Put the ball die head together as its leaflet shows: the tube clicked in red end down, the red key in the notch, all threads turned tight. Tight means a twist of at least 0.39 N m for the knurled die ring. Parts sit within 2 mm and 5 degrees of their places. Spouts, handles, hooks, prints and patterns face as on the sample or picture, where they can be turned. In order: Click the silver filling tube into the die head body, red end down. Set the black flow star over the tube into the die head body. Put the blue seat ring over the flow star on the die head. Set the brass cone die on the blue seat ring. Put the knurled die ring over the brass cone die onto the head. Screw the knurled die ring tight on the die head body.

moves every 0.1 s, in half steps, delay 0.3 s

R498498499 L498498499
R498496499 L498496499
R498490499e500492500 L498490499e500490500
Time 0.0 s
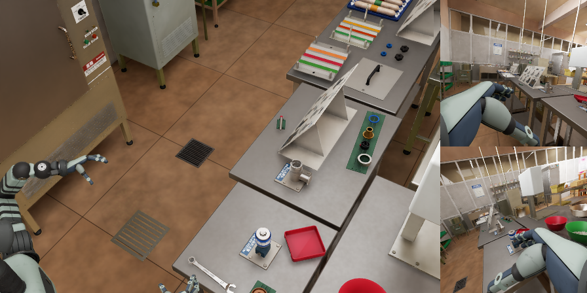C549 R442815394483542589598500519081t513490603i518589604m503590605r489590602e387831303 L355836519582548468452526416081t513510603i518411604m503411605r489410602e251861512

R498482499e500482500 L498482499e500482500
R497472498e500472500 L498472499e500474500
R497464498e500466500 L497464498e500466500
R498456499e502460501 L498456499e500458500
R498450499e501452503 L498450499e502450501
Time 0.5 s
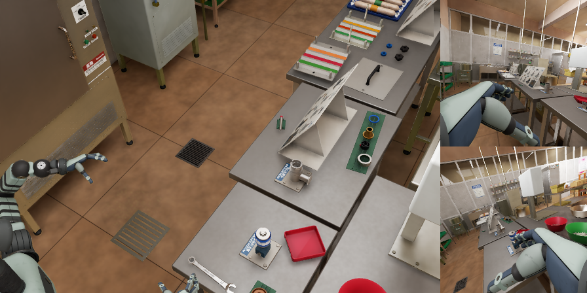C549 R442811394483542589598500519081t513490603i518589604m503590605r489590602e387827303 L355832519582548468452526416081t513510603i518411604m503411605r489410602e251857513

R498448499e501452503 L498448499e502450501
R498450499e501454503 L498452499e502454501
R498456499e502458501 L498454499e502456501
R498458499e500458500 L498458499e500458500
R498460499e500460500 L498460499e498460499
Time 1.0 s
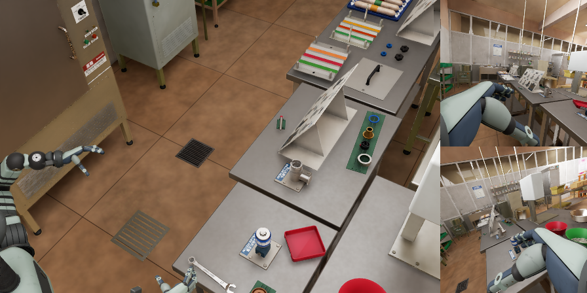C549 R442799394483542589598500519081t513490603i518589604m503590605r489590602e387815303 L355820519582548468452526416081t513510603i518411604m503411605r489410602e251845513

R497458498e500460500 L497458498e500460500
R498458499e500460500 L497458498e500460500
R498460499e500460500 L498460499e500460500
R498460499e500460500 L498462499e500460500
R498460499e500462500 L498460499e500460500
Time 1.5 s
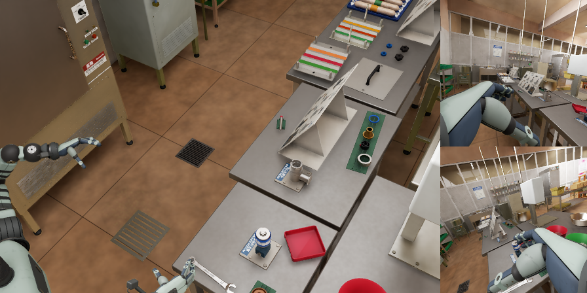C549 R442788394483542589598500519081t513490603i518589604m503590605r489590602e387804303 L355809519582548468452526416081t513510603i518411604m503411605r489410602e251834513

R497460498e502462501 L498460499e500462500
R497460498e500460500 L498460499e500460500
R498460499e500460500 L498460499e500460500
R498460499e500460500 L497460498e500462500
R498458499e502460501 L497458498e500458500
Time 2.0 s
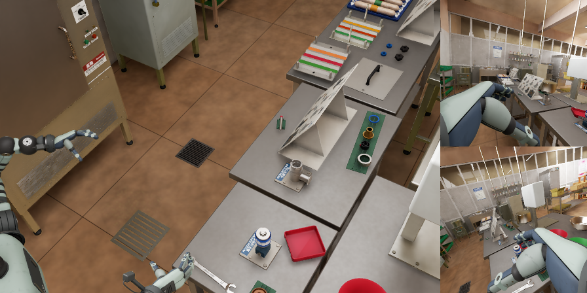C549 R442778394483542589598500519081t513490603i518589604m503590605r489590602e387794303 L355798519582548468452526416081t513510603i518411604m503411605r489410602e251824513

R498458499e500460500 L498458499e500458500
R498462499e500462500 L498460499e500460500
R497460498e500462500 L498460499e502462501
R497462498e500462500 L498462499e500462500
R498460499e500462500 L498460499e500462500
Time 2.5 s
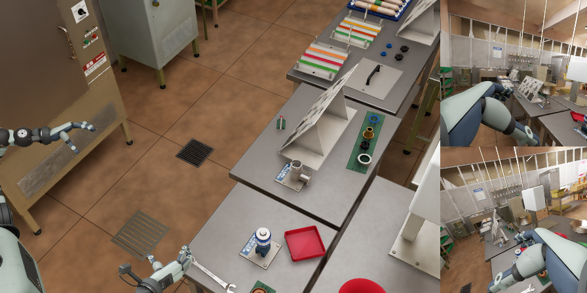C549 R442767394483542589598500519081t513490603i518589604m503590605r489590602e387783303 L355788519582548468452526416081t513510603i518411604m503411605r489410602e251813513

R498460499e502462501 L497462498e500462500
R498460499e502460501 L497460498e500460500
R497458498e500458500 L498458499e500458500
R497456498e500458500 L498456499e500456500
R497458498e500458500 L498456499e500458500
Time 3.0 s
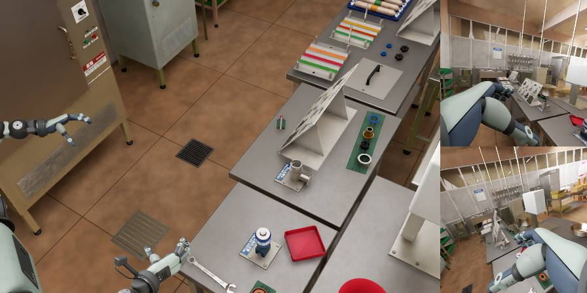C549 R442757394483542589598500519081t513490603i518589604m503590605r489590602e387773303 L355778519582548468452526416081t513510603i518411604m503411605r489410602e251803513

R498462499e501460498 L497462498e500462500
R498470499e499464497 L497470498e498468496
R498480499e499476497 L498478499e497476498
R498488496 L498488499
hold
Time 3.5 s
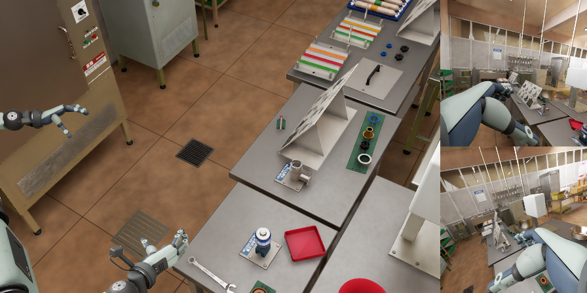C549 R442747394482542589598500519081t513490603i518589604m503590605r489590602e387763303 L355768519582548468452526416081t513510603i518411604m503411605r489410602e251793513

R498496499
hold
hold
hold
B500501499
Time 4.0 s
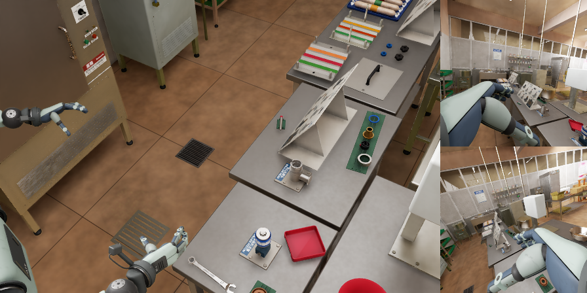C549 R442746394483542589598500519081t513490603i518589604m503590605r489590602e387761303 L355766519582548468452526416081t513510603i518411604m503411605r489410602e251791512

B502504497
B504508493
B505513490
B507518486
B509523482
B511527479
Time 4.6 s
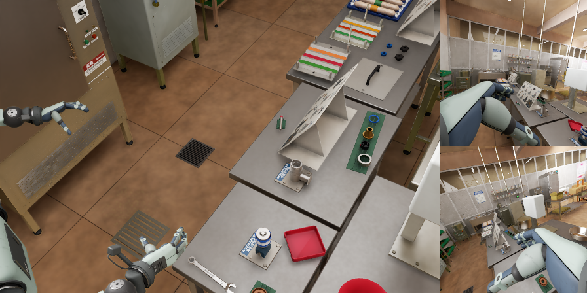C549 R442746394484542589598500518081t513490603i518589604m503590605r489590602e385761304 L357766520581548466450526417081t513510603i518411604m503411605r489410602e253791517

B513531476
B515534472
B516538469
B518542466
B520546463
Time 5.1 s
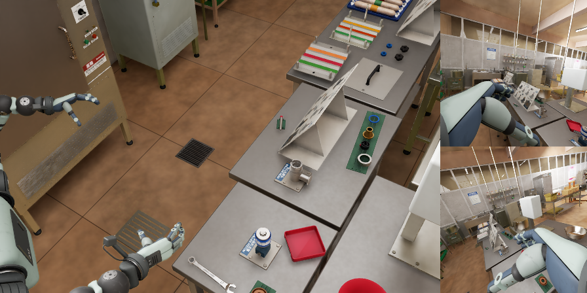C549 R440746399491542590600500510081t513490603i518589604m503590605r489590602e376761314 L366766531578548460444526422081t513510603i518411604m503411605r489410602e261791536

B522549460
B523552458
B524555456
B525558454
B526560451
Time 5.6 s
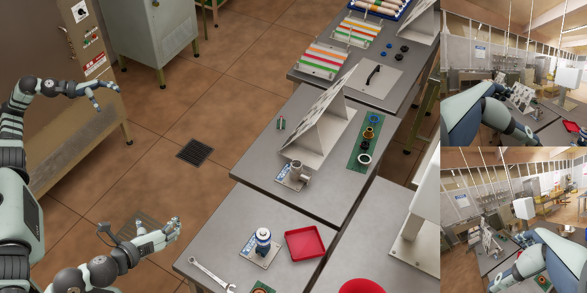C549 R437746406504542591600500496081t513490603i518589604m503590605r489590602e362761330 L383766548572548449433526430081t513510603i518411604m503411605r489410602e280791566

B528562449
B529564448
B530566447
B530568445
B531569444
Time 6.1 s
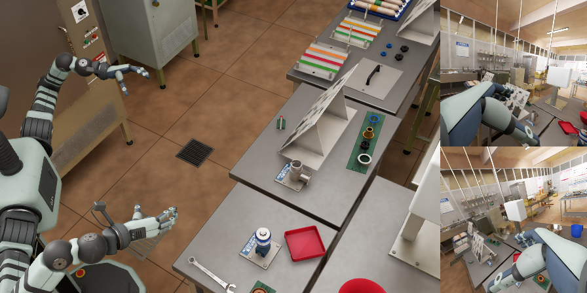C549 R436745416520542588597500478081t513490603i518589604m503590605r489590602e348761355 L407766565561548437422526443081t513510603i518411604m503411605r489410602e310791602

B532570444
B532570443
B532570443
B532570443
B532570443
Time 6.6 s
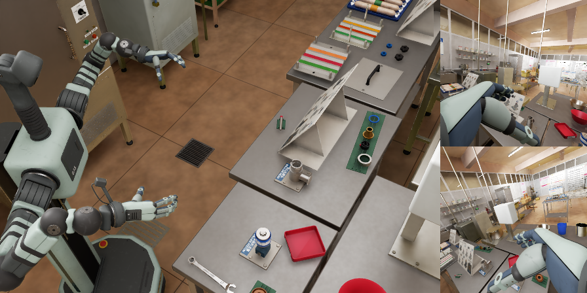C549 R436745427538542582591500458081t513490603i518589604m503590605r489590602e338761386 L439766579547548426412526461081t513510603i518411604m503411605r489410602e351791635

B531569443
B532569443
B532569444
B530567446
B528565449
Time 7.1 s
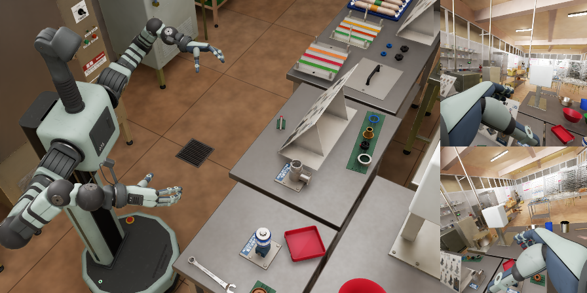C549 R441747434554542573580501440081t513490603i518589604m503590605r489590602e334761418 L475766583530549418405526480081t513510603i518411604m503411605r489410602e399792659

B527563450
B527560451
B526557452
B525555455
B523553458
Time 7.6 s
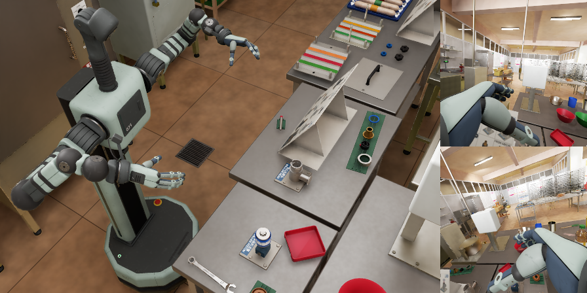C549 R444745448567542561567499426081t513490603i518589604m503590605r489590602e337761448 L506766587515548413403526498081t513510603i518411604m503411605r489410602e446794673

B522551460
B520546463
B518541466
B516537469
B515534472
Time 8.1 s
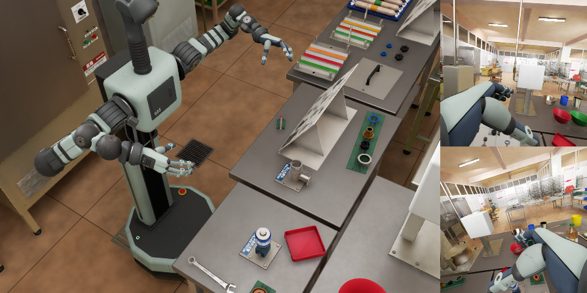C549 R450745457576543550555499417081t513490603i518589604m503590605r489590602e342763471 L533766584501547412404526513081t513510603i518411604m503411605r489410602e487791676

B513531476
B511527479
B509522482
B507518485
B505513490
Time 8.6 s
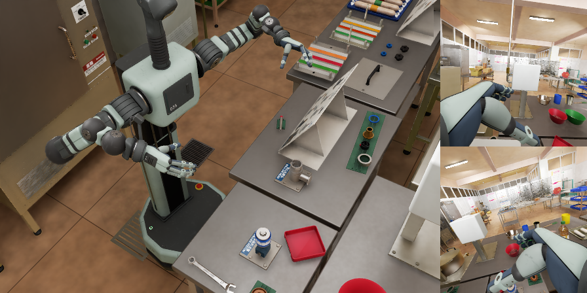C549 R454745459580542542547499412081t513490603i518589604m503590605r489590602e348763486 L549766578492548412406526522081t513510603i518411604m503411605r489410602e512791675

B503508493
B502505496
hold
hold
hold
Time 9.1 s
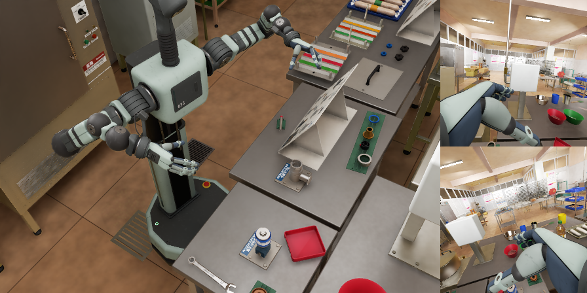C549 R455746459582542539543500410081t513490603i518589604m503590605r489590602e350763491 L554766574489548413407526526081t513510603i518411604m503411605r489410602e521791674

hold
hold
hold
hold
hold
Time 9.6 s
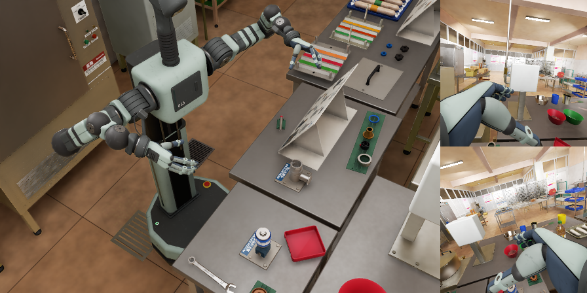C549 R455745460582542539543500410081t513490603i518589604m503590605r489590602e350763491 L554766575489548413407526526081t513510603i518411604m503411605r489410602e521791674

R496502501 L494500503 B499501499
B497505493
L494500500 B492512483
B487521471
B482529460
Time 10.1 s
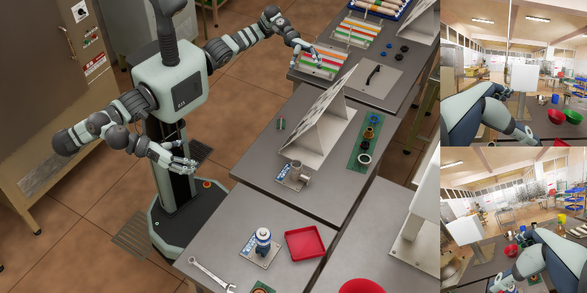C549 R454746460582542539543500410081t513490603i518589604m503590605r489590602e349763492 L554766575489548413407526526081t513510603i518411604m503411605r489410602e522791674

B478537450
B475542442
B472547435
B469552429
B468556424
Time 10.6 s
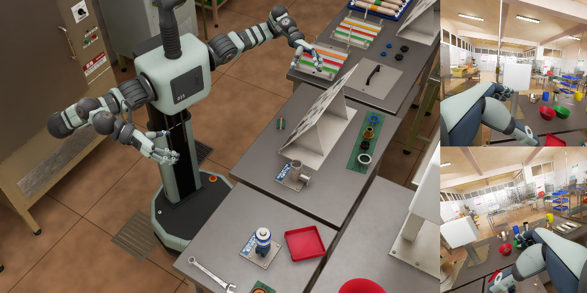C549 R436745475587542526529499404081t513490603i518589604m503590605r489590602e340762521 L553766573476548416412527540081t513510603i518411604m503411605r489410602e537792675

B467558420
B467559419
B466560419
B467558420
B468556423
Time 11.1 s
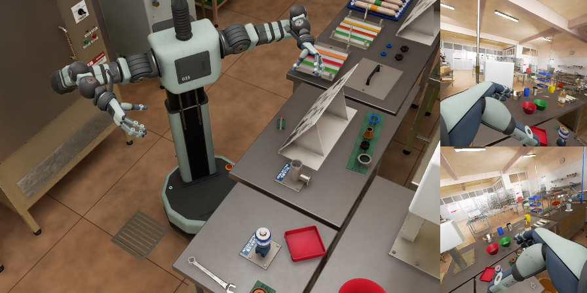C549 R415746505591542501501500400081t513490603i518589604m503590605r489590602e335761577 L554767567453548426427526563081t513510603i518411604m503411605r489410602e566791671

B470552428
B472548435
B475542442
B479536451
B483529460
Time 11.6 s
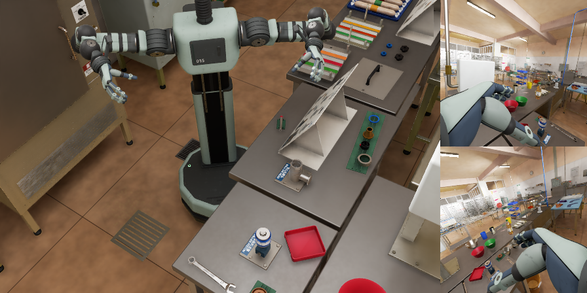C549 R401746541587542476473499404081t513490603i518589604m503590605r489590602e344761631 L551766563435548441447526581081t513510603i518411604m503411605r489410602e592791659

B487521470
B491513481
hold
hold
hold
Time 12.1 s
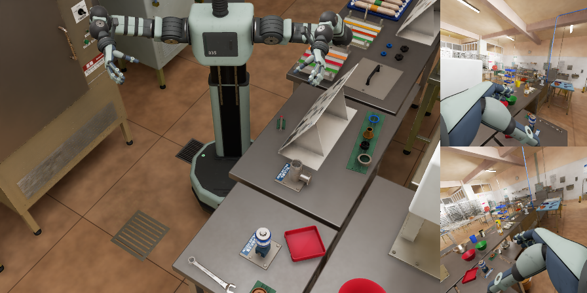C549 R399745560583542464461499408081t513490603i518589604m503590605r489590602e353761657 L551767561427548451458526587081t513510603i518411604m503411605r489410602e603791650

hold
hold
hold
hold
hold
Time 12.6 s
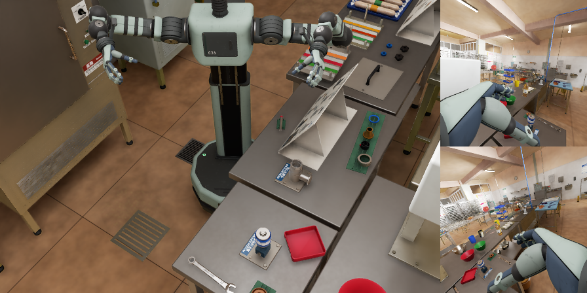C549 R397746559583542464461500408081t513490603i518589604m503590605r489590602e353761657 L549766560427548451458526587081t513510603i518411604m503411605r489410602e603791650

hold
hold
hold
E508502
E530508
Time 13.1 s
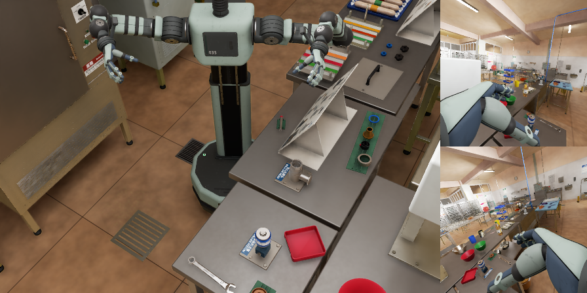C549 R398746559583542464461500408081t513490603i518589604m503590605r489590602e354761657 L550766560427548451458526587081t513510603i518411604m503411605r489410602e603791650

E563517
E597526
E622533
E634536
E630535
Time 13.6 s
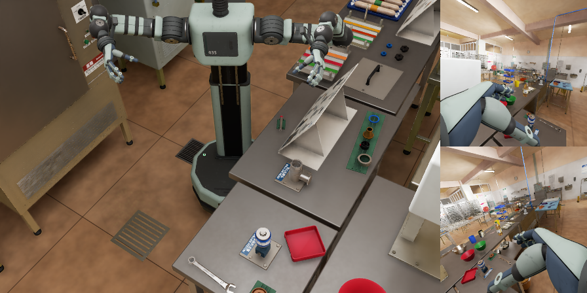C549 R398746560583542464461500408081t513490603i518589604m503590605r489590602e354761657 L550766560427548451458526587081t513510603i518411604m503411605r489410602e603791650

E610530
E577521
hold
hold
hold
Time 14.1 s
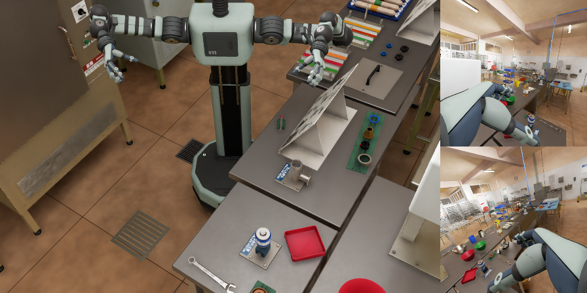C549 R398746560583542464461500408081t513490603i518589604m503590605r489590602e354761657 L550766560427548451458526587081t513510603i518411604m503411605r489410602e603791650

hold
hold
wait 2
B500503498
B500511494
B500518491
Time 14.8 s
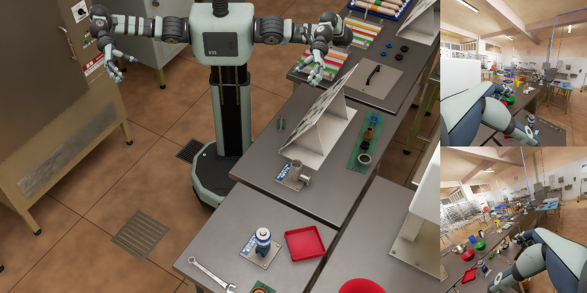C549 R398746559583542464461500408081t513490603i518589604m503590605r489590602e354761657 L550766560427548451458526587081t513510603i518411604m503411605r489410602e603791650

B500516492
hold
hold
hold
hold
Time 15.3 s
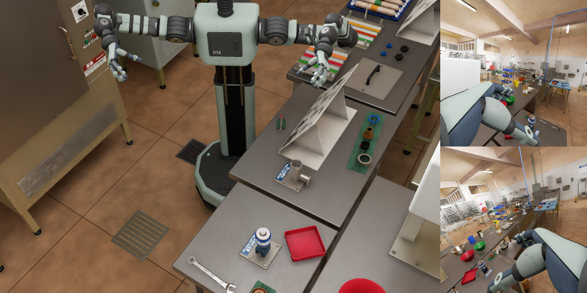C549 R403745560582543462459499409081t513490603i518589604m503590605r489590602e359761659 L555767558426547453460526588081t513510603i518411604m503411605r489410602e609791647

hold
hold
hold
hold
hold
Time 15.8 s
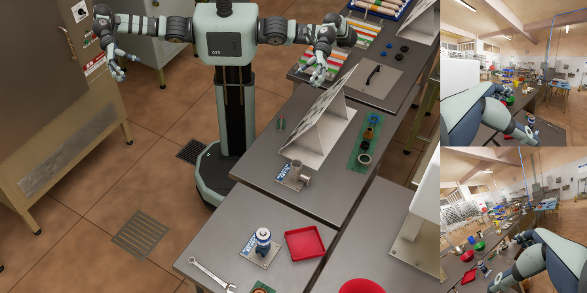C549 R400746561583542462459500409081t513490603i518589604m503590605r489590602e359761659 L552766558426548452460526588081t513510603i518411604m503411605r489410602e608791647

hold
hold
Li499500500m500504500r500501500
Li498500500m500524497r500515501
Li496500500m501545480r500540492
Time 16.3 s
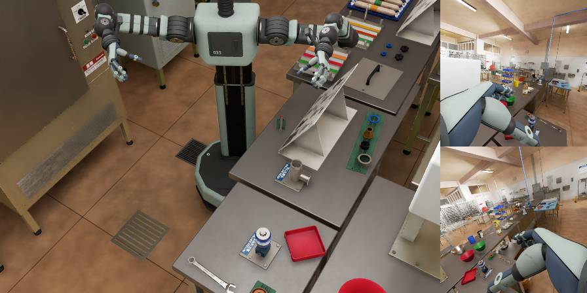C549 R401746561583542462459500409081t513490603i518589604m503590605r489590602e359761659 L553766558426548452460526588081t513510603i518411604m503411605r489410602e608791647

Li496500500m501546466r502554468
Lm501530461r502541454
Lm501511475
hold
Lm500501496r500500494
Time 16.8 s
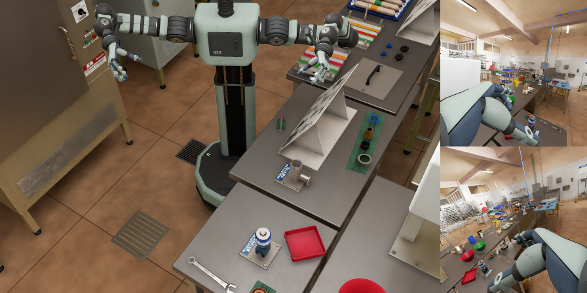C549 R401746561582542462459500409081t513490603i518589604m503590605r489590602e359761659 L553766558426548452460526588062t513510603i514412604m504461575r491464576e608791647

L500500503t500499500i500502500
L497512503504494496500t500496501i500505501
L493526501509490489500t500492501i500508501
L487540498515484484500t500490501i500508500
L485550498518480481500t500489501i500507499
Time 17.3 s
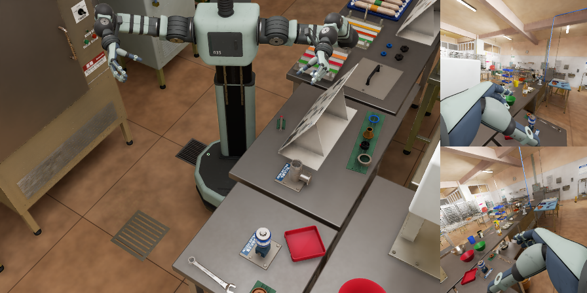C549 R401746561582542462459500409081t513490603i518589604m503590605r489590602e359761659 L553768558427549452459525588057t513509604i513416606m505464563r491467556e609791647

L483556496521478478500t500489500
L482558495521478478500t500489500i500504499
L480558496521478478500t500490500i500506500
L480560496521478478500t500490500i500509500
L480560496522478477500t500499500i500502500
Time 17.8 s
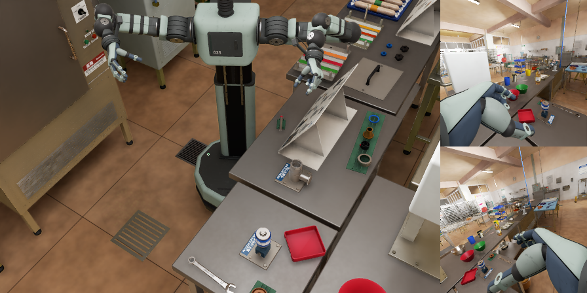C549 R401746561582542462459500409081t513490603i518589604m503590605r489590602e359761659 L549781557446568451448519583036t513494605i513427606m505464563r491467556e608777640

L480558496522478477500t501485497i501516497m501500498r500499498
L482558495522478477500t500501500i500502500m501500500r500499500
L485558495521476478500t499499500i499503500
L482560495521476478500t500496500i500504500e383400430
L480562496522478477500t499499500i499500500e366414432
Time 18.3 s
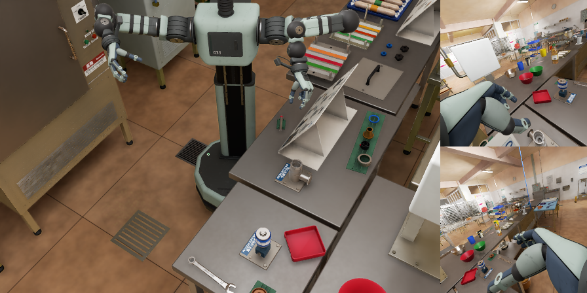C549 R401746560582542462459500409081t513490603i518589604m503590605r489590602e359761659 L545798555471586458436515575016t513481604i514441604m505464561r491466555e595750624

L482560498524478479500t500499500r500501500e359438436
L483560499524478479500e361462442
L485560511524478481500e369480451
L490562525525478483500t500501500i500499500e380492460
L495562542528480486500e391498475
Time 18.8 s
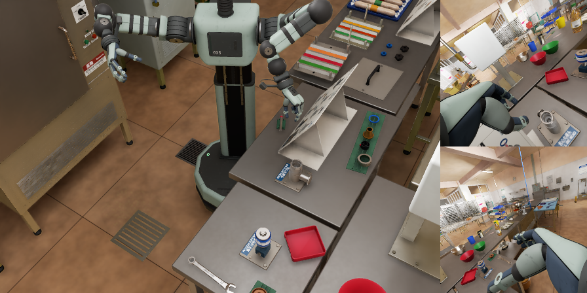C549 R401746561582542462459500409081t513490603i518589604m503590605r489590602e359761659 L541815554497596473424516563018t513482604i512439605m506464562r491466556e562731607

L497562556530480489500e400504482
L501562567532480490500e425518479
L501560569532480490500
L501562569532480490500
L501562567532478490500
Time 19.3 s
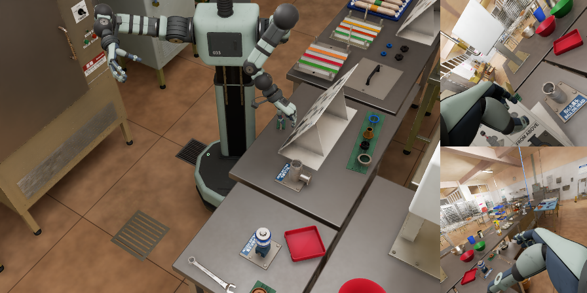C549 R401746561583542462459500409081t513490603i518589604m503590605r489590602e359761659 L540832566513599499415511551019t512483604i513438605m506464562r491467556e535731600

L501564567532478490500
L501564569530480492500
L502564571532480493500
L501564569530480492500
L502564568532480490500
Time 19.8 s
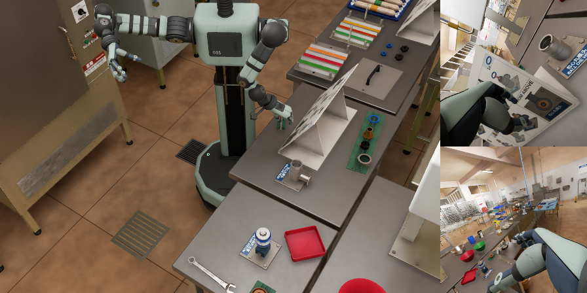C549 R401746560583542462459500409081t513490603i518589604m503590605r489590602e359761659 L539849585519594530407507537019t512483604i513438605m506464562r491467556e526745590

L502564568532480490500
L501562567530480492500
L501558564529480493500
L503548554524484494500e498572489
L502538541517488495500e499558493
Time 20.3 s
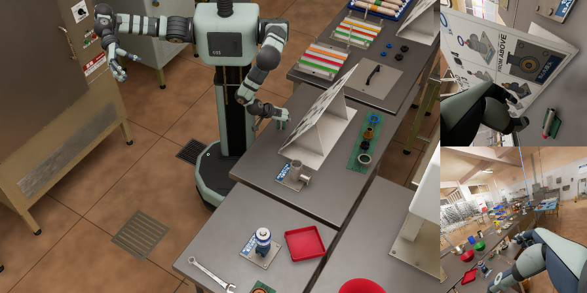C549 R401746561583542462459500409081t513490603i518589604m503590605r489590602e359761659 L539866604518579558402506521019t512483604i513438605m506464562r491467556e521766583

L503522524510494496500e499536496
L502510511504498499500
L501504504
hold
hold
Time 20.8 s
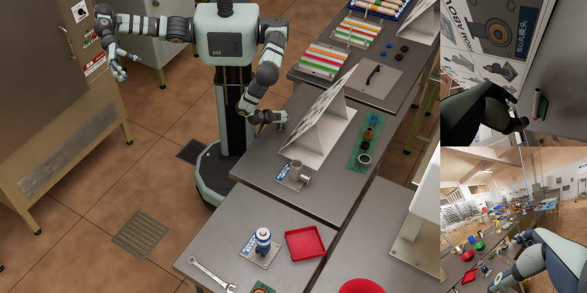C549 R401746561583542462459500409081t513490603i518589604m503590605r489590602e359761659 L539874613515569570401508513019t512483604i513438605m506464562r491467556e521779581

hold
hold
L503498503
L504498504
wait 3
L499506487i500501500
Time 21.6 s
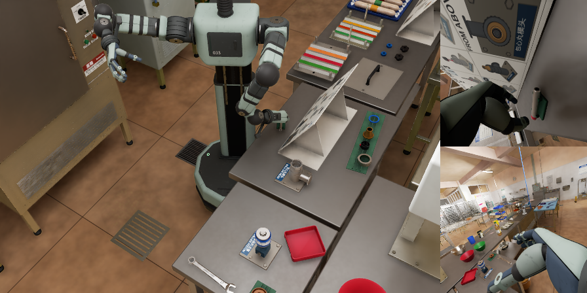C549 R401746561583542462459500409081t513490603i518589604m503590605r489590602e359761659 L539874613515570570401508513019t512483604i513438605m506464562r491467556e521779581

L497512473499502499500
L495516467
L493518466499502499500
L496520474499502499500
L499518487
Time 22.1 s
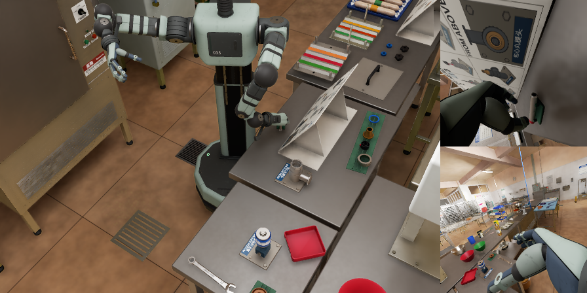C549 R401746561583542462459500409081t513490603i518589604m503590605r489590602e359761659 L538876608516570570401508514019t512483604i513439605m506464562r491467556e518781582

L503510497
hold
hold
hold
L501500501
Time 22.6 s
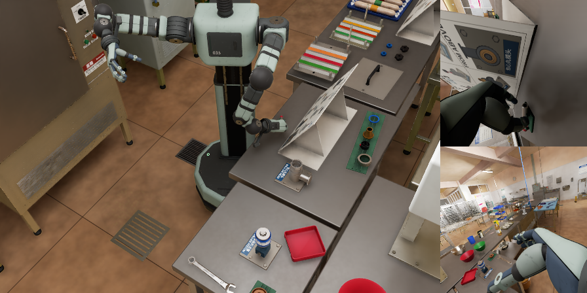C549 R401746561583542462459500409081t513490603i518589604m503590605r489590602e359761659 L538880605517570569402509515019t512483604i513439605m506464562r491467556e515784583

L501504501
L503508503
L503512503
L501512501
L501512501
L503510503
L504510502
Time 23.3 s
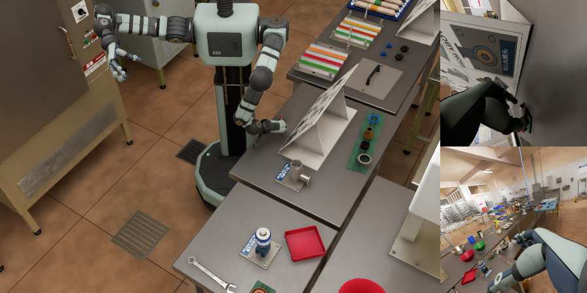C549 R401746561583542462459500409081t513490603i518589604m503590605r489590602e359761659 L538882605517570569402509515019t512483604i513439605m506464562r491467556e515786583

L503512500
L501512501
L501498504t502499500
Lt505500501
L503496503
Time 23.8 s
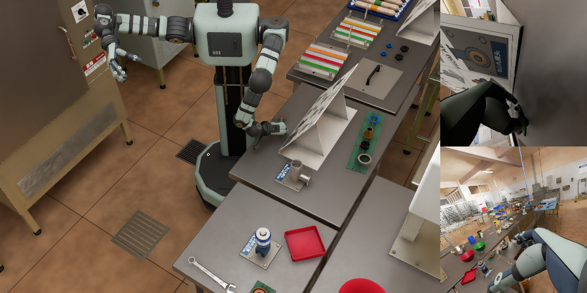C549 R401746561583542462459500409081t513490603i518589604m503590605r489590602e359761659 L538884604517570569402509515019t509483604i513439605m506464562r491467556e514789583

hold
hold
hold
L499498501t501497500i500503500
L499496501t501494500i500505500
L499496501
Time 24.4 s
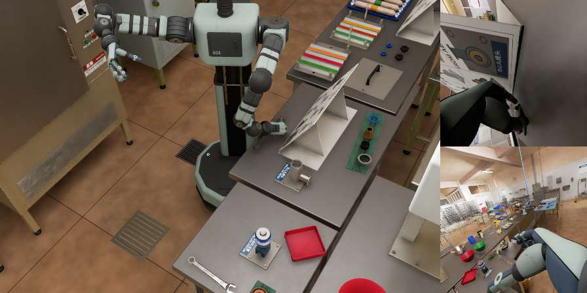C549 R401746561583542462459500409081t513490603i518589604m503590605r489590602e359761659 L538884604517570569402509515018t512482605i513439605m506464562r491467556e515788583

Lt500495500i500505500
Lt499496500i500505500
Lt499496500i500505500
Lt500495500i501505500
Lt500495500i501505500
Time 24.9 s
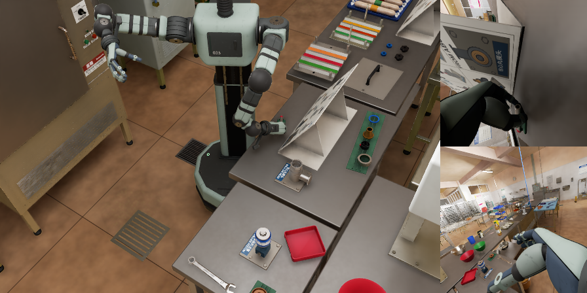C549 R401746561583542462459500409081t513490603i518589604m503590605r489590602e359761659 L537883604517570569402509515008t513476605i513445605m506464562r491467556e514787583

Lt500495500i500505500
Lt500498499i500502499
Lt501494498i501506498m499500499r500500499
Lt501489496i502511496m500500497r500500497
Lt501487495i502513495
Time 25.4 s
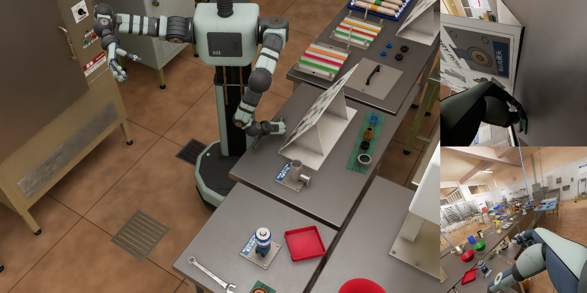C549 R401746561583542462459500409081t513490603i518589604m503590605r489590602e359761659 L537883604517570569402509515002t512472605i513449606m506464562r491467556e514787583

Lm500500497
Lt502487496m500500497r500500498
Lr500500498
Lm500500497r500500498
Lr500500498
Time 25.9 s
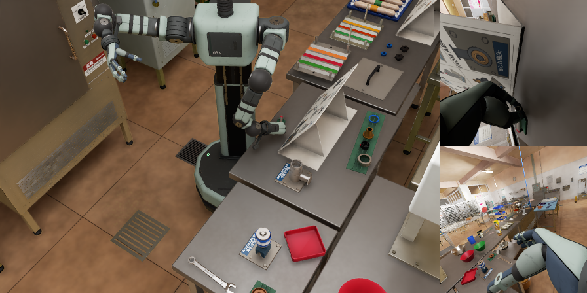C549 R401746561583542462459500409081t513490603i518589604m503590605r489590602e359761659 L537883604517570569402509515001t512470604i513451605m505464559r491467553e514787583

L501498501
L501492501m500500498r500499498
L501482501
L503468500500500503500
L501454499498500507500m500499498r500499498
L500446492494498508500t501489497i502510497
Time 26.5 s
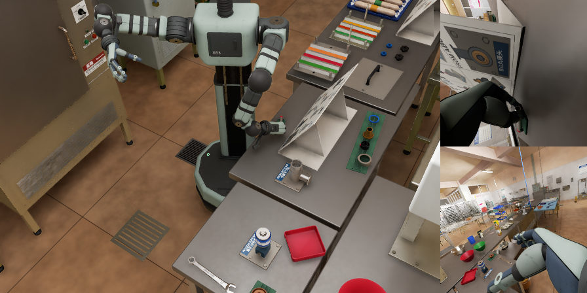C549 R401746561583542462459500409081t513490603i518589604m503590605r489590602e359761659 L537882604517570569402509515001t513470604i513451605m506463555r491466549e514786583

L499442484487494506500t501491497i502509497
L497446473479492503500t501492498i501508498r500499499
L496452463473490500500t501491497i501510497
L495456459470488497500t501490496i501511496
L495460456466486495500t501488496i502513496
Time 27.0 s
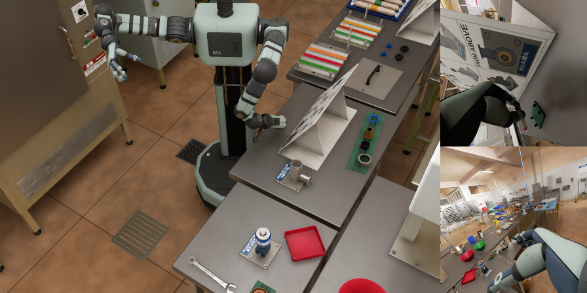C549 R401746561583542462459500409081t513490603i518589604m503590605r489590602e359761659 L536869601511575565401505512001t513470604i514450605m506462553r491465547e521770582

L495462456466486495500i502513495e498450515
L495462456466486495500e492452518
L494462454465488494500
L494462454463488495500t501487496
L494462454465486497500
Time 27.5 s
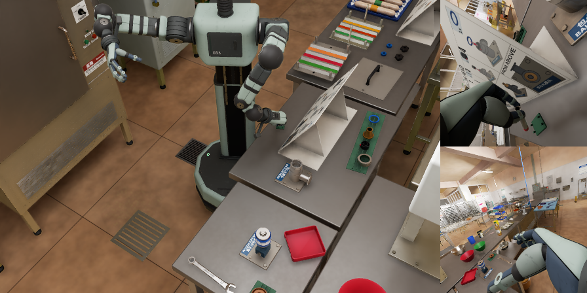C549 R401746561583542462459500409081t513490603i518589604m503590605r489590602e359762659 L534859589508591541400509498001t513470604i513451605m506462553r491464547e523756586

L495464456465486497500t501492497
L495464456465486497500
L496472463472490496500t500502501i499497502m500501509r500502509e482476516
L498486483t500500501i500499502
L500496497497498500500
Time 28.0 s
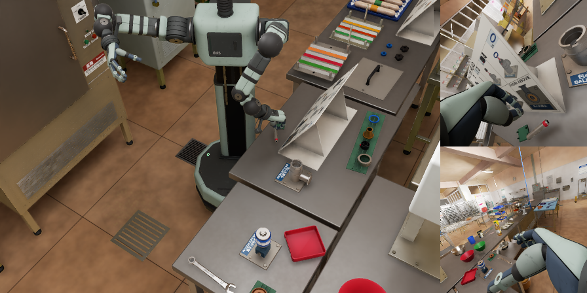C549 R401746561583542462459500409081t513490603i518589604m503590605r489590602e359761659 L532849575508599511402510482000t513465603i514457603m506462553r491464547e524748589

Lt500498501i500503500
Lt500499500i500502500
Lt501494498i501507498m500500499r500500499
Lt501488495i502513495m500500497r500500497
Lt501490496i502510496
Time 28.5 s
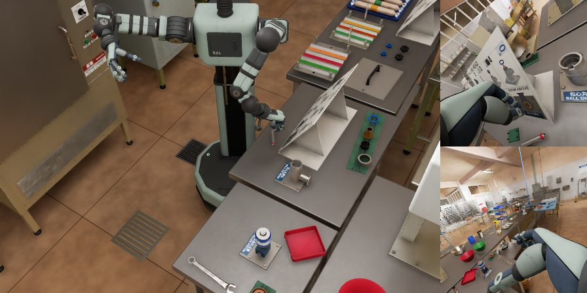C549 R400746561583542462459500409081t513490603i518589604m503590605r489590602e359761659 L531847571509600502403509478000t512466605i514455606m506464562r491466556e522746591

L501506513497502500500t501494498i501507498
L500522533493506501500t501504500i500497500m500500501r500500501
L500538554489510502500t500515500i499485500m500500503r500500502
L501552572484514503500t500519500i499481500r500500503
L499560585481516503500
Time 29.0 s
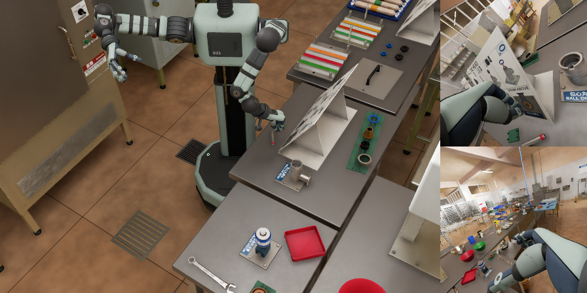C549 R401746561583542462459500409081t513490603i518589604m503590605r489590602e359761659 L531848573509600501403509479000t512465604i514456606m506463559r491466553e522747590

L497566592479518503500t500509500
L497566592479518503500t500503500i499497499
L498566591480518505500e420600495
L500558578481516506500e432616502
L501546564484512506500e449610509
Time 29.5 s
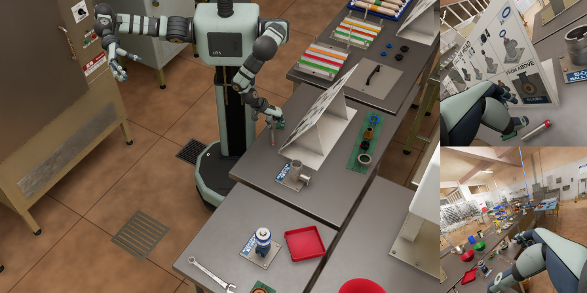C549 R401746561583542462459500409081t513490603i518589604m503590605r489590602e359761659 L530863593505599484400504491020t512483604i513438606m506463562r491466556e512760587

L502532544488508505500
L503518524493504501500
L501508510497502500500
hold
hold
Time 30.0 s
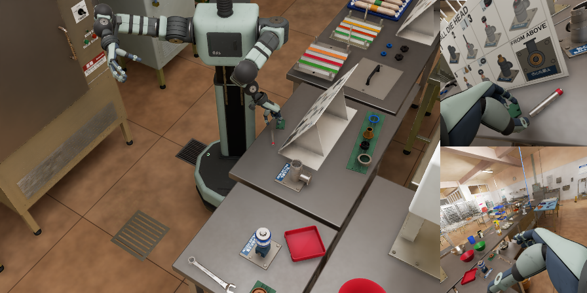C549 R401746561583542462459500409081t513490603i518589604m503590605r489590602e359761659 L529875609499596471400500503020t512484604i512438605m506463562r491466556e499783589

hold
hold
hold
L501504499
L500508494
L502510493
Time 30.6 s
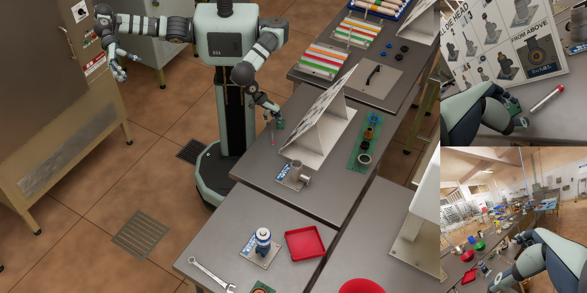C549 R401746561583542462459500409081t513490603i518589604m503590605r489590602e359761659 L529876609499596470400500503020t512484604i512438605m506463562r491466556e498784590

L502508493
L500508494
L500508494
L502508496
L500508494
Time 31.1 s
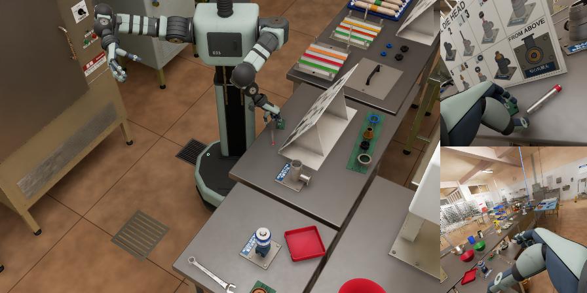C549 R401746561583542462459500409081t513490603i518589604m503590605r489590602e359761659 L529878607499596470400500503020t512484604i512438605m506463562r491466556e499784589

L500508494
L502508493
L502508493
L502510496
L501510499
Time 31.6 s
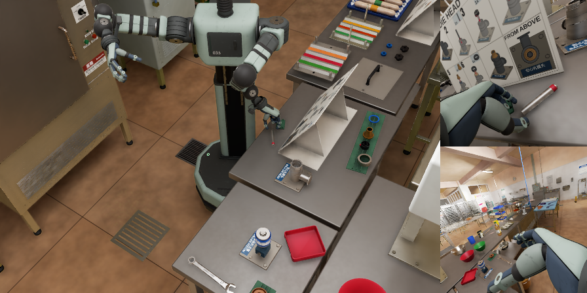C549 R401746561583542462459500409081t513490603i518589604m503590605r489590602e359761659 L529880606499596470400500504020t512484604i512438605m506463562r491466556e500785589

L501510499
L501510499
L503510500
L501512501
L501500501
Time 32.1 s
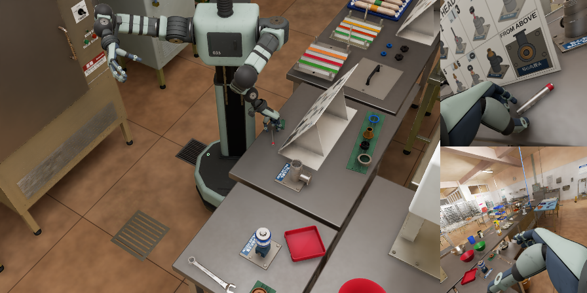C549 R401746561583542462459500409081t513490603i518589604m503590605r489590602e359761659 L528883604499596470400500504020t512484604i512438605m506463562r491466556e501787588

hold
hold
hold
hold
Lt500499500
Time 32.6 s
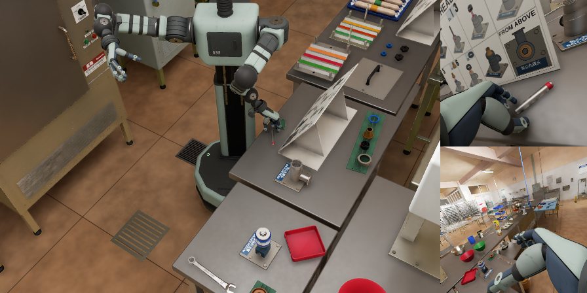C549 R401746561583542462459500409081t513490603i518589604m503590605r489590602e359761659 L529884604499596470400500504021t512484604i512438605m506463562r491466556e501787588

hold
L501500499t500496500i500504500
hold
L501500499t500496500
Lt500496500i500504500
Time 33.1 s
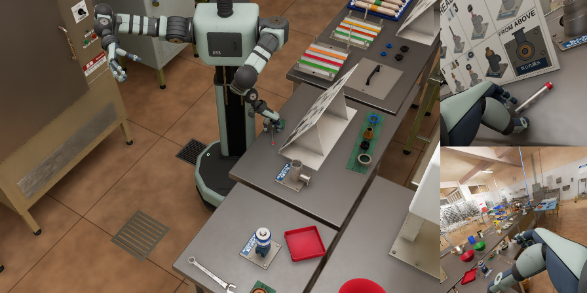C549 R401746561583542462459500409081t513490603i518589604m503590605r489590602e359761659 L528884604499596470400500504020t512483604i512438605m506463562r491466556e501787588

Li500504500
Lt500496500
Lt500496500i501504500
Lt500496500i501504500
Lt500496500
Lt500496500i500504500
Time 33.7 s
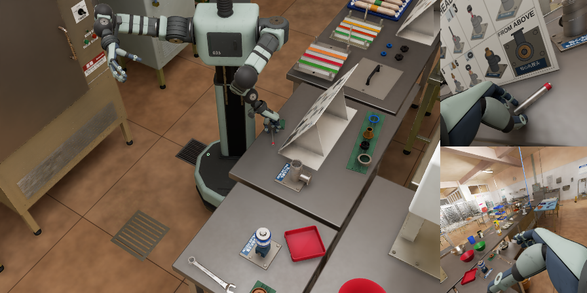C549 R401746561583542462459500409081t513490603i518589604m503590605r489590602e359761659 L528884603499596470400500504011t513478604i512444605m506463562r491466556e501787588

Lt500496500i500504500
Lt500496500
Lt499496500i500504500
Lt500497499r500500499
Li501503499m500500498r500500498
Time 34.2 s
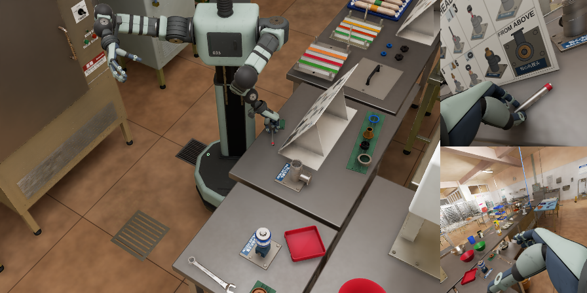C549 R401746561583542462459500409081t513490603i518589604m503590605r489590602e359761659 L528884603499596470400500504004t513473605i513450605m506463562r491466556e501787588

Lt500495499i501505499
Lm500500497r500500497
hold
hold
hold
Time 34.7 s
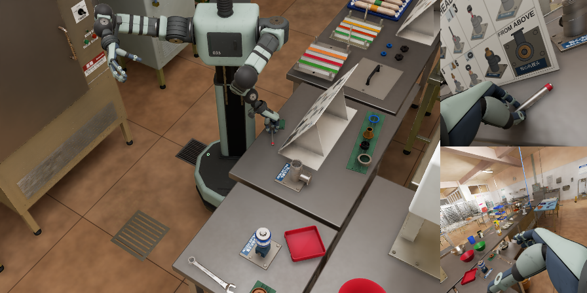C549 R401746561583542462459500409081t513490603i518589604m503590605r489590602e359761659 L528883603499596470400500504003t513472605i513451606m506463560r491466554e501787588

L503486500
L501472499
L502460493
L501452486
L501448477
L502450469
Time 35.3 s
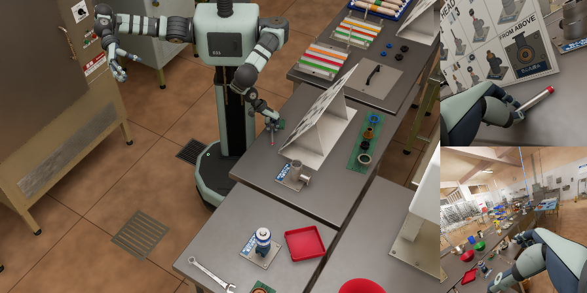C549 R401746561583542462459500409081t513490603i518589604m503590605r489590602e359761659 L528880603499596471400500504002t513472605i513450606m506463559r491466552e501782588

L501454462
L501454459
L500448470
L501444483t501495498i500505498m500500499
L500456494t500497499
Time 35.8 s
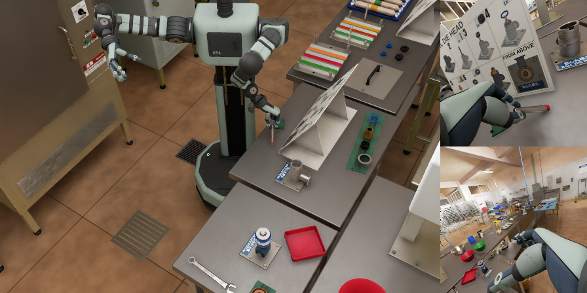C549 R401746561583542462459500409081t513490603i518589604m503590605r489590602e359761659 L528867595499596471400500503002t513472605i513451606m506463559r491466552e509765587

L500472497499502501500t500501501i500499501m500500504r500500503e515476505
Lt499499501i500501501
Lt499498501i500502501
Lt499496500i500504500
Lt500497499m499500500
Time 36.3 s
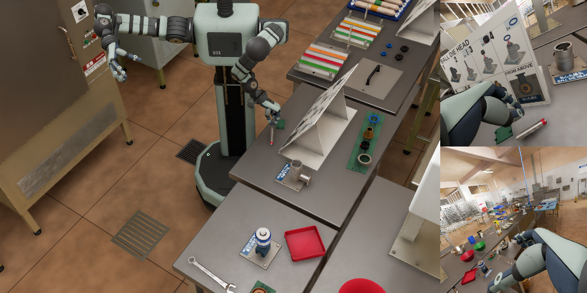C549 R401746561583542462459500409081t513490603i518589604m503590605r489590602e359761659 L528856591498595470400500504000t513468604i514455605m506464560r491466553e513754589

Lt501496498i501505498m500500498r500500499
L501500499501508499500t500500499i500500499m500500499
L500502494503518497500t500509500i499490500r501500500
L500506492505526493500t500516500i499483500m500500501
L501508489505530493500t500516500i499483500r500500501
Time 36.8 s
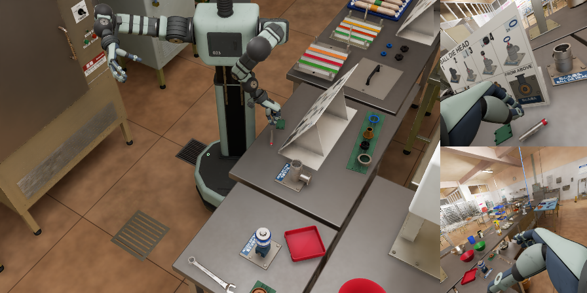C549 R401746561583542462459500409081t513490603i518589604m503590605r489590602e359761659 L528856591498595470400500505000t513466604i514457605m505463562r491466555e513754589

L501508486506534492500t500511500
L501508486507538493500
L501510486507538493500
L501510486506536492500
L499508484506536492500
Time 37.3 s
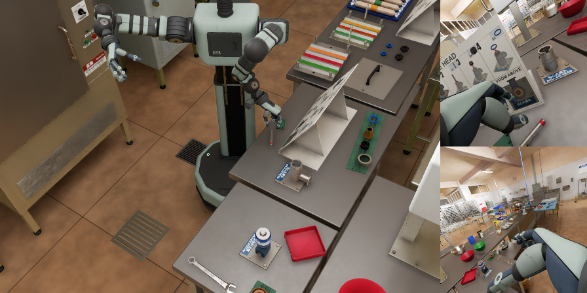C549 R401746561583542462459500409081t513490603i518589604m503590605r489590602e359761659 L527858587497597476405505531018t512482604i513439605m505463562r491466555e510757589

R503498503 L498508486505538493500
L498510486506538495500
L499510487507536493500
L501508486506536492500e520508490
L499508484506538492500
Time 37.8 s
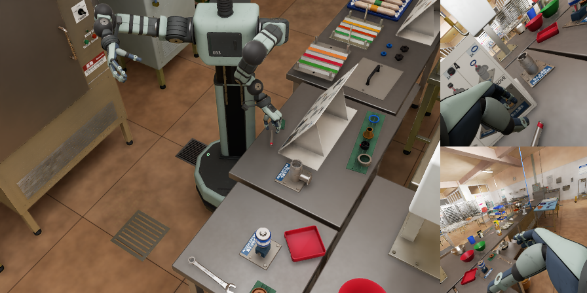C549 R401746561583542462459500409081t513490603i518589604m503590605r489590602e359761659 L526861583497598483422508562020t512483604i513438605m505463562r491466555e509760588

L499510484506538492500
L498510486507536493500
L499510487507536493500
L498508486505538493500
L498508486505538493500
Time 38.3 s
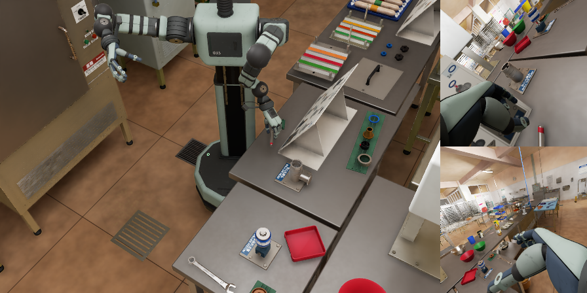C549 R401746561583542462459500409081t513490603i518589604m503590605r489590602e359761659 L526863579500599490448509585020t512483604i513438605m505463562r491466555e515761586

L496508487507538493500
L499510487507538493500
L499510487507538493500
L498510489506538492500
L496508490506538492500
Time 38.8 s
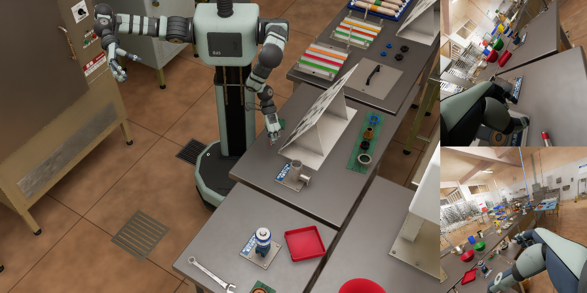C549 R401746561583542462459500409081t513490603i518589604m503590605r489590602e359761659 L525866575504600495479506598020t512483604i513438605m505463562r491466555e530759584

L496508496505538493500
L499508501502538493500
L499506511497540494500e559504511
L499506517495540494500
L502506523493538495500
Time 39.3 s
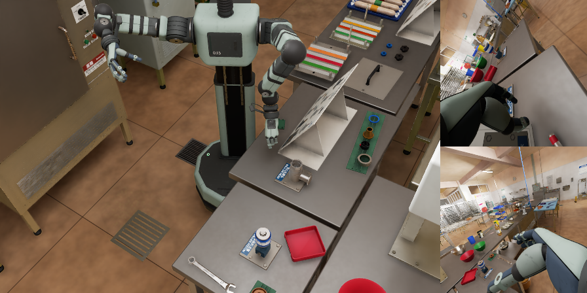C549 R401746561583542462459500409081t513490603i518589604m503590605r489590602e359762659 L524869572510599498513501599020t512483604i513438605m505463562r491466555e549757586

L502506526493538495500
L502506526490538495500e571540516
L502506526490540495500
L503504524490540495500
L502504523490538495500
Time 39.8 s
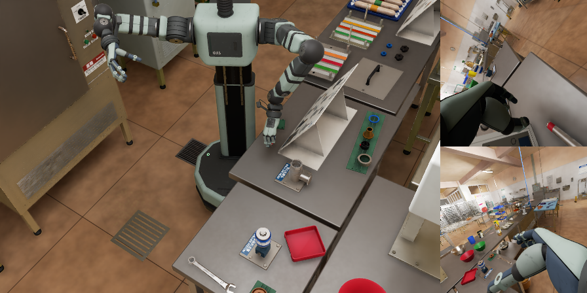C549 R401746561583542462459500409081t513490603i518589604m503590605r489590602e359762659 L525870576514598489545504589020t512483604i513438605m505463562r491466555e567763589

L502504523490538495500
L502506526489538494500
L503506527489538494500
L504506526490538495500
L504506526492538494500
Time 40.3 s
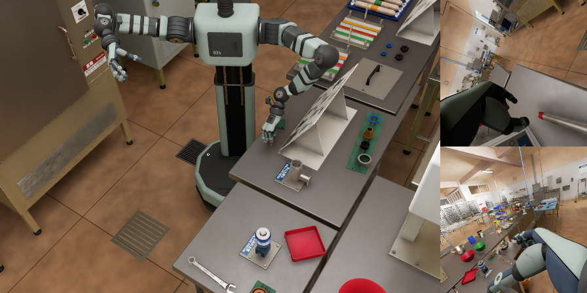C549 R401746561583542462459500409081t513490603i518589604m503590605r489590602e359762659 L526872582513596476573507568020t512483604i513438605m505463562r491466555e580774595

L504508526492538494500
L504508526492538494500
L504506526490538495500
L504506526490538495500
L506506524492536494500
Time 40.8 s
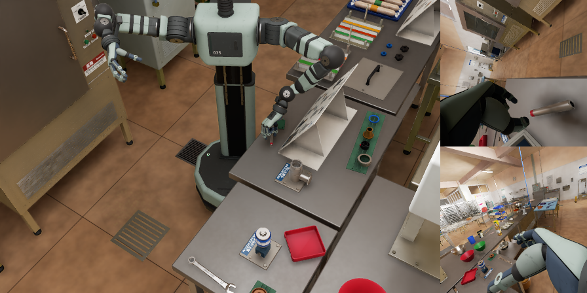C549 R401746561583542462459500409081t513490603i518589604m503590605r489590602e359761659 L526874588509593465592506538020t512483604i513438605m505463562r491466555e584776598

L505506523492536494500
L505506523492534494500
L503506521493528495500
L503504516496520496500
L502502509499512499500
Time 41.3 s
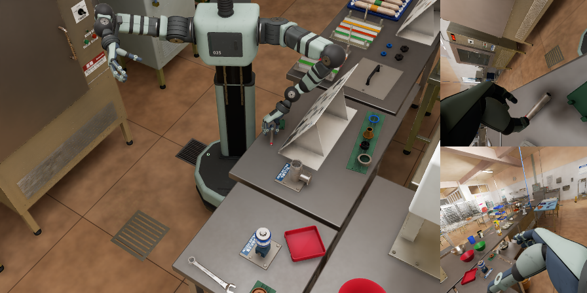C549 R401746561583542462459500409081t513490603i518589604m503590605r489590602e359761659 L527876594500590456600502505020t512483604i513438605m505463562r491466555e584775598

L501500504
hold
hold
hold
hold
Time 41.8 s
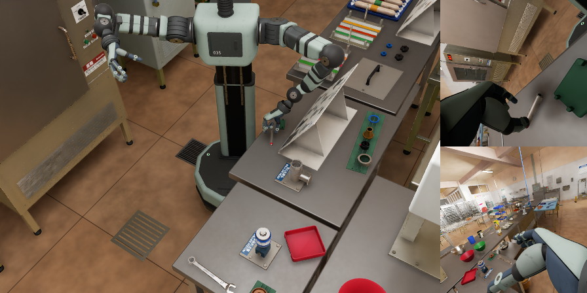C549 R401746561583542462459500409081t513490603i518589604m503590605r489590602e359761659 L527877596496589454600500492020t512483604i513438605m505463562r491466555e583774598

hold
L499500501
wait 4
L501498504499502499500
hold
hold
L501500501
hold
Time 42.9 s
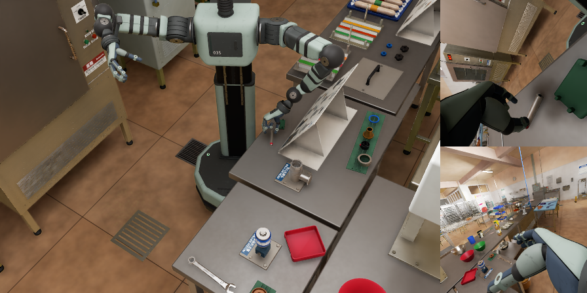C549 R401746561583542462459500409081t513490603i518589604m503590605r489590602e359761659 L527877597496589454600500491020t512483604i513438605m505463562r491466555e583775597

hold
L503502506
L504504510
L505506512500502500500
L504506510
L504506510
L504506510
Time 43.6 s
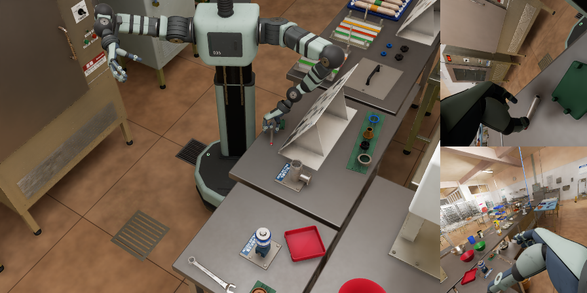C549 R401746561583542462459500409081t513490603i518589604m503590605r489590602e359761659 L528877598496589454600500491020t512483604i513438605m505463562r491466555e583776598

L504506510501502501500
L504506510
L504506513
L504506513
L504506510
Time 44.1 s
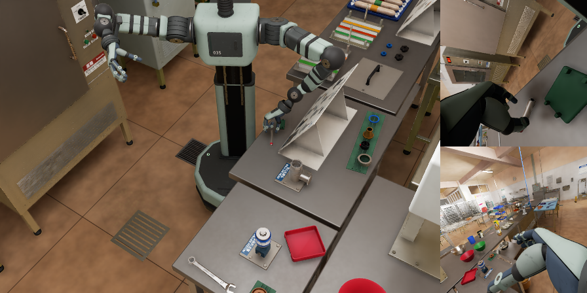C549 R401746561583542462459500409081t513490603i518589604m503590605r489590602e359761659 L528879600495589455599500489020t512483604i513438605m505463562r491466555e584778598

L504506510500502500500
L504506510
L502508509
L503510506
L503510506
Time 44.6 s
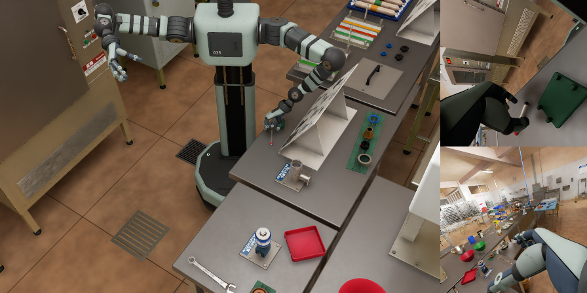C549 R401746561583542462459500409081t513490603i518589604m503590605r489590602e359761659 L529881603495589455599500488020t512483604i513438605m505463562r491466555e585780599

L501510504
L500510503
L501512501
L501498501
Lt502499500
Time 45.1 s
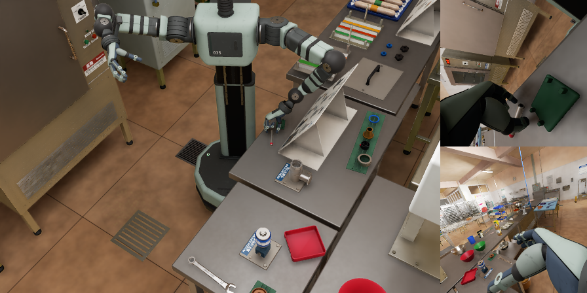C549 R401746561583542462459500409081t513490603i518589604m503590605r489590602e359761659 L529884604494589455599500488020t512484604i513438605m505463562r491466555e586783599

hold
hold
hold
hold
hold
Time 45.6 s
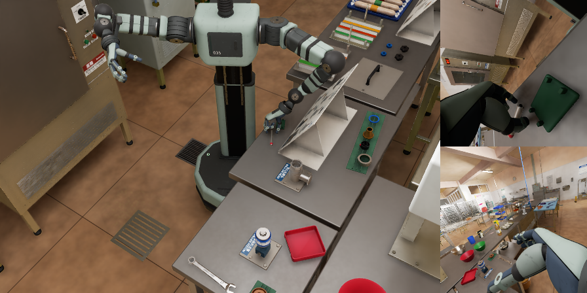C549 R401746560583542462459500409081t513490603i518589604m503590605r489590602e359761659 L529884603495589455599500488020t512483604i513438605m505463562r491466555e586783599

L501500501t500496500i500504500
hold
L501498501t500496500i500504500
Lt501496500i500504500
Lt500496500i500504500
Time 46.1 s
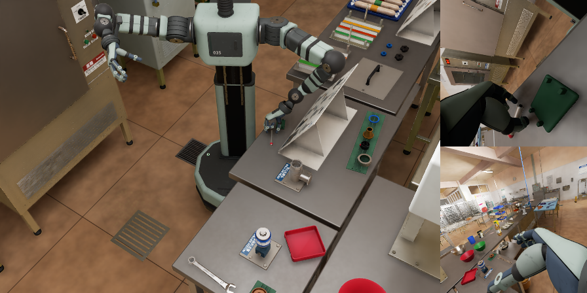C549 R401746561583542462459500409081t513490603i518589604m503590605r489590602e359761659 L529884603495589455599500488016t512481604i513440605m505463562r491466555e586783599

Li500504500
Lt500499500i500502500
Lt500496499i500504499
Lt500501500i499500500
Lt500500501
Lt501495499i501505499m500500499
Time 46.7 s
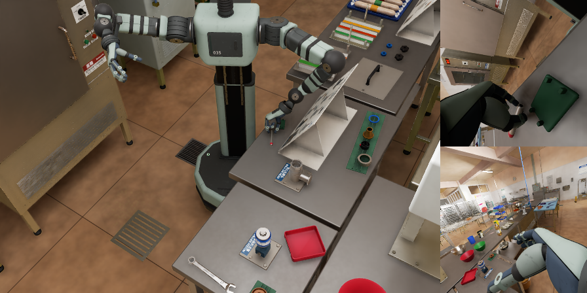C549 R401746561583542462459500409081t513490603i518589604m503590605r489590602e359761659 L529884603495589455599500488009t513476604i513445605m505463562r491466555e586783599

Lt500501500i500499500m499500500
Lt500498500i500501500
Lt501493498i501506498m500500499r500500499
Lt500499501i500500501m500500501r500500501
Lt500497501i500502501
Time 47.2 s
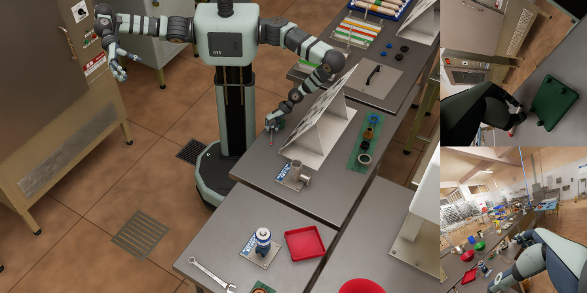C549 R401746561583542462459500409081t513490603i518589604m503590605r489590602e359761659 L529884603495589455599500488006t513474604i513448605m505463562r491466555e586783600

Lt500498500i500502500m500500501r501500500
L501500501t501487496i502512496m500500498r500500498
Lt502481492i503519492
Li503517493m500500497r500500497
Lm500500497
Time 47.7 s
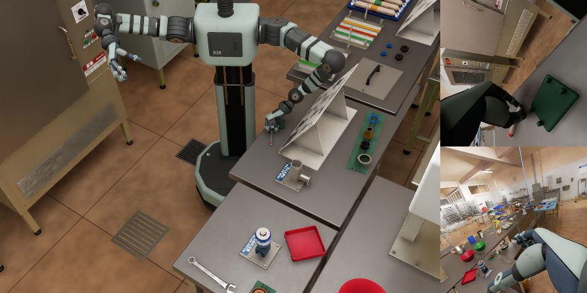C549 R401746561583542462459500409081t513490603i518589604m503590605r489590602e359761659 L529884603495589455599500488003t513472605i513449605m505464563r492466555e586783600

Lt501483494r500500498
Lm500500497r500500498
Lr500500498
hold
L501494501t503484494m500500497r500500498
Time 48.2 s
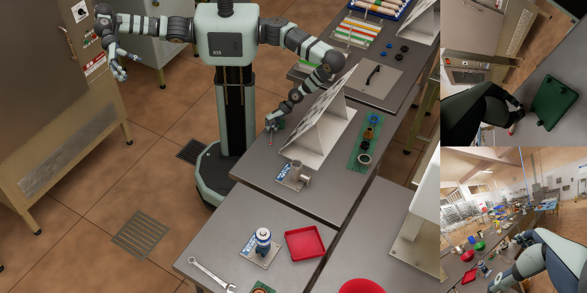C549 R401746561583542462459500409081t513490603i518589604m503590605r489590602e359761659 L529884603495589455599500488000t513470604i515450605m505463558r492466552e586783600

L501486501
L500474503
L499466501m500499498r500499498
L499474501
hold
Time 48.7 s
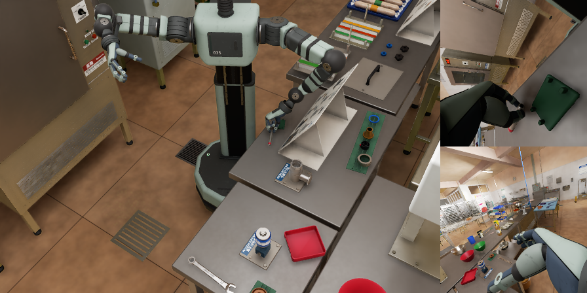C549 R401746561583542462459500409081t513490603i518589604m503590605r489590602e359761659 L530882603495589455599500488000t513470604i515450605m505463555r492466549e586780600

hold
Lr500499499
L501498501
L495490488503494500500
L486482472504484502500
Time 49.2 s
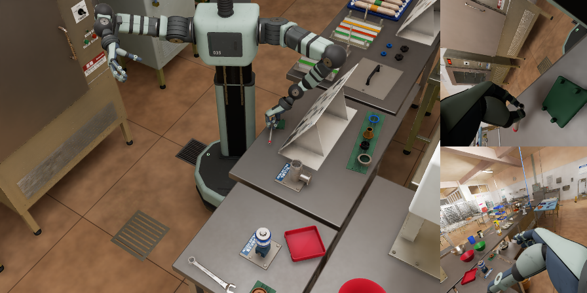C549 R401746561583542462459500409081t513490603i518589604m503590605r489590602e359761659 L529878603495589455599500488001t513470604i515451605m505462553r492465547e586777600

L478472455507476502500
L473466443510470502500
L469462436511466503500
L468460432511464503500t503483493
L467460430511464503500
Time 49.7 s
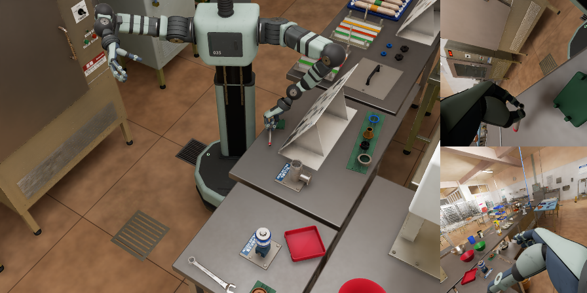C549 R401746561582542462459500409081t513490603i518589604m503590605r489590602e359761659 L526874596499591459600501501001t513470604i515451605m505462553r492464547e581770597

L468460432511464503500
L468460432511462503500
L470460430511462503500
L470460430511462503500
L470460430511462503500
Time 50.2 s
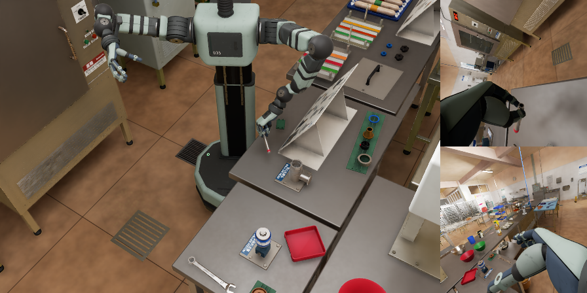C549 R401746561582542462459500409081t513490603i518589604m503590605r489590602e359761659 L518863578508595469594503533000t514469604i515450605m505462553r492464547e563753592

L474462435511466503500e434454514
L478464439513472502500e450466513
L488470448513484499500
L498478462514498495500
L507484475516512494500
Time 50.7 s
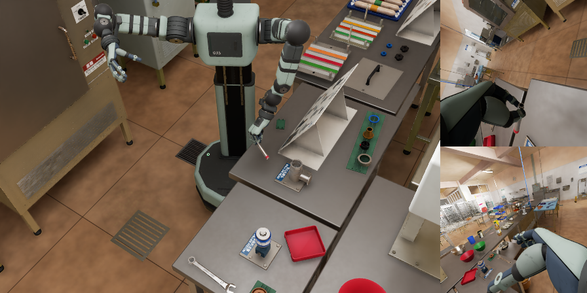C549 R400746561583542462459500409081t513490603i518589604m503590605r489590602e359761659 L509853559513598482579501562000t514469604i515450605m505462553r492464547e545739594

L513488485517522492500
L519492491519530491500
L520492493518532490500
L520492493518532490500
L520492493518532490500
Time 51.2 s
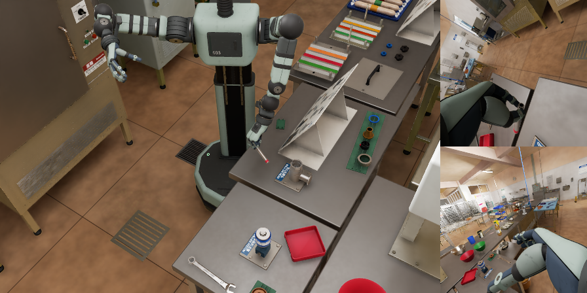C549 R401746561583542462459500409081t513490603i518589604m503590605r489590602e359761659 L510848551518598495582487555000t514469604i515450605m505462553r492464547e542737596

L517494492519532491500
L517494492519532491500
L520492493518532490500
L520492493518532490500
L519492494518532490500
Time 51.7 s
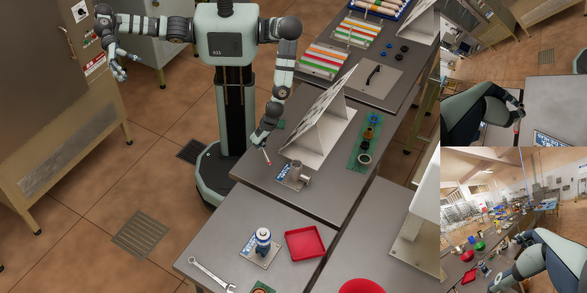C549 R401746561583542462459500409081t513490603i518589604m503590605r489590602e359761659 L514847549528596505593472526000t514469604i515450605m505462553r492464547e540739593

L519494494519532488500
L519494494519532488500
L520494493518532490500
L520494493519532491500
L519492494519530491500
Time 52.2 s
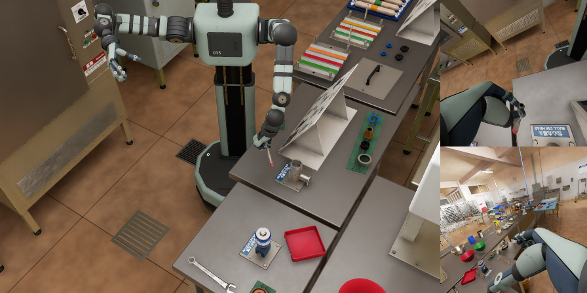C549 R401746561583542462459500409081t513490603i518589604m503590605r489590602e359761659 L519845547540591511592461492000t514469604i515450605m505462553r492464547e535745590

L519492494518530490500
L519494494518532490500
L519494494518532490500
L520494495518532490500
L520494495518532490500
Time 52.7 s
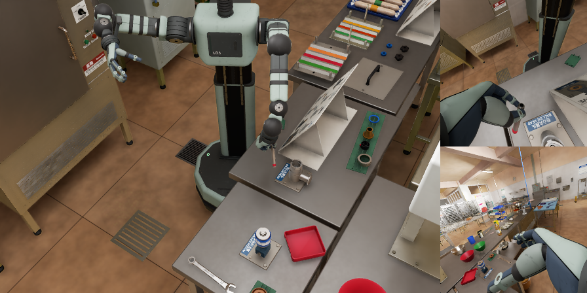C549 R401746561583542462459500409081t513490603i518589604m503590605r489590602e359761659 L524843545552585512581457460000t514469604i515450605m505462553r492464547e529754586

L520494495518532490500
L520494495518532490500
L520494495518532490500
L520492495518532490500
L520492495519532491500
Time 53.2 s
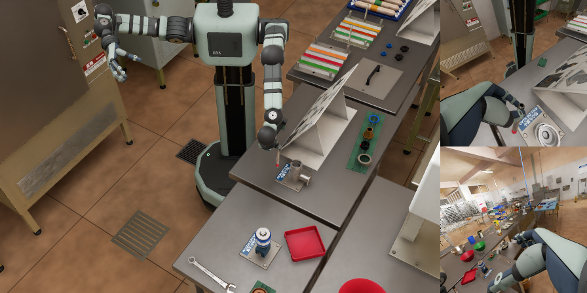C549 R401746561583542462459500409081t513490603i518589604m503590605r489590602e359761659 L529841542563577509560459432000t514469604i515450605m505462553r492464547e524763583

L520494495518530490500
L520494495518530490500
L521494497518532490500t503484493
L521494497519532488500
L521492497518532490500
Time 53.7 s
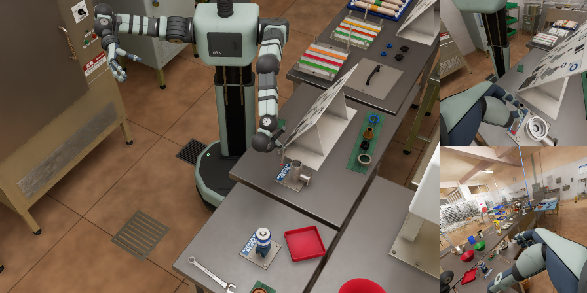C549 R401746561583542462459500409081t513490603i518589604m503590605r489590602e359761659 L534840540572570501533467412000t514469604i515450605m505462553r492464547e520772582

L520494498518532490500
L516494499513522494500
hold
hold
hold
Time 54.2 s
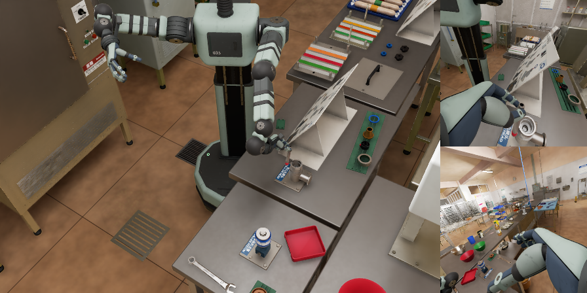C549 R401746561583542462459500409081t513490603i518589604m503590605r489590602e359761659 L538838538577563491503482402001t515469604i515450605m505462553r492464547e516778582

hold
hold
L503500506
L504500507
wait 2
L511496501507514496500
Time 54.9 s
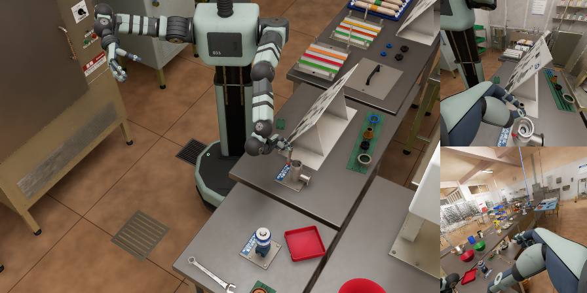C549 R401746561583542462459500409081t513490603i518589604m503590605r489590602e359761659 L539838538577563491502483402001t515469604i515450605m505462553r492464547e516778582

L517492498515526492500
L520492498518530490500
L520492498516530491500
L517494498513524494500
L513496499509518495500
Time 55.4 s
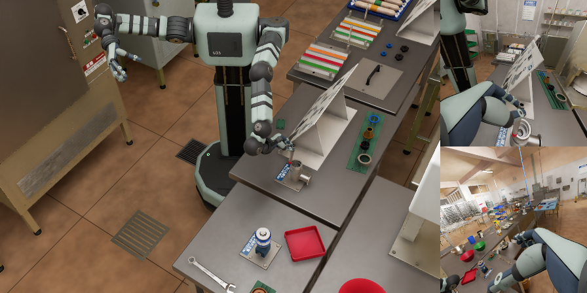C549 R401746561583542462459500409081t513490603i518589604m503590605r489590602e359761659 L541837537579560484487491401001t515469604i515450605m505462553r492464547e514779583

L510498502504510496500
L507498505503504497500
hold
L503500503t501484494
hold
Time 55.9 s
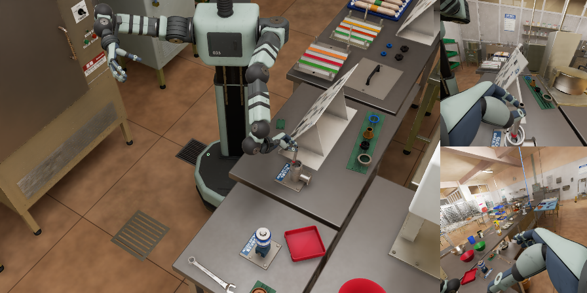C549 R401746561583542462459500409081t513490603i518589604m503590605r489590602e359761659 L544836536579558478473500404000t516469604i515450605m505462553r492464547e512781584

hold
L504508507502500493500
L505518509504500486500
L507526507502502485500
L508528506502502487500
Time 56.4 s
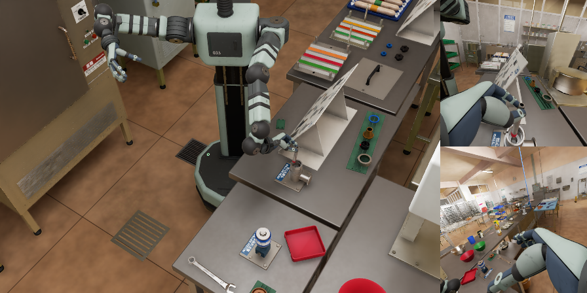C549 R401746561583542462459500409081t513490603i518589604m503590605r489590602e359761659 L544837536580556478473501404001t515470604i515451605m505462553r492464547e512782584

L505528506502500493500
L503524506
L504516504
L504510504
hold
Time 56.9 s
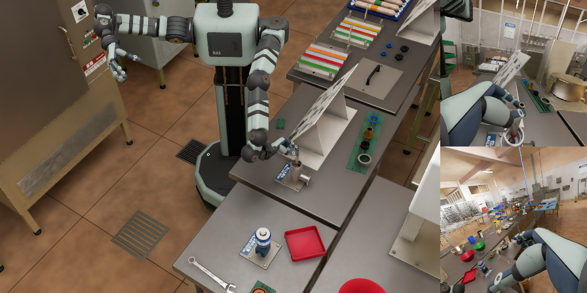C549 R401746561583542462459500409081t513490603i518589604m503590605r489590602e359761659 L545844537584549479473506404001t515470604i515451605m505462553r492464547e513791584

hold
hold
L501500504
L503506503
L501510501
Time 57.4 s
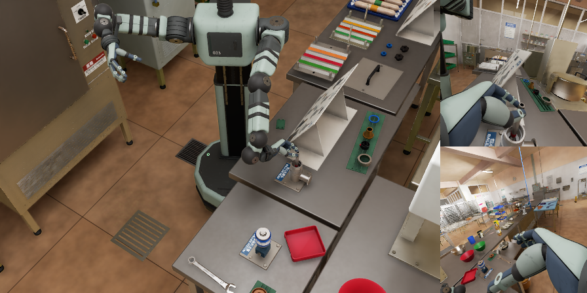C549 R401746561583542462459500409081t513490603i518589604m503590605r489590602e359761659 L545845537584549479473505404001t515470604i515451605m505462553r492464547e513793584

L503510503
L503510503
L504510504
L505510506t500484494
L505510506
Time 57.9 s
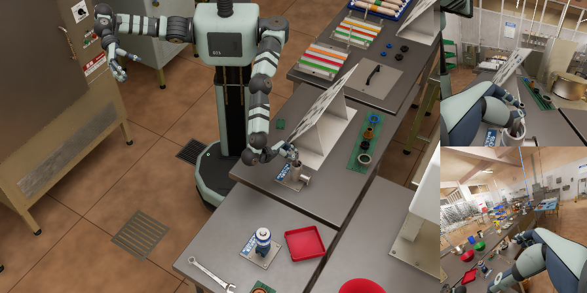C549 R401746561583542462459500409081t513490603i518589604m503590605r489590602e359761659 L544848537584549479473505404001t515470604i515451605m505462553r492464547e515795584

L504510504
L503508506
L503508506
L503510506
L503508506
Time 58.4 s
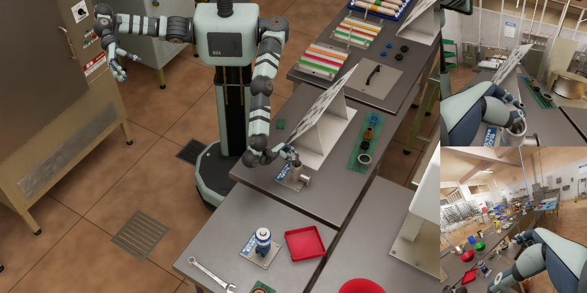C549 R401746561583542462459500409081t513490603i518589604m503590605r489590602e359761659 L545851537584549479473505404001t515470604i515451605m505462553r492464547e516798584

L504498504
L503496503
hold
hold
hold
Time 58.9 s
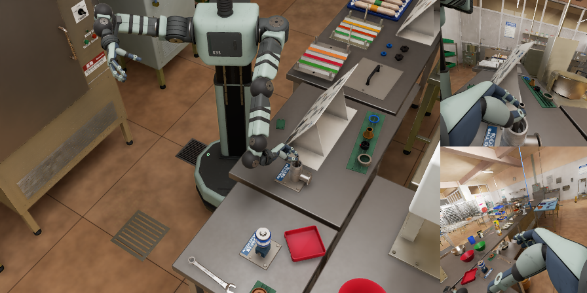C549 R401746561583542462459500409081t513490603i518589604m503590605r489590602e359761659 L545852537584549479473505404001t515470604i515451605m505462553r492464547e516799584

hold
Lt500480492i502520491
Lt502471484i505529483
Lt502469483i505530482
L504502504
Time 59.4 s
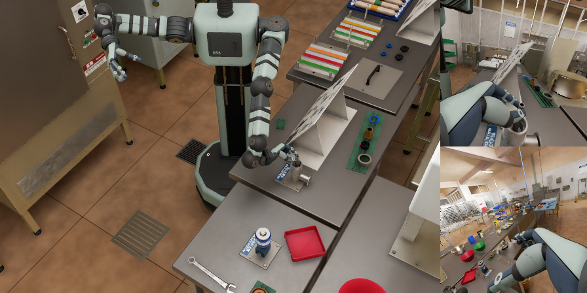C549 R401746561583542462459500409081t513490603i518589604m503590605r489590602e359761659 L545852537584549479473505404001t515470604i515451605m505462553r492464547e516799584

L504506504
L504510504
L504514504
L506516503
L506518503e501516504
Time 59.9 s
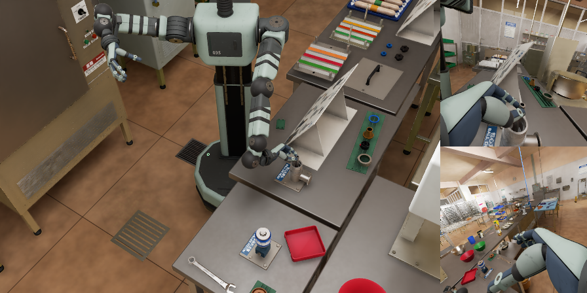C549 R400746561583542462459500409081t513490603i518589604m503590605r489590602e359761659 L544852537585549479473505404000t515468604i514452604m505462553r492464547e516800585

L506510503t500480490i504519490e497508503
L505508506t497506503i499493503m500501509r500502509e497508503
Lt497505502i499494502e500508503
L507502505t497499500i500500499m500501507r500501507
Lt499495498i501505498m500500501r500500501
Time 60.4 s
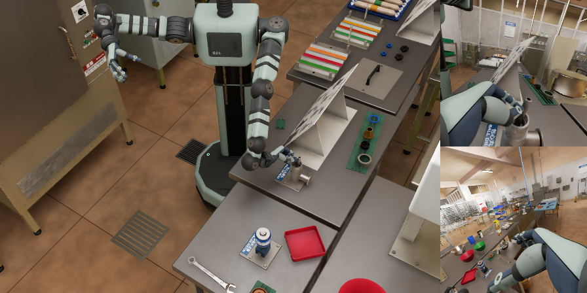C549 R400746561583542462459500409081t513490603i518589604m503590605r489590602e359762659 L544855537584549479473505404000t516463602i514456604m505463554r492465548e516803585

Lt499493498i501507498m500500498r500500498
hold
Lt500493498i501507498m500500498r500500498
L505498506t500492497i501508497
Lt499505501i499496501m500500501r500500501
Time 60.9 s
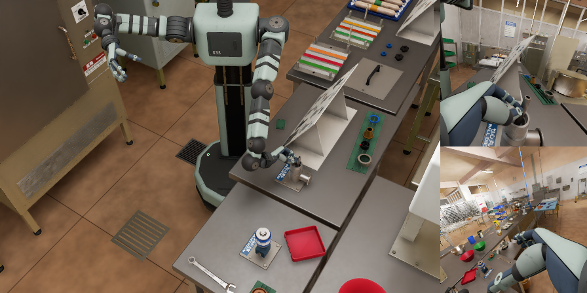C549 R400746561583542462459500409081t513490603i518589604m503590605r489590602e359761659 L544856537584549479473505404000t514464603i514455604m505464560r492466553e516803585

Li500499501m500500504r500500503
L504498504i500501501
hold
Lt499503501i500504500
Lt500495499i501506498
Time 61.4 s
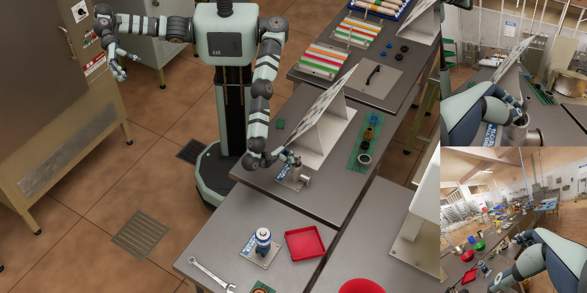C549 R401746561583542462459500409081t513490603i518589604m503590605r489590602e359761659 L544856537584549479473505404000t513467604i514453605m505464562r492466555e516803585

Lt501494498m500500498r500500499
Lt501492498i501506498r500500498
L506502503i501506498m500500497
L506504503t501493498i501507497r500500498
L507506505t501492497i502509496m500500498r500500498
L507506505t501491497i502510496m500500498e500510503
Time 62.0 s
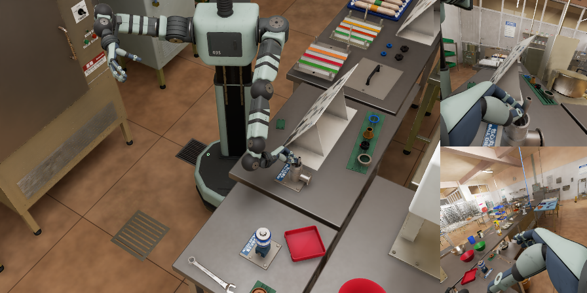C549 R401746561583542462459500409081t513490603i518589604m503590605r489590602e359761659 L544856537584549479473505404000t513466604i514456605m505464561r492466554e516803585

L507508505t501490497i502511496e496510504
L507508505t501489496i502512495e500510503
Lt501488495i502513494e501508501
Lt501487494i501514493
Lt501489495i500512494
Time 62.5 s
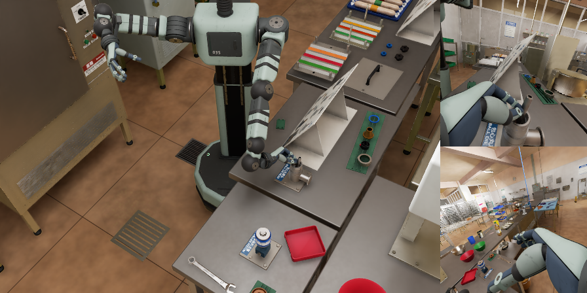C549 R400746561583542462459500409081t513490603i518589604m503590605r489590602e359761659 L544857537584549479473505404000t513465604i515457605m505464558r492466552e516805586

Lt501495498i501507497
L508494503t501497499i499505498
L508472500t499500500i494502499m500500502r500500501
L507462502t501504501i497498500m500500503r500500503
L506470503t501508501i498492500m500500504r500500504
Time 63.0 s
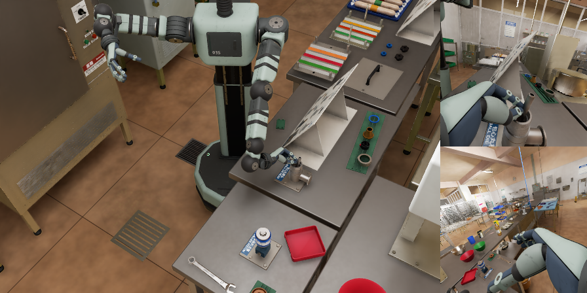C549 R400746561583542462459500409081t513490603i518589604m503590605r489590602e359761659 L544858537584549479473506404000t512464603i519457605m505464558r492466552e516804586

Lt502509501i498489500r500500503
Lt502509501i498489500
Lt501505500i499495500
Lt500502500
hold
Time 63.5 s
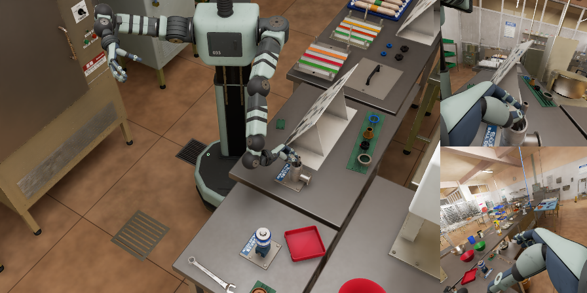C549 R401746561583542462459500409081t513490603i518589604m503590605r489590602e359761659 L545852537584549479473505404003t512472604i513449605m505464562r492466555e513798585

hold
hold
hold
hold
hold
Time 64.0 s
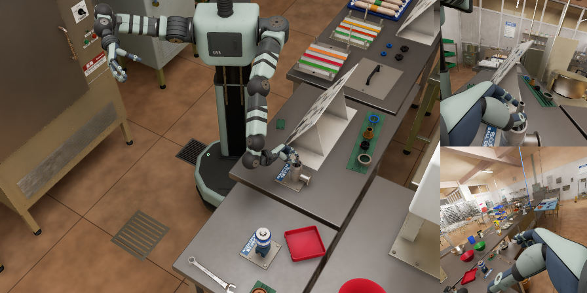C549 R401746561583542462459500409081t513490603i518589604m503590605r489590602e359761659 L545852537584549479473505404008t513475604i513446605m505464562r492466556e513798585

hold
hold
hold
hold
hold
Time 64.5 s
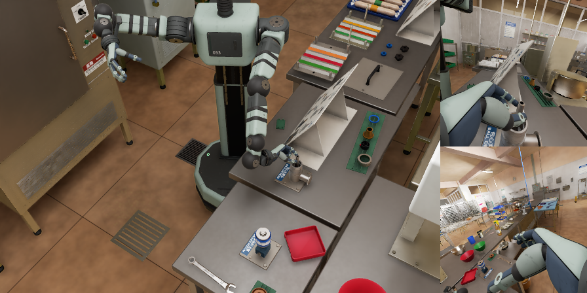C549 R401746561583542462459500409081t513490603i518589604m503590605r489590602e359761659 L545852537584549479473505404008t513475604i513446605m505464562r492466556e513798585

hold
hold
hold
hold
L503488506t500503500i500497500
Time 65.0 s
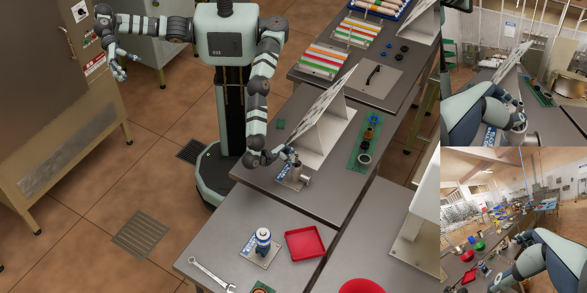C549 R401746561583542462459500409081t513490603i518589604m503590605r489590602e359761659 L545852537584549479473505404008t513475604i513446605m505464562r492466556e513798585

L503478506t500506500i500494500
L501470504
L501470501500500503500
L503476500502500511500
L504484499505500520500
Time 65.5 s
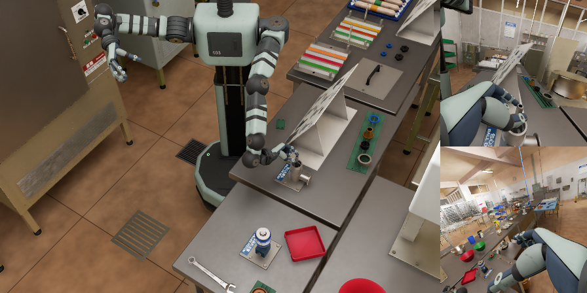C549 R401746561583542462459500409081t513490603i518589604m503590605r489590602e359761659 L545850537584549479473505404013t513479605i513443605m505464562r492466556e511794585

L504490496503500527500
L505494493504498531500
L505496493505498533500
L505496493507500534500
L505496493505500536500
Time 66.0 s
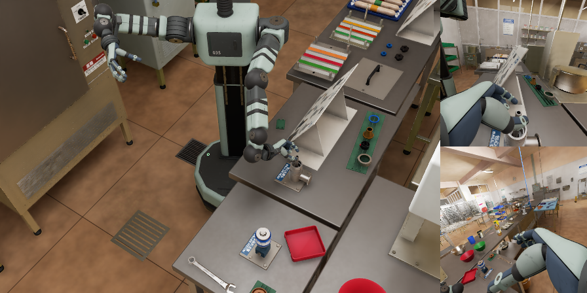C549 R401746561583542462459500409081t513490603i518589604m503590605r489590602e359761659 L545846536576562480472504404017t512481604i513440605m505464562r492466556e513786583

L505496493504500534500
L505498493506498530500
L503498494504498526500
L504498499502500514500
L503498503
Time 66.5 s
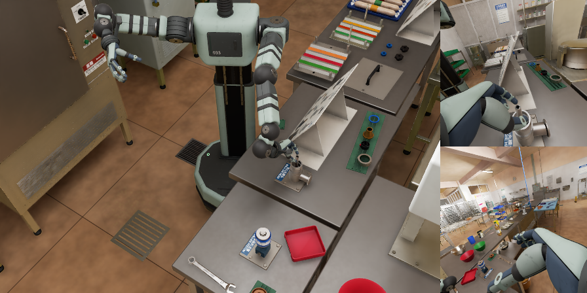C549 R401746561583542462459500409081t513490603i518589604m503590605r489590602e359761659 L545845533554583485472500404017t513481604i513440605m505464562r492466556e522780581

hold
hold
hold
L503504503
L504510504
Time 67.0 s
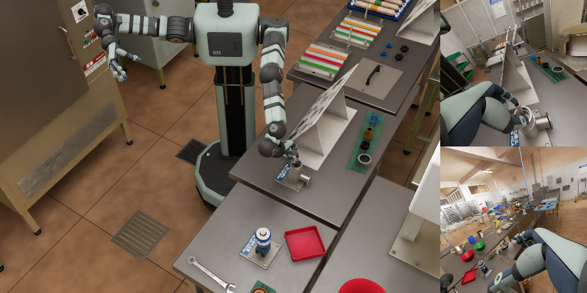C549 R401746561583542462459500409081t513490603i518589604m503590605r489590602e359761659 L545846532546588487472500404017t513481604i513440605m505464562r492466556e524780581

L504512504
L504512504
L501516504i499500501
L503520503i499499501
L504522502
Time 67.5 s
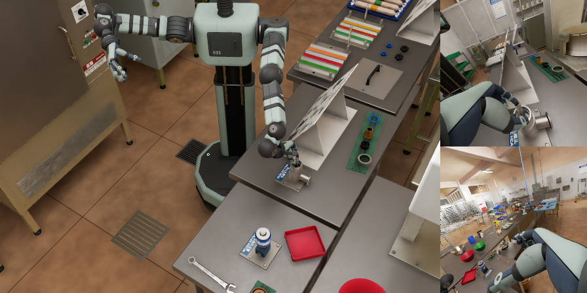C549 R401746561583542462459500409081t513490603i518589604m503590605r489590602e359761659 L545847532547587486472500404016t512481604i513441605m505464562r492466556e524781581

L504528502i498498501
L504532502
L506536500i497497501
L504542499i497496501
L504546499i496495501
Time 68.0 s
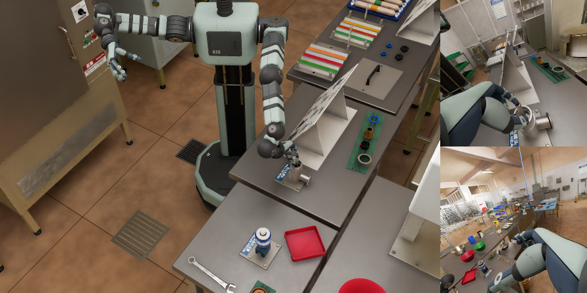C549 R400746562583542462459499409081t513490603i518589604m503590605r489590602e359761659 L544847533548587487473501404015t512481604i514443605m505464562r492466556e525783581

L504504496500500503500i496494502
Li495492502
hold
hold
hold
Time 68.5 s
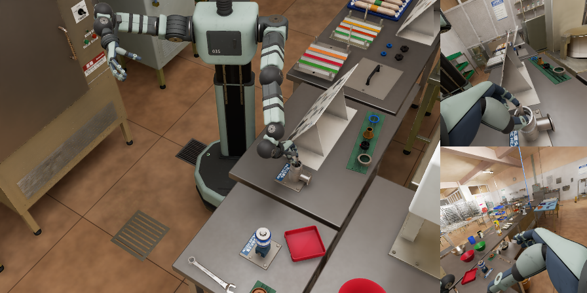C549 R401746561582542462459500409081t513490603i518589604m503590605r489590602e359761659 L545847533548587488473502404016t512481604i512441605m505464562r492466556e525783580

R505498506
L503506506498500504500
L501498504i498497500
L503492503i499497500
L503492506499500501500
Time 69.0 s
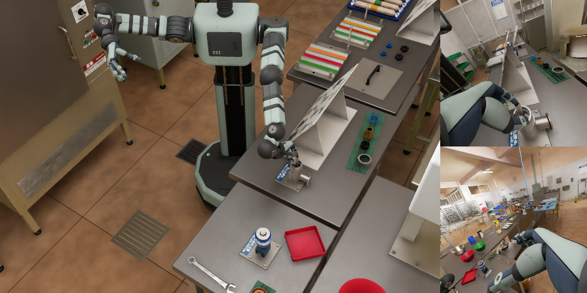C549 R401746561583542462459499409081t513490603i518589604m503590605r489590602e359761659 L545847532548587487473501404017t512481604i512440606m505464562r492466556e525782580

L503494506i500502500
Li501503500
hold
L510502505t500502500i501500499
L532508512500500503500t500506500i500495499
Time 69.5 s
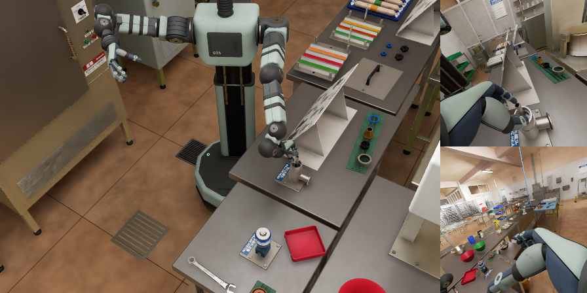C549 R401746561583542462459500409081t513490603i518589604m503590605r489590602e359762659 L545846533546588487473500404018t512481604i512438606m505464562r492466556e524780581

L556516520500500506500t500509500i500492500
L578522527501500507500t500509500i500491500
L592528533501502507500
L599530538502502509500
L598530540502502511500
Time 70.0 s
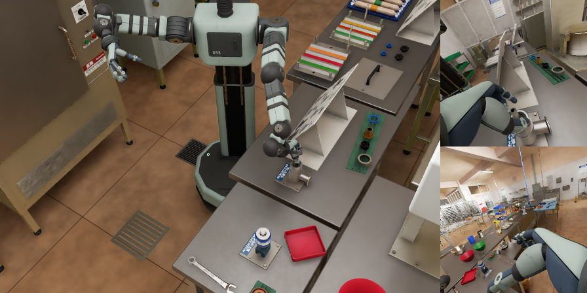C549 R401746561583542462459500409081t513490603i518589604m503590605r489590602e359761659 L552848535544589487473500404026t512487605i512434605m505464562r492466556e527778580

L598530543502500511500
L598530549504500513500
L596528553504500513500
L593526559504502513500
L590526561502502514500
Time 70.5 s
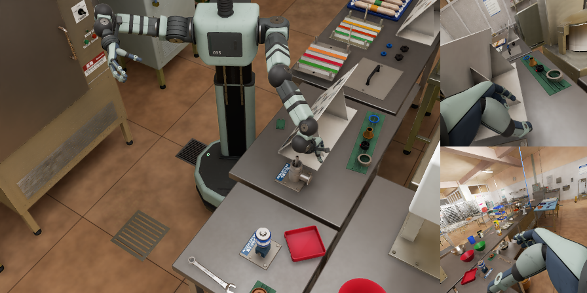C549 R401746561583542462459500409081t513490603i518589604m503590605r489590602e359762659 L577856544536593489472500404032t512492604i513430605m505464562r492466556e535782580

L587524564502502514500
L587524567505500514500
L586524568505500514500
L583522565504502513500
L574520558502502511500
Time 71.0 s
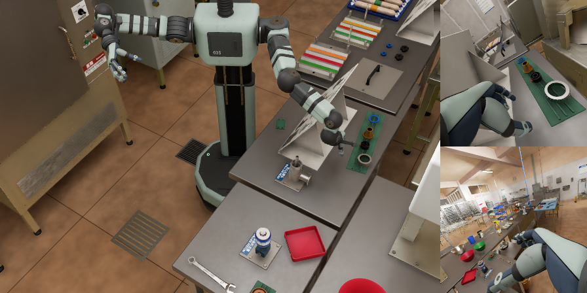C549 R401746561583542462459500409081t513490603i518589604m503590605r489590602e359762659 L601864559523597492470500404032t512492604i513430605m505464562r492466556e545789581

L560516546502502509500
L541510533501500507500
L523504520
L508502509
L501500504500500500500
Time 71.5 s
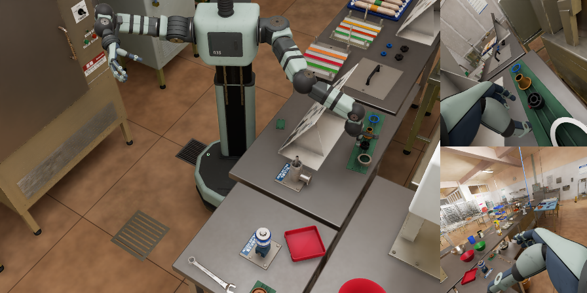C549 R401746561582542462459500409081t513490603i518589604m503590605r489590602e359761659 L620869573513599496469500405032t512492604i513430605m505464562r492466556e560793585

hold
hold
hold
hold
hold
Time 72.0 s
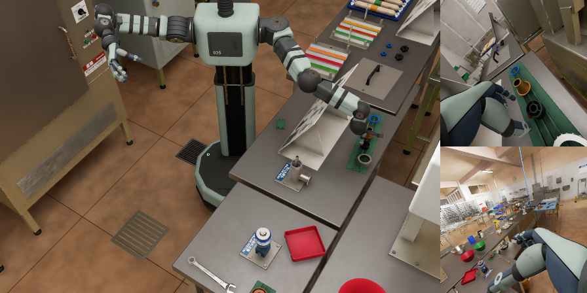C549 R401746561582542462459500409081t513490603i518589604m503590605r489590602e359761659 L622870575511599496470500405032t512492604i513430605m505464562r492466556e561793585

L497498500
L496498501
hold
hold
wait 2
Lt500503501i501496501m500500506
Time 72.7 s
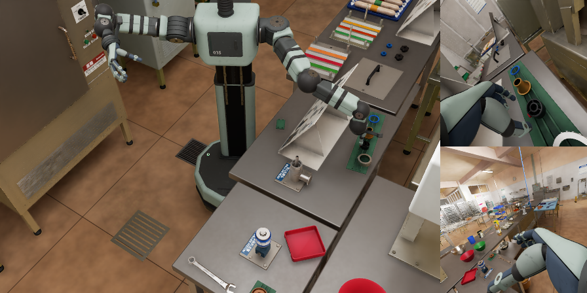C549 R401746561582542462459500409081t513490603i518589604m503590605r489590602e359761659 L621870575511599496470500405032t512492604i513430605m505464562r492466556e561793585

Lt500509501i503489501m499493524
Lt500515499i505484499m499471539
Lt500516498i505486498m500450536
Lm501459521
Li503496499m501472504
Lm501487500
Lm500492500
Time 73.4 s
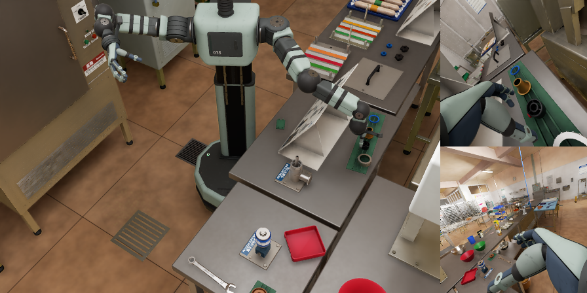C549 R401746561582542462459500409081t513490603i518589604m503590605r489590602e359761659 L621870575511599496470500405078t512509604i518412604m505423605r492466556e561793585

L501500501t500498501i501506501m500505500
L503502500t500494501i500510501m500511500
L506506500500498500500t500491501i500512501m500511500
L507510502500496500500t500489501i500511500m500510500
L510510502500496500500t501490501i500505500m500505500
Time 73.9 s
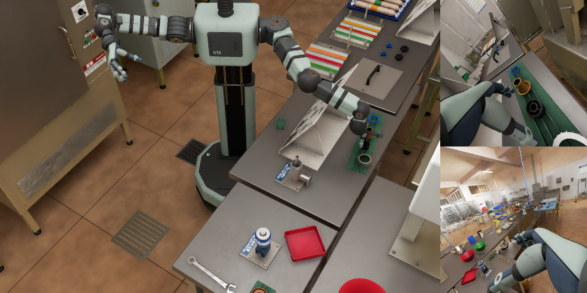C549 R401746561583542462459500409081t513490603i518589604m503590605r489590602e359761659 L622870574511599496470500405080t512509604i520416605m505417605r492466556e562793586

L511510501500496500500i500505500m500505500
L510510499t500495498i500504500m500504500
L508510500500496500500t500504499i500502500m500501500
L508512500t500497500i500505500m500505499r500500499
L507516502500498500500t500499500i500501500m500501500r500501500
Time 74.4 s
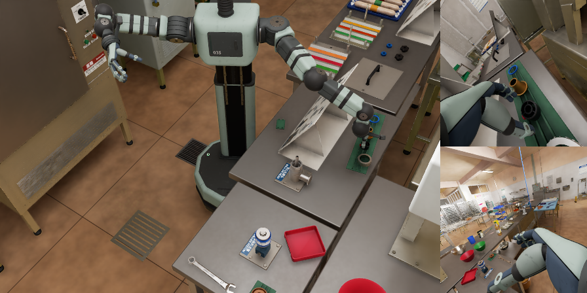C549 R401746561582542462459500409081t513490603i518589604m503590605r489590602e359761659 L624873574511599497473500404056t513496605i520428605m505427605r492466556e569794589

L506518500500498500500t500495500i500503500m500503500r500501500e526516520
L501518501t500496500i500502500m500503501r500500501e523520520
L501514504t500496500m500503500
L500508503t500496500r500499500
L499502501t500499500i500501500m500501500
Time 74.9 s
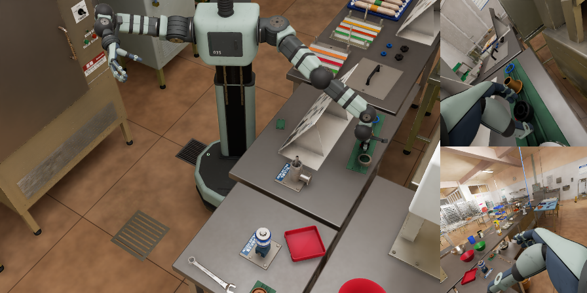C549 R401746561582542462459500409081t513490603i518589604m503590605r489590602e359761659 L626877573512599497475500403049t513493605i520431605m505431605r492467556e576797594

Lt500494500i500504500m500503500r500500498
Lt500499500i500502500m500502500r500501500
Lt500496500i500505500m500505500r500501500
Lt500495500i500505500m500505500r500500501
Lm500505500
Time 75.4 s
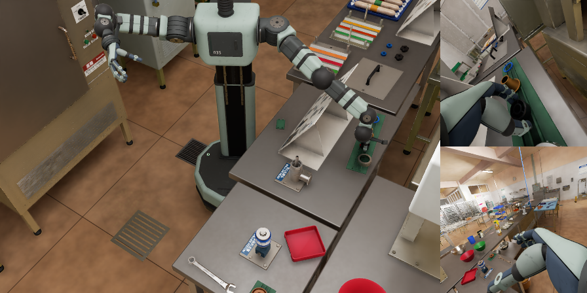C549 R401746561582542462459500409081t513490603i518589604m503590605r489590602e359761659 L626879573512599497475500403041t513488605i520435605m505435605r492466555e576798595

Lt500496500i500505500m500505500
Lt499500500i500505500m500505500
Lt500496499i500502499m500502499
Lt501489498i500503499m500503498r500500498
Lt501483497i499504499m500504498
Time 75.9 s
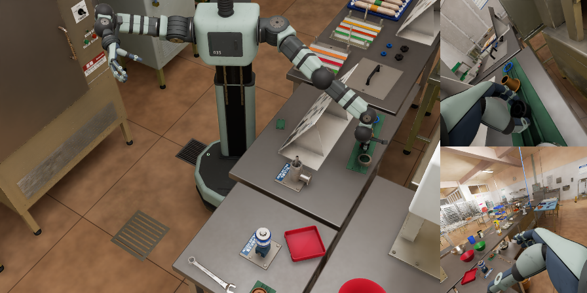C549 R401746561582542462459500409081t513490603i518589604m503590605r489590602e359761659 L626879573512599497475500403033t513486605i520440606m505441606r492466556e576798595

Lt501484497i499506499m500506498r500500497
Li499507499m500507498
Li499508498m500508498r500500498
Lr500500498
Lr500500498
hold
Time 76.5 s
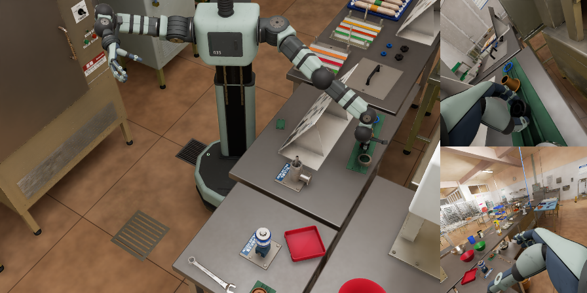C549 R401746561582542462459500409081t513490603i518589604m503590605r489590602e359761659 L626879573512599497475500403030t513483604i520440605m505440605r492466553e576798594

L500494503r500500498
L504484499e511496506
L503470492e517492509
L495460483499502501500t501485497r500499498
L477456472499504501500
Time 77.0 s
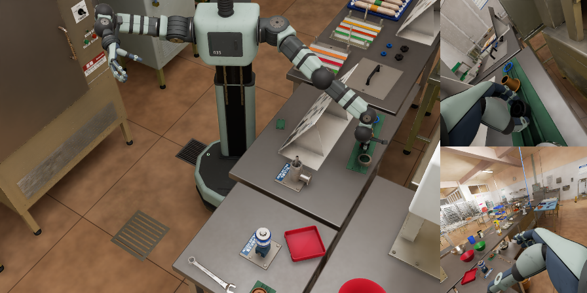C549 R401746561582542462459500409081t513490603i518589604m503590605r489590602e359761659 L626878573512599497475500403030t513483605i520440605m505441605r492466550e577798595

L455456460500506500500
L435458449500508500500
L419460444500508500500r500499499
L412460442500508500500
L411460443500510500500
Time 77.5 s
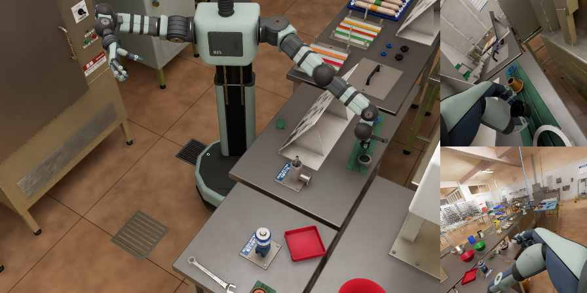C549 R401746561582542462459500409081t513490603i518589604m503590605r489590602e359761659 L621868565511599496472500404030t513483605i520440605m505441605r492465548e574792591

L411460446500512500500
L409458450500514500500
L407458454501516501500
L406458456501518501500
L406458458500518500500
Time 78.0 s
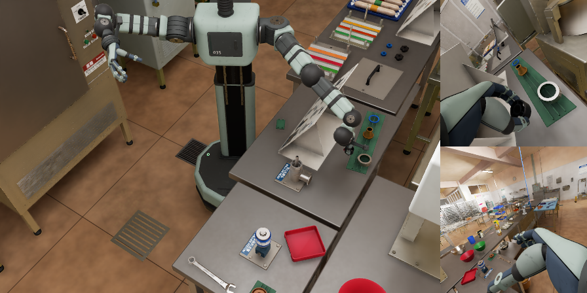C549 R401746561582542462459500409081t513490603i518589604m503590605r489590602e359761659 L598858549511599495463500407030t513483605i520440605m505441605r492464547e559784584

L403460467500516500500
L399466478500512500500
L397472491500508500500
L397478502500506500500
L397482512
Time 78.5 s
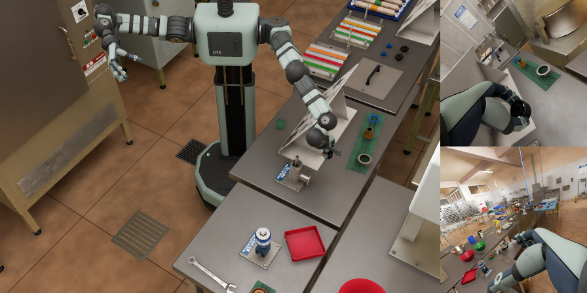C549 R401746561582542462459500409081t513490603i518589604m503590605r489590602e359761659 L572847538510599494450500414030t513483605i520440605m505441605r492464547e544776580

L403486515
L423488513
L446492511501502501500
L471496507
L490498507
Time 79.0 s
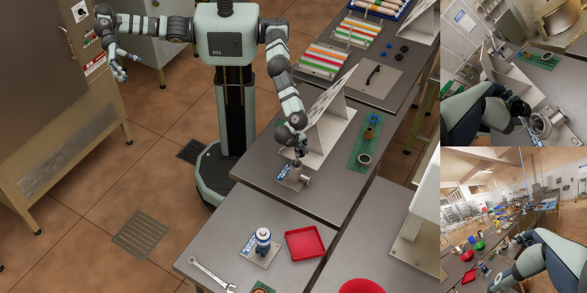C549 R401746561583542462459500409081t513490603i518589604m503590605r489590602e359761659 L545842539511599493447500415030t513483605i520440605m505441605r492464547e528769581

hold
L503500503
L503500503
hold
hold
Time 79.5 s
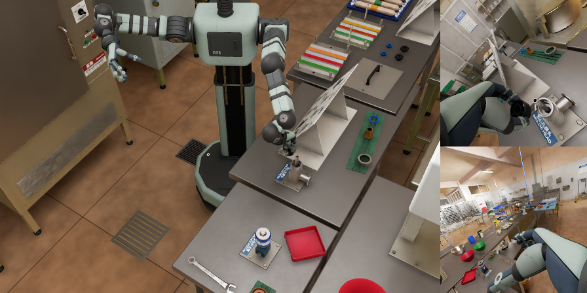C549 R401746561583542462459500409081t513490603i518589604m503590605r489590602e359761659 L539841539510599494446500416030t513483605i520440605m505441605r492464547e526768582

R503498503
L504500504
L507500505
hold
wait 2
L518500500
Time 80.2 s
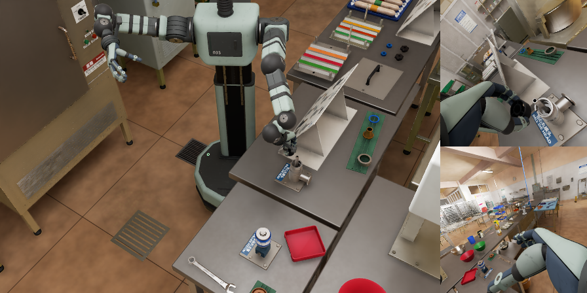C549 R401746561583542462459500409081t513490603i518589604m503590605r489590602e359761659 L540841539510599494446500416030t513483605i520440605m505441605r492464547e526769582

L533502495
L539506492499502501500
L532508493
L520508495
L511510501
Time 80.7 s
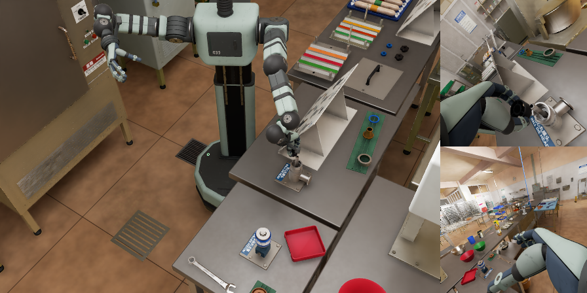C549 R401746561583542462459500409081t513490603i518589604m503590605r489590602e359761659 L545842538510599494446500416030t513483605i520440605m505441605r492464547e529770581

L506514503
L504516504
L503524506
L503534506
L503540503499500499500
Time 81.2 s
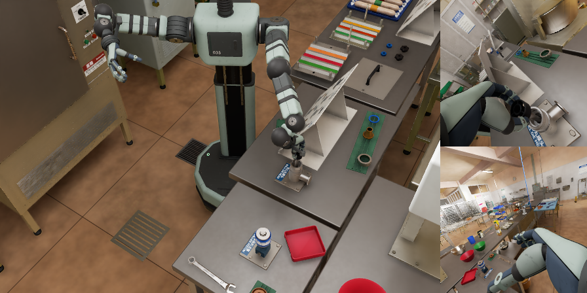C549 R401746561583542462459500409081t513490603i518589604m503590605r489590602e359761659 L547845537509599493445500416030t513483605i520440605m505441605r492464547e531773580

L504542502
L503534503
L503526503t503485497i499507499
L503518503
L503512503
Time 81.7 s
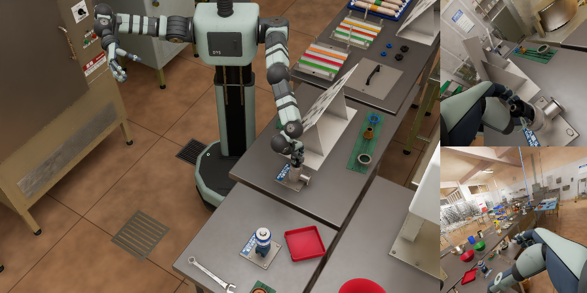C549 R401746561583542462459500409081t513490603i518589604m503590605r489590602e359761659 L547855537510599493445500416030t512483605i520441605m505441605r492464547e531781580

hold
L504502502
hold
hold
L504504502t502489498i499506499m500505499
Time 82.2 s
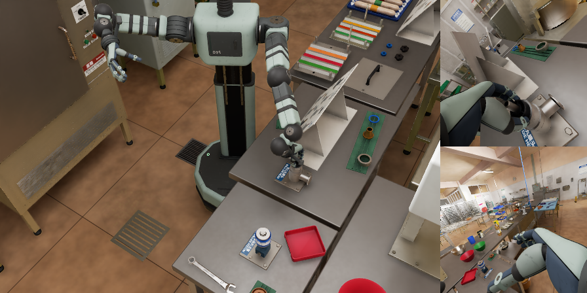C549 R401746561583542462459500409081t513490603i518589604m503590605r489590602e359761659 L547858537510599493445500416030t513483605i520440605m505441605r492464547e532783580

L504506502t501496500i500502500m500502500
Lt500501500i500499500m500499500
hold
Li500499500
Lt500501500i500499500m500498501
L503504503t500503500i500497500m500496501
Lt501506500i500493500m501490502r500501502
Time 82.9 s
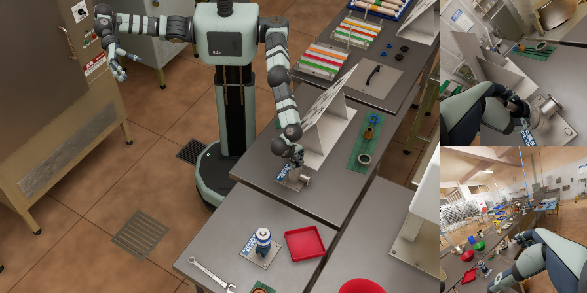C549 R401746561583542462459500409081t513490603i518589604m503590605r489590602e359761659 L547858537510599493445500416033t512485605i520439605m505440604r492464547e532783580

Lt501508500i500491500m501485502r500501504
Lt500505500m501484502r500502505
Lt500502500m501485501r500501505
Lm500499500r500501505
L501494504t500502500i500497500m500501500
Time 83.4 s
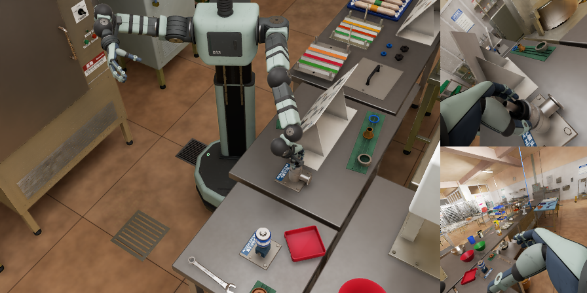C549 R401746561583542462459500409081t513490603i518589604m503590605r489590602e359761659 L547859537510599493445500416050t513492605i520431606m505429606r492466550e532784580

L501490504m500503500
L501490504
L501492504
hold
hold
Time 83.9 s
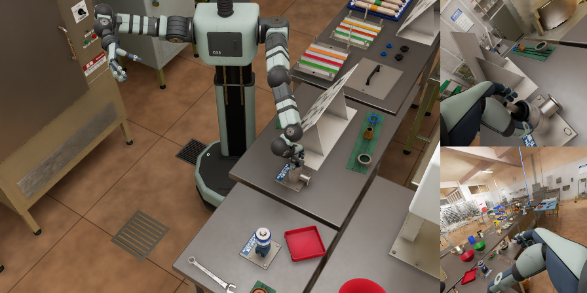C549 R401746561583542462459500409081t513490603i518589604m503590605r489590602e359761659 L547857537510599493445500416055t513494605i520427606m506427606r492467555e532783580

hold
L504480504t500504500i500496500m500496500
L503458506t500508500i500492500m500493500
L501440504
L501436504
L501440504
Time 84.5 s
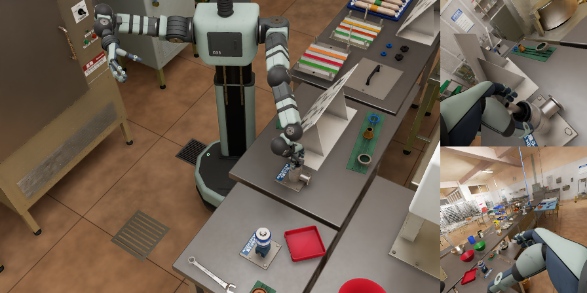C549 R401746561583542462459500409081t513490603i518589604m503590605r489590602e359761659 L547854537510599493445500416058t513496605i520425606m506425606r492467555e531779580

L501450504501500501500
L501472504
L503490503
hold
hold
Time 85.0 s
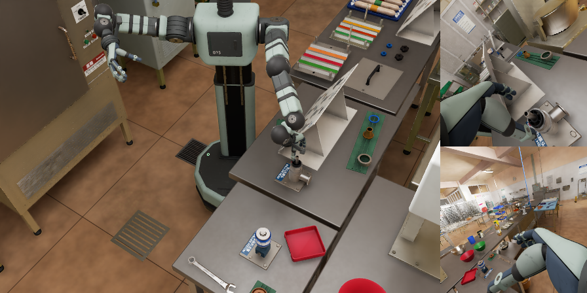C549 R401746561583542462459500409081t513490603i518589604m503590605r489590602e359761659 L547840537510599493445500416070t513502605i520419606m506420605r492467555e531769581

hold
Lt500501500i499499500m499504499
Lt500503500i497496500m498520493
Lt500506499i494493499m499538477
Lt500507498i494493498m500538464
Lm502523468
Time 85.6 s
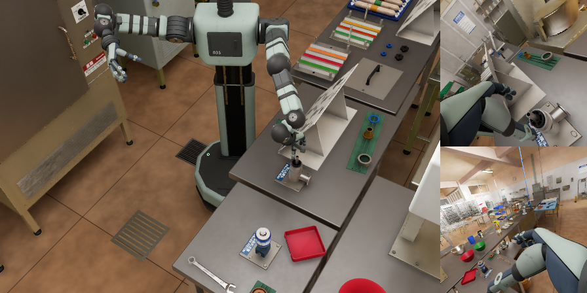C549 R401746561583542462459500409081t513490603i518589604m503590605r489590602e359761659 L547839537510599493445500416069t513503605i519418606m505426604r492467555e531769581

Lm502508480
Li499498499m500502493
Lt500501500m500501495
hold
L504500504m500500497
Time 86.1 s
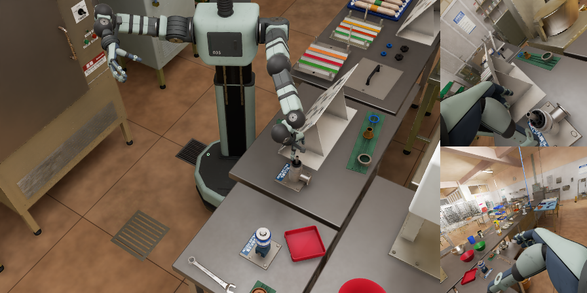C549 R401746561583542462459500409081t513490603i518589604m503590605r489590602e359761659 L547840537510599494445500416059t513510603i513414605m505463566r492467555e531769581

L507500502497496503500
L510500499494488505500
L516500497491480508500
L520500495490474509500
L525498491487468512500
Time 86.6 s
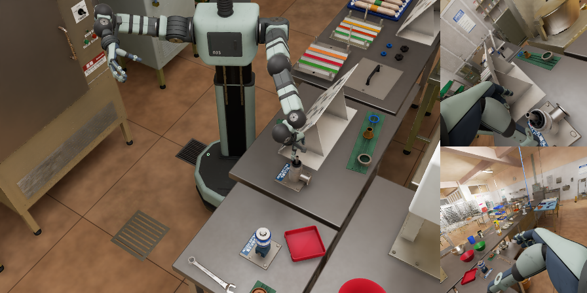C549 R401746561583542462459500409081t513490603i518589604m503590605r489590602e359761659 L548840536508599492449497414060t513511603i513414605m505463563r492467555e533769581

L529494487485462516500
L535492485484454518500
L540488485482448519500
L545484481482442522500
L551478481480436526500
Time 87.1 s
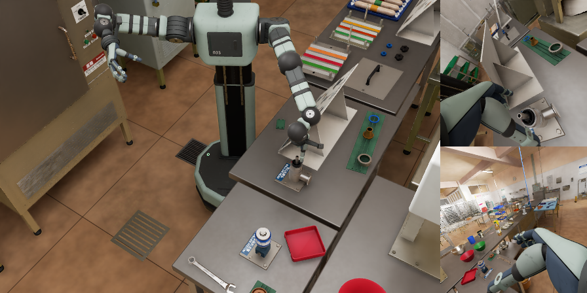C549 R401746561583542462459500409081t513490603i518589604m503590605r489590602e359761659 L554839533500598482479482404060t513511603i513413605m505463563r492467555e545767582

L559472482482430527500
L566464481483426532500
L574458484485424535500e587502543
L583452490485422537500e585502550
L591448499488420540500e586510557
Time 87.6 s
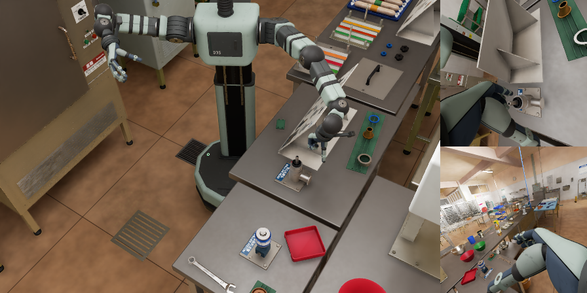C549 R401746561583542462459500409081t513490603i518589604m503590605r489590602e359761659 L568833526494593464543469415060t513511603i513413605m505463563r492467555e566766588

L603446507489420545500e580514562
L610446517493420549500e579518569
L612446528493422552500e573524574
L615448541494426556500e565530578
L618452556496430558500e558530579
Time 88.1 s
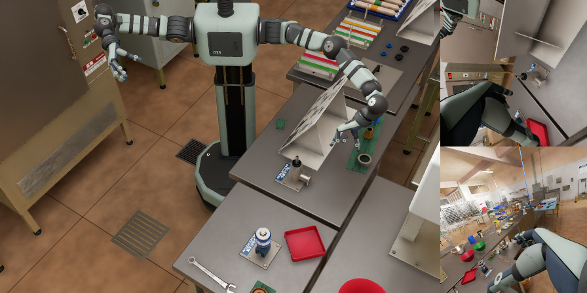C549 R401746561583542462459500409081t513490603i518589604m503590605r489590602e359761659 L594819525491586449595492471060t513511603i513413604m505463563r492467555e589767605

L615456568496434561500
L611464578496440561500
L605472586494446562500
L597478593494452562500
L587484596494456559500e516538572
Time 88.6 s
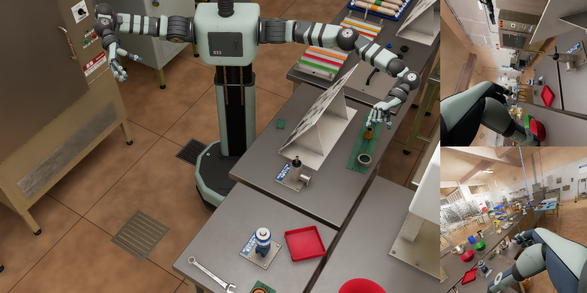C549 R401746561582542462459500409081t513490603i518589604m503590605r489590602e359761659 L625807540483576437584544531061t513511603i513412604m505463563r492467555e604776627

L576490599491462556500
L564496598490468552500
L553502595490474549500
L544502587491478543500e500534551
L536504578491480538500e495530542
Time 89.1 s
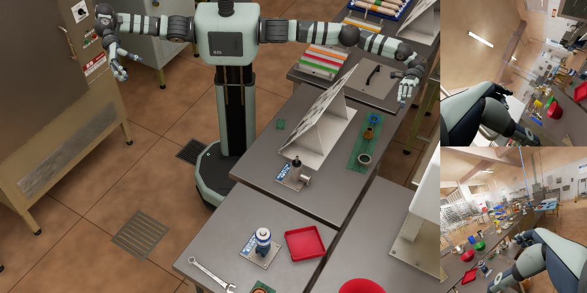C549 R401746561582542462459500409081t513490603i518589604m503590605r489590602e359761659 L648804564473559424533580550061t513511603i513412604m505463563r492467555e609788647

L528506567493484531500
L520506555493488525500
L512504543493492519500
L507502532495496512500
L503500519
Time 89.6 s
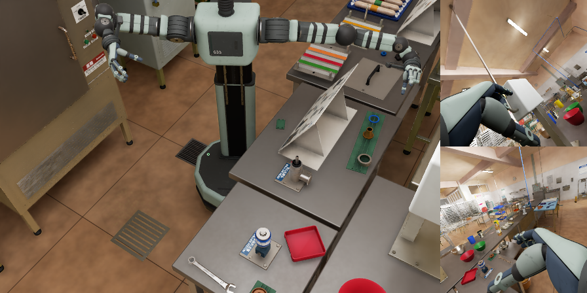C549 R401746561582542462459500409081t513490603i518589604m503590605r489590602e359761659 L657805583470543415496589546061t513511603i513412604m505463563r492467555e608795658

hold
L499498501500500500500
hold
hold
hold
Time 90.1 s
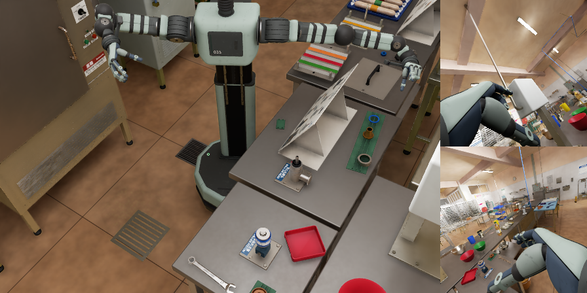C549 R401746561582542462459500409081t513490603i518589604m503590605r489590602e359761659 L658806587469540414490589544061t513511603i513412604m505463563r492467555e608797660

hold
L494496503
hold
hold
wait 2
L497498503
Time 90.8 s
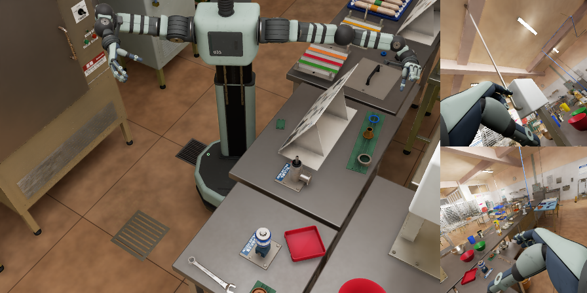C549 R401746561582542462459500409081t513490603i518589604m503590605r489590602e359761659 L658806586469540414490589544061t513511603i513412604m505463563r492467555e607797661

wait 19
L501514504507496505500t500492502i500503501
L503530506514492509500t500490501i500507501
L505544509519488512500t500491501i500510501
L505552512525486515500t500494500i500509500
L504560513528484516500t500495500
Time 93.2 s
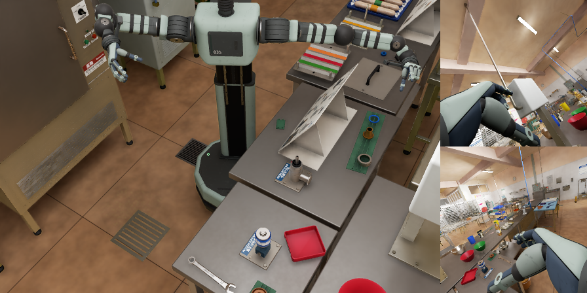C549 R401746561582542462459500409081t513490603i518589604m503590605r489590602e359761659 L658808587470542414487587547057t513508604i513414605m505463563r492467555e607799663

L502564514529484517500t500493501i500499500m500500499
L502566517529482517500t500498500i500499500m500500499e489526518
L500566518530482516500t500497500i500503500
L498566521530482516500t500493500i500510500m500500499r500499499
L497564527529482517500t500487500i500515500m500500497r500500497
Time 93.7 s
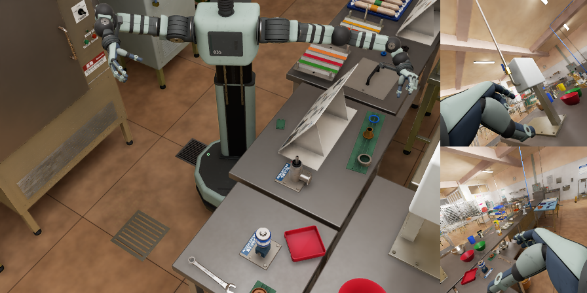C549 R401746561582542462459500409081t513490603i518589604m503590605r489590602e359761659 L660824589474557422468571563041t513497605i513423606m505463562r492467555e604804669

L496564531528480516500t500501500i500498500m500500501r500500501
L494564532529480514500t500506500r500500501
L491564535530480513500
L488562538529480511500
L487560542529478511500
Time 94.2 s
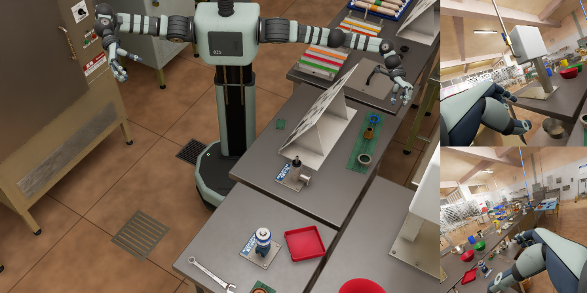C549 R401746561582542462459500409081t513490603i518589604m503590605r489590602e359761659 L659843596477572435447547571030t513490605i513431606m505463561r492466554e599812676

L485558543529478511500
L484556544528478510500e475522526
L482554549529478509500e475520526
L481550547528478507500
L479544546527480506500
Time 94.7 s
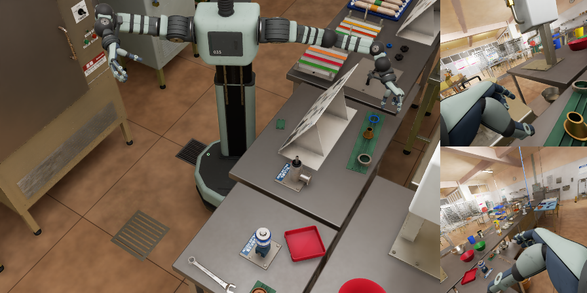C549 R401746561582542462459500409081t513490603i518589604m503590605r489590602e359761659 L656859607479585452430521568040t513497605i513425606m505463563r492466555e593817684

L483536537521482505500
L487524528517486504500
L492514518
L495508510504498502500
hold
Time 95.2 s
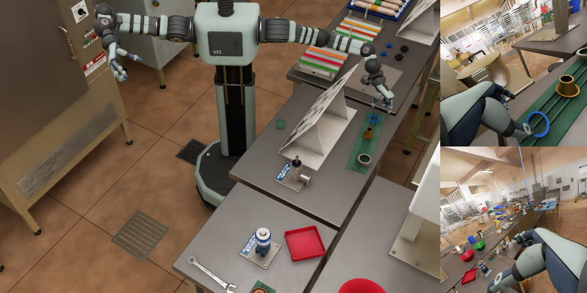C549 R401746561582542462459500409081t513490603i518589604m503590605r489590602e359761659 L652871618481593468417502556041t513497605i513425606m505463563r492466555e588820690

hold
hold
hold
hold
L500498500
hold
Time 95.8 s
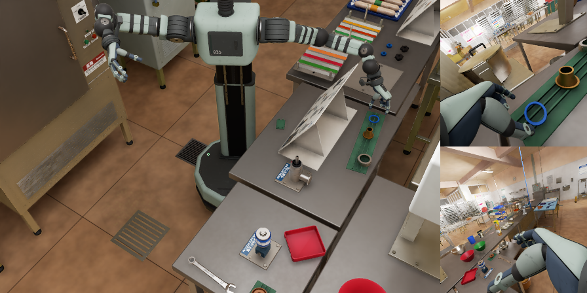C549 R401746561582542462459500409081t513490603i518589604m503590605r489590602e359761659 L651873620481594471416500555041t513497605i513425606m505463563r492466555e588820690

L500500500
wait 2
L493506495e503494503
L488514489500504500500e501492504
L481522485500506500500e503492503
L481526485500506500500e504494502
L485526487t500496500i500503500e503494500
L490524492500502500500e503498497
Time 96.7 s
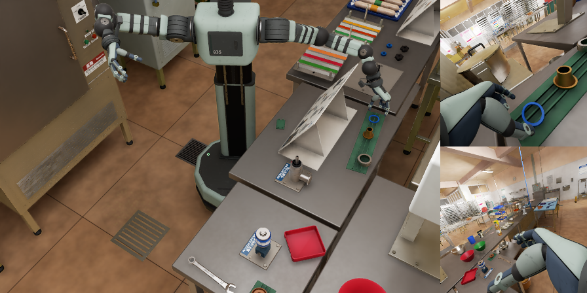C549 R401746561582542462459500409081t513490603i518589604m503590605r489590602e359761659 L649875618480594471417500556041t513497605i513425606m505463563r492466555e588818691

L494520497e503498497
L497516500t500497500i500503500m500500499e504496499
L499508501t500501500i500499500m500501500
Lt500501500i499500500m500501500
Lt500495500i500505500m500500499r500500499
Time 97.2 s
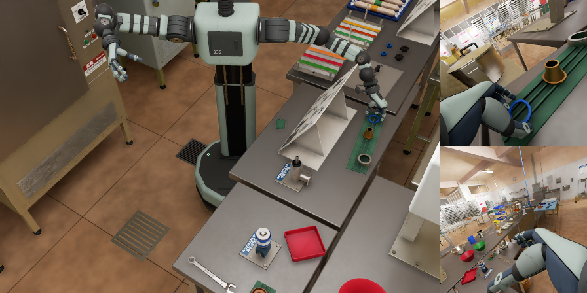C549 R401746561582542462459500409081t513490603i518589604m503590605r489590602e359761659 L646882616480594472419500558036t513494605i513428606m505463563r492466555e589817690

Lt500498500i500502500m500499500r499500500
Lt499497500i500502500r500500501
Lt500496500i500503500m500500501r500500501
hold
hold
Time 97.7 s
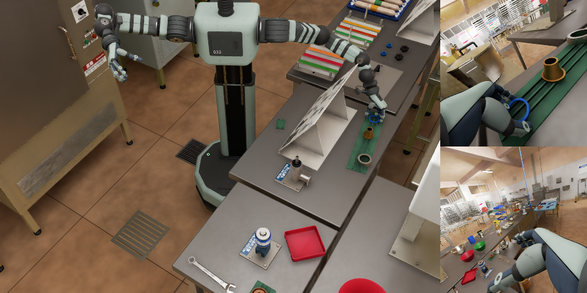C549 R401746561582542462459500409081t513490603i518589604m503590605r489590602e359761659 L646882616480594472419500558032t513491605i513431606m505463562r491466555e589817690

Lt500500499i500500499
Lt500496499i500505499m500500499r500500499
Lt500493499i501507499m500500497r500500497
hold
Lt500492500i501508500m500500497
Lm500500497r500500498
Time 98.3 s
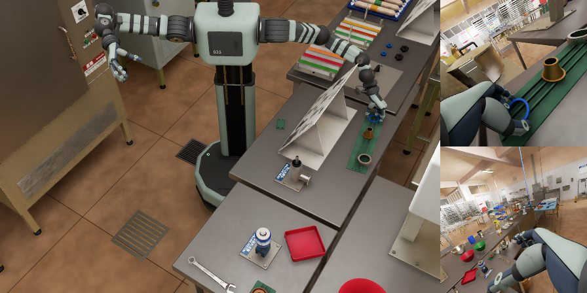C549 R401746561582542462459500409081t513490603i518589604m503590605r489590602e359761659 L646882616480594472419500558027t513489604i513434605m505463562r492466555e589817690

Li500508499r500500498
Lm500500497r500500498
L501498501
L506486497m500500497r500500498e510482502
L510472493e520468501
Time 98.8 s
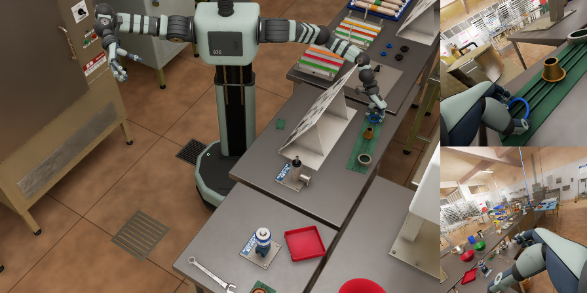C549 R401746561582542462459500409081t513490603i518589604m503590605r489590602e359761659 L646882616480594472419500558026t513488605i513434605m505463557r492466551e589817690

L513454485
L519440480i501506500m500499499r500499499
L526426472
L527416465501500499500
L530408459e533460465
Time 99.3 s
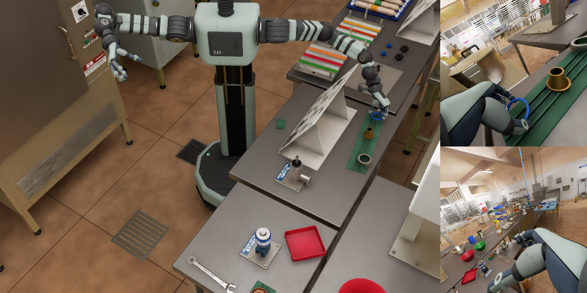C549 R401746561582542462459500409081t513490603i518589604m503590605r489590602e359761659 L650874613480594472419500558026t513488605i513435605m505463554r492466549e594810689

L531404456e532464458
L531404456e532462452
L531406456e531458448
L526408455e528456445
L518416451500498500500
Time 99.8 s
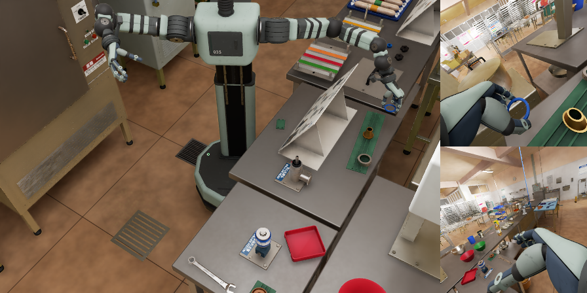C549 R401746561582542462459500409081t513490603i518589604m503590605r489590602e359761659 L658850601480594472419500558027t513488605i513434606m505462554r492465549e602800680

L501438448500492500500
L482462441500484500500
L459488434500478500500
L440510428500474500500
L430522426500470500500
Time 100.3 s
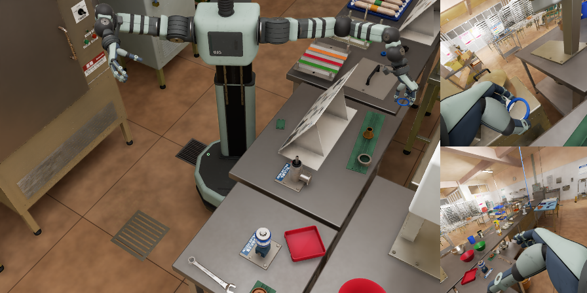C549 R401746561582542462459500409081t513490603i518589604m503590605r489590602e359761659 L660832587482594471415500553027t513488605i513434606m505462554r492465549e608791667

L427526423500468500500
L426528421500468500500t502492499i500507499r500499499
L427528423500470500500
L426528424500470500500
L426528424499468501500
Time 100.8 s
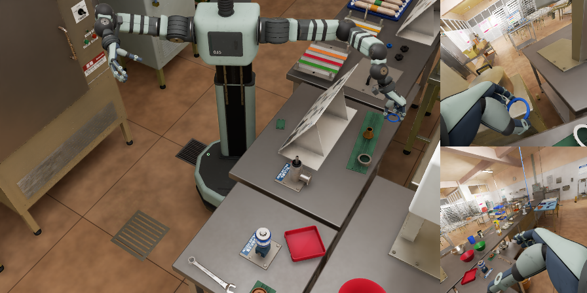C549 R401746561582542462459500409081t513490603i518589604m503590605r489590602e359761659 L643837566490594468404500529027t513488605i513434606m505462554r492465549e609789655

L429528424499468501500
L429528424500468500500
L427528423500468500500t499493499
L427526423500468500500
L426524427501468501500
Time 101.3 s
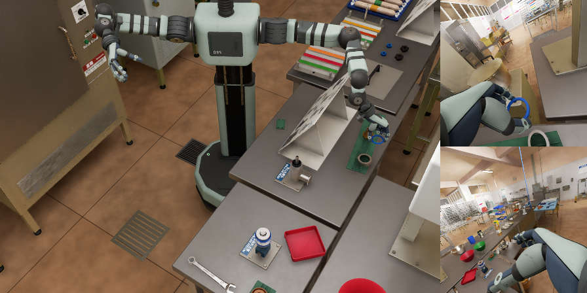C549 R401746561582542462459500409081t513490603i518589604m503590605r489590602e359761659 L625845545500594466400500502026t514488605i512435605m505462554r492464548e603778624

L421522434501468501500
L416518452500470500500
L408508473500474500500e390510429
L402496496500476500500e402488448
L397486512500478500500e406470458
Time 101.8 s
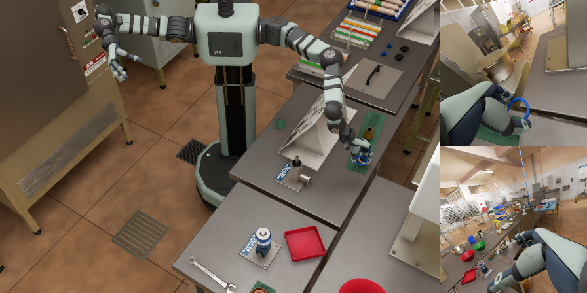C549 R401746560582542462459500409081t513490603i518589604m503590605r489590602e359761659 L605852527509594467404500473027t513488605i512435605m505462554r492464548e577780592

L395484524500478500500e408462467
L395482530501476499500e406462477
L396482532501476499500e400466482
L398482530500478500500e403472488
L399484529500478500500e403482494
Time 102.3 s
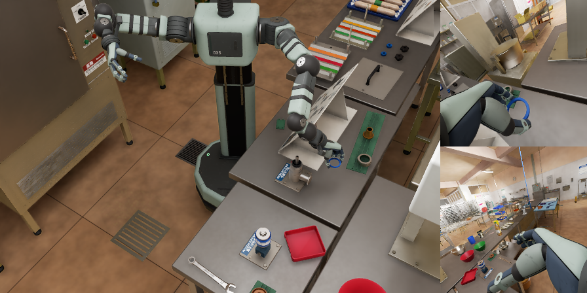C549 R401746561583542462459500409081t513490603i518589604m503590605r489590602e359761659 L578850529516594470411500454027t513488605i512435605m505462554r492464548e553772583

L405490529500480500500e408494497
L419498524500482500500e418502501
L441510518501486501500e430510504
L465522512501492501500e450518502
L485530508e470522500
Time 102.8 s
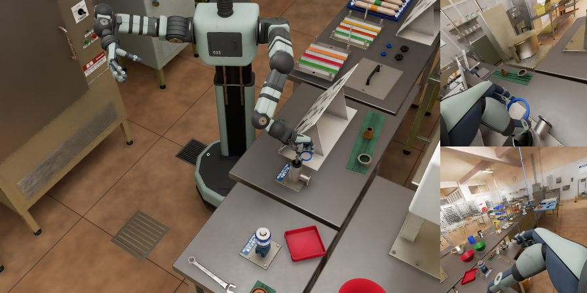C549 R400746561583542462459500409081t513490603i518589604m503590605r489590602e359761659 L552846536522594473421500439027t513488605i512435605m505462554r492464548e530766582

L498528504e483520499
L503522503500500500500e486518499
L504514504e490510501
L501506504
hold
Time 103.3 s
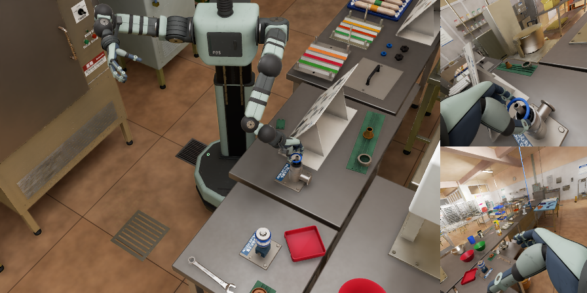C549 R401746561583542462459500409081t513490603i518589604m503590605r489590602e359761659 L547853537522594474423500436027t513488605i512435605m505462554r492464548e522770582

hold
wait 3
L503500503
L504500504
hold
hold
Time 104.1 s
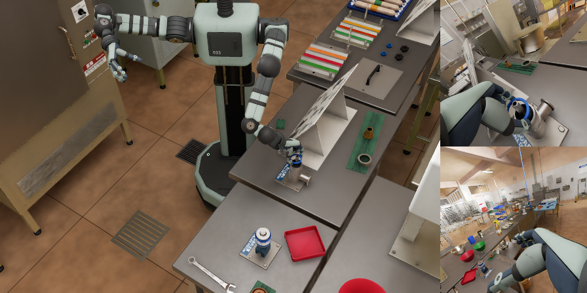C549 R401746561583542462459500409081t513490603i518589604m503590605r489590602e359761659 L547854537522594474423500436027t513488605i512435605m505462554r492464548e522770582

hold
L504504502499500501500
L506508500497500503500
L506512500496500504500e500498500
L506512500e496500501
L504510502498500504500
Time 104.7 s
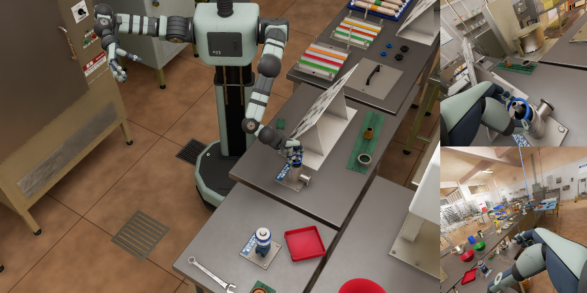C549 R401746561583542462459500409081t513490603i518589604m503590605r489590602e359761659 L547855537521594473423499436027t513488605i512435605m505462554r492464548e523770582

L504512502
L504510502
L505510506
L504510504
L504510504
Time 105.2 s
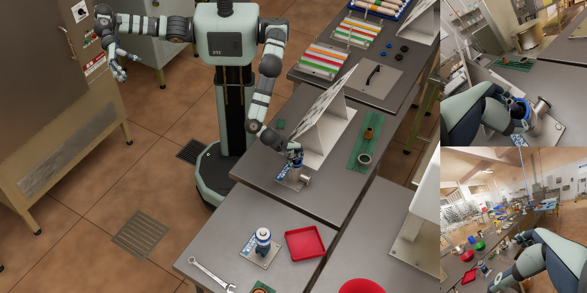C549 R401746561583542462459500409081t513490603i518589604m503590605r489590602e359761659 L548858536519594472423496436027t513488605i512435605m505462554r492464548e523770582

L503506503
hold
hold
L503500503
hold
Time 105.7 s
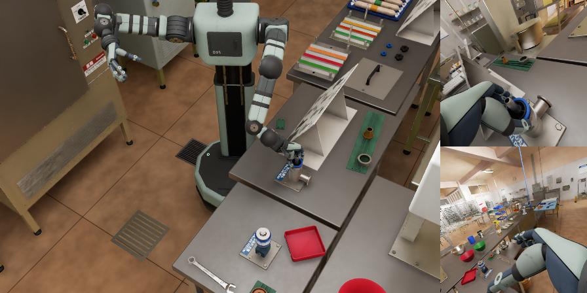C549 R401746561583542462459500409081t513490603i518589604m503590605r489590602e359761659 L548859537519594471423496436027t513488604i513435605m505462554r492464548e524771581

hold
hold
L503500503
hold
hold
hold
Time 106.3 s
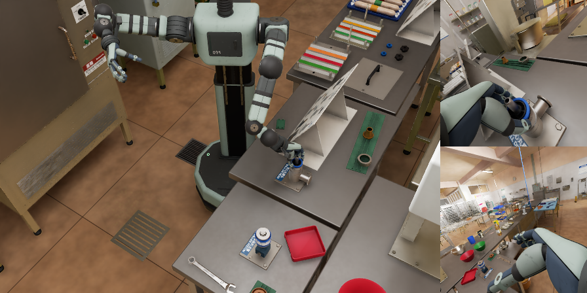C549 R401746561583542462459500409081t513490603i518589604m503590605r489590602e359761659 L548859537519594472423496436027t513488604i513435605m505462554r492464548e524771581

Lt499493499
Lt499497500i500503500
Lt501500500i500499500
Lt500501500
Li500499500
Lt500501500i500499500
L503498503t500502500i500498500
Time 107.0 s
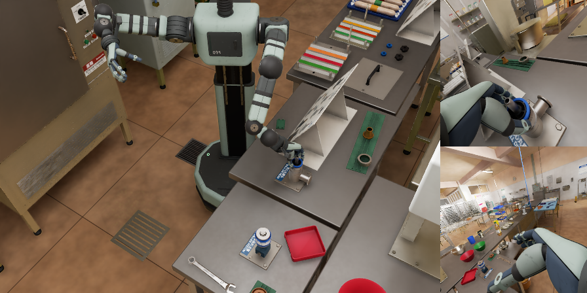C549 R401746561583542462459500409081t513490603i518589604m503590605r489590602e359761659 L548859537519594472423496436028t513489605i512434605m505462554r492464548e524771581

Lt500506500i500494500m500500501r500500501
Lt499508500i500492500m500501504r500501504
Lt499506500m500501506
Lm500501506r500501504
Lm500500504r500501504
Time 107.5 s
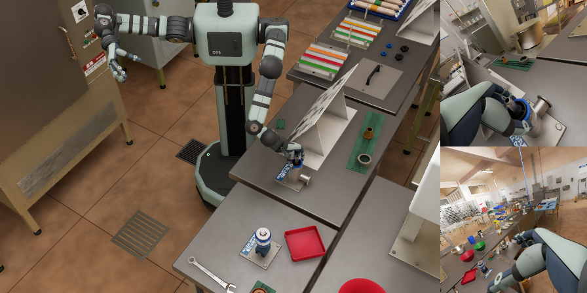C549 R401746561583542462459500409081t513490603i518589604m503590605r489590602e359761659 L548859537519594472423496436034t513493605i512430605m505462554r492464548e524771581

Lm500500503
Lt500499500
Lr500500501
hold
hold
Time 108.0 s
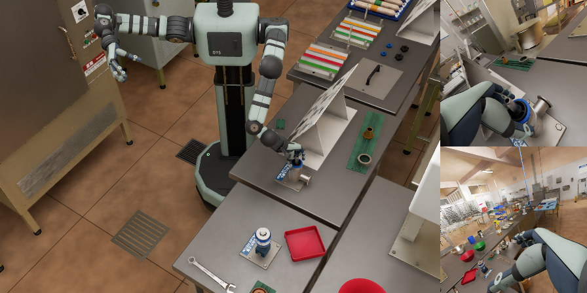C549 R401746561583542462459500409081t513490603i518589604m503590605r489590602e359761659 L548859537519594472423496436040t513497605i512425605m505464562r492466555e524771581

L503484503t500499500i500502500
L503466503t500496500i500505500
L504448502
L513444499t500496500i500505500
L533452495501500501500t500496500i500505500e505466509
L556466490503500503500e511478503
L577488481503500503500t500497500e527504497
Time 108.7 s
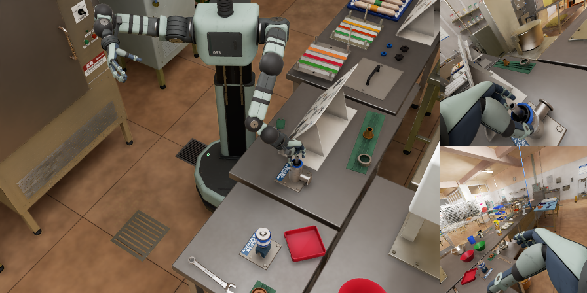C549 R401746561583542462459500409081t513490603i518589604m503590605r489590602e359761659 L548852536519594472423496436035t513494605i512429605m505464562r492466555e525764583

L596504478503500503500t500499500
L606514483506502503500t500495500i500506500m500500499
L608514491508502506500t500499500i500501500m500500501
L604510514510502508500t500498500i500502500m500500501
L597504536511504509500i500497500m500500501
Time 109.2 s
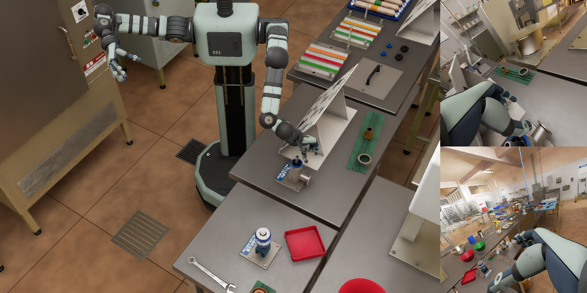C549 R401746561583542462459500409081t513490603i518589604m503590605r489590602e359761659 L566847532517595474423496436029t512490605i512433605m505464562r492466555e533764582

L591500556514504512500i500498500
L586500571518504514500
L580504579518506514500
L575510583518506514500
L568518587518504511500
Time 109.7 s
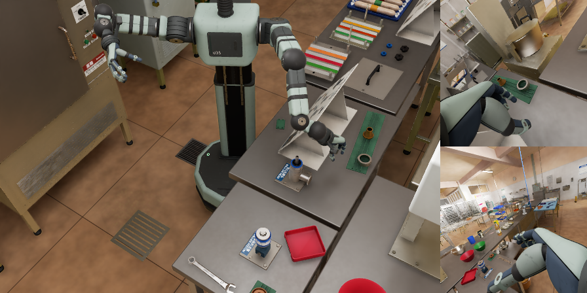C549 R401746561583542462459500409081t513490603i518589604m503590605r489590602e359762659 L592849539509598485422497438026t513488605i512434605m505464563r492466555e550762584

L563524591518504511500
L559528592518504511500
L559530592518504511500
L559532592516504512500
L558532594515504511500
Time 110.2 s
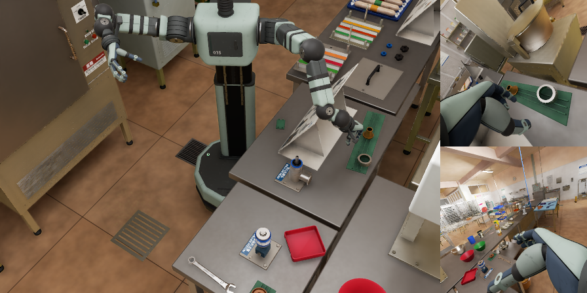C549 R401746561583542462459500409081t513490603i518589604m503590605r489590602e359762659 L611853562497600502419499441027t513488605i512434605m505464563r492466555e566759590

L556530592517502509500
L552526585517502509500
L543522569512502508500
L533516551508502506500
L520508534506502503500
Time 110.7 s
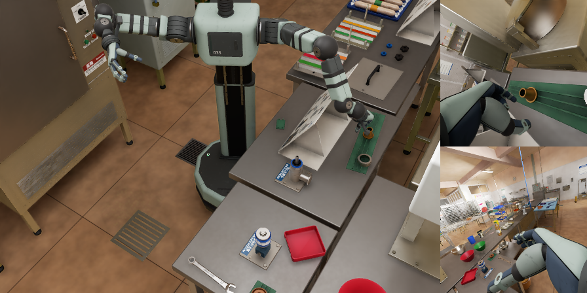C549 R401746561582542462459500409081t513490603i518589604m503590605r489590602e359761659 L626862587488598518418500443027t513488605i512434605m505464563r492466555e577764596

L508504517
hold
hold
hold
hold
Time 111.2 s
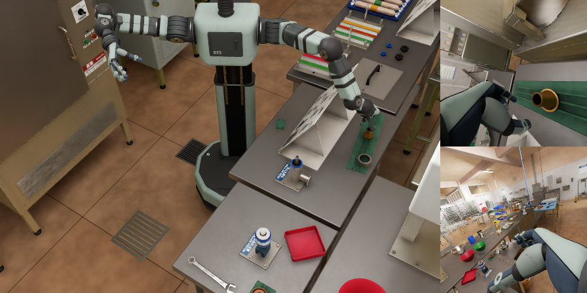C549 R401746561582542462459500409081t513490603i518589604m503590605r489590602e359761659 L632865596485596523417500445027t513488605i512434605m505464563r492466555e581766597

hold
L497498500
hold
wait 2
L506506495
L511514485
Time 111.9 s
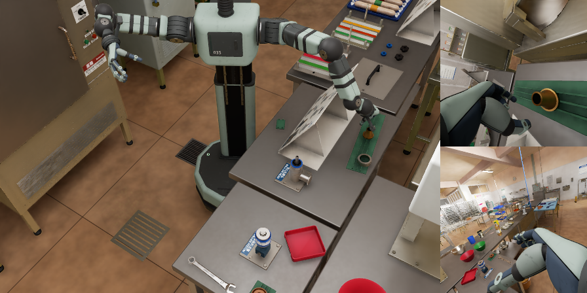C549 R401746561582542462459500409081t513490603i518589604m503590605r489590602e359761659 L632865596485596523417500445027t513488605i512434605m505464563r492466555e580766597

L514520479500502500500
L515522478t500498500i500502500
L514524482
L509524489t501493499i501507499m500500499r500500499
L506520497t500498500i500502500r500500501
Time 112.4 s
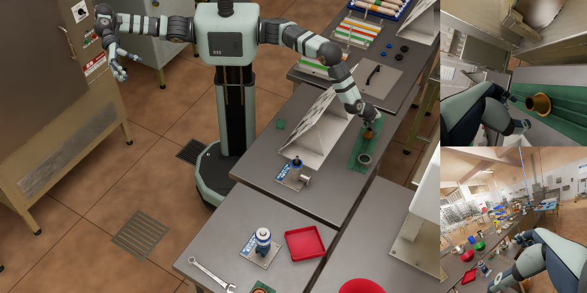C549 R401746561582542462459500409081t513490603i518589604m503590605r489590602e359761659 L634869592485596524416500446026t513488605i512434605m505464563r492466555e580773595

L501514501t500495499i500505499r500501500
L500508503t499501500i499499500r500500501
Li500499500m500500501
hold
L499498501t500500501i500501500
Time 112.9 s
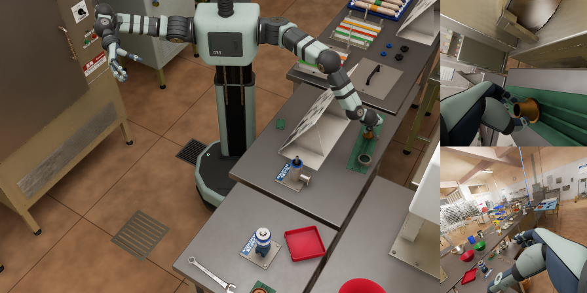C549 R401746561582542462459500409081t513490603i518589604m503590605r489590602e359761659 L635874590485596524416500446018t513482604i513439605m505464562r492466555e579779594

Lt500496500i500504500
hold
Lt500495500i500504500
Lt500496500i500504500
Lt500496500i500504500
Lt500501500i500504500
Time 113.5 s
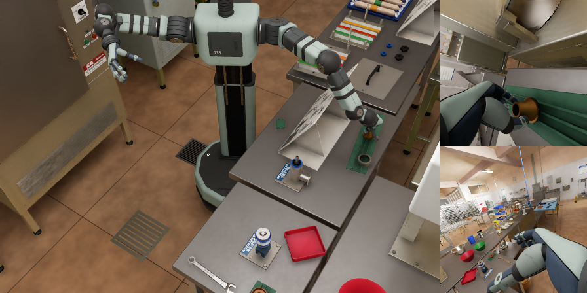C549 R401746561582542462459500409081t513490603i518589604m503590605r489590602e359761659 L635874590485596524416500446015t513480604i513441605m505464563r492466556e579779594

Lt500497499i500502499m500500499
Lt501491498i501507498m500500498r500500498
Lt501485497i501511497m500500497
Lt501486497i502512497r500500497
Lt501487496i502513496m500500497
Lt501486496i502514496m500500497r500500498
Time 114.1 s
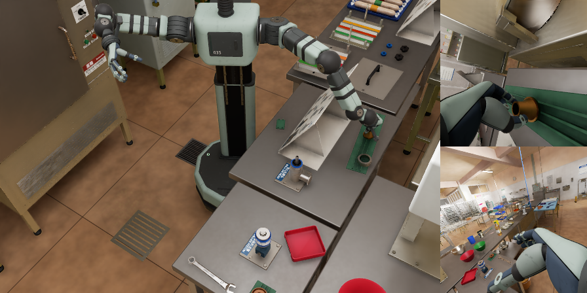C549 R401746561582542462459500409081t513490603i518589604m503590605r489590602e359761659 L635874590485596524416500446011t513478604i513444605m505464561r492466554e579779594

Lr500500498
Li502515496m500500497r500500498
L501496501t501485496r500500498
L503486497m500500497r500500498
L505474490r500500498
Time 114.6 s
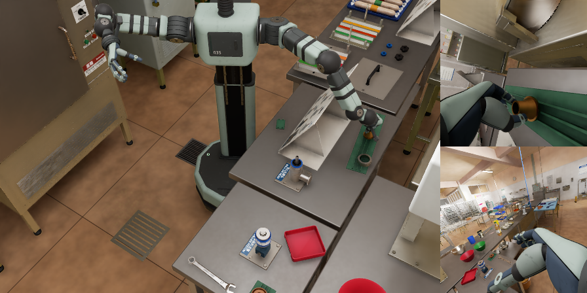C549 R401746561582542462459500409081t513490603i518589604m503590605r489590602e359761659 L635874590485596524416500446010t513477604i513444605m505464557r492466551e579779594

L497464479500504500500
L483458467500506500500m500499498r500499498
L461456454500508500500
L443460443500512500500
L430464434500514500500
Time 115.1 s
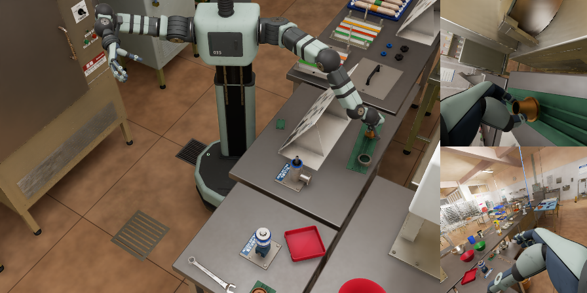C549 R401746561582542462459500409081t513490603i518589604m503590605r489590602e359761659 L635867585485596524415500448010t513477604i513444605m505463554r492466549e577775593

L424464431500516500500r500499499
L422466428500518500500
L420468429500518500500
L419470428500522500500
L417470429500524500500
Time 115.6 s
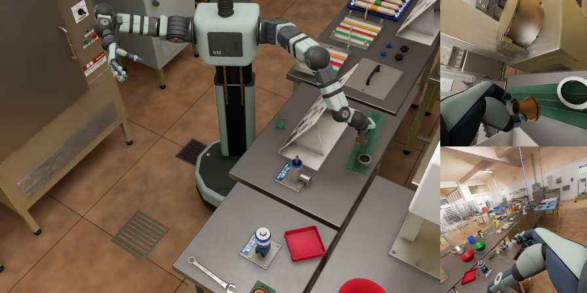C549 R401746561582542462459500409081t513490603i518589604m503590605r489590602e359761659 L617858568489596526409500459011t513477604i513444605m505463553r492464547e564767587

L416472431500528500500
L416474433500532500500
L416474433499532501500
L414474438499530501500
L412474450500526500500
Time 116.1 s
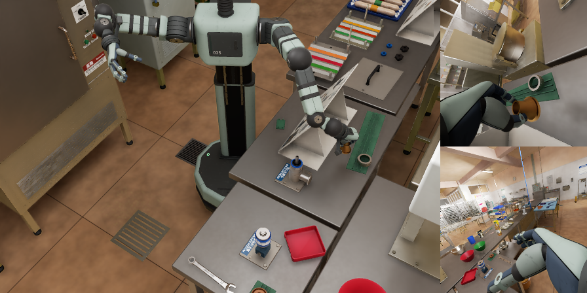C549 R401746561582542462459500409081t513490603i518589604m503590605r489590602e359762659 L595851549496596528402501482011t513477604i513444605m505463553r492464547e546764583

L410474469500522500500
L403470488500514500500
L401468506500506500500
L401470516500502500500
L405472521
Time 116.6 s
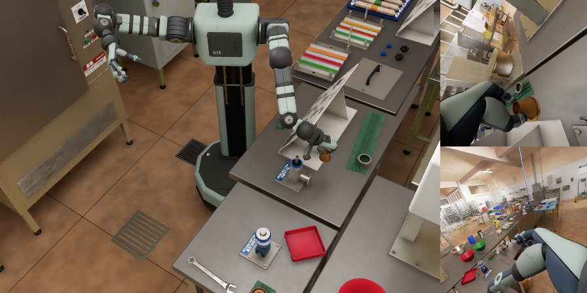C549 R401746560583542462459500409081t513490603i518589604m503590605r489590602e359762659 L570844537502596528400500504011t513477604i513444605m505463553r492464547e529760583

L423476519
L445482514
L471490510
L487494506
hold
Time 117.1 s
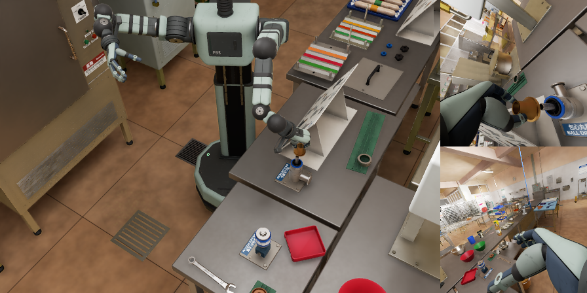C549 R400746561583542462459500409081t513490603i518589604m503590605r489590602e359762659 L547838541502596528400501505011t513477604i513444605m505463553r492464547e517753588

hold
hold
hold
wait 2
L506500503
hold
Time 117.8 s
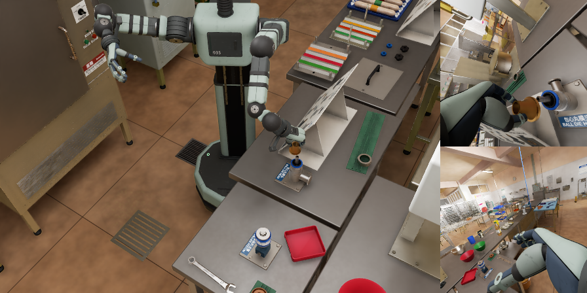C549 R401746561583542462459500409081t513490603i518589604m503590605r489590602e359761659 L545837541502596528400500505011t513477604i513444605m505463553r492464547e516753588

hold
hold
L509504489497500500500
L512512478
L514522479497500500500
L511532488
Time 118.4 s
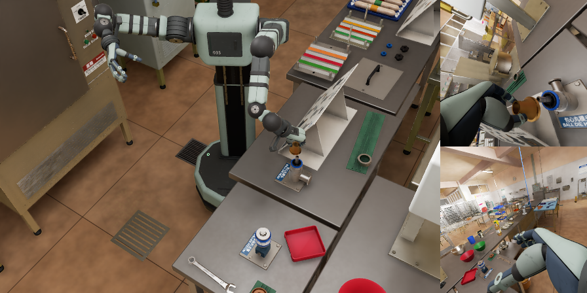C549 R401746561583542462459500409081t513490603i518589604m503590605r489590602e359761659 L546837541502596528400501505011t513477604i513444605m505463553r492464547e517754588

L504538496499500501500
L501538501
L503534503
L503528503
L503520503
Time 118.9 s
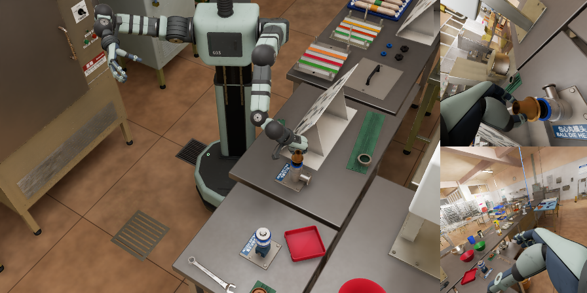C549 R401746561583542462459500409081t513490603i518589604m503590605r489590602e359762659 L548846537501596527400500505011t513477604i513444605m505463553r492464547e518761585

L503514503
hold
hold
hold
hold
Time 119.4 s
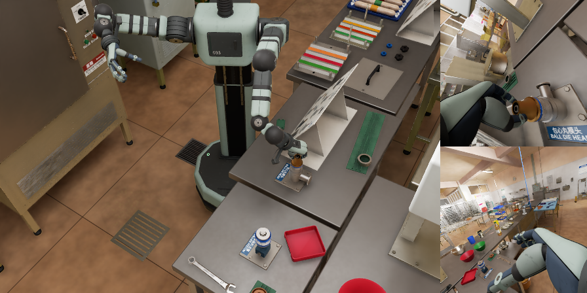C549 R401746561583542462459500409081t513490603i518589604m503590605r489590602e359762659 L548851537501596526400500505011t512477604i513444605m505463553r492464547e518765584

L503502503t501493498i501508498
L503504503t500499500i500500501
Lt500501500i500499500
Li500499500
Lt500501500i500499499
hold
Lt500505500i500495500
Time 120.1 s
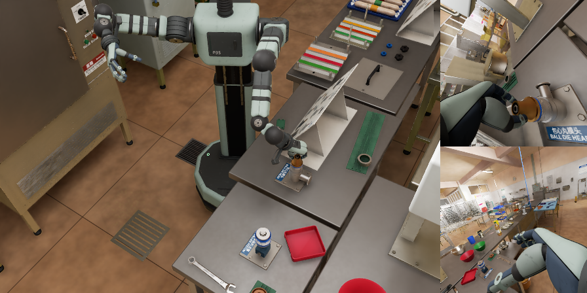C549 R401746561583542462459500409081t513490603i518589604m503590605r489590602e359761659 L548851537501596526400500505013t512479605i513443606m505463553r492464547e518765584

Lt501510499i500492500m500501504r500501504
Lt501509500m500500505
Lt500505500m500499506r500500505
L501496501t500500501i500499500m500500505r500501505
L504484502500502500500t500502500i500497500m500500504
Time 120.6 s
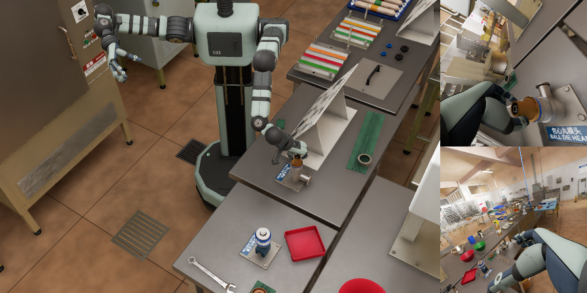C549 R401746561583542462459500409081t513490603i518589604m503590605r489590602e359761659 L548852537501596526400500505024t513486604i513436605m505463556r492465549e518765584

L513470499499504501500t500506500i500494500m500501503r500501503
L531464496496510501500t500509500i500490500
L553470493496518501500t500511500i500489500m500500501
L576480488494526503500t500509500i500491500m500500501
L593492483493532504500
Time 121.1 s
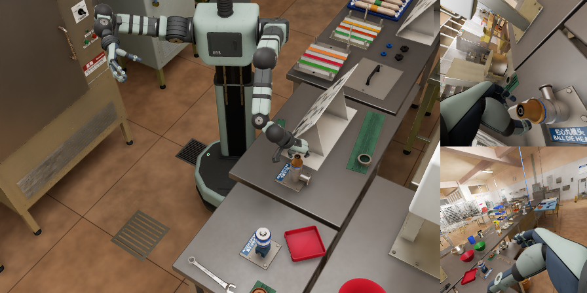C549 R400746561583542462459500409081t513490603i518589604m503590605r489590602e359762659 L550847536502597525400500508033t513492605i513429605m505463561r492466555e520761585

L601504481491536502500t500503500
L603514480491538502500i500499500
L599526481490538504500e561502499
L593536483491538505500
L589544495491538505500
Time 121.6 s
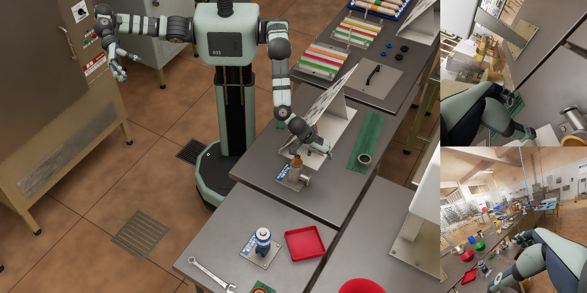C549 R401746561583542462459500409081t513490603i518589604m503590605r489590602e359761659 L574846531507598518407500537047t513501605i513420605m505463562r492466555e535754585

L586548509491538505500
L581548530491538508500
L577544546491538508500
L573540560491538508500
L572540567494538508500
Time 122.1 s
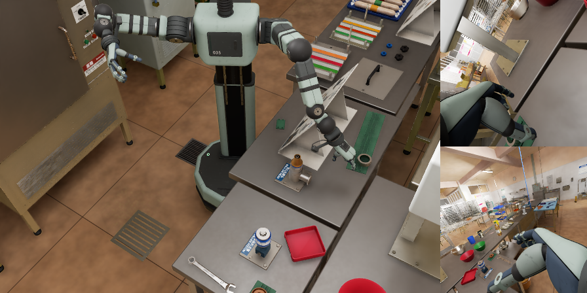C549 R401746561583542462459500409081t513490603i518589604m503590605r489590602e359761659 L597857530507599509425499567047t513502605i513420605m505463562r492466555e554757587

L569540570494538508500
L563538564494536508500
L553530552494528505500
L541520539496522504500
L521510524497514503500
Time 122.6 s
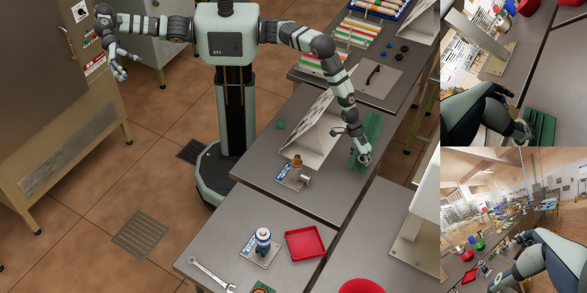C549 R401746561583542462459500409081t513490603i518589604m503590605r489590602e359761659 L616868547502600502452499588047t513502605i513420605m505463562r492466555e576762596

L509504513
L501500504
hold
hold
hold
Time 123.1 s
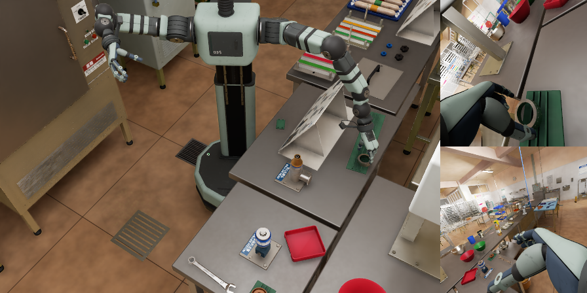C549 R401746561582542462459500409081t513490603i518589604m503590605r489590602e359761659 L622871553501600500462500592047t513502605i513420605m505463562r492466555e583766600

hold
hold
L499498501
L496498501
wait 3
Lm500500501
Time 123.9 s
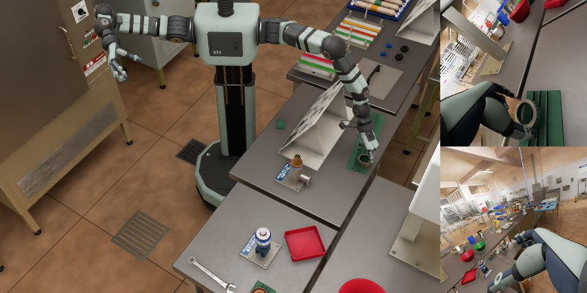C549 R401746561582542462459500409081t513490603i518589604m503590605r489590602e359761659 L622871552501600500462500592047t513502605i513420605m505463562r492466555e583766599

Lt500502500i501497500m499499510r500501505
Lt500505500i503494500m499491527r499500521
Lt500508499i505492499m498467539r498478543
Lt500507499m499450533r497454543
Lm499455517r499445526
Lm500476503r500466508
Lm500490499r500484498
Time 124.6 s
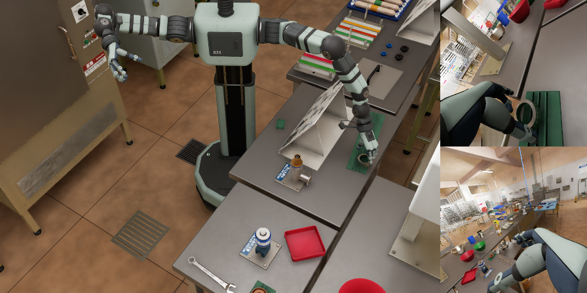C549 R401746561582542462459500409081t513490603i518589604m503590605r489590602e359761659 L622871552501600500462500592070t512508604i517413605m504438602r490451596e583766599

Lr500492499
Lm500497500
hold
hold
hold
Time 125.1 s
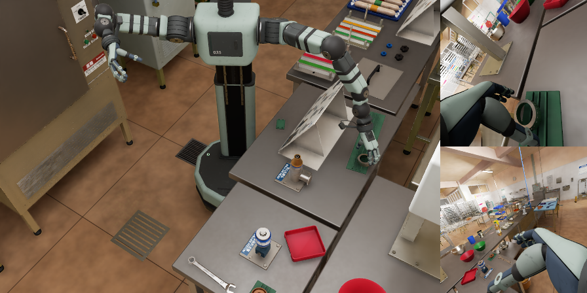C549 R401746561582542462459500409081t513490603i518589604m503590605r489590602e359761659 L622871552501600500462500592081t513510603i517413605m504411605r490411602e583766599

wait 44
L501510501500502500500t500496501i500501500m500501500r500501500
L501522501t500491501i500504500m500505500r500505500
L500528503t500491501i500507500m500508500r500508500
L501526504t500493500i500507499m500510500r500510500
L500522503t500495500i500505499m500505500r500504500
L500518503i500500499m500505500r500504500
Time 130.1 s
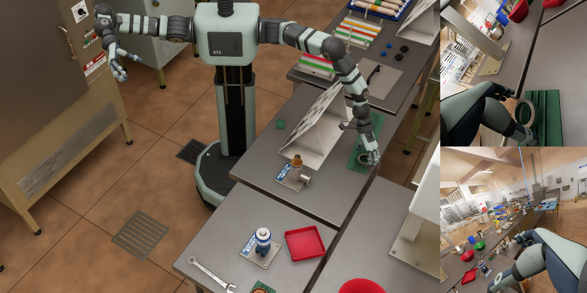C549 R401746561582542462459500409081t513490603i518589604m503590605r489590602e359761659 L622874552501600500463500593077t513505604i517417606m504413605r490413603e584769599

Lt500497500i500501500m500501500r500503500
L500502503t500499500m500503500
Li500501500
Lt500496500i500503500m500504500r500502500
Lt500494500i500505500m500505500r500504500
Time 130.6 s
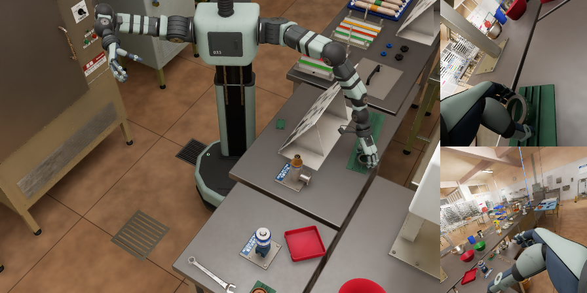C549 R401746561582542462459500409081t513490603i518589604m503590605r489590602e359761659 L622879552501600500463500593063t513498604i517423605m504421605r490422602e584773599

Li500505500m500505500
Lt500495500i500505500m500505500r500504500
Lt500499500i500505500m499500500r500504500
Lt500496500i500502500m500501500r500506500
Lt500487500i500505500m500503500r500506500
Lt501479498i500509499m500505499
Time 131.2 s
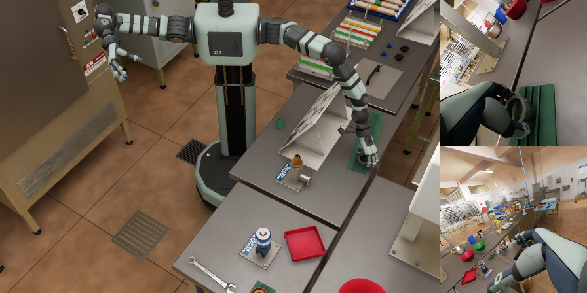C549 R401746561582542462459500409081t513490603i518589604m503590605r489590602e359761659 L622879552501600500463500593054t513494604i517428605m503427605r490427602e584773599

Lt501478497i500511499m500506499
Lt501479497i500512499m500507499
Li500513499m500508499r500503499
hold
hold
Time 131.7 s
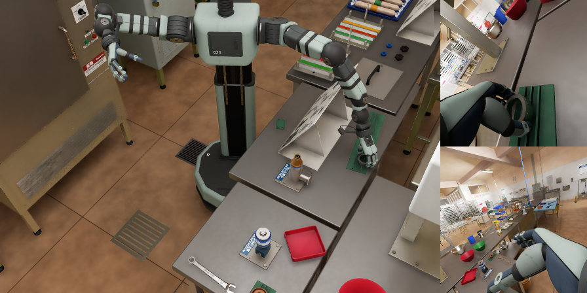C549 R401746561582542462459500409081t513490603i518589604m503590605r489590602e359761659 L622879552501600500463500593051t513491604i518428605m503427605r490432602e584773599

L499484501
L497468503500498500500
L493450501500492500500
L489436502500486500500
L484424503500478500500
L480418505501470499500
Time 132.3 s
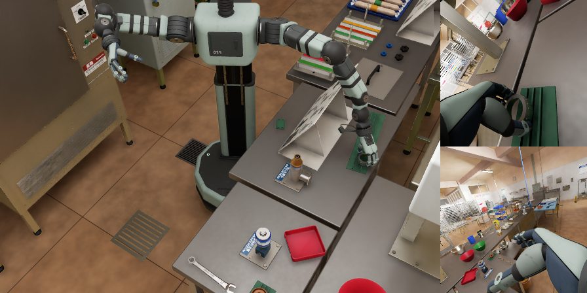C549 R401746561582542462459500409081t513490603i518589604m503590605r489590602e359761659 L622875553500600500461500592051t513491605i518429605m503427605r490433602e583768599

L477416505501464499500
L476418503501462499500
L473428497501462499500
L468438488500462500500
L461454478500460500500
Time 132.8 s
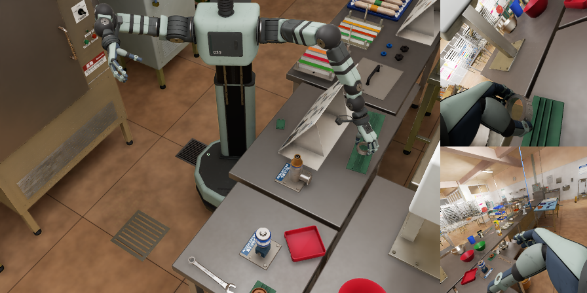C549 R401746561582542462459500409081t513490603i518589604m503590605r489590602e359761659 L617855553501600501439500579051t513491605i518429605m503427605r490433602e573747600

L456468469501460499500
L451478464501460499500
L448482461500462500500
L450482459500462500500
L451482461501460499500
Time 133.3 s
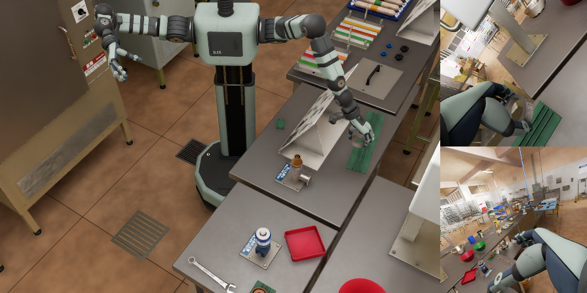C549 R401746561582542462459500409081t513490603i518589604m503590605r489590602e359761659 L607842547501600501415500553051t513491605i518429605m503427605r490433602e557740597

L451484464500460500500
L451488469500460500500
L453492478500460500500
L454496485499462499500
L456500496500462497500
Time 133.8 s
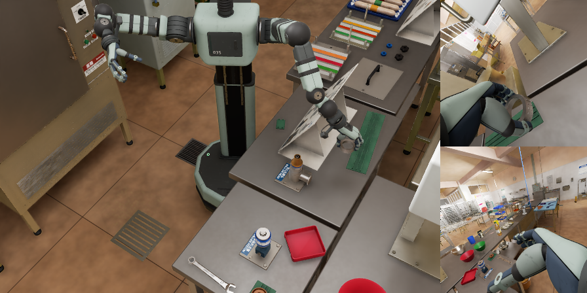C549 R401746561583542462459500409081t513490603i518589604m503590605r489590602e359761659 L593838537500600501402500520051t513491605i518429605m503427605r490433602e544745590

L457502504501462499500
L459504505500460500500
L459504505500460500500
L459504505500462500500
L456504505500462500500
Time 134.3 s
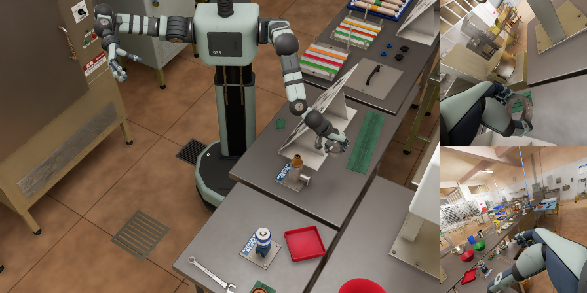C549 R401746561583542462459500409081t513490603i518589604m503590605r489590602e359761659 L581839534500600501401501484051t513491605i518429605m503427605r490433602e536753586

L456504505500462500500
L459506505500460500500
L460506506500460500500
L460506506500460500500
L459504505500462500500
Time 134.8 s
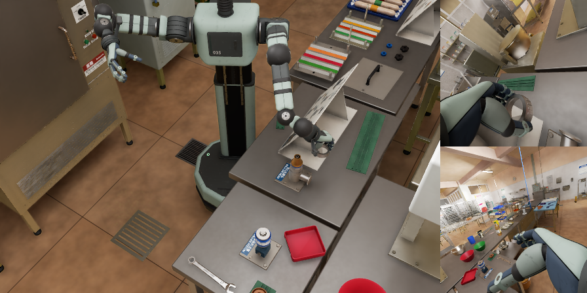C549 R401746561583542462459500409081t513490603i518589604m503590605r489590602e359761659 L569840535500600501413500450051t513491605i518429605m503427605r490433602e529763583

L459504505500462500500
L457504506500462500500
L460506506500462500500
L466510507500466500500
L473516506500472500500
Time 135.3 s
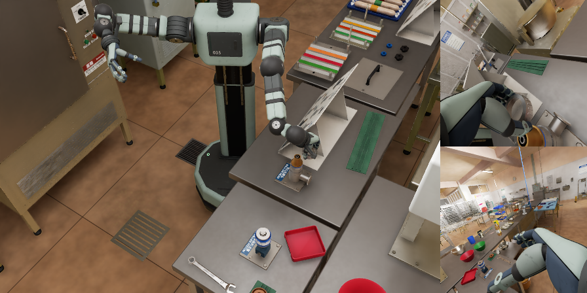C549 R401746561583542462459500409081t513490603i518589604m503590605r489590602e359761659 L557842535500600500436500423051t513491605i518429605m503427605r490433602e524774581

L481524506500480500500t500479497i499513499m502507499r500502500
L491528505500488500500
L497528506
L501522504
L503514503
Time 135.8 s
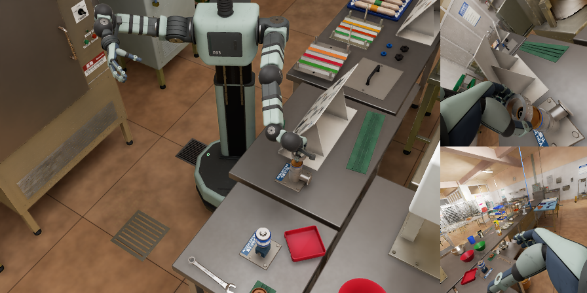C549 R401746561583542462459500409081t513490603i518589604m503590605r489590602e359761659 L548847536500600500458500409051t513491605i518429605m503427605r490433602e524783581

hold
L501500504
hold
hold
hold
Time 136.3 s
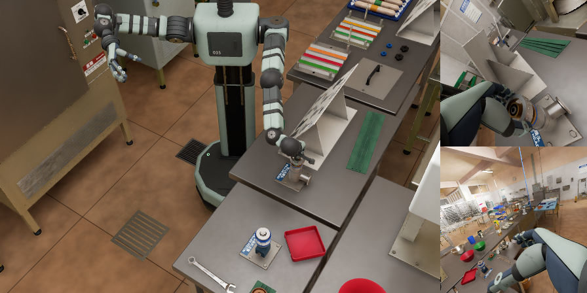C549 R401746561583542462459500409081t513490603i518589604m503590605r489590602e359761659 L548851536500600500459500409051t513492605i517429605m504427605r490433602e525786581

hold
L505498506
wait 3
L501502504
L501506504
L500508506
L500508503
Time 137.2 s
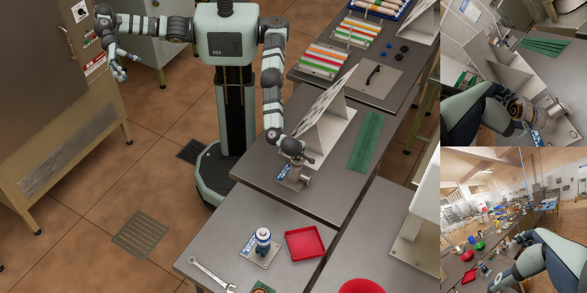C549 R401746561583542462459500409081t513490603i518589604m503590605r489590602e359761659 L548851536500600500459500409051t513492605i517429605m504427605r490433602e525786581

L500510503
L504510504
L503510506
L501510504
L503510503m499507499r501502500
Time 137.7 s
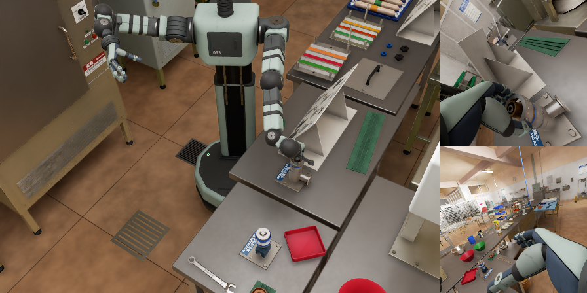C549 R401746561583542462459500409081t513490603i518589604m503590605r489590602e359761659 L548854536500600500459500409051t513492605i517429605m504427605r490433602e525789581

L504510504
L504510504
L501510504
L504510504
L504498504
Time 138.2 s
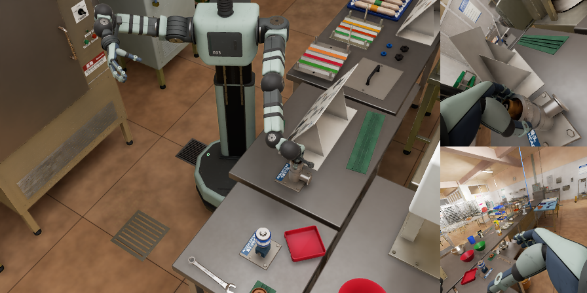C549 R401746561583542462459500409081t513490603i518589604m503590605r489590602e359761659 L548857536500600500459500409051t512492605i517429605m503427605r490432602e526791581

hold
hold
L501498504
Lt503479497
hold
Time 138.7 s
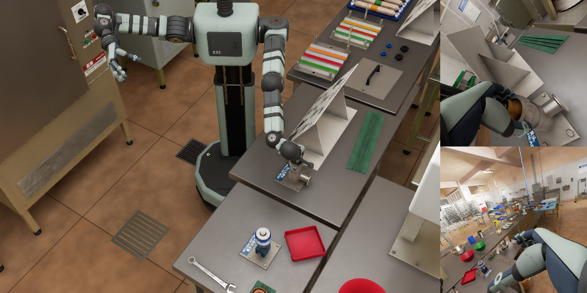C549 R401746560583542462459500409081t513490603i518589604m503590605r489590602e359761659 L548858536500600500459500409051t512492605i517429605m503427605r490432602e526791581

L501498504501514501500
L501500504501544501500
L501500507499570501500
L501500507500588500500
L501500507501596499500
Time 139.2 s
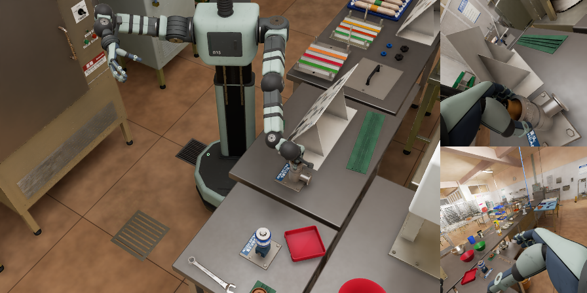C549 R401746561583542462459500409081t513490603i518589604m503590605r489590602e359761659 L548858536499600500452500412051t513492605i517429605m503428605r490433602e523788581

L500498506501598499500t498478496i500512499
L500498506501598501500
L500498506500598503500
L500500506500598503500t496479497m501506500
L498500504499598501500
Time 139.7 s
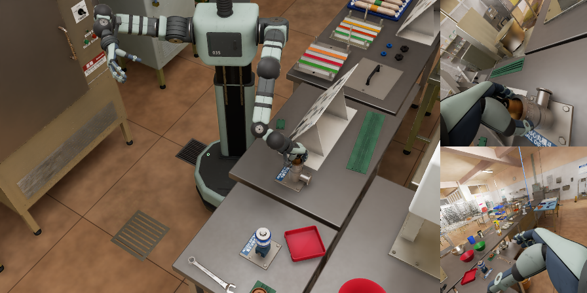C549 R401746560583542462459500409081t513490603i518589604m503590605r489590602e359761659 L547858536501600501403501474051t516492605i517429605m503428605r490434602e524765582

L500500506500592500500
L500500506501582501500
L500500506501560501500
L500500506500528503500
hold
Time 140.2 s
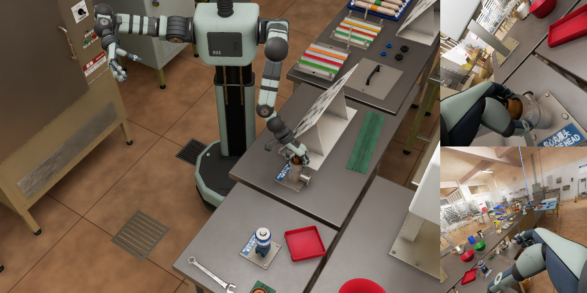C549 R401746561583542462459500409081t513490603i518589604m503590605r489590602e359762659 L547858536501600500418501557051t514491604i517428605m503427606r490433602e531750587

hold
hold
Lt499490499i500507500m500504500r500501500
Lt501500500i500501500m500501500r500501500
Lt500501500i500499500m500499500r500499500
Lt500501500
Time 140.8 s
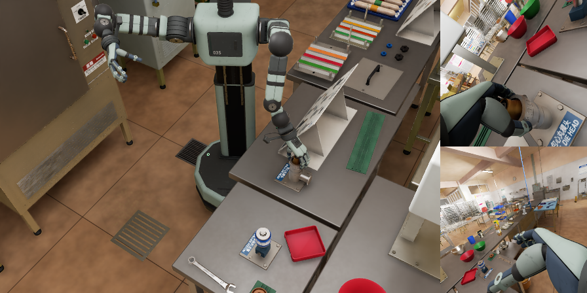C549 R401746561583542462459500409081t513490603i518589604m503590605r489590602e359761659 L547858536501600500431501572053t513492604i518427605m503426606r490431602e533749587

Lt500501500i500499500m500499500r500499500
Lt500501500r500499500
Lt500504500i500496500m500496500r500495500
Lt500504500m500496500
Lm500496500
L504500502500500500500t500503500i499500500m500500499r500497500
L506500500500484500500t500504500i500499500m500499500r500495500
L506500500500456500500m501500500
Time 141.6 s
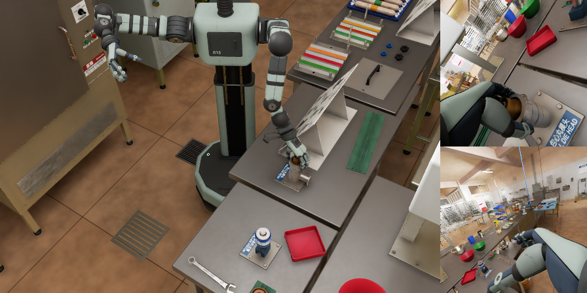C549 R401746561583542462459500409081t513490603i518589604m503590605r489590602e359761659 L546858536501600500430500572062t513496605i518422605m503420606r490426602e533749587

L506498500500430500500m500501500
L506498500501414499500
L506500500500406497500
L504500502500402497500
L506500503501402499500
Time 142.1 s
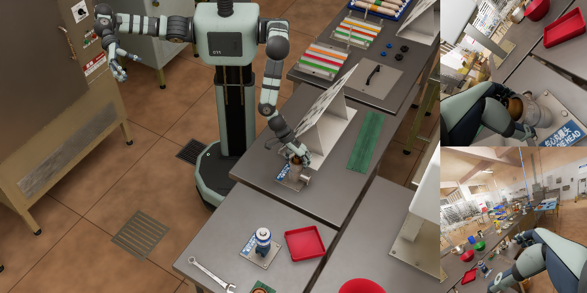C549 R401746561583542462459500409081t513490603i518589604m503590605r489590602e359761659 L547858536500600501406500534066t513500605i518421605m503421605r490421602e528755585

L507500505500402500500
L507502505500402500500e468612491
L503500503499406501500e480606499
L496496501500412500500t500497500i500504500m500503500r499503500
L498496504500420500500t500495500i500505500m500505500r499504500
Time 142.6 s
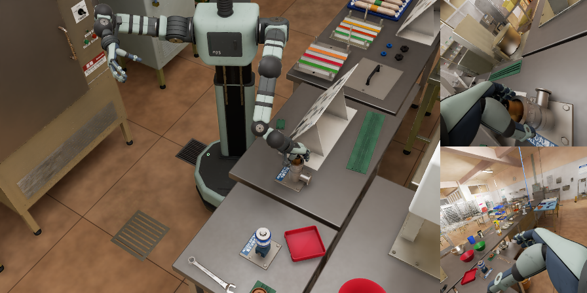C549 R401746561583542462459500409081t513490603i518589604m503590605r489590602e359761659 L549858536500600501415501448066t513500605i518421605m503422605r490421602e522777581

L501496504500438500500i500505500r500504500
L505498506500468500500t500495500i500505500m500505500r500505500
L503498506t500495500i500505500m500505500r500505500
Li500505500m500505500r500505500
Lt499500500i500501500m501500500r500505500
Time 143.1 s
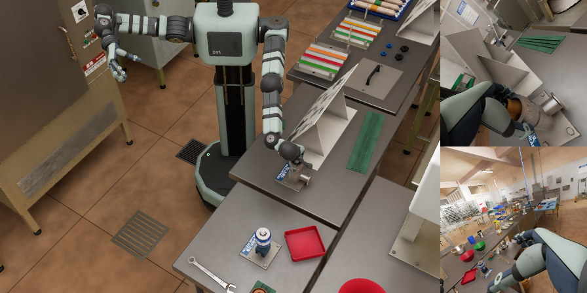C549 R401746561582542462459500409081t513490603i518589604m503590605r489590602e359761659 L548858536500600501459500409056t513495605i518427605m503426605r490425602e526793581

Lt500493500i500504500m500502500r500505500
Lt500485499i500508500m500504499
L503498503499512501500t501479498i499512499m500507499
L501498504499540501500
L501498504500566500500t501480497i499513499m500509499r500503500
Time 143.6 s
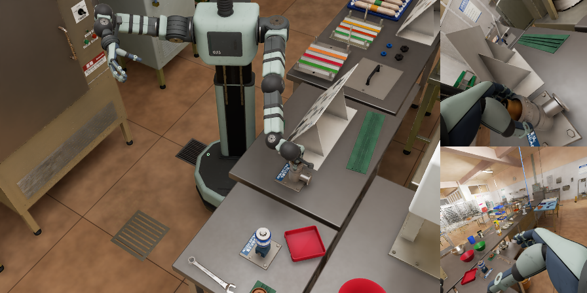C549 R401746561583542462459500409081t513490603i518589604m503590605r489590602e359761659 L548858536500600501459501409051t513492605i518429605m503428605r489433602e526793581

L501500504500582500500i500513499
L503500506501588501500t499480497e496416498
L503498506503592500500r500503499
L501498504500594500500
L500498503499596501500
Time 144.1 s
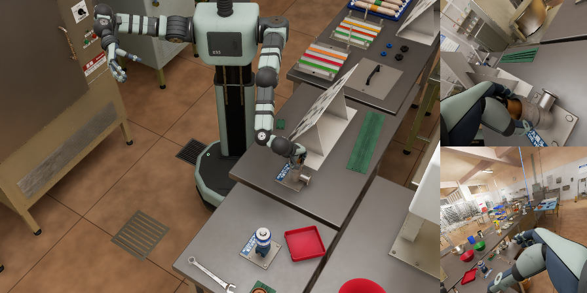C549 R400746561583542462459500409081t513490603i518589604m503590605r489590602e359761659 L548858536500600501416500446050t515492605i518430605m503430605r489435602e521779581

L498498504500598503500
L498498504500598503500t497478497m501506499
L500500506500594503500t498485498i500508499m501504499
L500500506500586503500t499496500i500503500m500501500r500501500
L501498504500570503500t500501500i499500500m499500500r500499500
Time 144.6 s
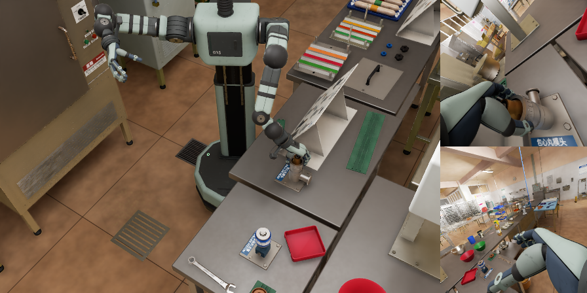C549 R401746561583542462459500409081t513490603i518589604m503590605r489590602e359761659 L547858536501600501404501530049t515492605i518430605m503430605r489436602e529757584

L501498504500540503500i499500500
Lt500501500m500499500r500499500
L503500503t500501500i501500500r500499500
L503500503500500500500t500504500i501498500m501497500r500496500
Lt499507500i501493500m501493500r500491500
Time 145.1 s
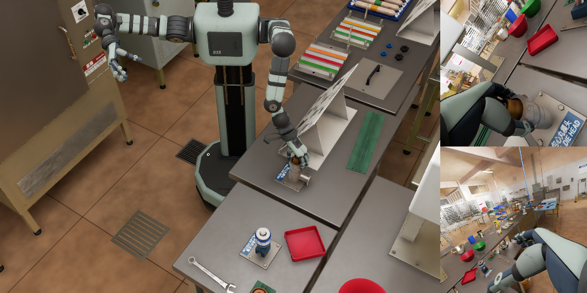C549 R401746561583542462459500409081t513490603i518589604m503590605r489590602e359761659 L547858536501600501430500572053t515494605i517428605m502428606r489434602e535749587

Lt498507500i500490500r500486500
Li500494500
Li499498500
L504500499r501498500
L504502499t499500500
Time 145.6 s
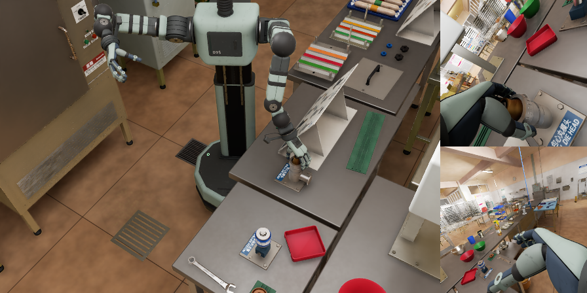C549 R401746561583542462459500409081t513490603i518589604m503590605r489590602e359761659 L547858536501600501431500572068t514501605i518419605m503421606r489422602e535749587

hold
hold
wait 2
L501498501500494500500t500499500i500501500m500501500r500501500
L503498500500470500500t500498500
L504500502500442500500t500491501i500505501m500502500
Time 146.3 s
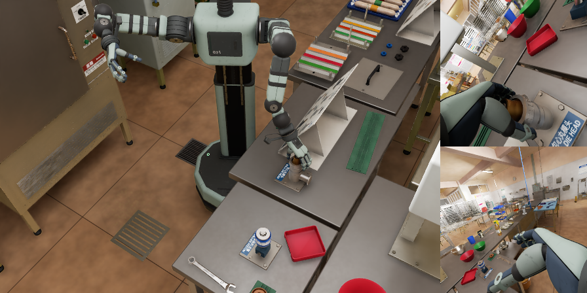C549 R401746561583542462459500409081t513490603i518589604m503590605r489590602e359761659 L547858536501600501430500572069t513502605i517420605m503421606r490420602e535750587

L503500500500420500500t500501500i501500500m500500499r500501500
L503498500500408497500t500494500i500504500m500502499
L504498502500404497500t500488500i500507500m500504500
L504500504500404500500t501483499i499509500m500505500
L507500505500406500500t500505499i500497499m500498500
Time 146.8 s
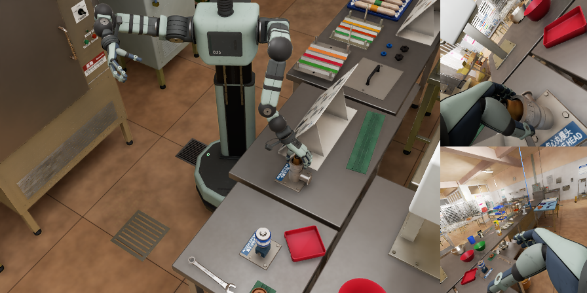C549 R401746561583542462459500409081t513490603i518589604m503590605r489590602e359761659 L548858535500600501406500534063t513498605i518422606m503422605r490421602e529757584

L512500505500408497500t501509499
L510502505499412499500t501510499i500493499m500496500e465608497
L501500501499418501500t502506499i500497500e483592502
L500496503500422500500t501496500i500505500m500504500r500503500
L500496506501424501500t500493500i500507500m500505500r500505500
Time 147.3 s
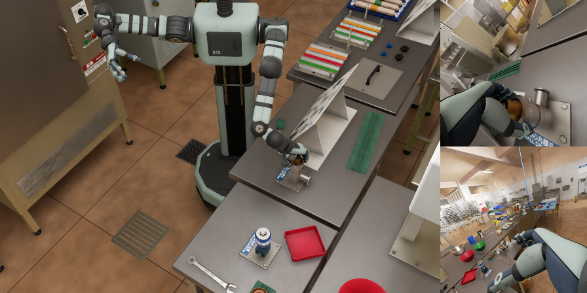C549 R401746561583542462459500409081t513490603i518589604m503590605r489590602e359761659 L548858536500600501413501451064t512499604i518423605m503422605r490421602e521781581

L501498507501440501500i500506500m500505500r500505500
L504498504500468500500t499494500i500506500m500505500r500505500e524516500
L504498504t500494500i500502500m500505500r500505500
Lt500494500m500500501r500505500
Lt500494500m500499500r500505500
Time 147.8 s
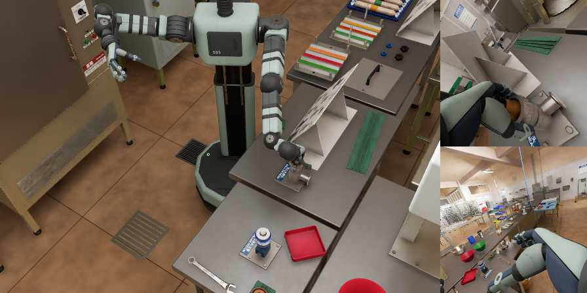C549 R401746561583542462459500409081t513490603i518589604m503590605r489590602e359761659 L548858536500600501458500409057t513496604i518427605m503426605r490426602e527793581

L500498503t500494500i500505500m500502500r500504500
Lt500487499i500510500m500506499
L501498504501514501500t501480498i500514499m500509499r500503500
L501498504500542500500
L500500503499566501500t500479497i499513499m500508499r500503500
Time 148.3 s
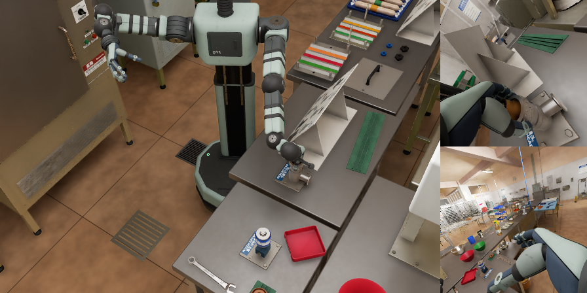C549 R401746561583542462459500409081t513490603i518589604m503590605r489590602e359761659 L548858536500600500459500409051t513491604i518428605m503426605r490431602e527793581

L501500504500582500500
L503500506501592501500
L503500506503598500500r500503500
L500498506500598500500
L500498506499598501500
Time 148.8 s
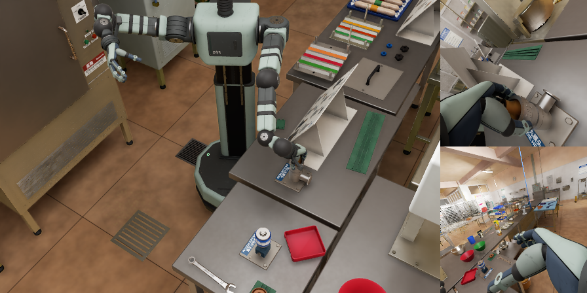C549 R400746561583542462459500409081t513490603i518589604m503590605r489590602e359761659 L548858535500600500420500440049t514491605i518430605m503428605r489433602e521779581

L501500504500598503500t497478497e522424518
L503500506500598503500
L503500506499594501500t498487499i500507500m501504500
L503500506499584501500t500498500i500501500m500501500r500501500
L505500506500564503500t500501500i500499500m500499500r500499500
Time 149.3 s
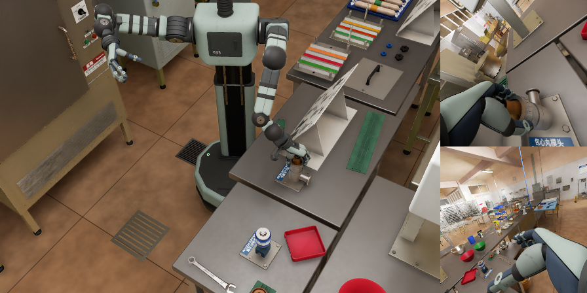C549 R401746561583542462459500409081t513490603i518589604m503590605r489590602e359762659 L547858535500600501403500524049t515492605i518431605m503429605r489434602e528756585

L505500506501534501500
Lt499500500i500499500m500499500r500498500
Lt499500500i500499500m500498500r500498500
Lt499504500i500496500m500496500r500495500
L504500502t498508500i500492500m500493500r500489500
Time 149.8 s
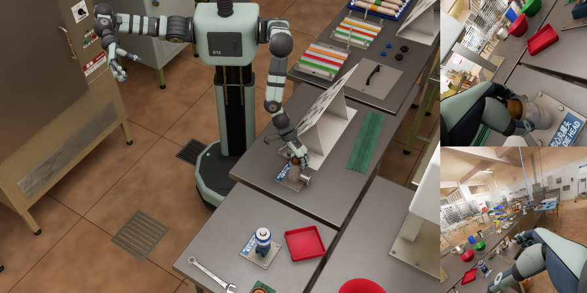C549 R401746561583542462459500409081t513490603i518589604m503590605r489590602e359761659 L547858536501600501431500572053t516494605i518429605m503428605r489433602e533750587

Lt497509500i500492500m500493500r500488500
Lt498505500m500496500
L501500501499484501500t498500500i499500500m501500500r500498500
L501500501500456500500i500501500
L503500500500430500500
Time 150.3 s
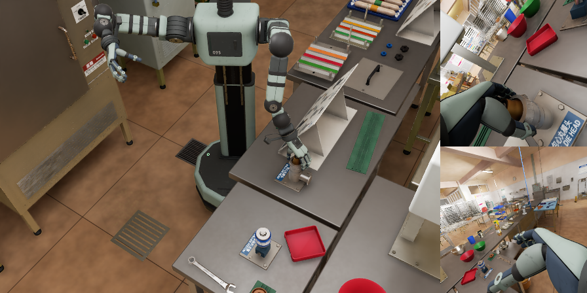C549 R401746561583542462459500409081t513490603i518589604m503590605r489590602e359761659 L548858536501600501430500572068t514502605i518421606m503421606r489422603e533750587

L503498500499414499500
L504498502500406497500
L506498503501402499500
L506500503501402499500
L507500505501402499500
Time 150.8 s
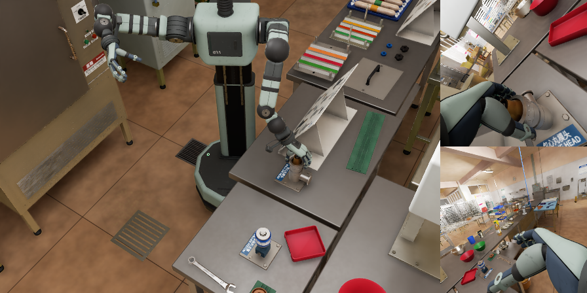C549 R400746561583542462459500409081t513490603i518589604m503590605r489590602e359761659 L548858536500600500403500526066t513500605i518421606m504422606r489421603e527759584

L504502504500404500500e465616491
L500500503497408500500e480604499
L499498501497414500500i500502500m500502500r500502500
L501496504500420500500t500497500i500504500m500505500r500504500
L503498506501436501500e543540497
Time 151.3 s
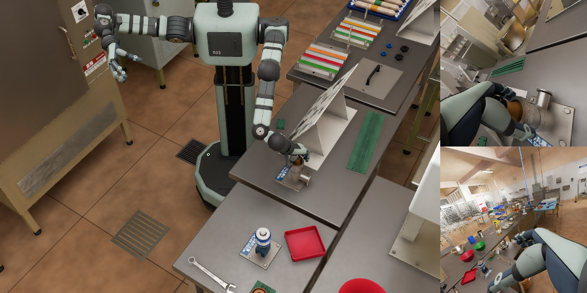C549 R401746561583542462459500409081t513490603i518589604m503590605r489590602e359761659 L549859536500600501419500442066t513500605i518421606m504422606r489421603e521783581

L504498507501466501500i500504500m500505500r500504500
L501496504t500498500i500504500m499500500r500504500
Lt500498500i500504500r500504500
Li500504500m500499500r500504500
Lt500498500i500499500r500505500
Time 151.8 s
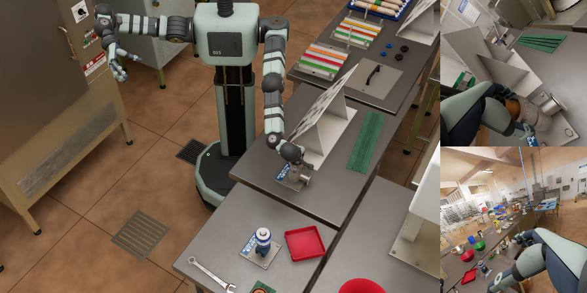C549 R401746561582542462459500409081t513490603i518589604m503590605r489590602e359761659 L548859536500600501459501409059t513498605i518426606m504426606r489426603e526792581

Lr500505500
Lt500498500r500505500
Lr501500500
Lt500498500
hold
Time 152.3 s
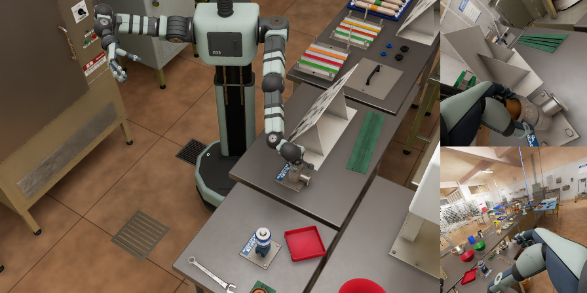C549 R401746561583542462459500409081t513490603i518589604m503590605r489590602e359761659 L548858536499600501459500409056t513494605i518427606m504425606r489431603e527792581

Lt500498500
Lt500498500
hold
Lt500498500
hold
L503498506t500501500
L501498507t500496500i500503500m500502500
Lt500488499i499507500m500504499r500502499
Lt501480497i499511499m500506499r500503499
hold
L503498506t500480497i500512499m500507499r500503500
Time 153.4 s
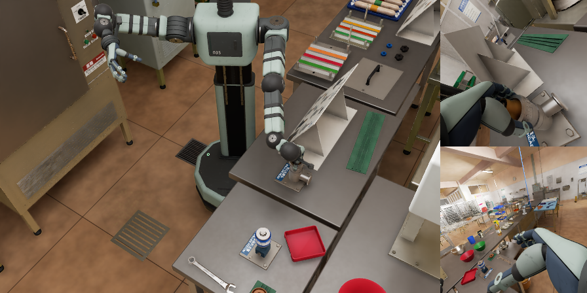C549 R401746561583542462459500409081t513490603i518589604m503590605r489590602e359761659 L548858536499600501459500409054t513493605i518427606m504426606r490430603e526792581

L503498506500520500500
L503498506500550500500t500480497
L501500504499574501500r500503500
L503500506500588500500
L503498506501598501500
L503498506501600501500
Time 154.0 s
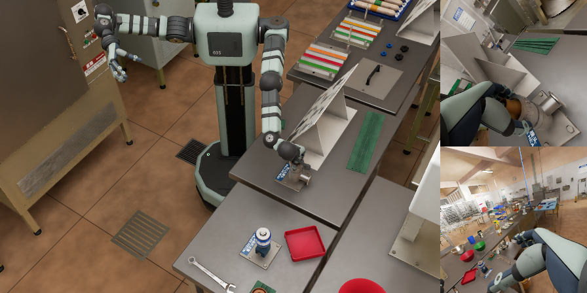C549 R401746561583542462459500409081t513490603i518589604m503590605r489590602e359762659 L548858536500600500439500421050t514491605i518429605m503428605r489432602e521785581

L501498504499598501500
L501498504499598501500
L501498504499598501500t497479496r501502500
L503500506500596503500t497481497i499510499m500505500
L503500506500590503500t499491499i500504500m500502500r500501500
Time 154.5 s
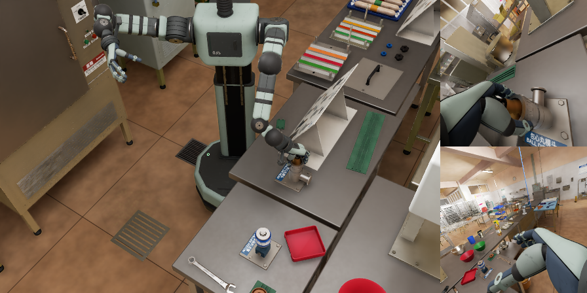C549 R401746560583542462459500409081t513490603i518589604m503590605r489590602e359761659 L547859536500600501400500496050t515492605i518430605m503428605r489433602e525761584

L504500504500580503500t500501500i499500500m500501500r499500500
L504498504499552501500i500499500m500499500r500499500
L504498504500522500500t500501500
Lt499500500i500499500m500499500r500498500
Lt499502500i500499500m500498500r500497500
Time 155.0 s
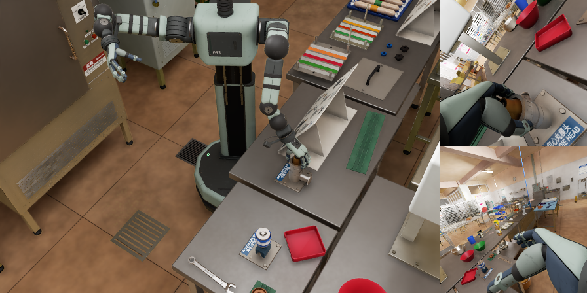C549 R401746561583542462459500409081t513490603i518589604m503590605r489590602e359761659 L547858536501600500427501569052t515493605i518428605m503428605r489433602e531750587

Lt499506500i500495500m500495500r500493500
Lt498509500i500492500m500493500r500488500
L504500502t498506500i500494500m500495500
L504502499
hold
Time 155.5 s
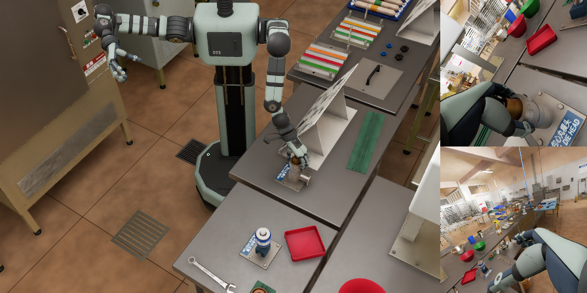C549 R400746561583542462459500409081t513490603i518589604m503590605r489590602e359761659 L547858536501600501430501572060t515497605i518425605m503424605r489428602e531749587

hold
hold
hold
hold
L501498501500496500500t499499500i500502500m500501500r500501500
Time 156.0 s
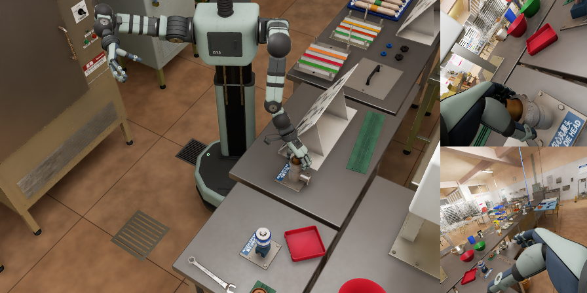C549 R401746561583542462459500409081t513490603i518589604m503590605r489590602e359761659 L547859536501600501430500572069t513502605i518420605m503420605r489419602e531750587

L503498500500470500500t499497500r500502500
L504500502500442500500t500491501i500505501m500503500
L504500502500420500500t500501500i500501500m500501500
L504498502499408499500t500501500i500499500
L504498502499404499500
L503500503501404499500
L506500503501402499500
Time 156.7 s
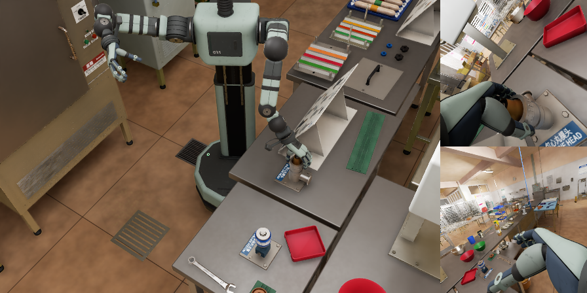C549 R401746561583542462459500409081t513490603i518589604m503590605r489590602e359761659 L548859536500600501406500534062t513498605i518423606m503422605r489421602e526757585

L507500505501402499500
L504500504499404501500e479608495
L500500503499408501500t500501500i500501500m500501500r500501500e500596497
L500496503500416500500t500497500i500504500m500505500r500504500
L500496506500426500500
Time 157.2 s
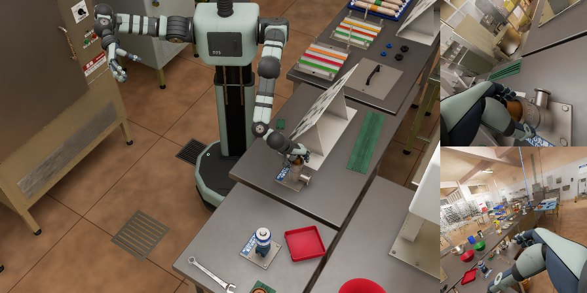C549 R401746561583542462459500409081t513490603i518589604m503590605r489590602e359762659 L549859536500600501414501448066t512500605i518421606m503422605r489421602e521781581

L503498506500452500500i500504500m500505500r500504500
Lt500497500i500504500m500505500r500505500
Li500504500m500501500r500505500
Lt500497500i500504500r500505500
Li500504500m500499500r500505500
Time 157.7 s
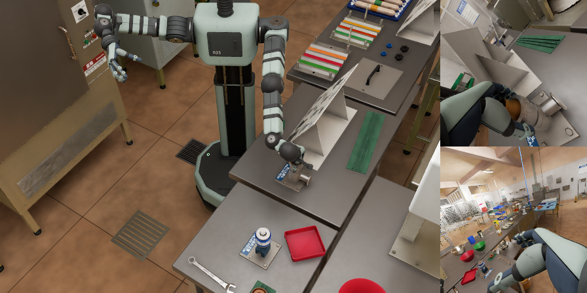C549 R401746561582542462459500409081t513490603i518589604m503590605r489590602e359762659 L548859536500600500459500409059t513497605i518426606m503426605r489425602e527793581

Lt500497500i500499500r500505500
Lt500497500r500505500
Lr500500499
Lt500497500
Lt500499500i499501500m500501500r500499500
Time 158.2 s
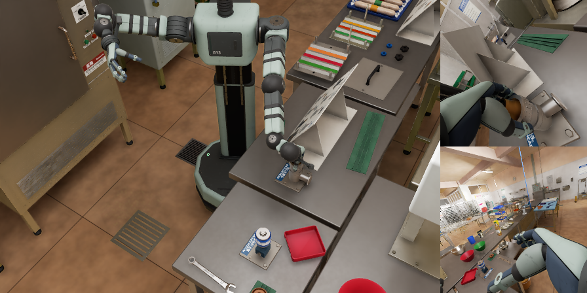C549 R401746561583542462459500409081t513490603i518589604m503590605r489590602e359761659 L548859536500600500459500409054t513493605i518427606m503426605r489432602e527793581

Lt500491500i499506500m500504500r500502500
Lt501484498i499511499m500506499r500503500
Lt501482497i500512499m500507499r501504500
Lt501481497i500512499m500508499r501504500
Lt501480497i500513499m500509499
L500496506
L501496507r500504499
hold
L500496506
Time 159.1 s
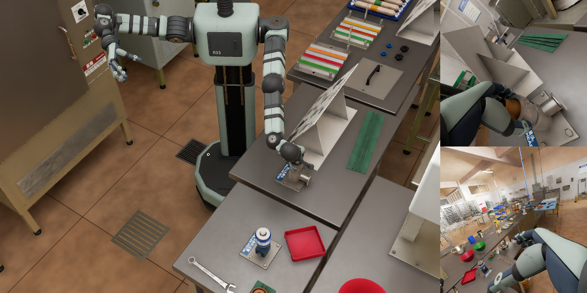C549 R401746561583542462459500409081t513490603i518589604m503590605r489590602e359761659 L548859536500600500459500409050t513491605i519429605m503427605r490433602e526793581

hold
hold
L500496506500528500500
L500498506500560500500
L500498506499578501500t498479497i499511499m501507499
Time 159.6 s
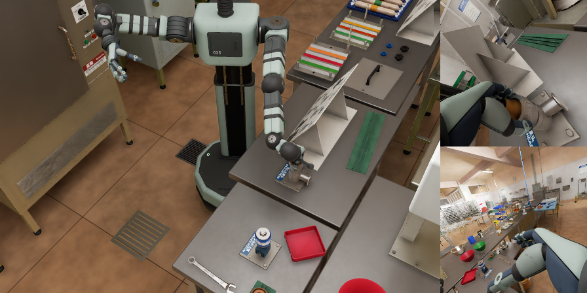C549 R401746561583542462459500409081t513490603i518589604m503590605r489590602e359762659 L548859536500600500459500409050t514491605i519429605m503428605r489433602e526793581

L503498506501586501500
L503498506503592500500
L501496507501596501500
L500496506499600501500t496479496
L500496506499600501500
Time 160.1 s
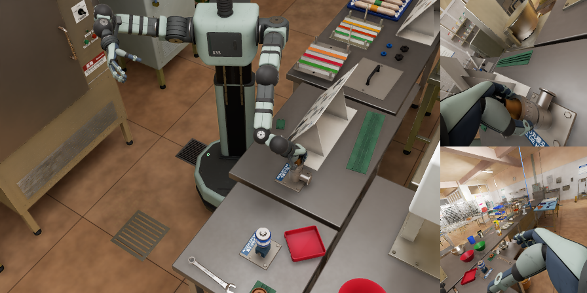C549 R400746560583542462459500409081t513490603i518589604m503590605r489590602e359762659 L548859536500600501411500454050t515492605i518430605m503429605r489434602e522776581

L500496506499598501500
L500498506501598501500t496482497i499509499m500505499r501502500
L501498507501590501500t498492500i500504500m500502500r500501500e523454517
L501498507500578503500t500501500i500499500m500501500r500499500
L503498506499550501500m500499500
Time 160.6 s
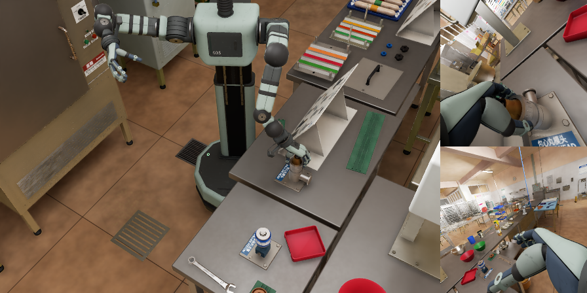C549 R401746561583542462459500409081t513490603i518589604m503590605r489590602e359762659 L547859536501600501409500540050t514491605i518430605m504428605r489434602e530755585

L504498504499522501500t500501500r500499500
Lt500501500i499500500m500499500r500499500
Lt500502500i500498500m500498500r500497500
Lt499507500i500494500m500494500r500493500
Lt498508500i500491500m500492500r500487500
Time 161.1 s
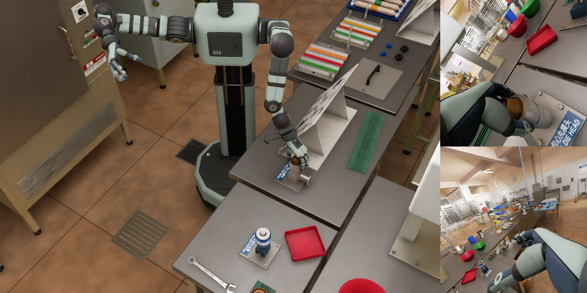C549 R401746561583542462459500409081t513490603i518589604m503590605r489590602e359762659 L547859536501600500431501572054t515494605i518427605m503427605r489433602e534750587

Li500494500m500495500
L503500500
hold
Lt499500500i499501500
hold
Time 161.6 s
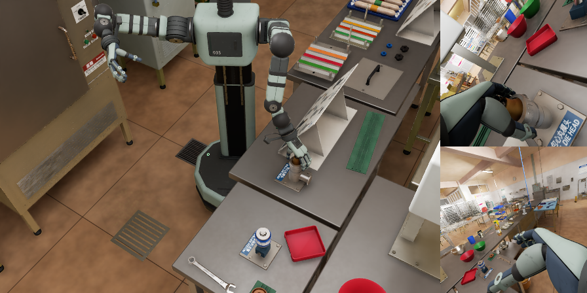C549 R401746561583542462459500409081t513490603i518589604m503590605r489590602e359762659 L547859536501600500430501572069t513502605i518419605m503420605r489420602e534750587

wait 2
L501500501500494500500i500501500m500502500r500501500
L503500500500470500500t500499500m500501500
L504500502500442500500t500492501i500505501m500502500
L504498502500420500500t500498500i500501500m500501500
L504498502501408499500t500495500i500503500m500502500
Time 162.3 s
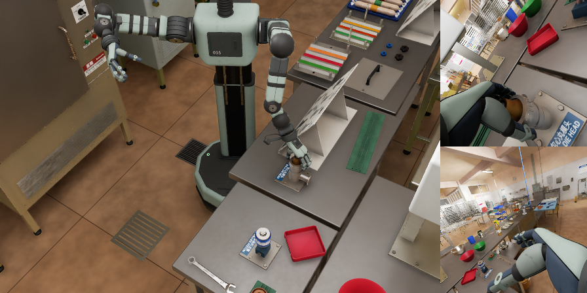C549 R401746561583542462459500409081t513490603i518589604m503590605r489590602e359762659 L547859536501600500424500566068t513502605i517421605m503421605r489420602e533751586

L504498502501404499500t500503499i500498499m500500499
L506500503501404499500t500502500m500499500
L507500505501404499500t500503500m500499500
L507500505500406497500t500501500
L503502503497410500500e469608496
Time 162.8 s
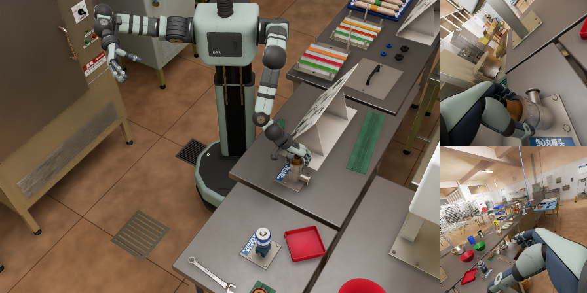C549 R401746561583542462459500409081t513490603i518589604m503590605r489590602e359762659 L548859536500600501400500491064t513499605i517422605m503422605r489420602e526765582

L497500503497414503500t500502499i500502500r500502500e490592504
L500496503499418501500t500498500i500505500m500504500r500505500
L501496504501424501500t500496500i500507500m500505500r500506500
L504498507503446500500t500494500i500506500m500505500r500506500e537534499
L504496504500474500500i500506500m500505500r500506500
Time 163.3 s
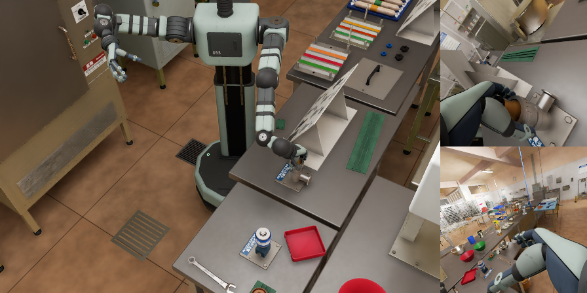C549 R400746561583542462459500409081t513490603i518589604m503590605r489590602e359761659 L548859536500600500438499422065t513500604i517423605m503422605r489422602e522789581

Lt500496500i500506500m500505500r500506500
Lt500495500i500501500m500501500r500505500
L498498504m500499500r500505500
L500498503t500496500m500499500r500505500
Lt500496500i500505500m500503500r500501500
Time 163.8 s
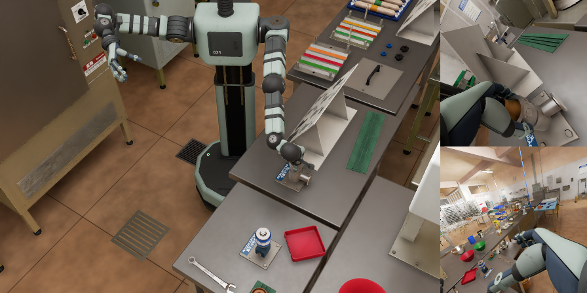C549 R401746561583542462459500409081t513490603i518589604m503590605r489590602e359761659 L548859536500600500459500409053t513494605i518429605m503427605r489431602e527793581

Lt500488499i500510500m500505499r501501500
Lt500481498i500514499m500507499r501503500
Lt500480497
Lt500480497i499514498m500507499
Lm500508499
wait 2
L500498503500518500500
L500498503500548500500
L500500503500572500500
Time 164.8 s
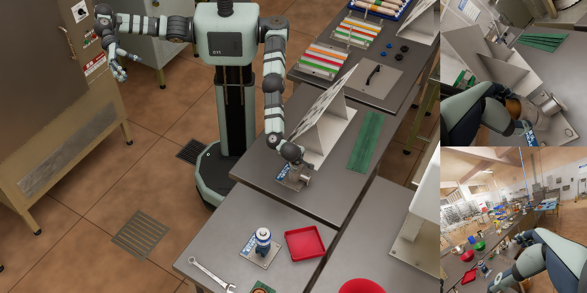C549 R401746561583542462459500409081t513490603i518589604m503590605r489590602e359761659 L548859536499600500459500409049t513490605i518430605m503428605r489432602e527793581

L501500504501586501500
L503500506501594501500
L501498504501598499500
L500498506500600500500e522400510
L500498506500600503500t499479497i499513499m501505500r500503500
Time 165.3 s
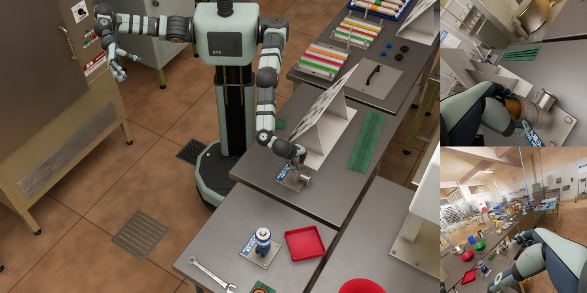C549 R400746561583542462459500409081t513490603i518589604m503590605r489590602e359761659 L548859535499600501418500442049t514491605i518430605m503428605r489433602e521778581

L500498506500598503500
L501498504500598500500
L501500504500594500500t499489499i500506499m500503499r500501500
L501500504500584503500t501500500i500500499m499500500r501500500
L503500506500560503500t500501500i500499500r500499500
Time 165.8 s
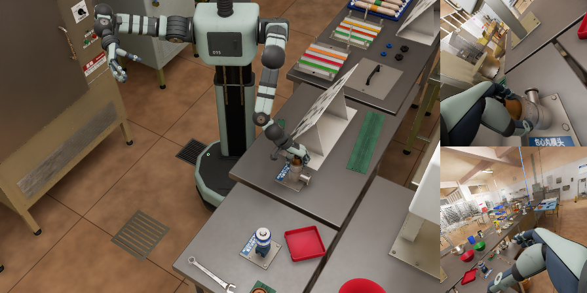C549 R401746561583542462459500409081t513490603i518589604m503590605r489590602e359761659 L547859535500600501404500527049t514492605i518431605m503429605r489434602e527756585

L504500504499530501500m500499500r500499500
L503498503500508500500t498501500i500499500r500498500
Lm500498500r500498500
Lt498505500i500495500m500495500r500494500
Lt498509500i500492501m500492500r500488500
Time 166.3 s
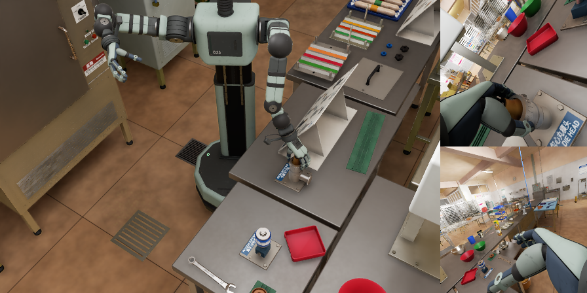C549 R401746561583542462459500409081t513490603i518589604m503590605r489590602e359761659 L547859536501600500431500572053t516494605i518429605m503428605r489433602e532750587

Lt498508500
L504500502500498500500t499501500i500499500m501500500r500495500
L503500500500476500500t499498500i500501500m501501500r500498500
L501500501500448500500
L501500501500424500500
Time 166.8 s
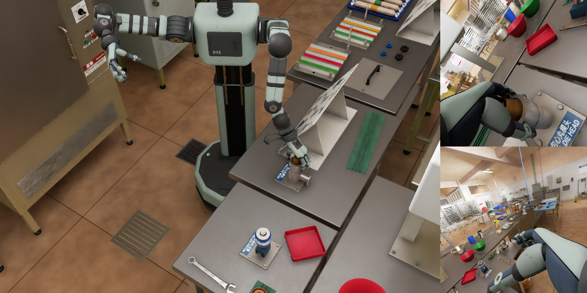C549 R401746561583542462459500409081t513490603i518589604m503590605r489590602e359761659 L547859536501600501430500572069t513502605i518421606m503420605r489422602e532750587

L504498502500410497500
L504498502500404497500
L504500502500402500500
L507500505500402500500
L508500506501402499500
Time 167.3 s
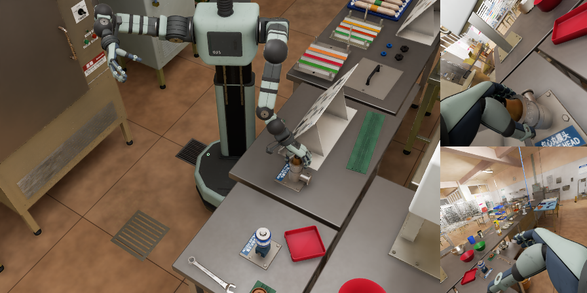C549 R400746561583542462459500409081t513490603i518589604m503590605r489590602e359761659 L547859536501600501402501521065t513500605i518422606m504422605r489421602e526760584

L504502504500404500500e471614494
L499500501499406501500t500501500m500501500e490604501
L499496501500414500500t500497500i500503500m500504500r500503500
L501496504500424500500i500504500m500505500r500504500
L503498506500448500500m500505500
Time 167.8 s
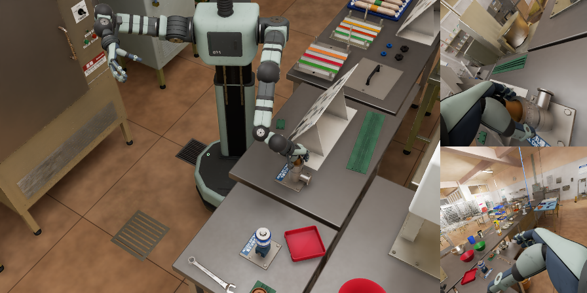C549 R401746561583542462459500409081t513490603i518589604m503590605r489590602e359761659 L548860536500600500422500437065t513500605i518422606m504422605r489421602e521785581

L504496504501476501500t500497500i500504500m500505500r500504500
Lt500496500i500504500m499500500r500504500
Li500504500r500504500
Lt500497500i500499500m500499500r500504500
Lt500497500r500505500
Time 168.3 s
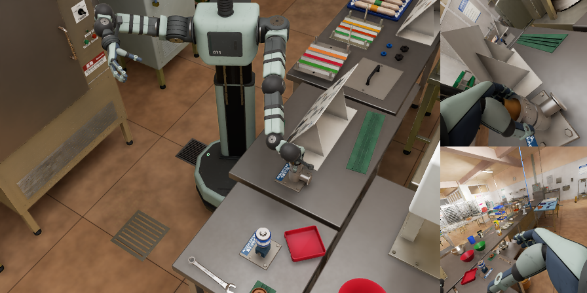C549 R401746561582542462459500409081t513490603i518589604m503590605r489590602e359761659 L548859536499600501459501409057t513496605i518427606m504426606r489426602e527794581

Lt500497500r500505500
Lt500496500r500505500
Lt500501500r500499500
Lt500493500i499504500m500503500
Lt501485498i499509500m500505499r501499500
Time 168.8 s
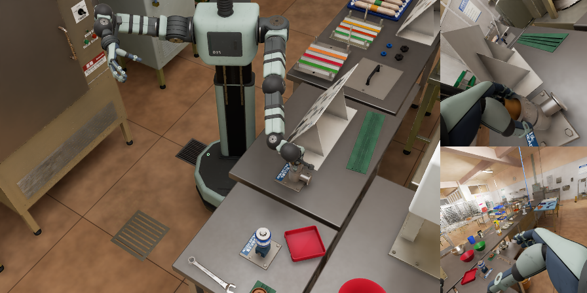C549 R401746561583542462459500409081t513490603i518589604m503590605r489590602e359761659 L548859536499600501459500409054t513492605i518426606m504425606r489431603e527794581

Lt501479497i499511499m500506499r501503499
Lt501481497m500506499
Lt501480497i500513499m500509499
Lr500503500
L501498507
L502496509m500508499
hold
L501498507
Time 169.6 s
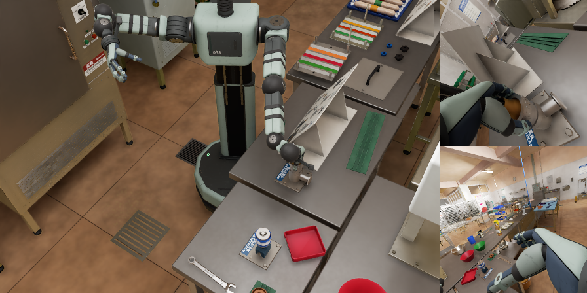C549 R401746561583542462459500409081t513490603i518589604m503590605r489590602e359761659 L548859536499600501459500409050t513490605i519428605m503426605r490431602e527794581

hold
hold
L501498507500530500500
L501498507500560500500
L501498507500578500500
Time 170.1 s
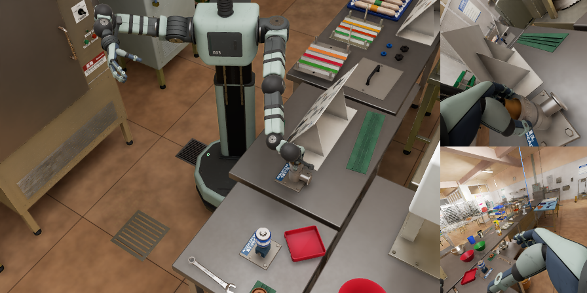C549 R401746561583542462459500409081t513490603i518589604m503590605r489590602e359761659 L548859536499600501459500409050t513491605i519429605m503427605r489432602e527793581

L504498507500586500500
L504498507500592500500t498479496m501506499r500502500
L503498506501594501500
L501498507501596501500t496478496i499510499r500501500e528408510
L501496507500598500500
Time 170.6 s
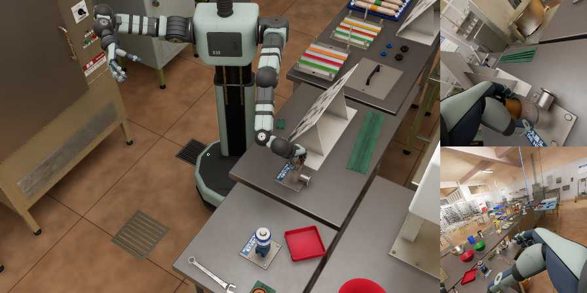C549 R400746560583542462459500409081t513490603i518589604m503590605r489590602e359761659 L548859536500600500415500447050t515491605i519429605m503428605r489433602e523776581

L501498507499598501500r500499500
L501498504499598501500t495481497i499509500m500504500
L503498506499578501500t495493499i500504500m500502500
L504498504500468500500t496502500i501500500m501500500r500501500
Lt494503500i501500500m501500500r500501500
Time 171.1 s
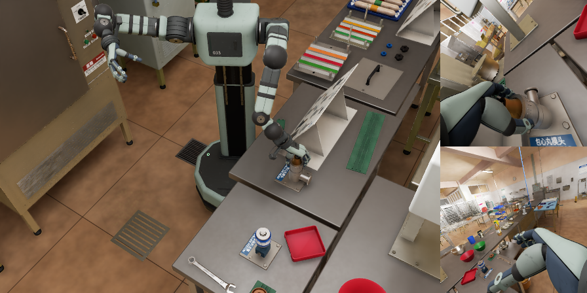C549 R401746561583542462459500409081t513490603i518589604m503590605r489590602e359762659 L547859536501600501405500530048t520489604i518429605m503428605r489433602e530756585

Lt496502500i500498500m500499500r500499500
L503500503m500499500
Lt499502500i500498500m500498500r500497500
Lt499507500i500495500m500495500r500494500
Lt497511500i500492500m500492500r500488500
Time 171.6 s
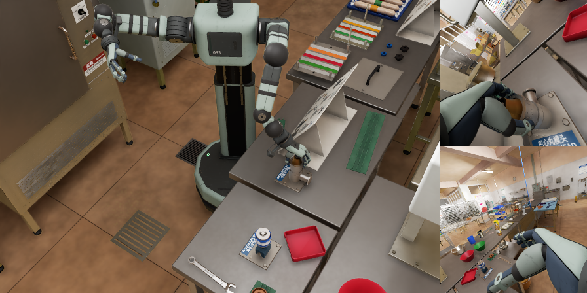C549 R400746560583542462459500409081t513490603i518589604m503590605r489590602e359761659 L547859536501600501403501524053t517493604i518428605m504427605r489433602e529758584

Lt497508500i500494500m500494500
L501500501500488500500t497501500i499500500m500499500r500496500
L503500503499458501500t498498500i500501500r500499500
L504498504497426500500
L507498505499406499500
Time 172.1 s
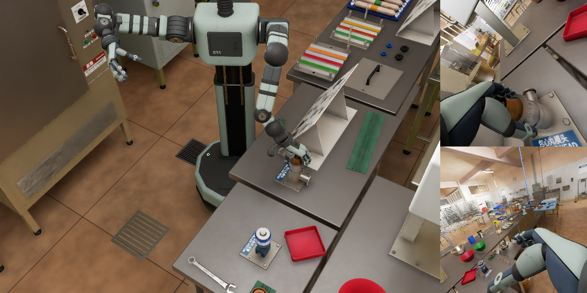C549 R401746561583542462459500409081t513490603i518589604m503590605r489590602e359761659 L547859536501600501403500524070t514502605i518420605m504419605r489421602e528759584

L508500506500400500500
L505502506500406500500e463608495
L501500504499412501500e476590500
L497498503497416500500t500496500i500503500m500504500r500503500
L501496504500418500500t500495500i500505500m500505500r500504500
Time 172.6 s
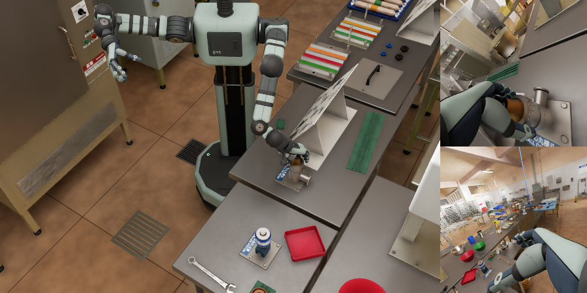C549 R401746561583542462459500409081t513490603i518589604m503590605r489590602e359761659 L548859537500600500412500453066t513500605i518422605m504421605r489421602e522778581

L503498506503440500500m500505500
L505496506503472500500t499495500i500505500m500505500r500504500
Lt499495500i500505500m500505500r500504500
Lt499500500m500505500r500504500
L501498504499500501500t500501500i500505500m500501500r500505500
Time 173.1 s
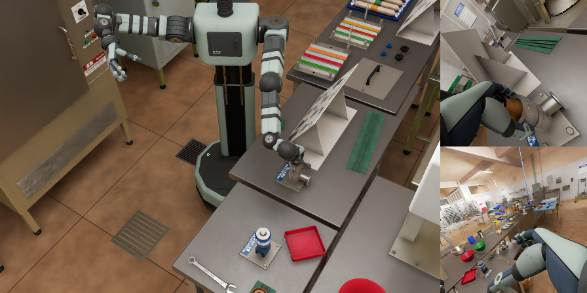C549 R401746561582542462459500409081t513490603i518589604m503590605r489590602e359761659 L548859537501600500458500409057t513496605i518426605m504426605r489425602e526793581

Lt500498500i500501500r500506500
Lt500489500i499504500m500502500
Lt501481498i499508499m500505499
Lt501478498i499511499m500507499
hold
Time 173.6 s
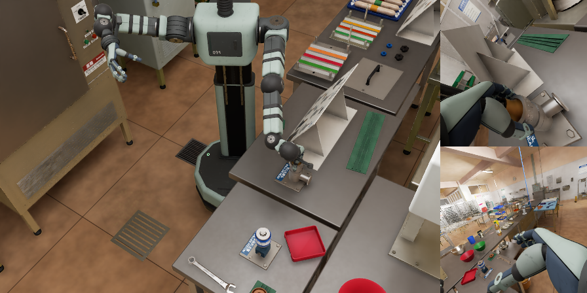C549 R401746561583542462459500409081t513490603i518589604m503590605r489590602e359761659 L548859537500600500459500409054t513496604i518430605m504428605r489432602e526793581

Lt500479498i500513499m500509499r501504499
hold
Lt500479497
hold
hold
hold
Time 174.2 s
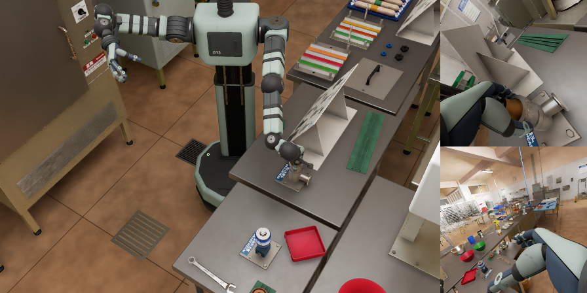C549 R401746561583542462459500409081t513490603i518589604m503590605r489590602e359761659 L548859537500600500459500409050t513493605i518431605m503430605r490435602e526793581

L501500504
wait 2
L501500501500530500500
L501500501500560500500
L503500503499582501500e470434500
L503500503500498500500t493479497r500501500
Lt489479497r500501500
hold
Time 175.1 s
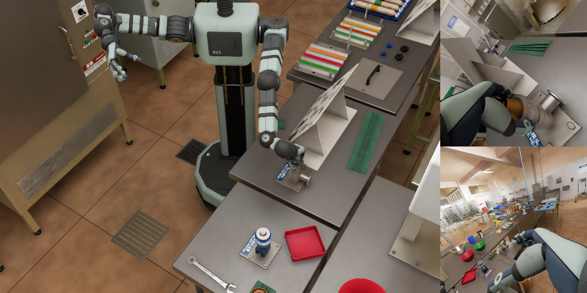C549 R400746561583542462459500409081t513490603i518589604m503590605r489590602e359761659 L548859536500600499430499428049t520492604i517431606m502431605r490436602e521785581

hold
hold
L497500508501512501500
L498500507501526501500t498475496i499512498m501509498
L498500507501532501500t497473495i499513498
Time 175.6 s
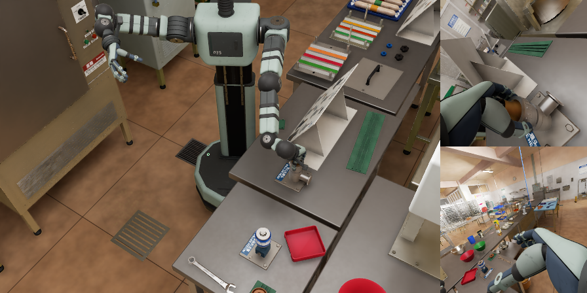C549 R401746561582542462459500409081t513490603i518589604m503590605r489590602e359762659 L548859536501600499443500418049t513493604i519432606m503430606r489434602e522790581

L498500507501532501500r500503500
L500500506501532501500t492473495
L500500506500530500500t489474495i500514498r500503500
L500500506500522500500t487474495r501501500
L503498506500500500500t485474494
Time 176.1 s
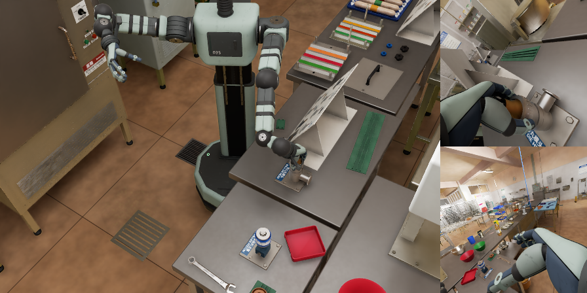C549 R401746561583542462459500409081t513490603i518589604m503590605r489590602e359762659 L548859536500600500425500434047t520491604i518432605m503431605r489437602e521784581

hold
L503498506500498500500t483474494
hold
hold
L503498506500500500500
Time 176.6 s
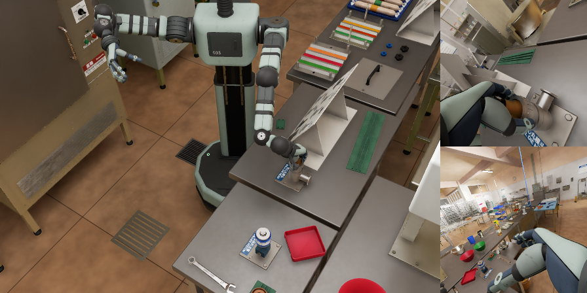C549 R401746560583542462459500409081t513490603i518589604m503590605r489590602e359762659 L548859536500600500423500436047t519491605i518432605m503431605r489436602e521783581

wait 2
Lt485474494m502509498r501503500
hold
Lt494487498i500507499m501504499r501502500
Lt500499500i500499500m499500500r500499500
Lt500501500m500499500
Li500499500m500499500r500498500
Lt498500500i500499500m500499500
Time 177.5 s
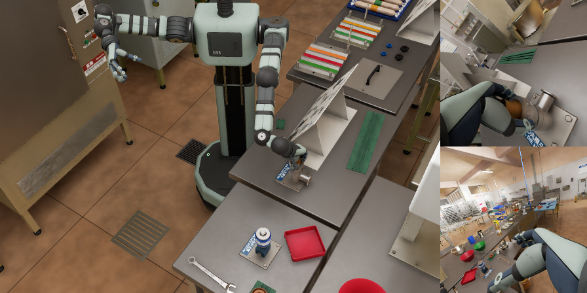C549 R401746561583542462459500409081t513490603i518589604m503590605r489590602e359762659 L548859536500600499424500435048t518492605i518432605m503431605r489436603e521784581

Lt498500500i500498500m500498500r500498500
Lt498504500i500495500m500495500r500495500
Lt495506500i500493500m500494500r500490500
Lt494505500m500496500r500490500
Lt496502500i500497500
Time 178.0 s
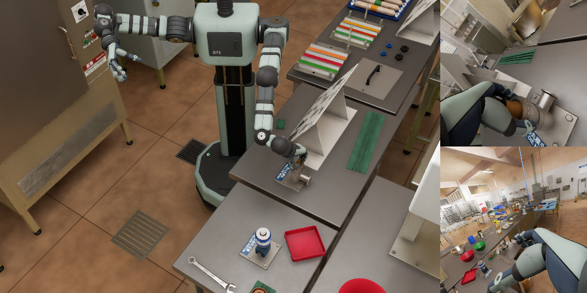C549 R401746561583542462459500409081t513490603i518589604m503590605r489590602e359761659 L548859536500600500423500436054t518495605i518429605m503428605r489433603e521784581

L501492504500502500500t498501500i500497500m500497500r501495499
L501480504t499502500i500496500m500495500r501495500
L501464504500502500500
L501454504
L497452508494500497500
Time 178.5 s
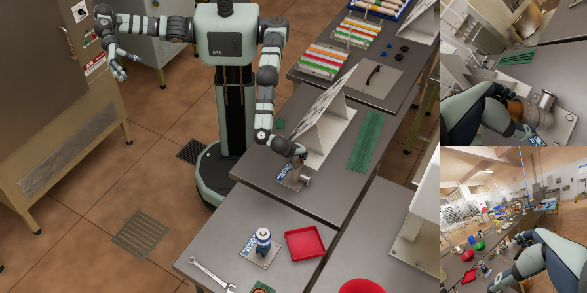C549 R401746561583542462459500409081t513490603i518589604m503590605r489590602e359761659 L548857536500600500422500437066t513500605i518422606m503422605r490422602e521782581

L491454511490500492500e495444507
L484458515486500488500e494436511
L478466520481502482500e494436514
L473472521476502479500e491442517
L472474523474500477500e482452519
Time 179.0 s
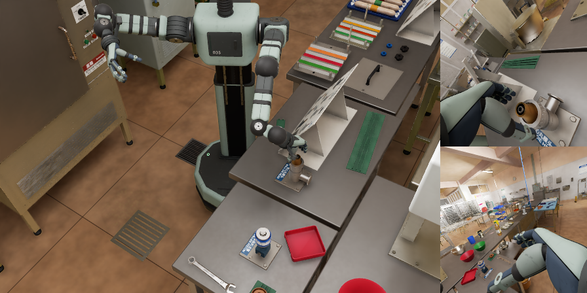C549 R401746561583542462459500409081t513490603i518589604m503590605r489590602e359761659 L546846537505600494422500437070t513502605i518420606m503419605r490419603e520768583

L472476523476500479500e472462520
L472476520476500479500e465472521
L478482517478500482500e465482518
L485486513482500486500e472490514
L492490510489500491500
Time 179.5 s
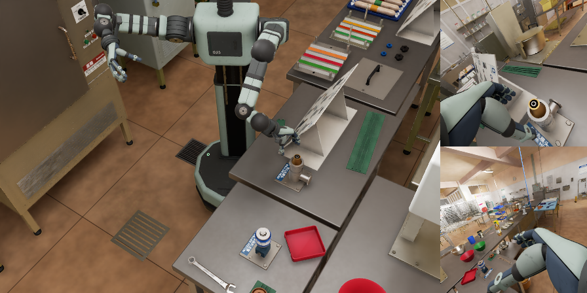C549 R401746561583542462459500409081t513490603i518589604m503590605r489590602e359761659 L539839542524593471422501438070t513502605i518420606m503419605r490419603e515754588

L497496506
L500498503
L503500503500500500500
hold
hold
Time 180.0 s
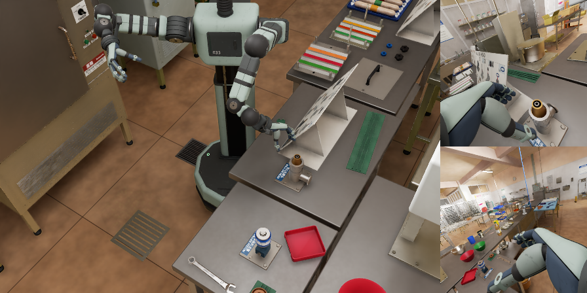C549 R401746561583542462459500409081t513490603i518589604m503590605r489590602e359761659 L536837543530588464422501437070t513502605i518420606m503419605r490419603e512752590

hold
hold
hold
hold
hold
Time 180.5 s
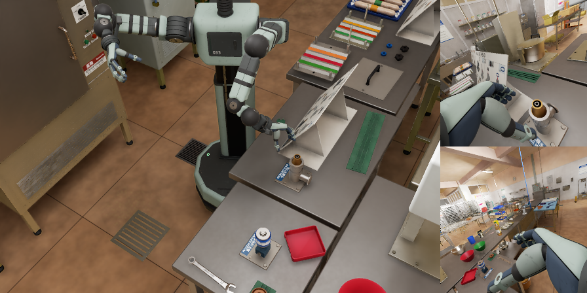C549 R401746561583542462459500409081t513490603i518589604m503590605r489590602e359761659 L536837543530588463422501437070t513502605i518420606m503419605r490419603e512752590

hold
hold
hold
hold
hold
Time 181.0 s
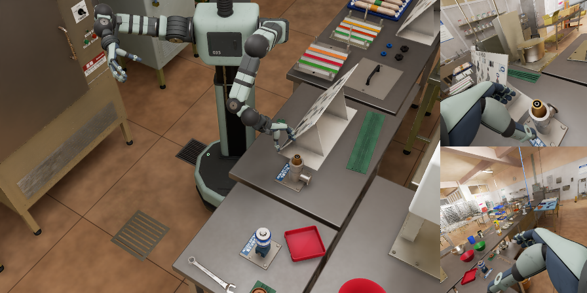C549 R401746561583542462459500409081t513490603i518589604m503590605r489590602e359761659 L536837543530588463422501437070t513502605i518420606m503419605r490419603e512752590

done
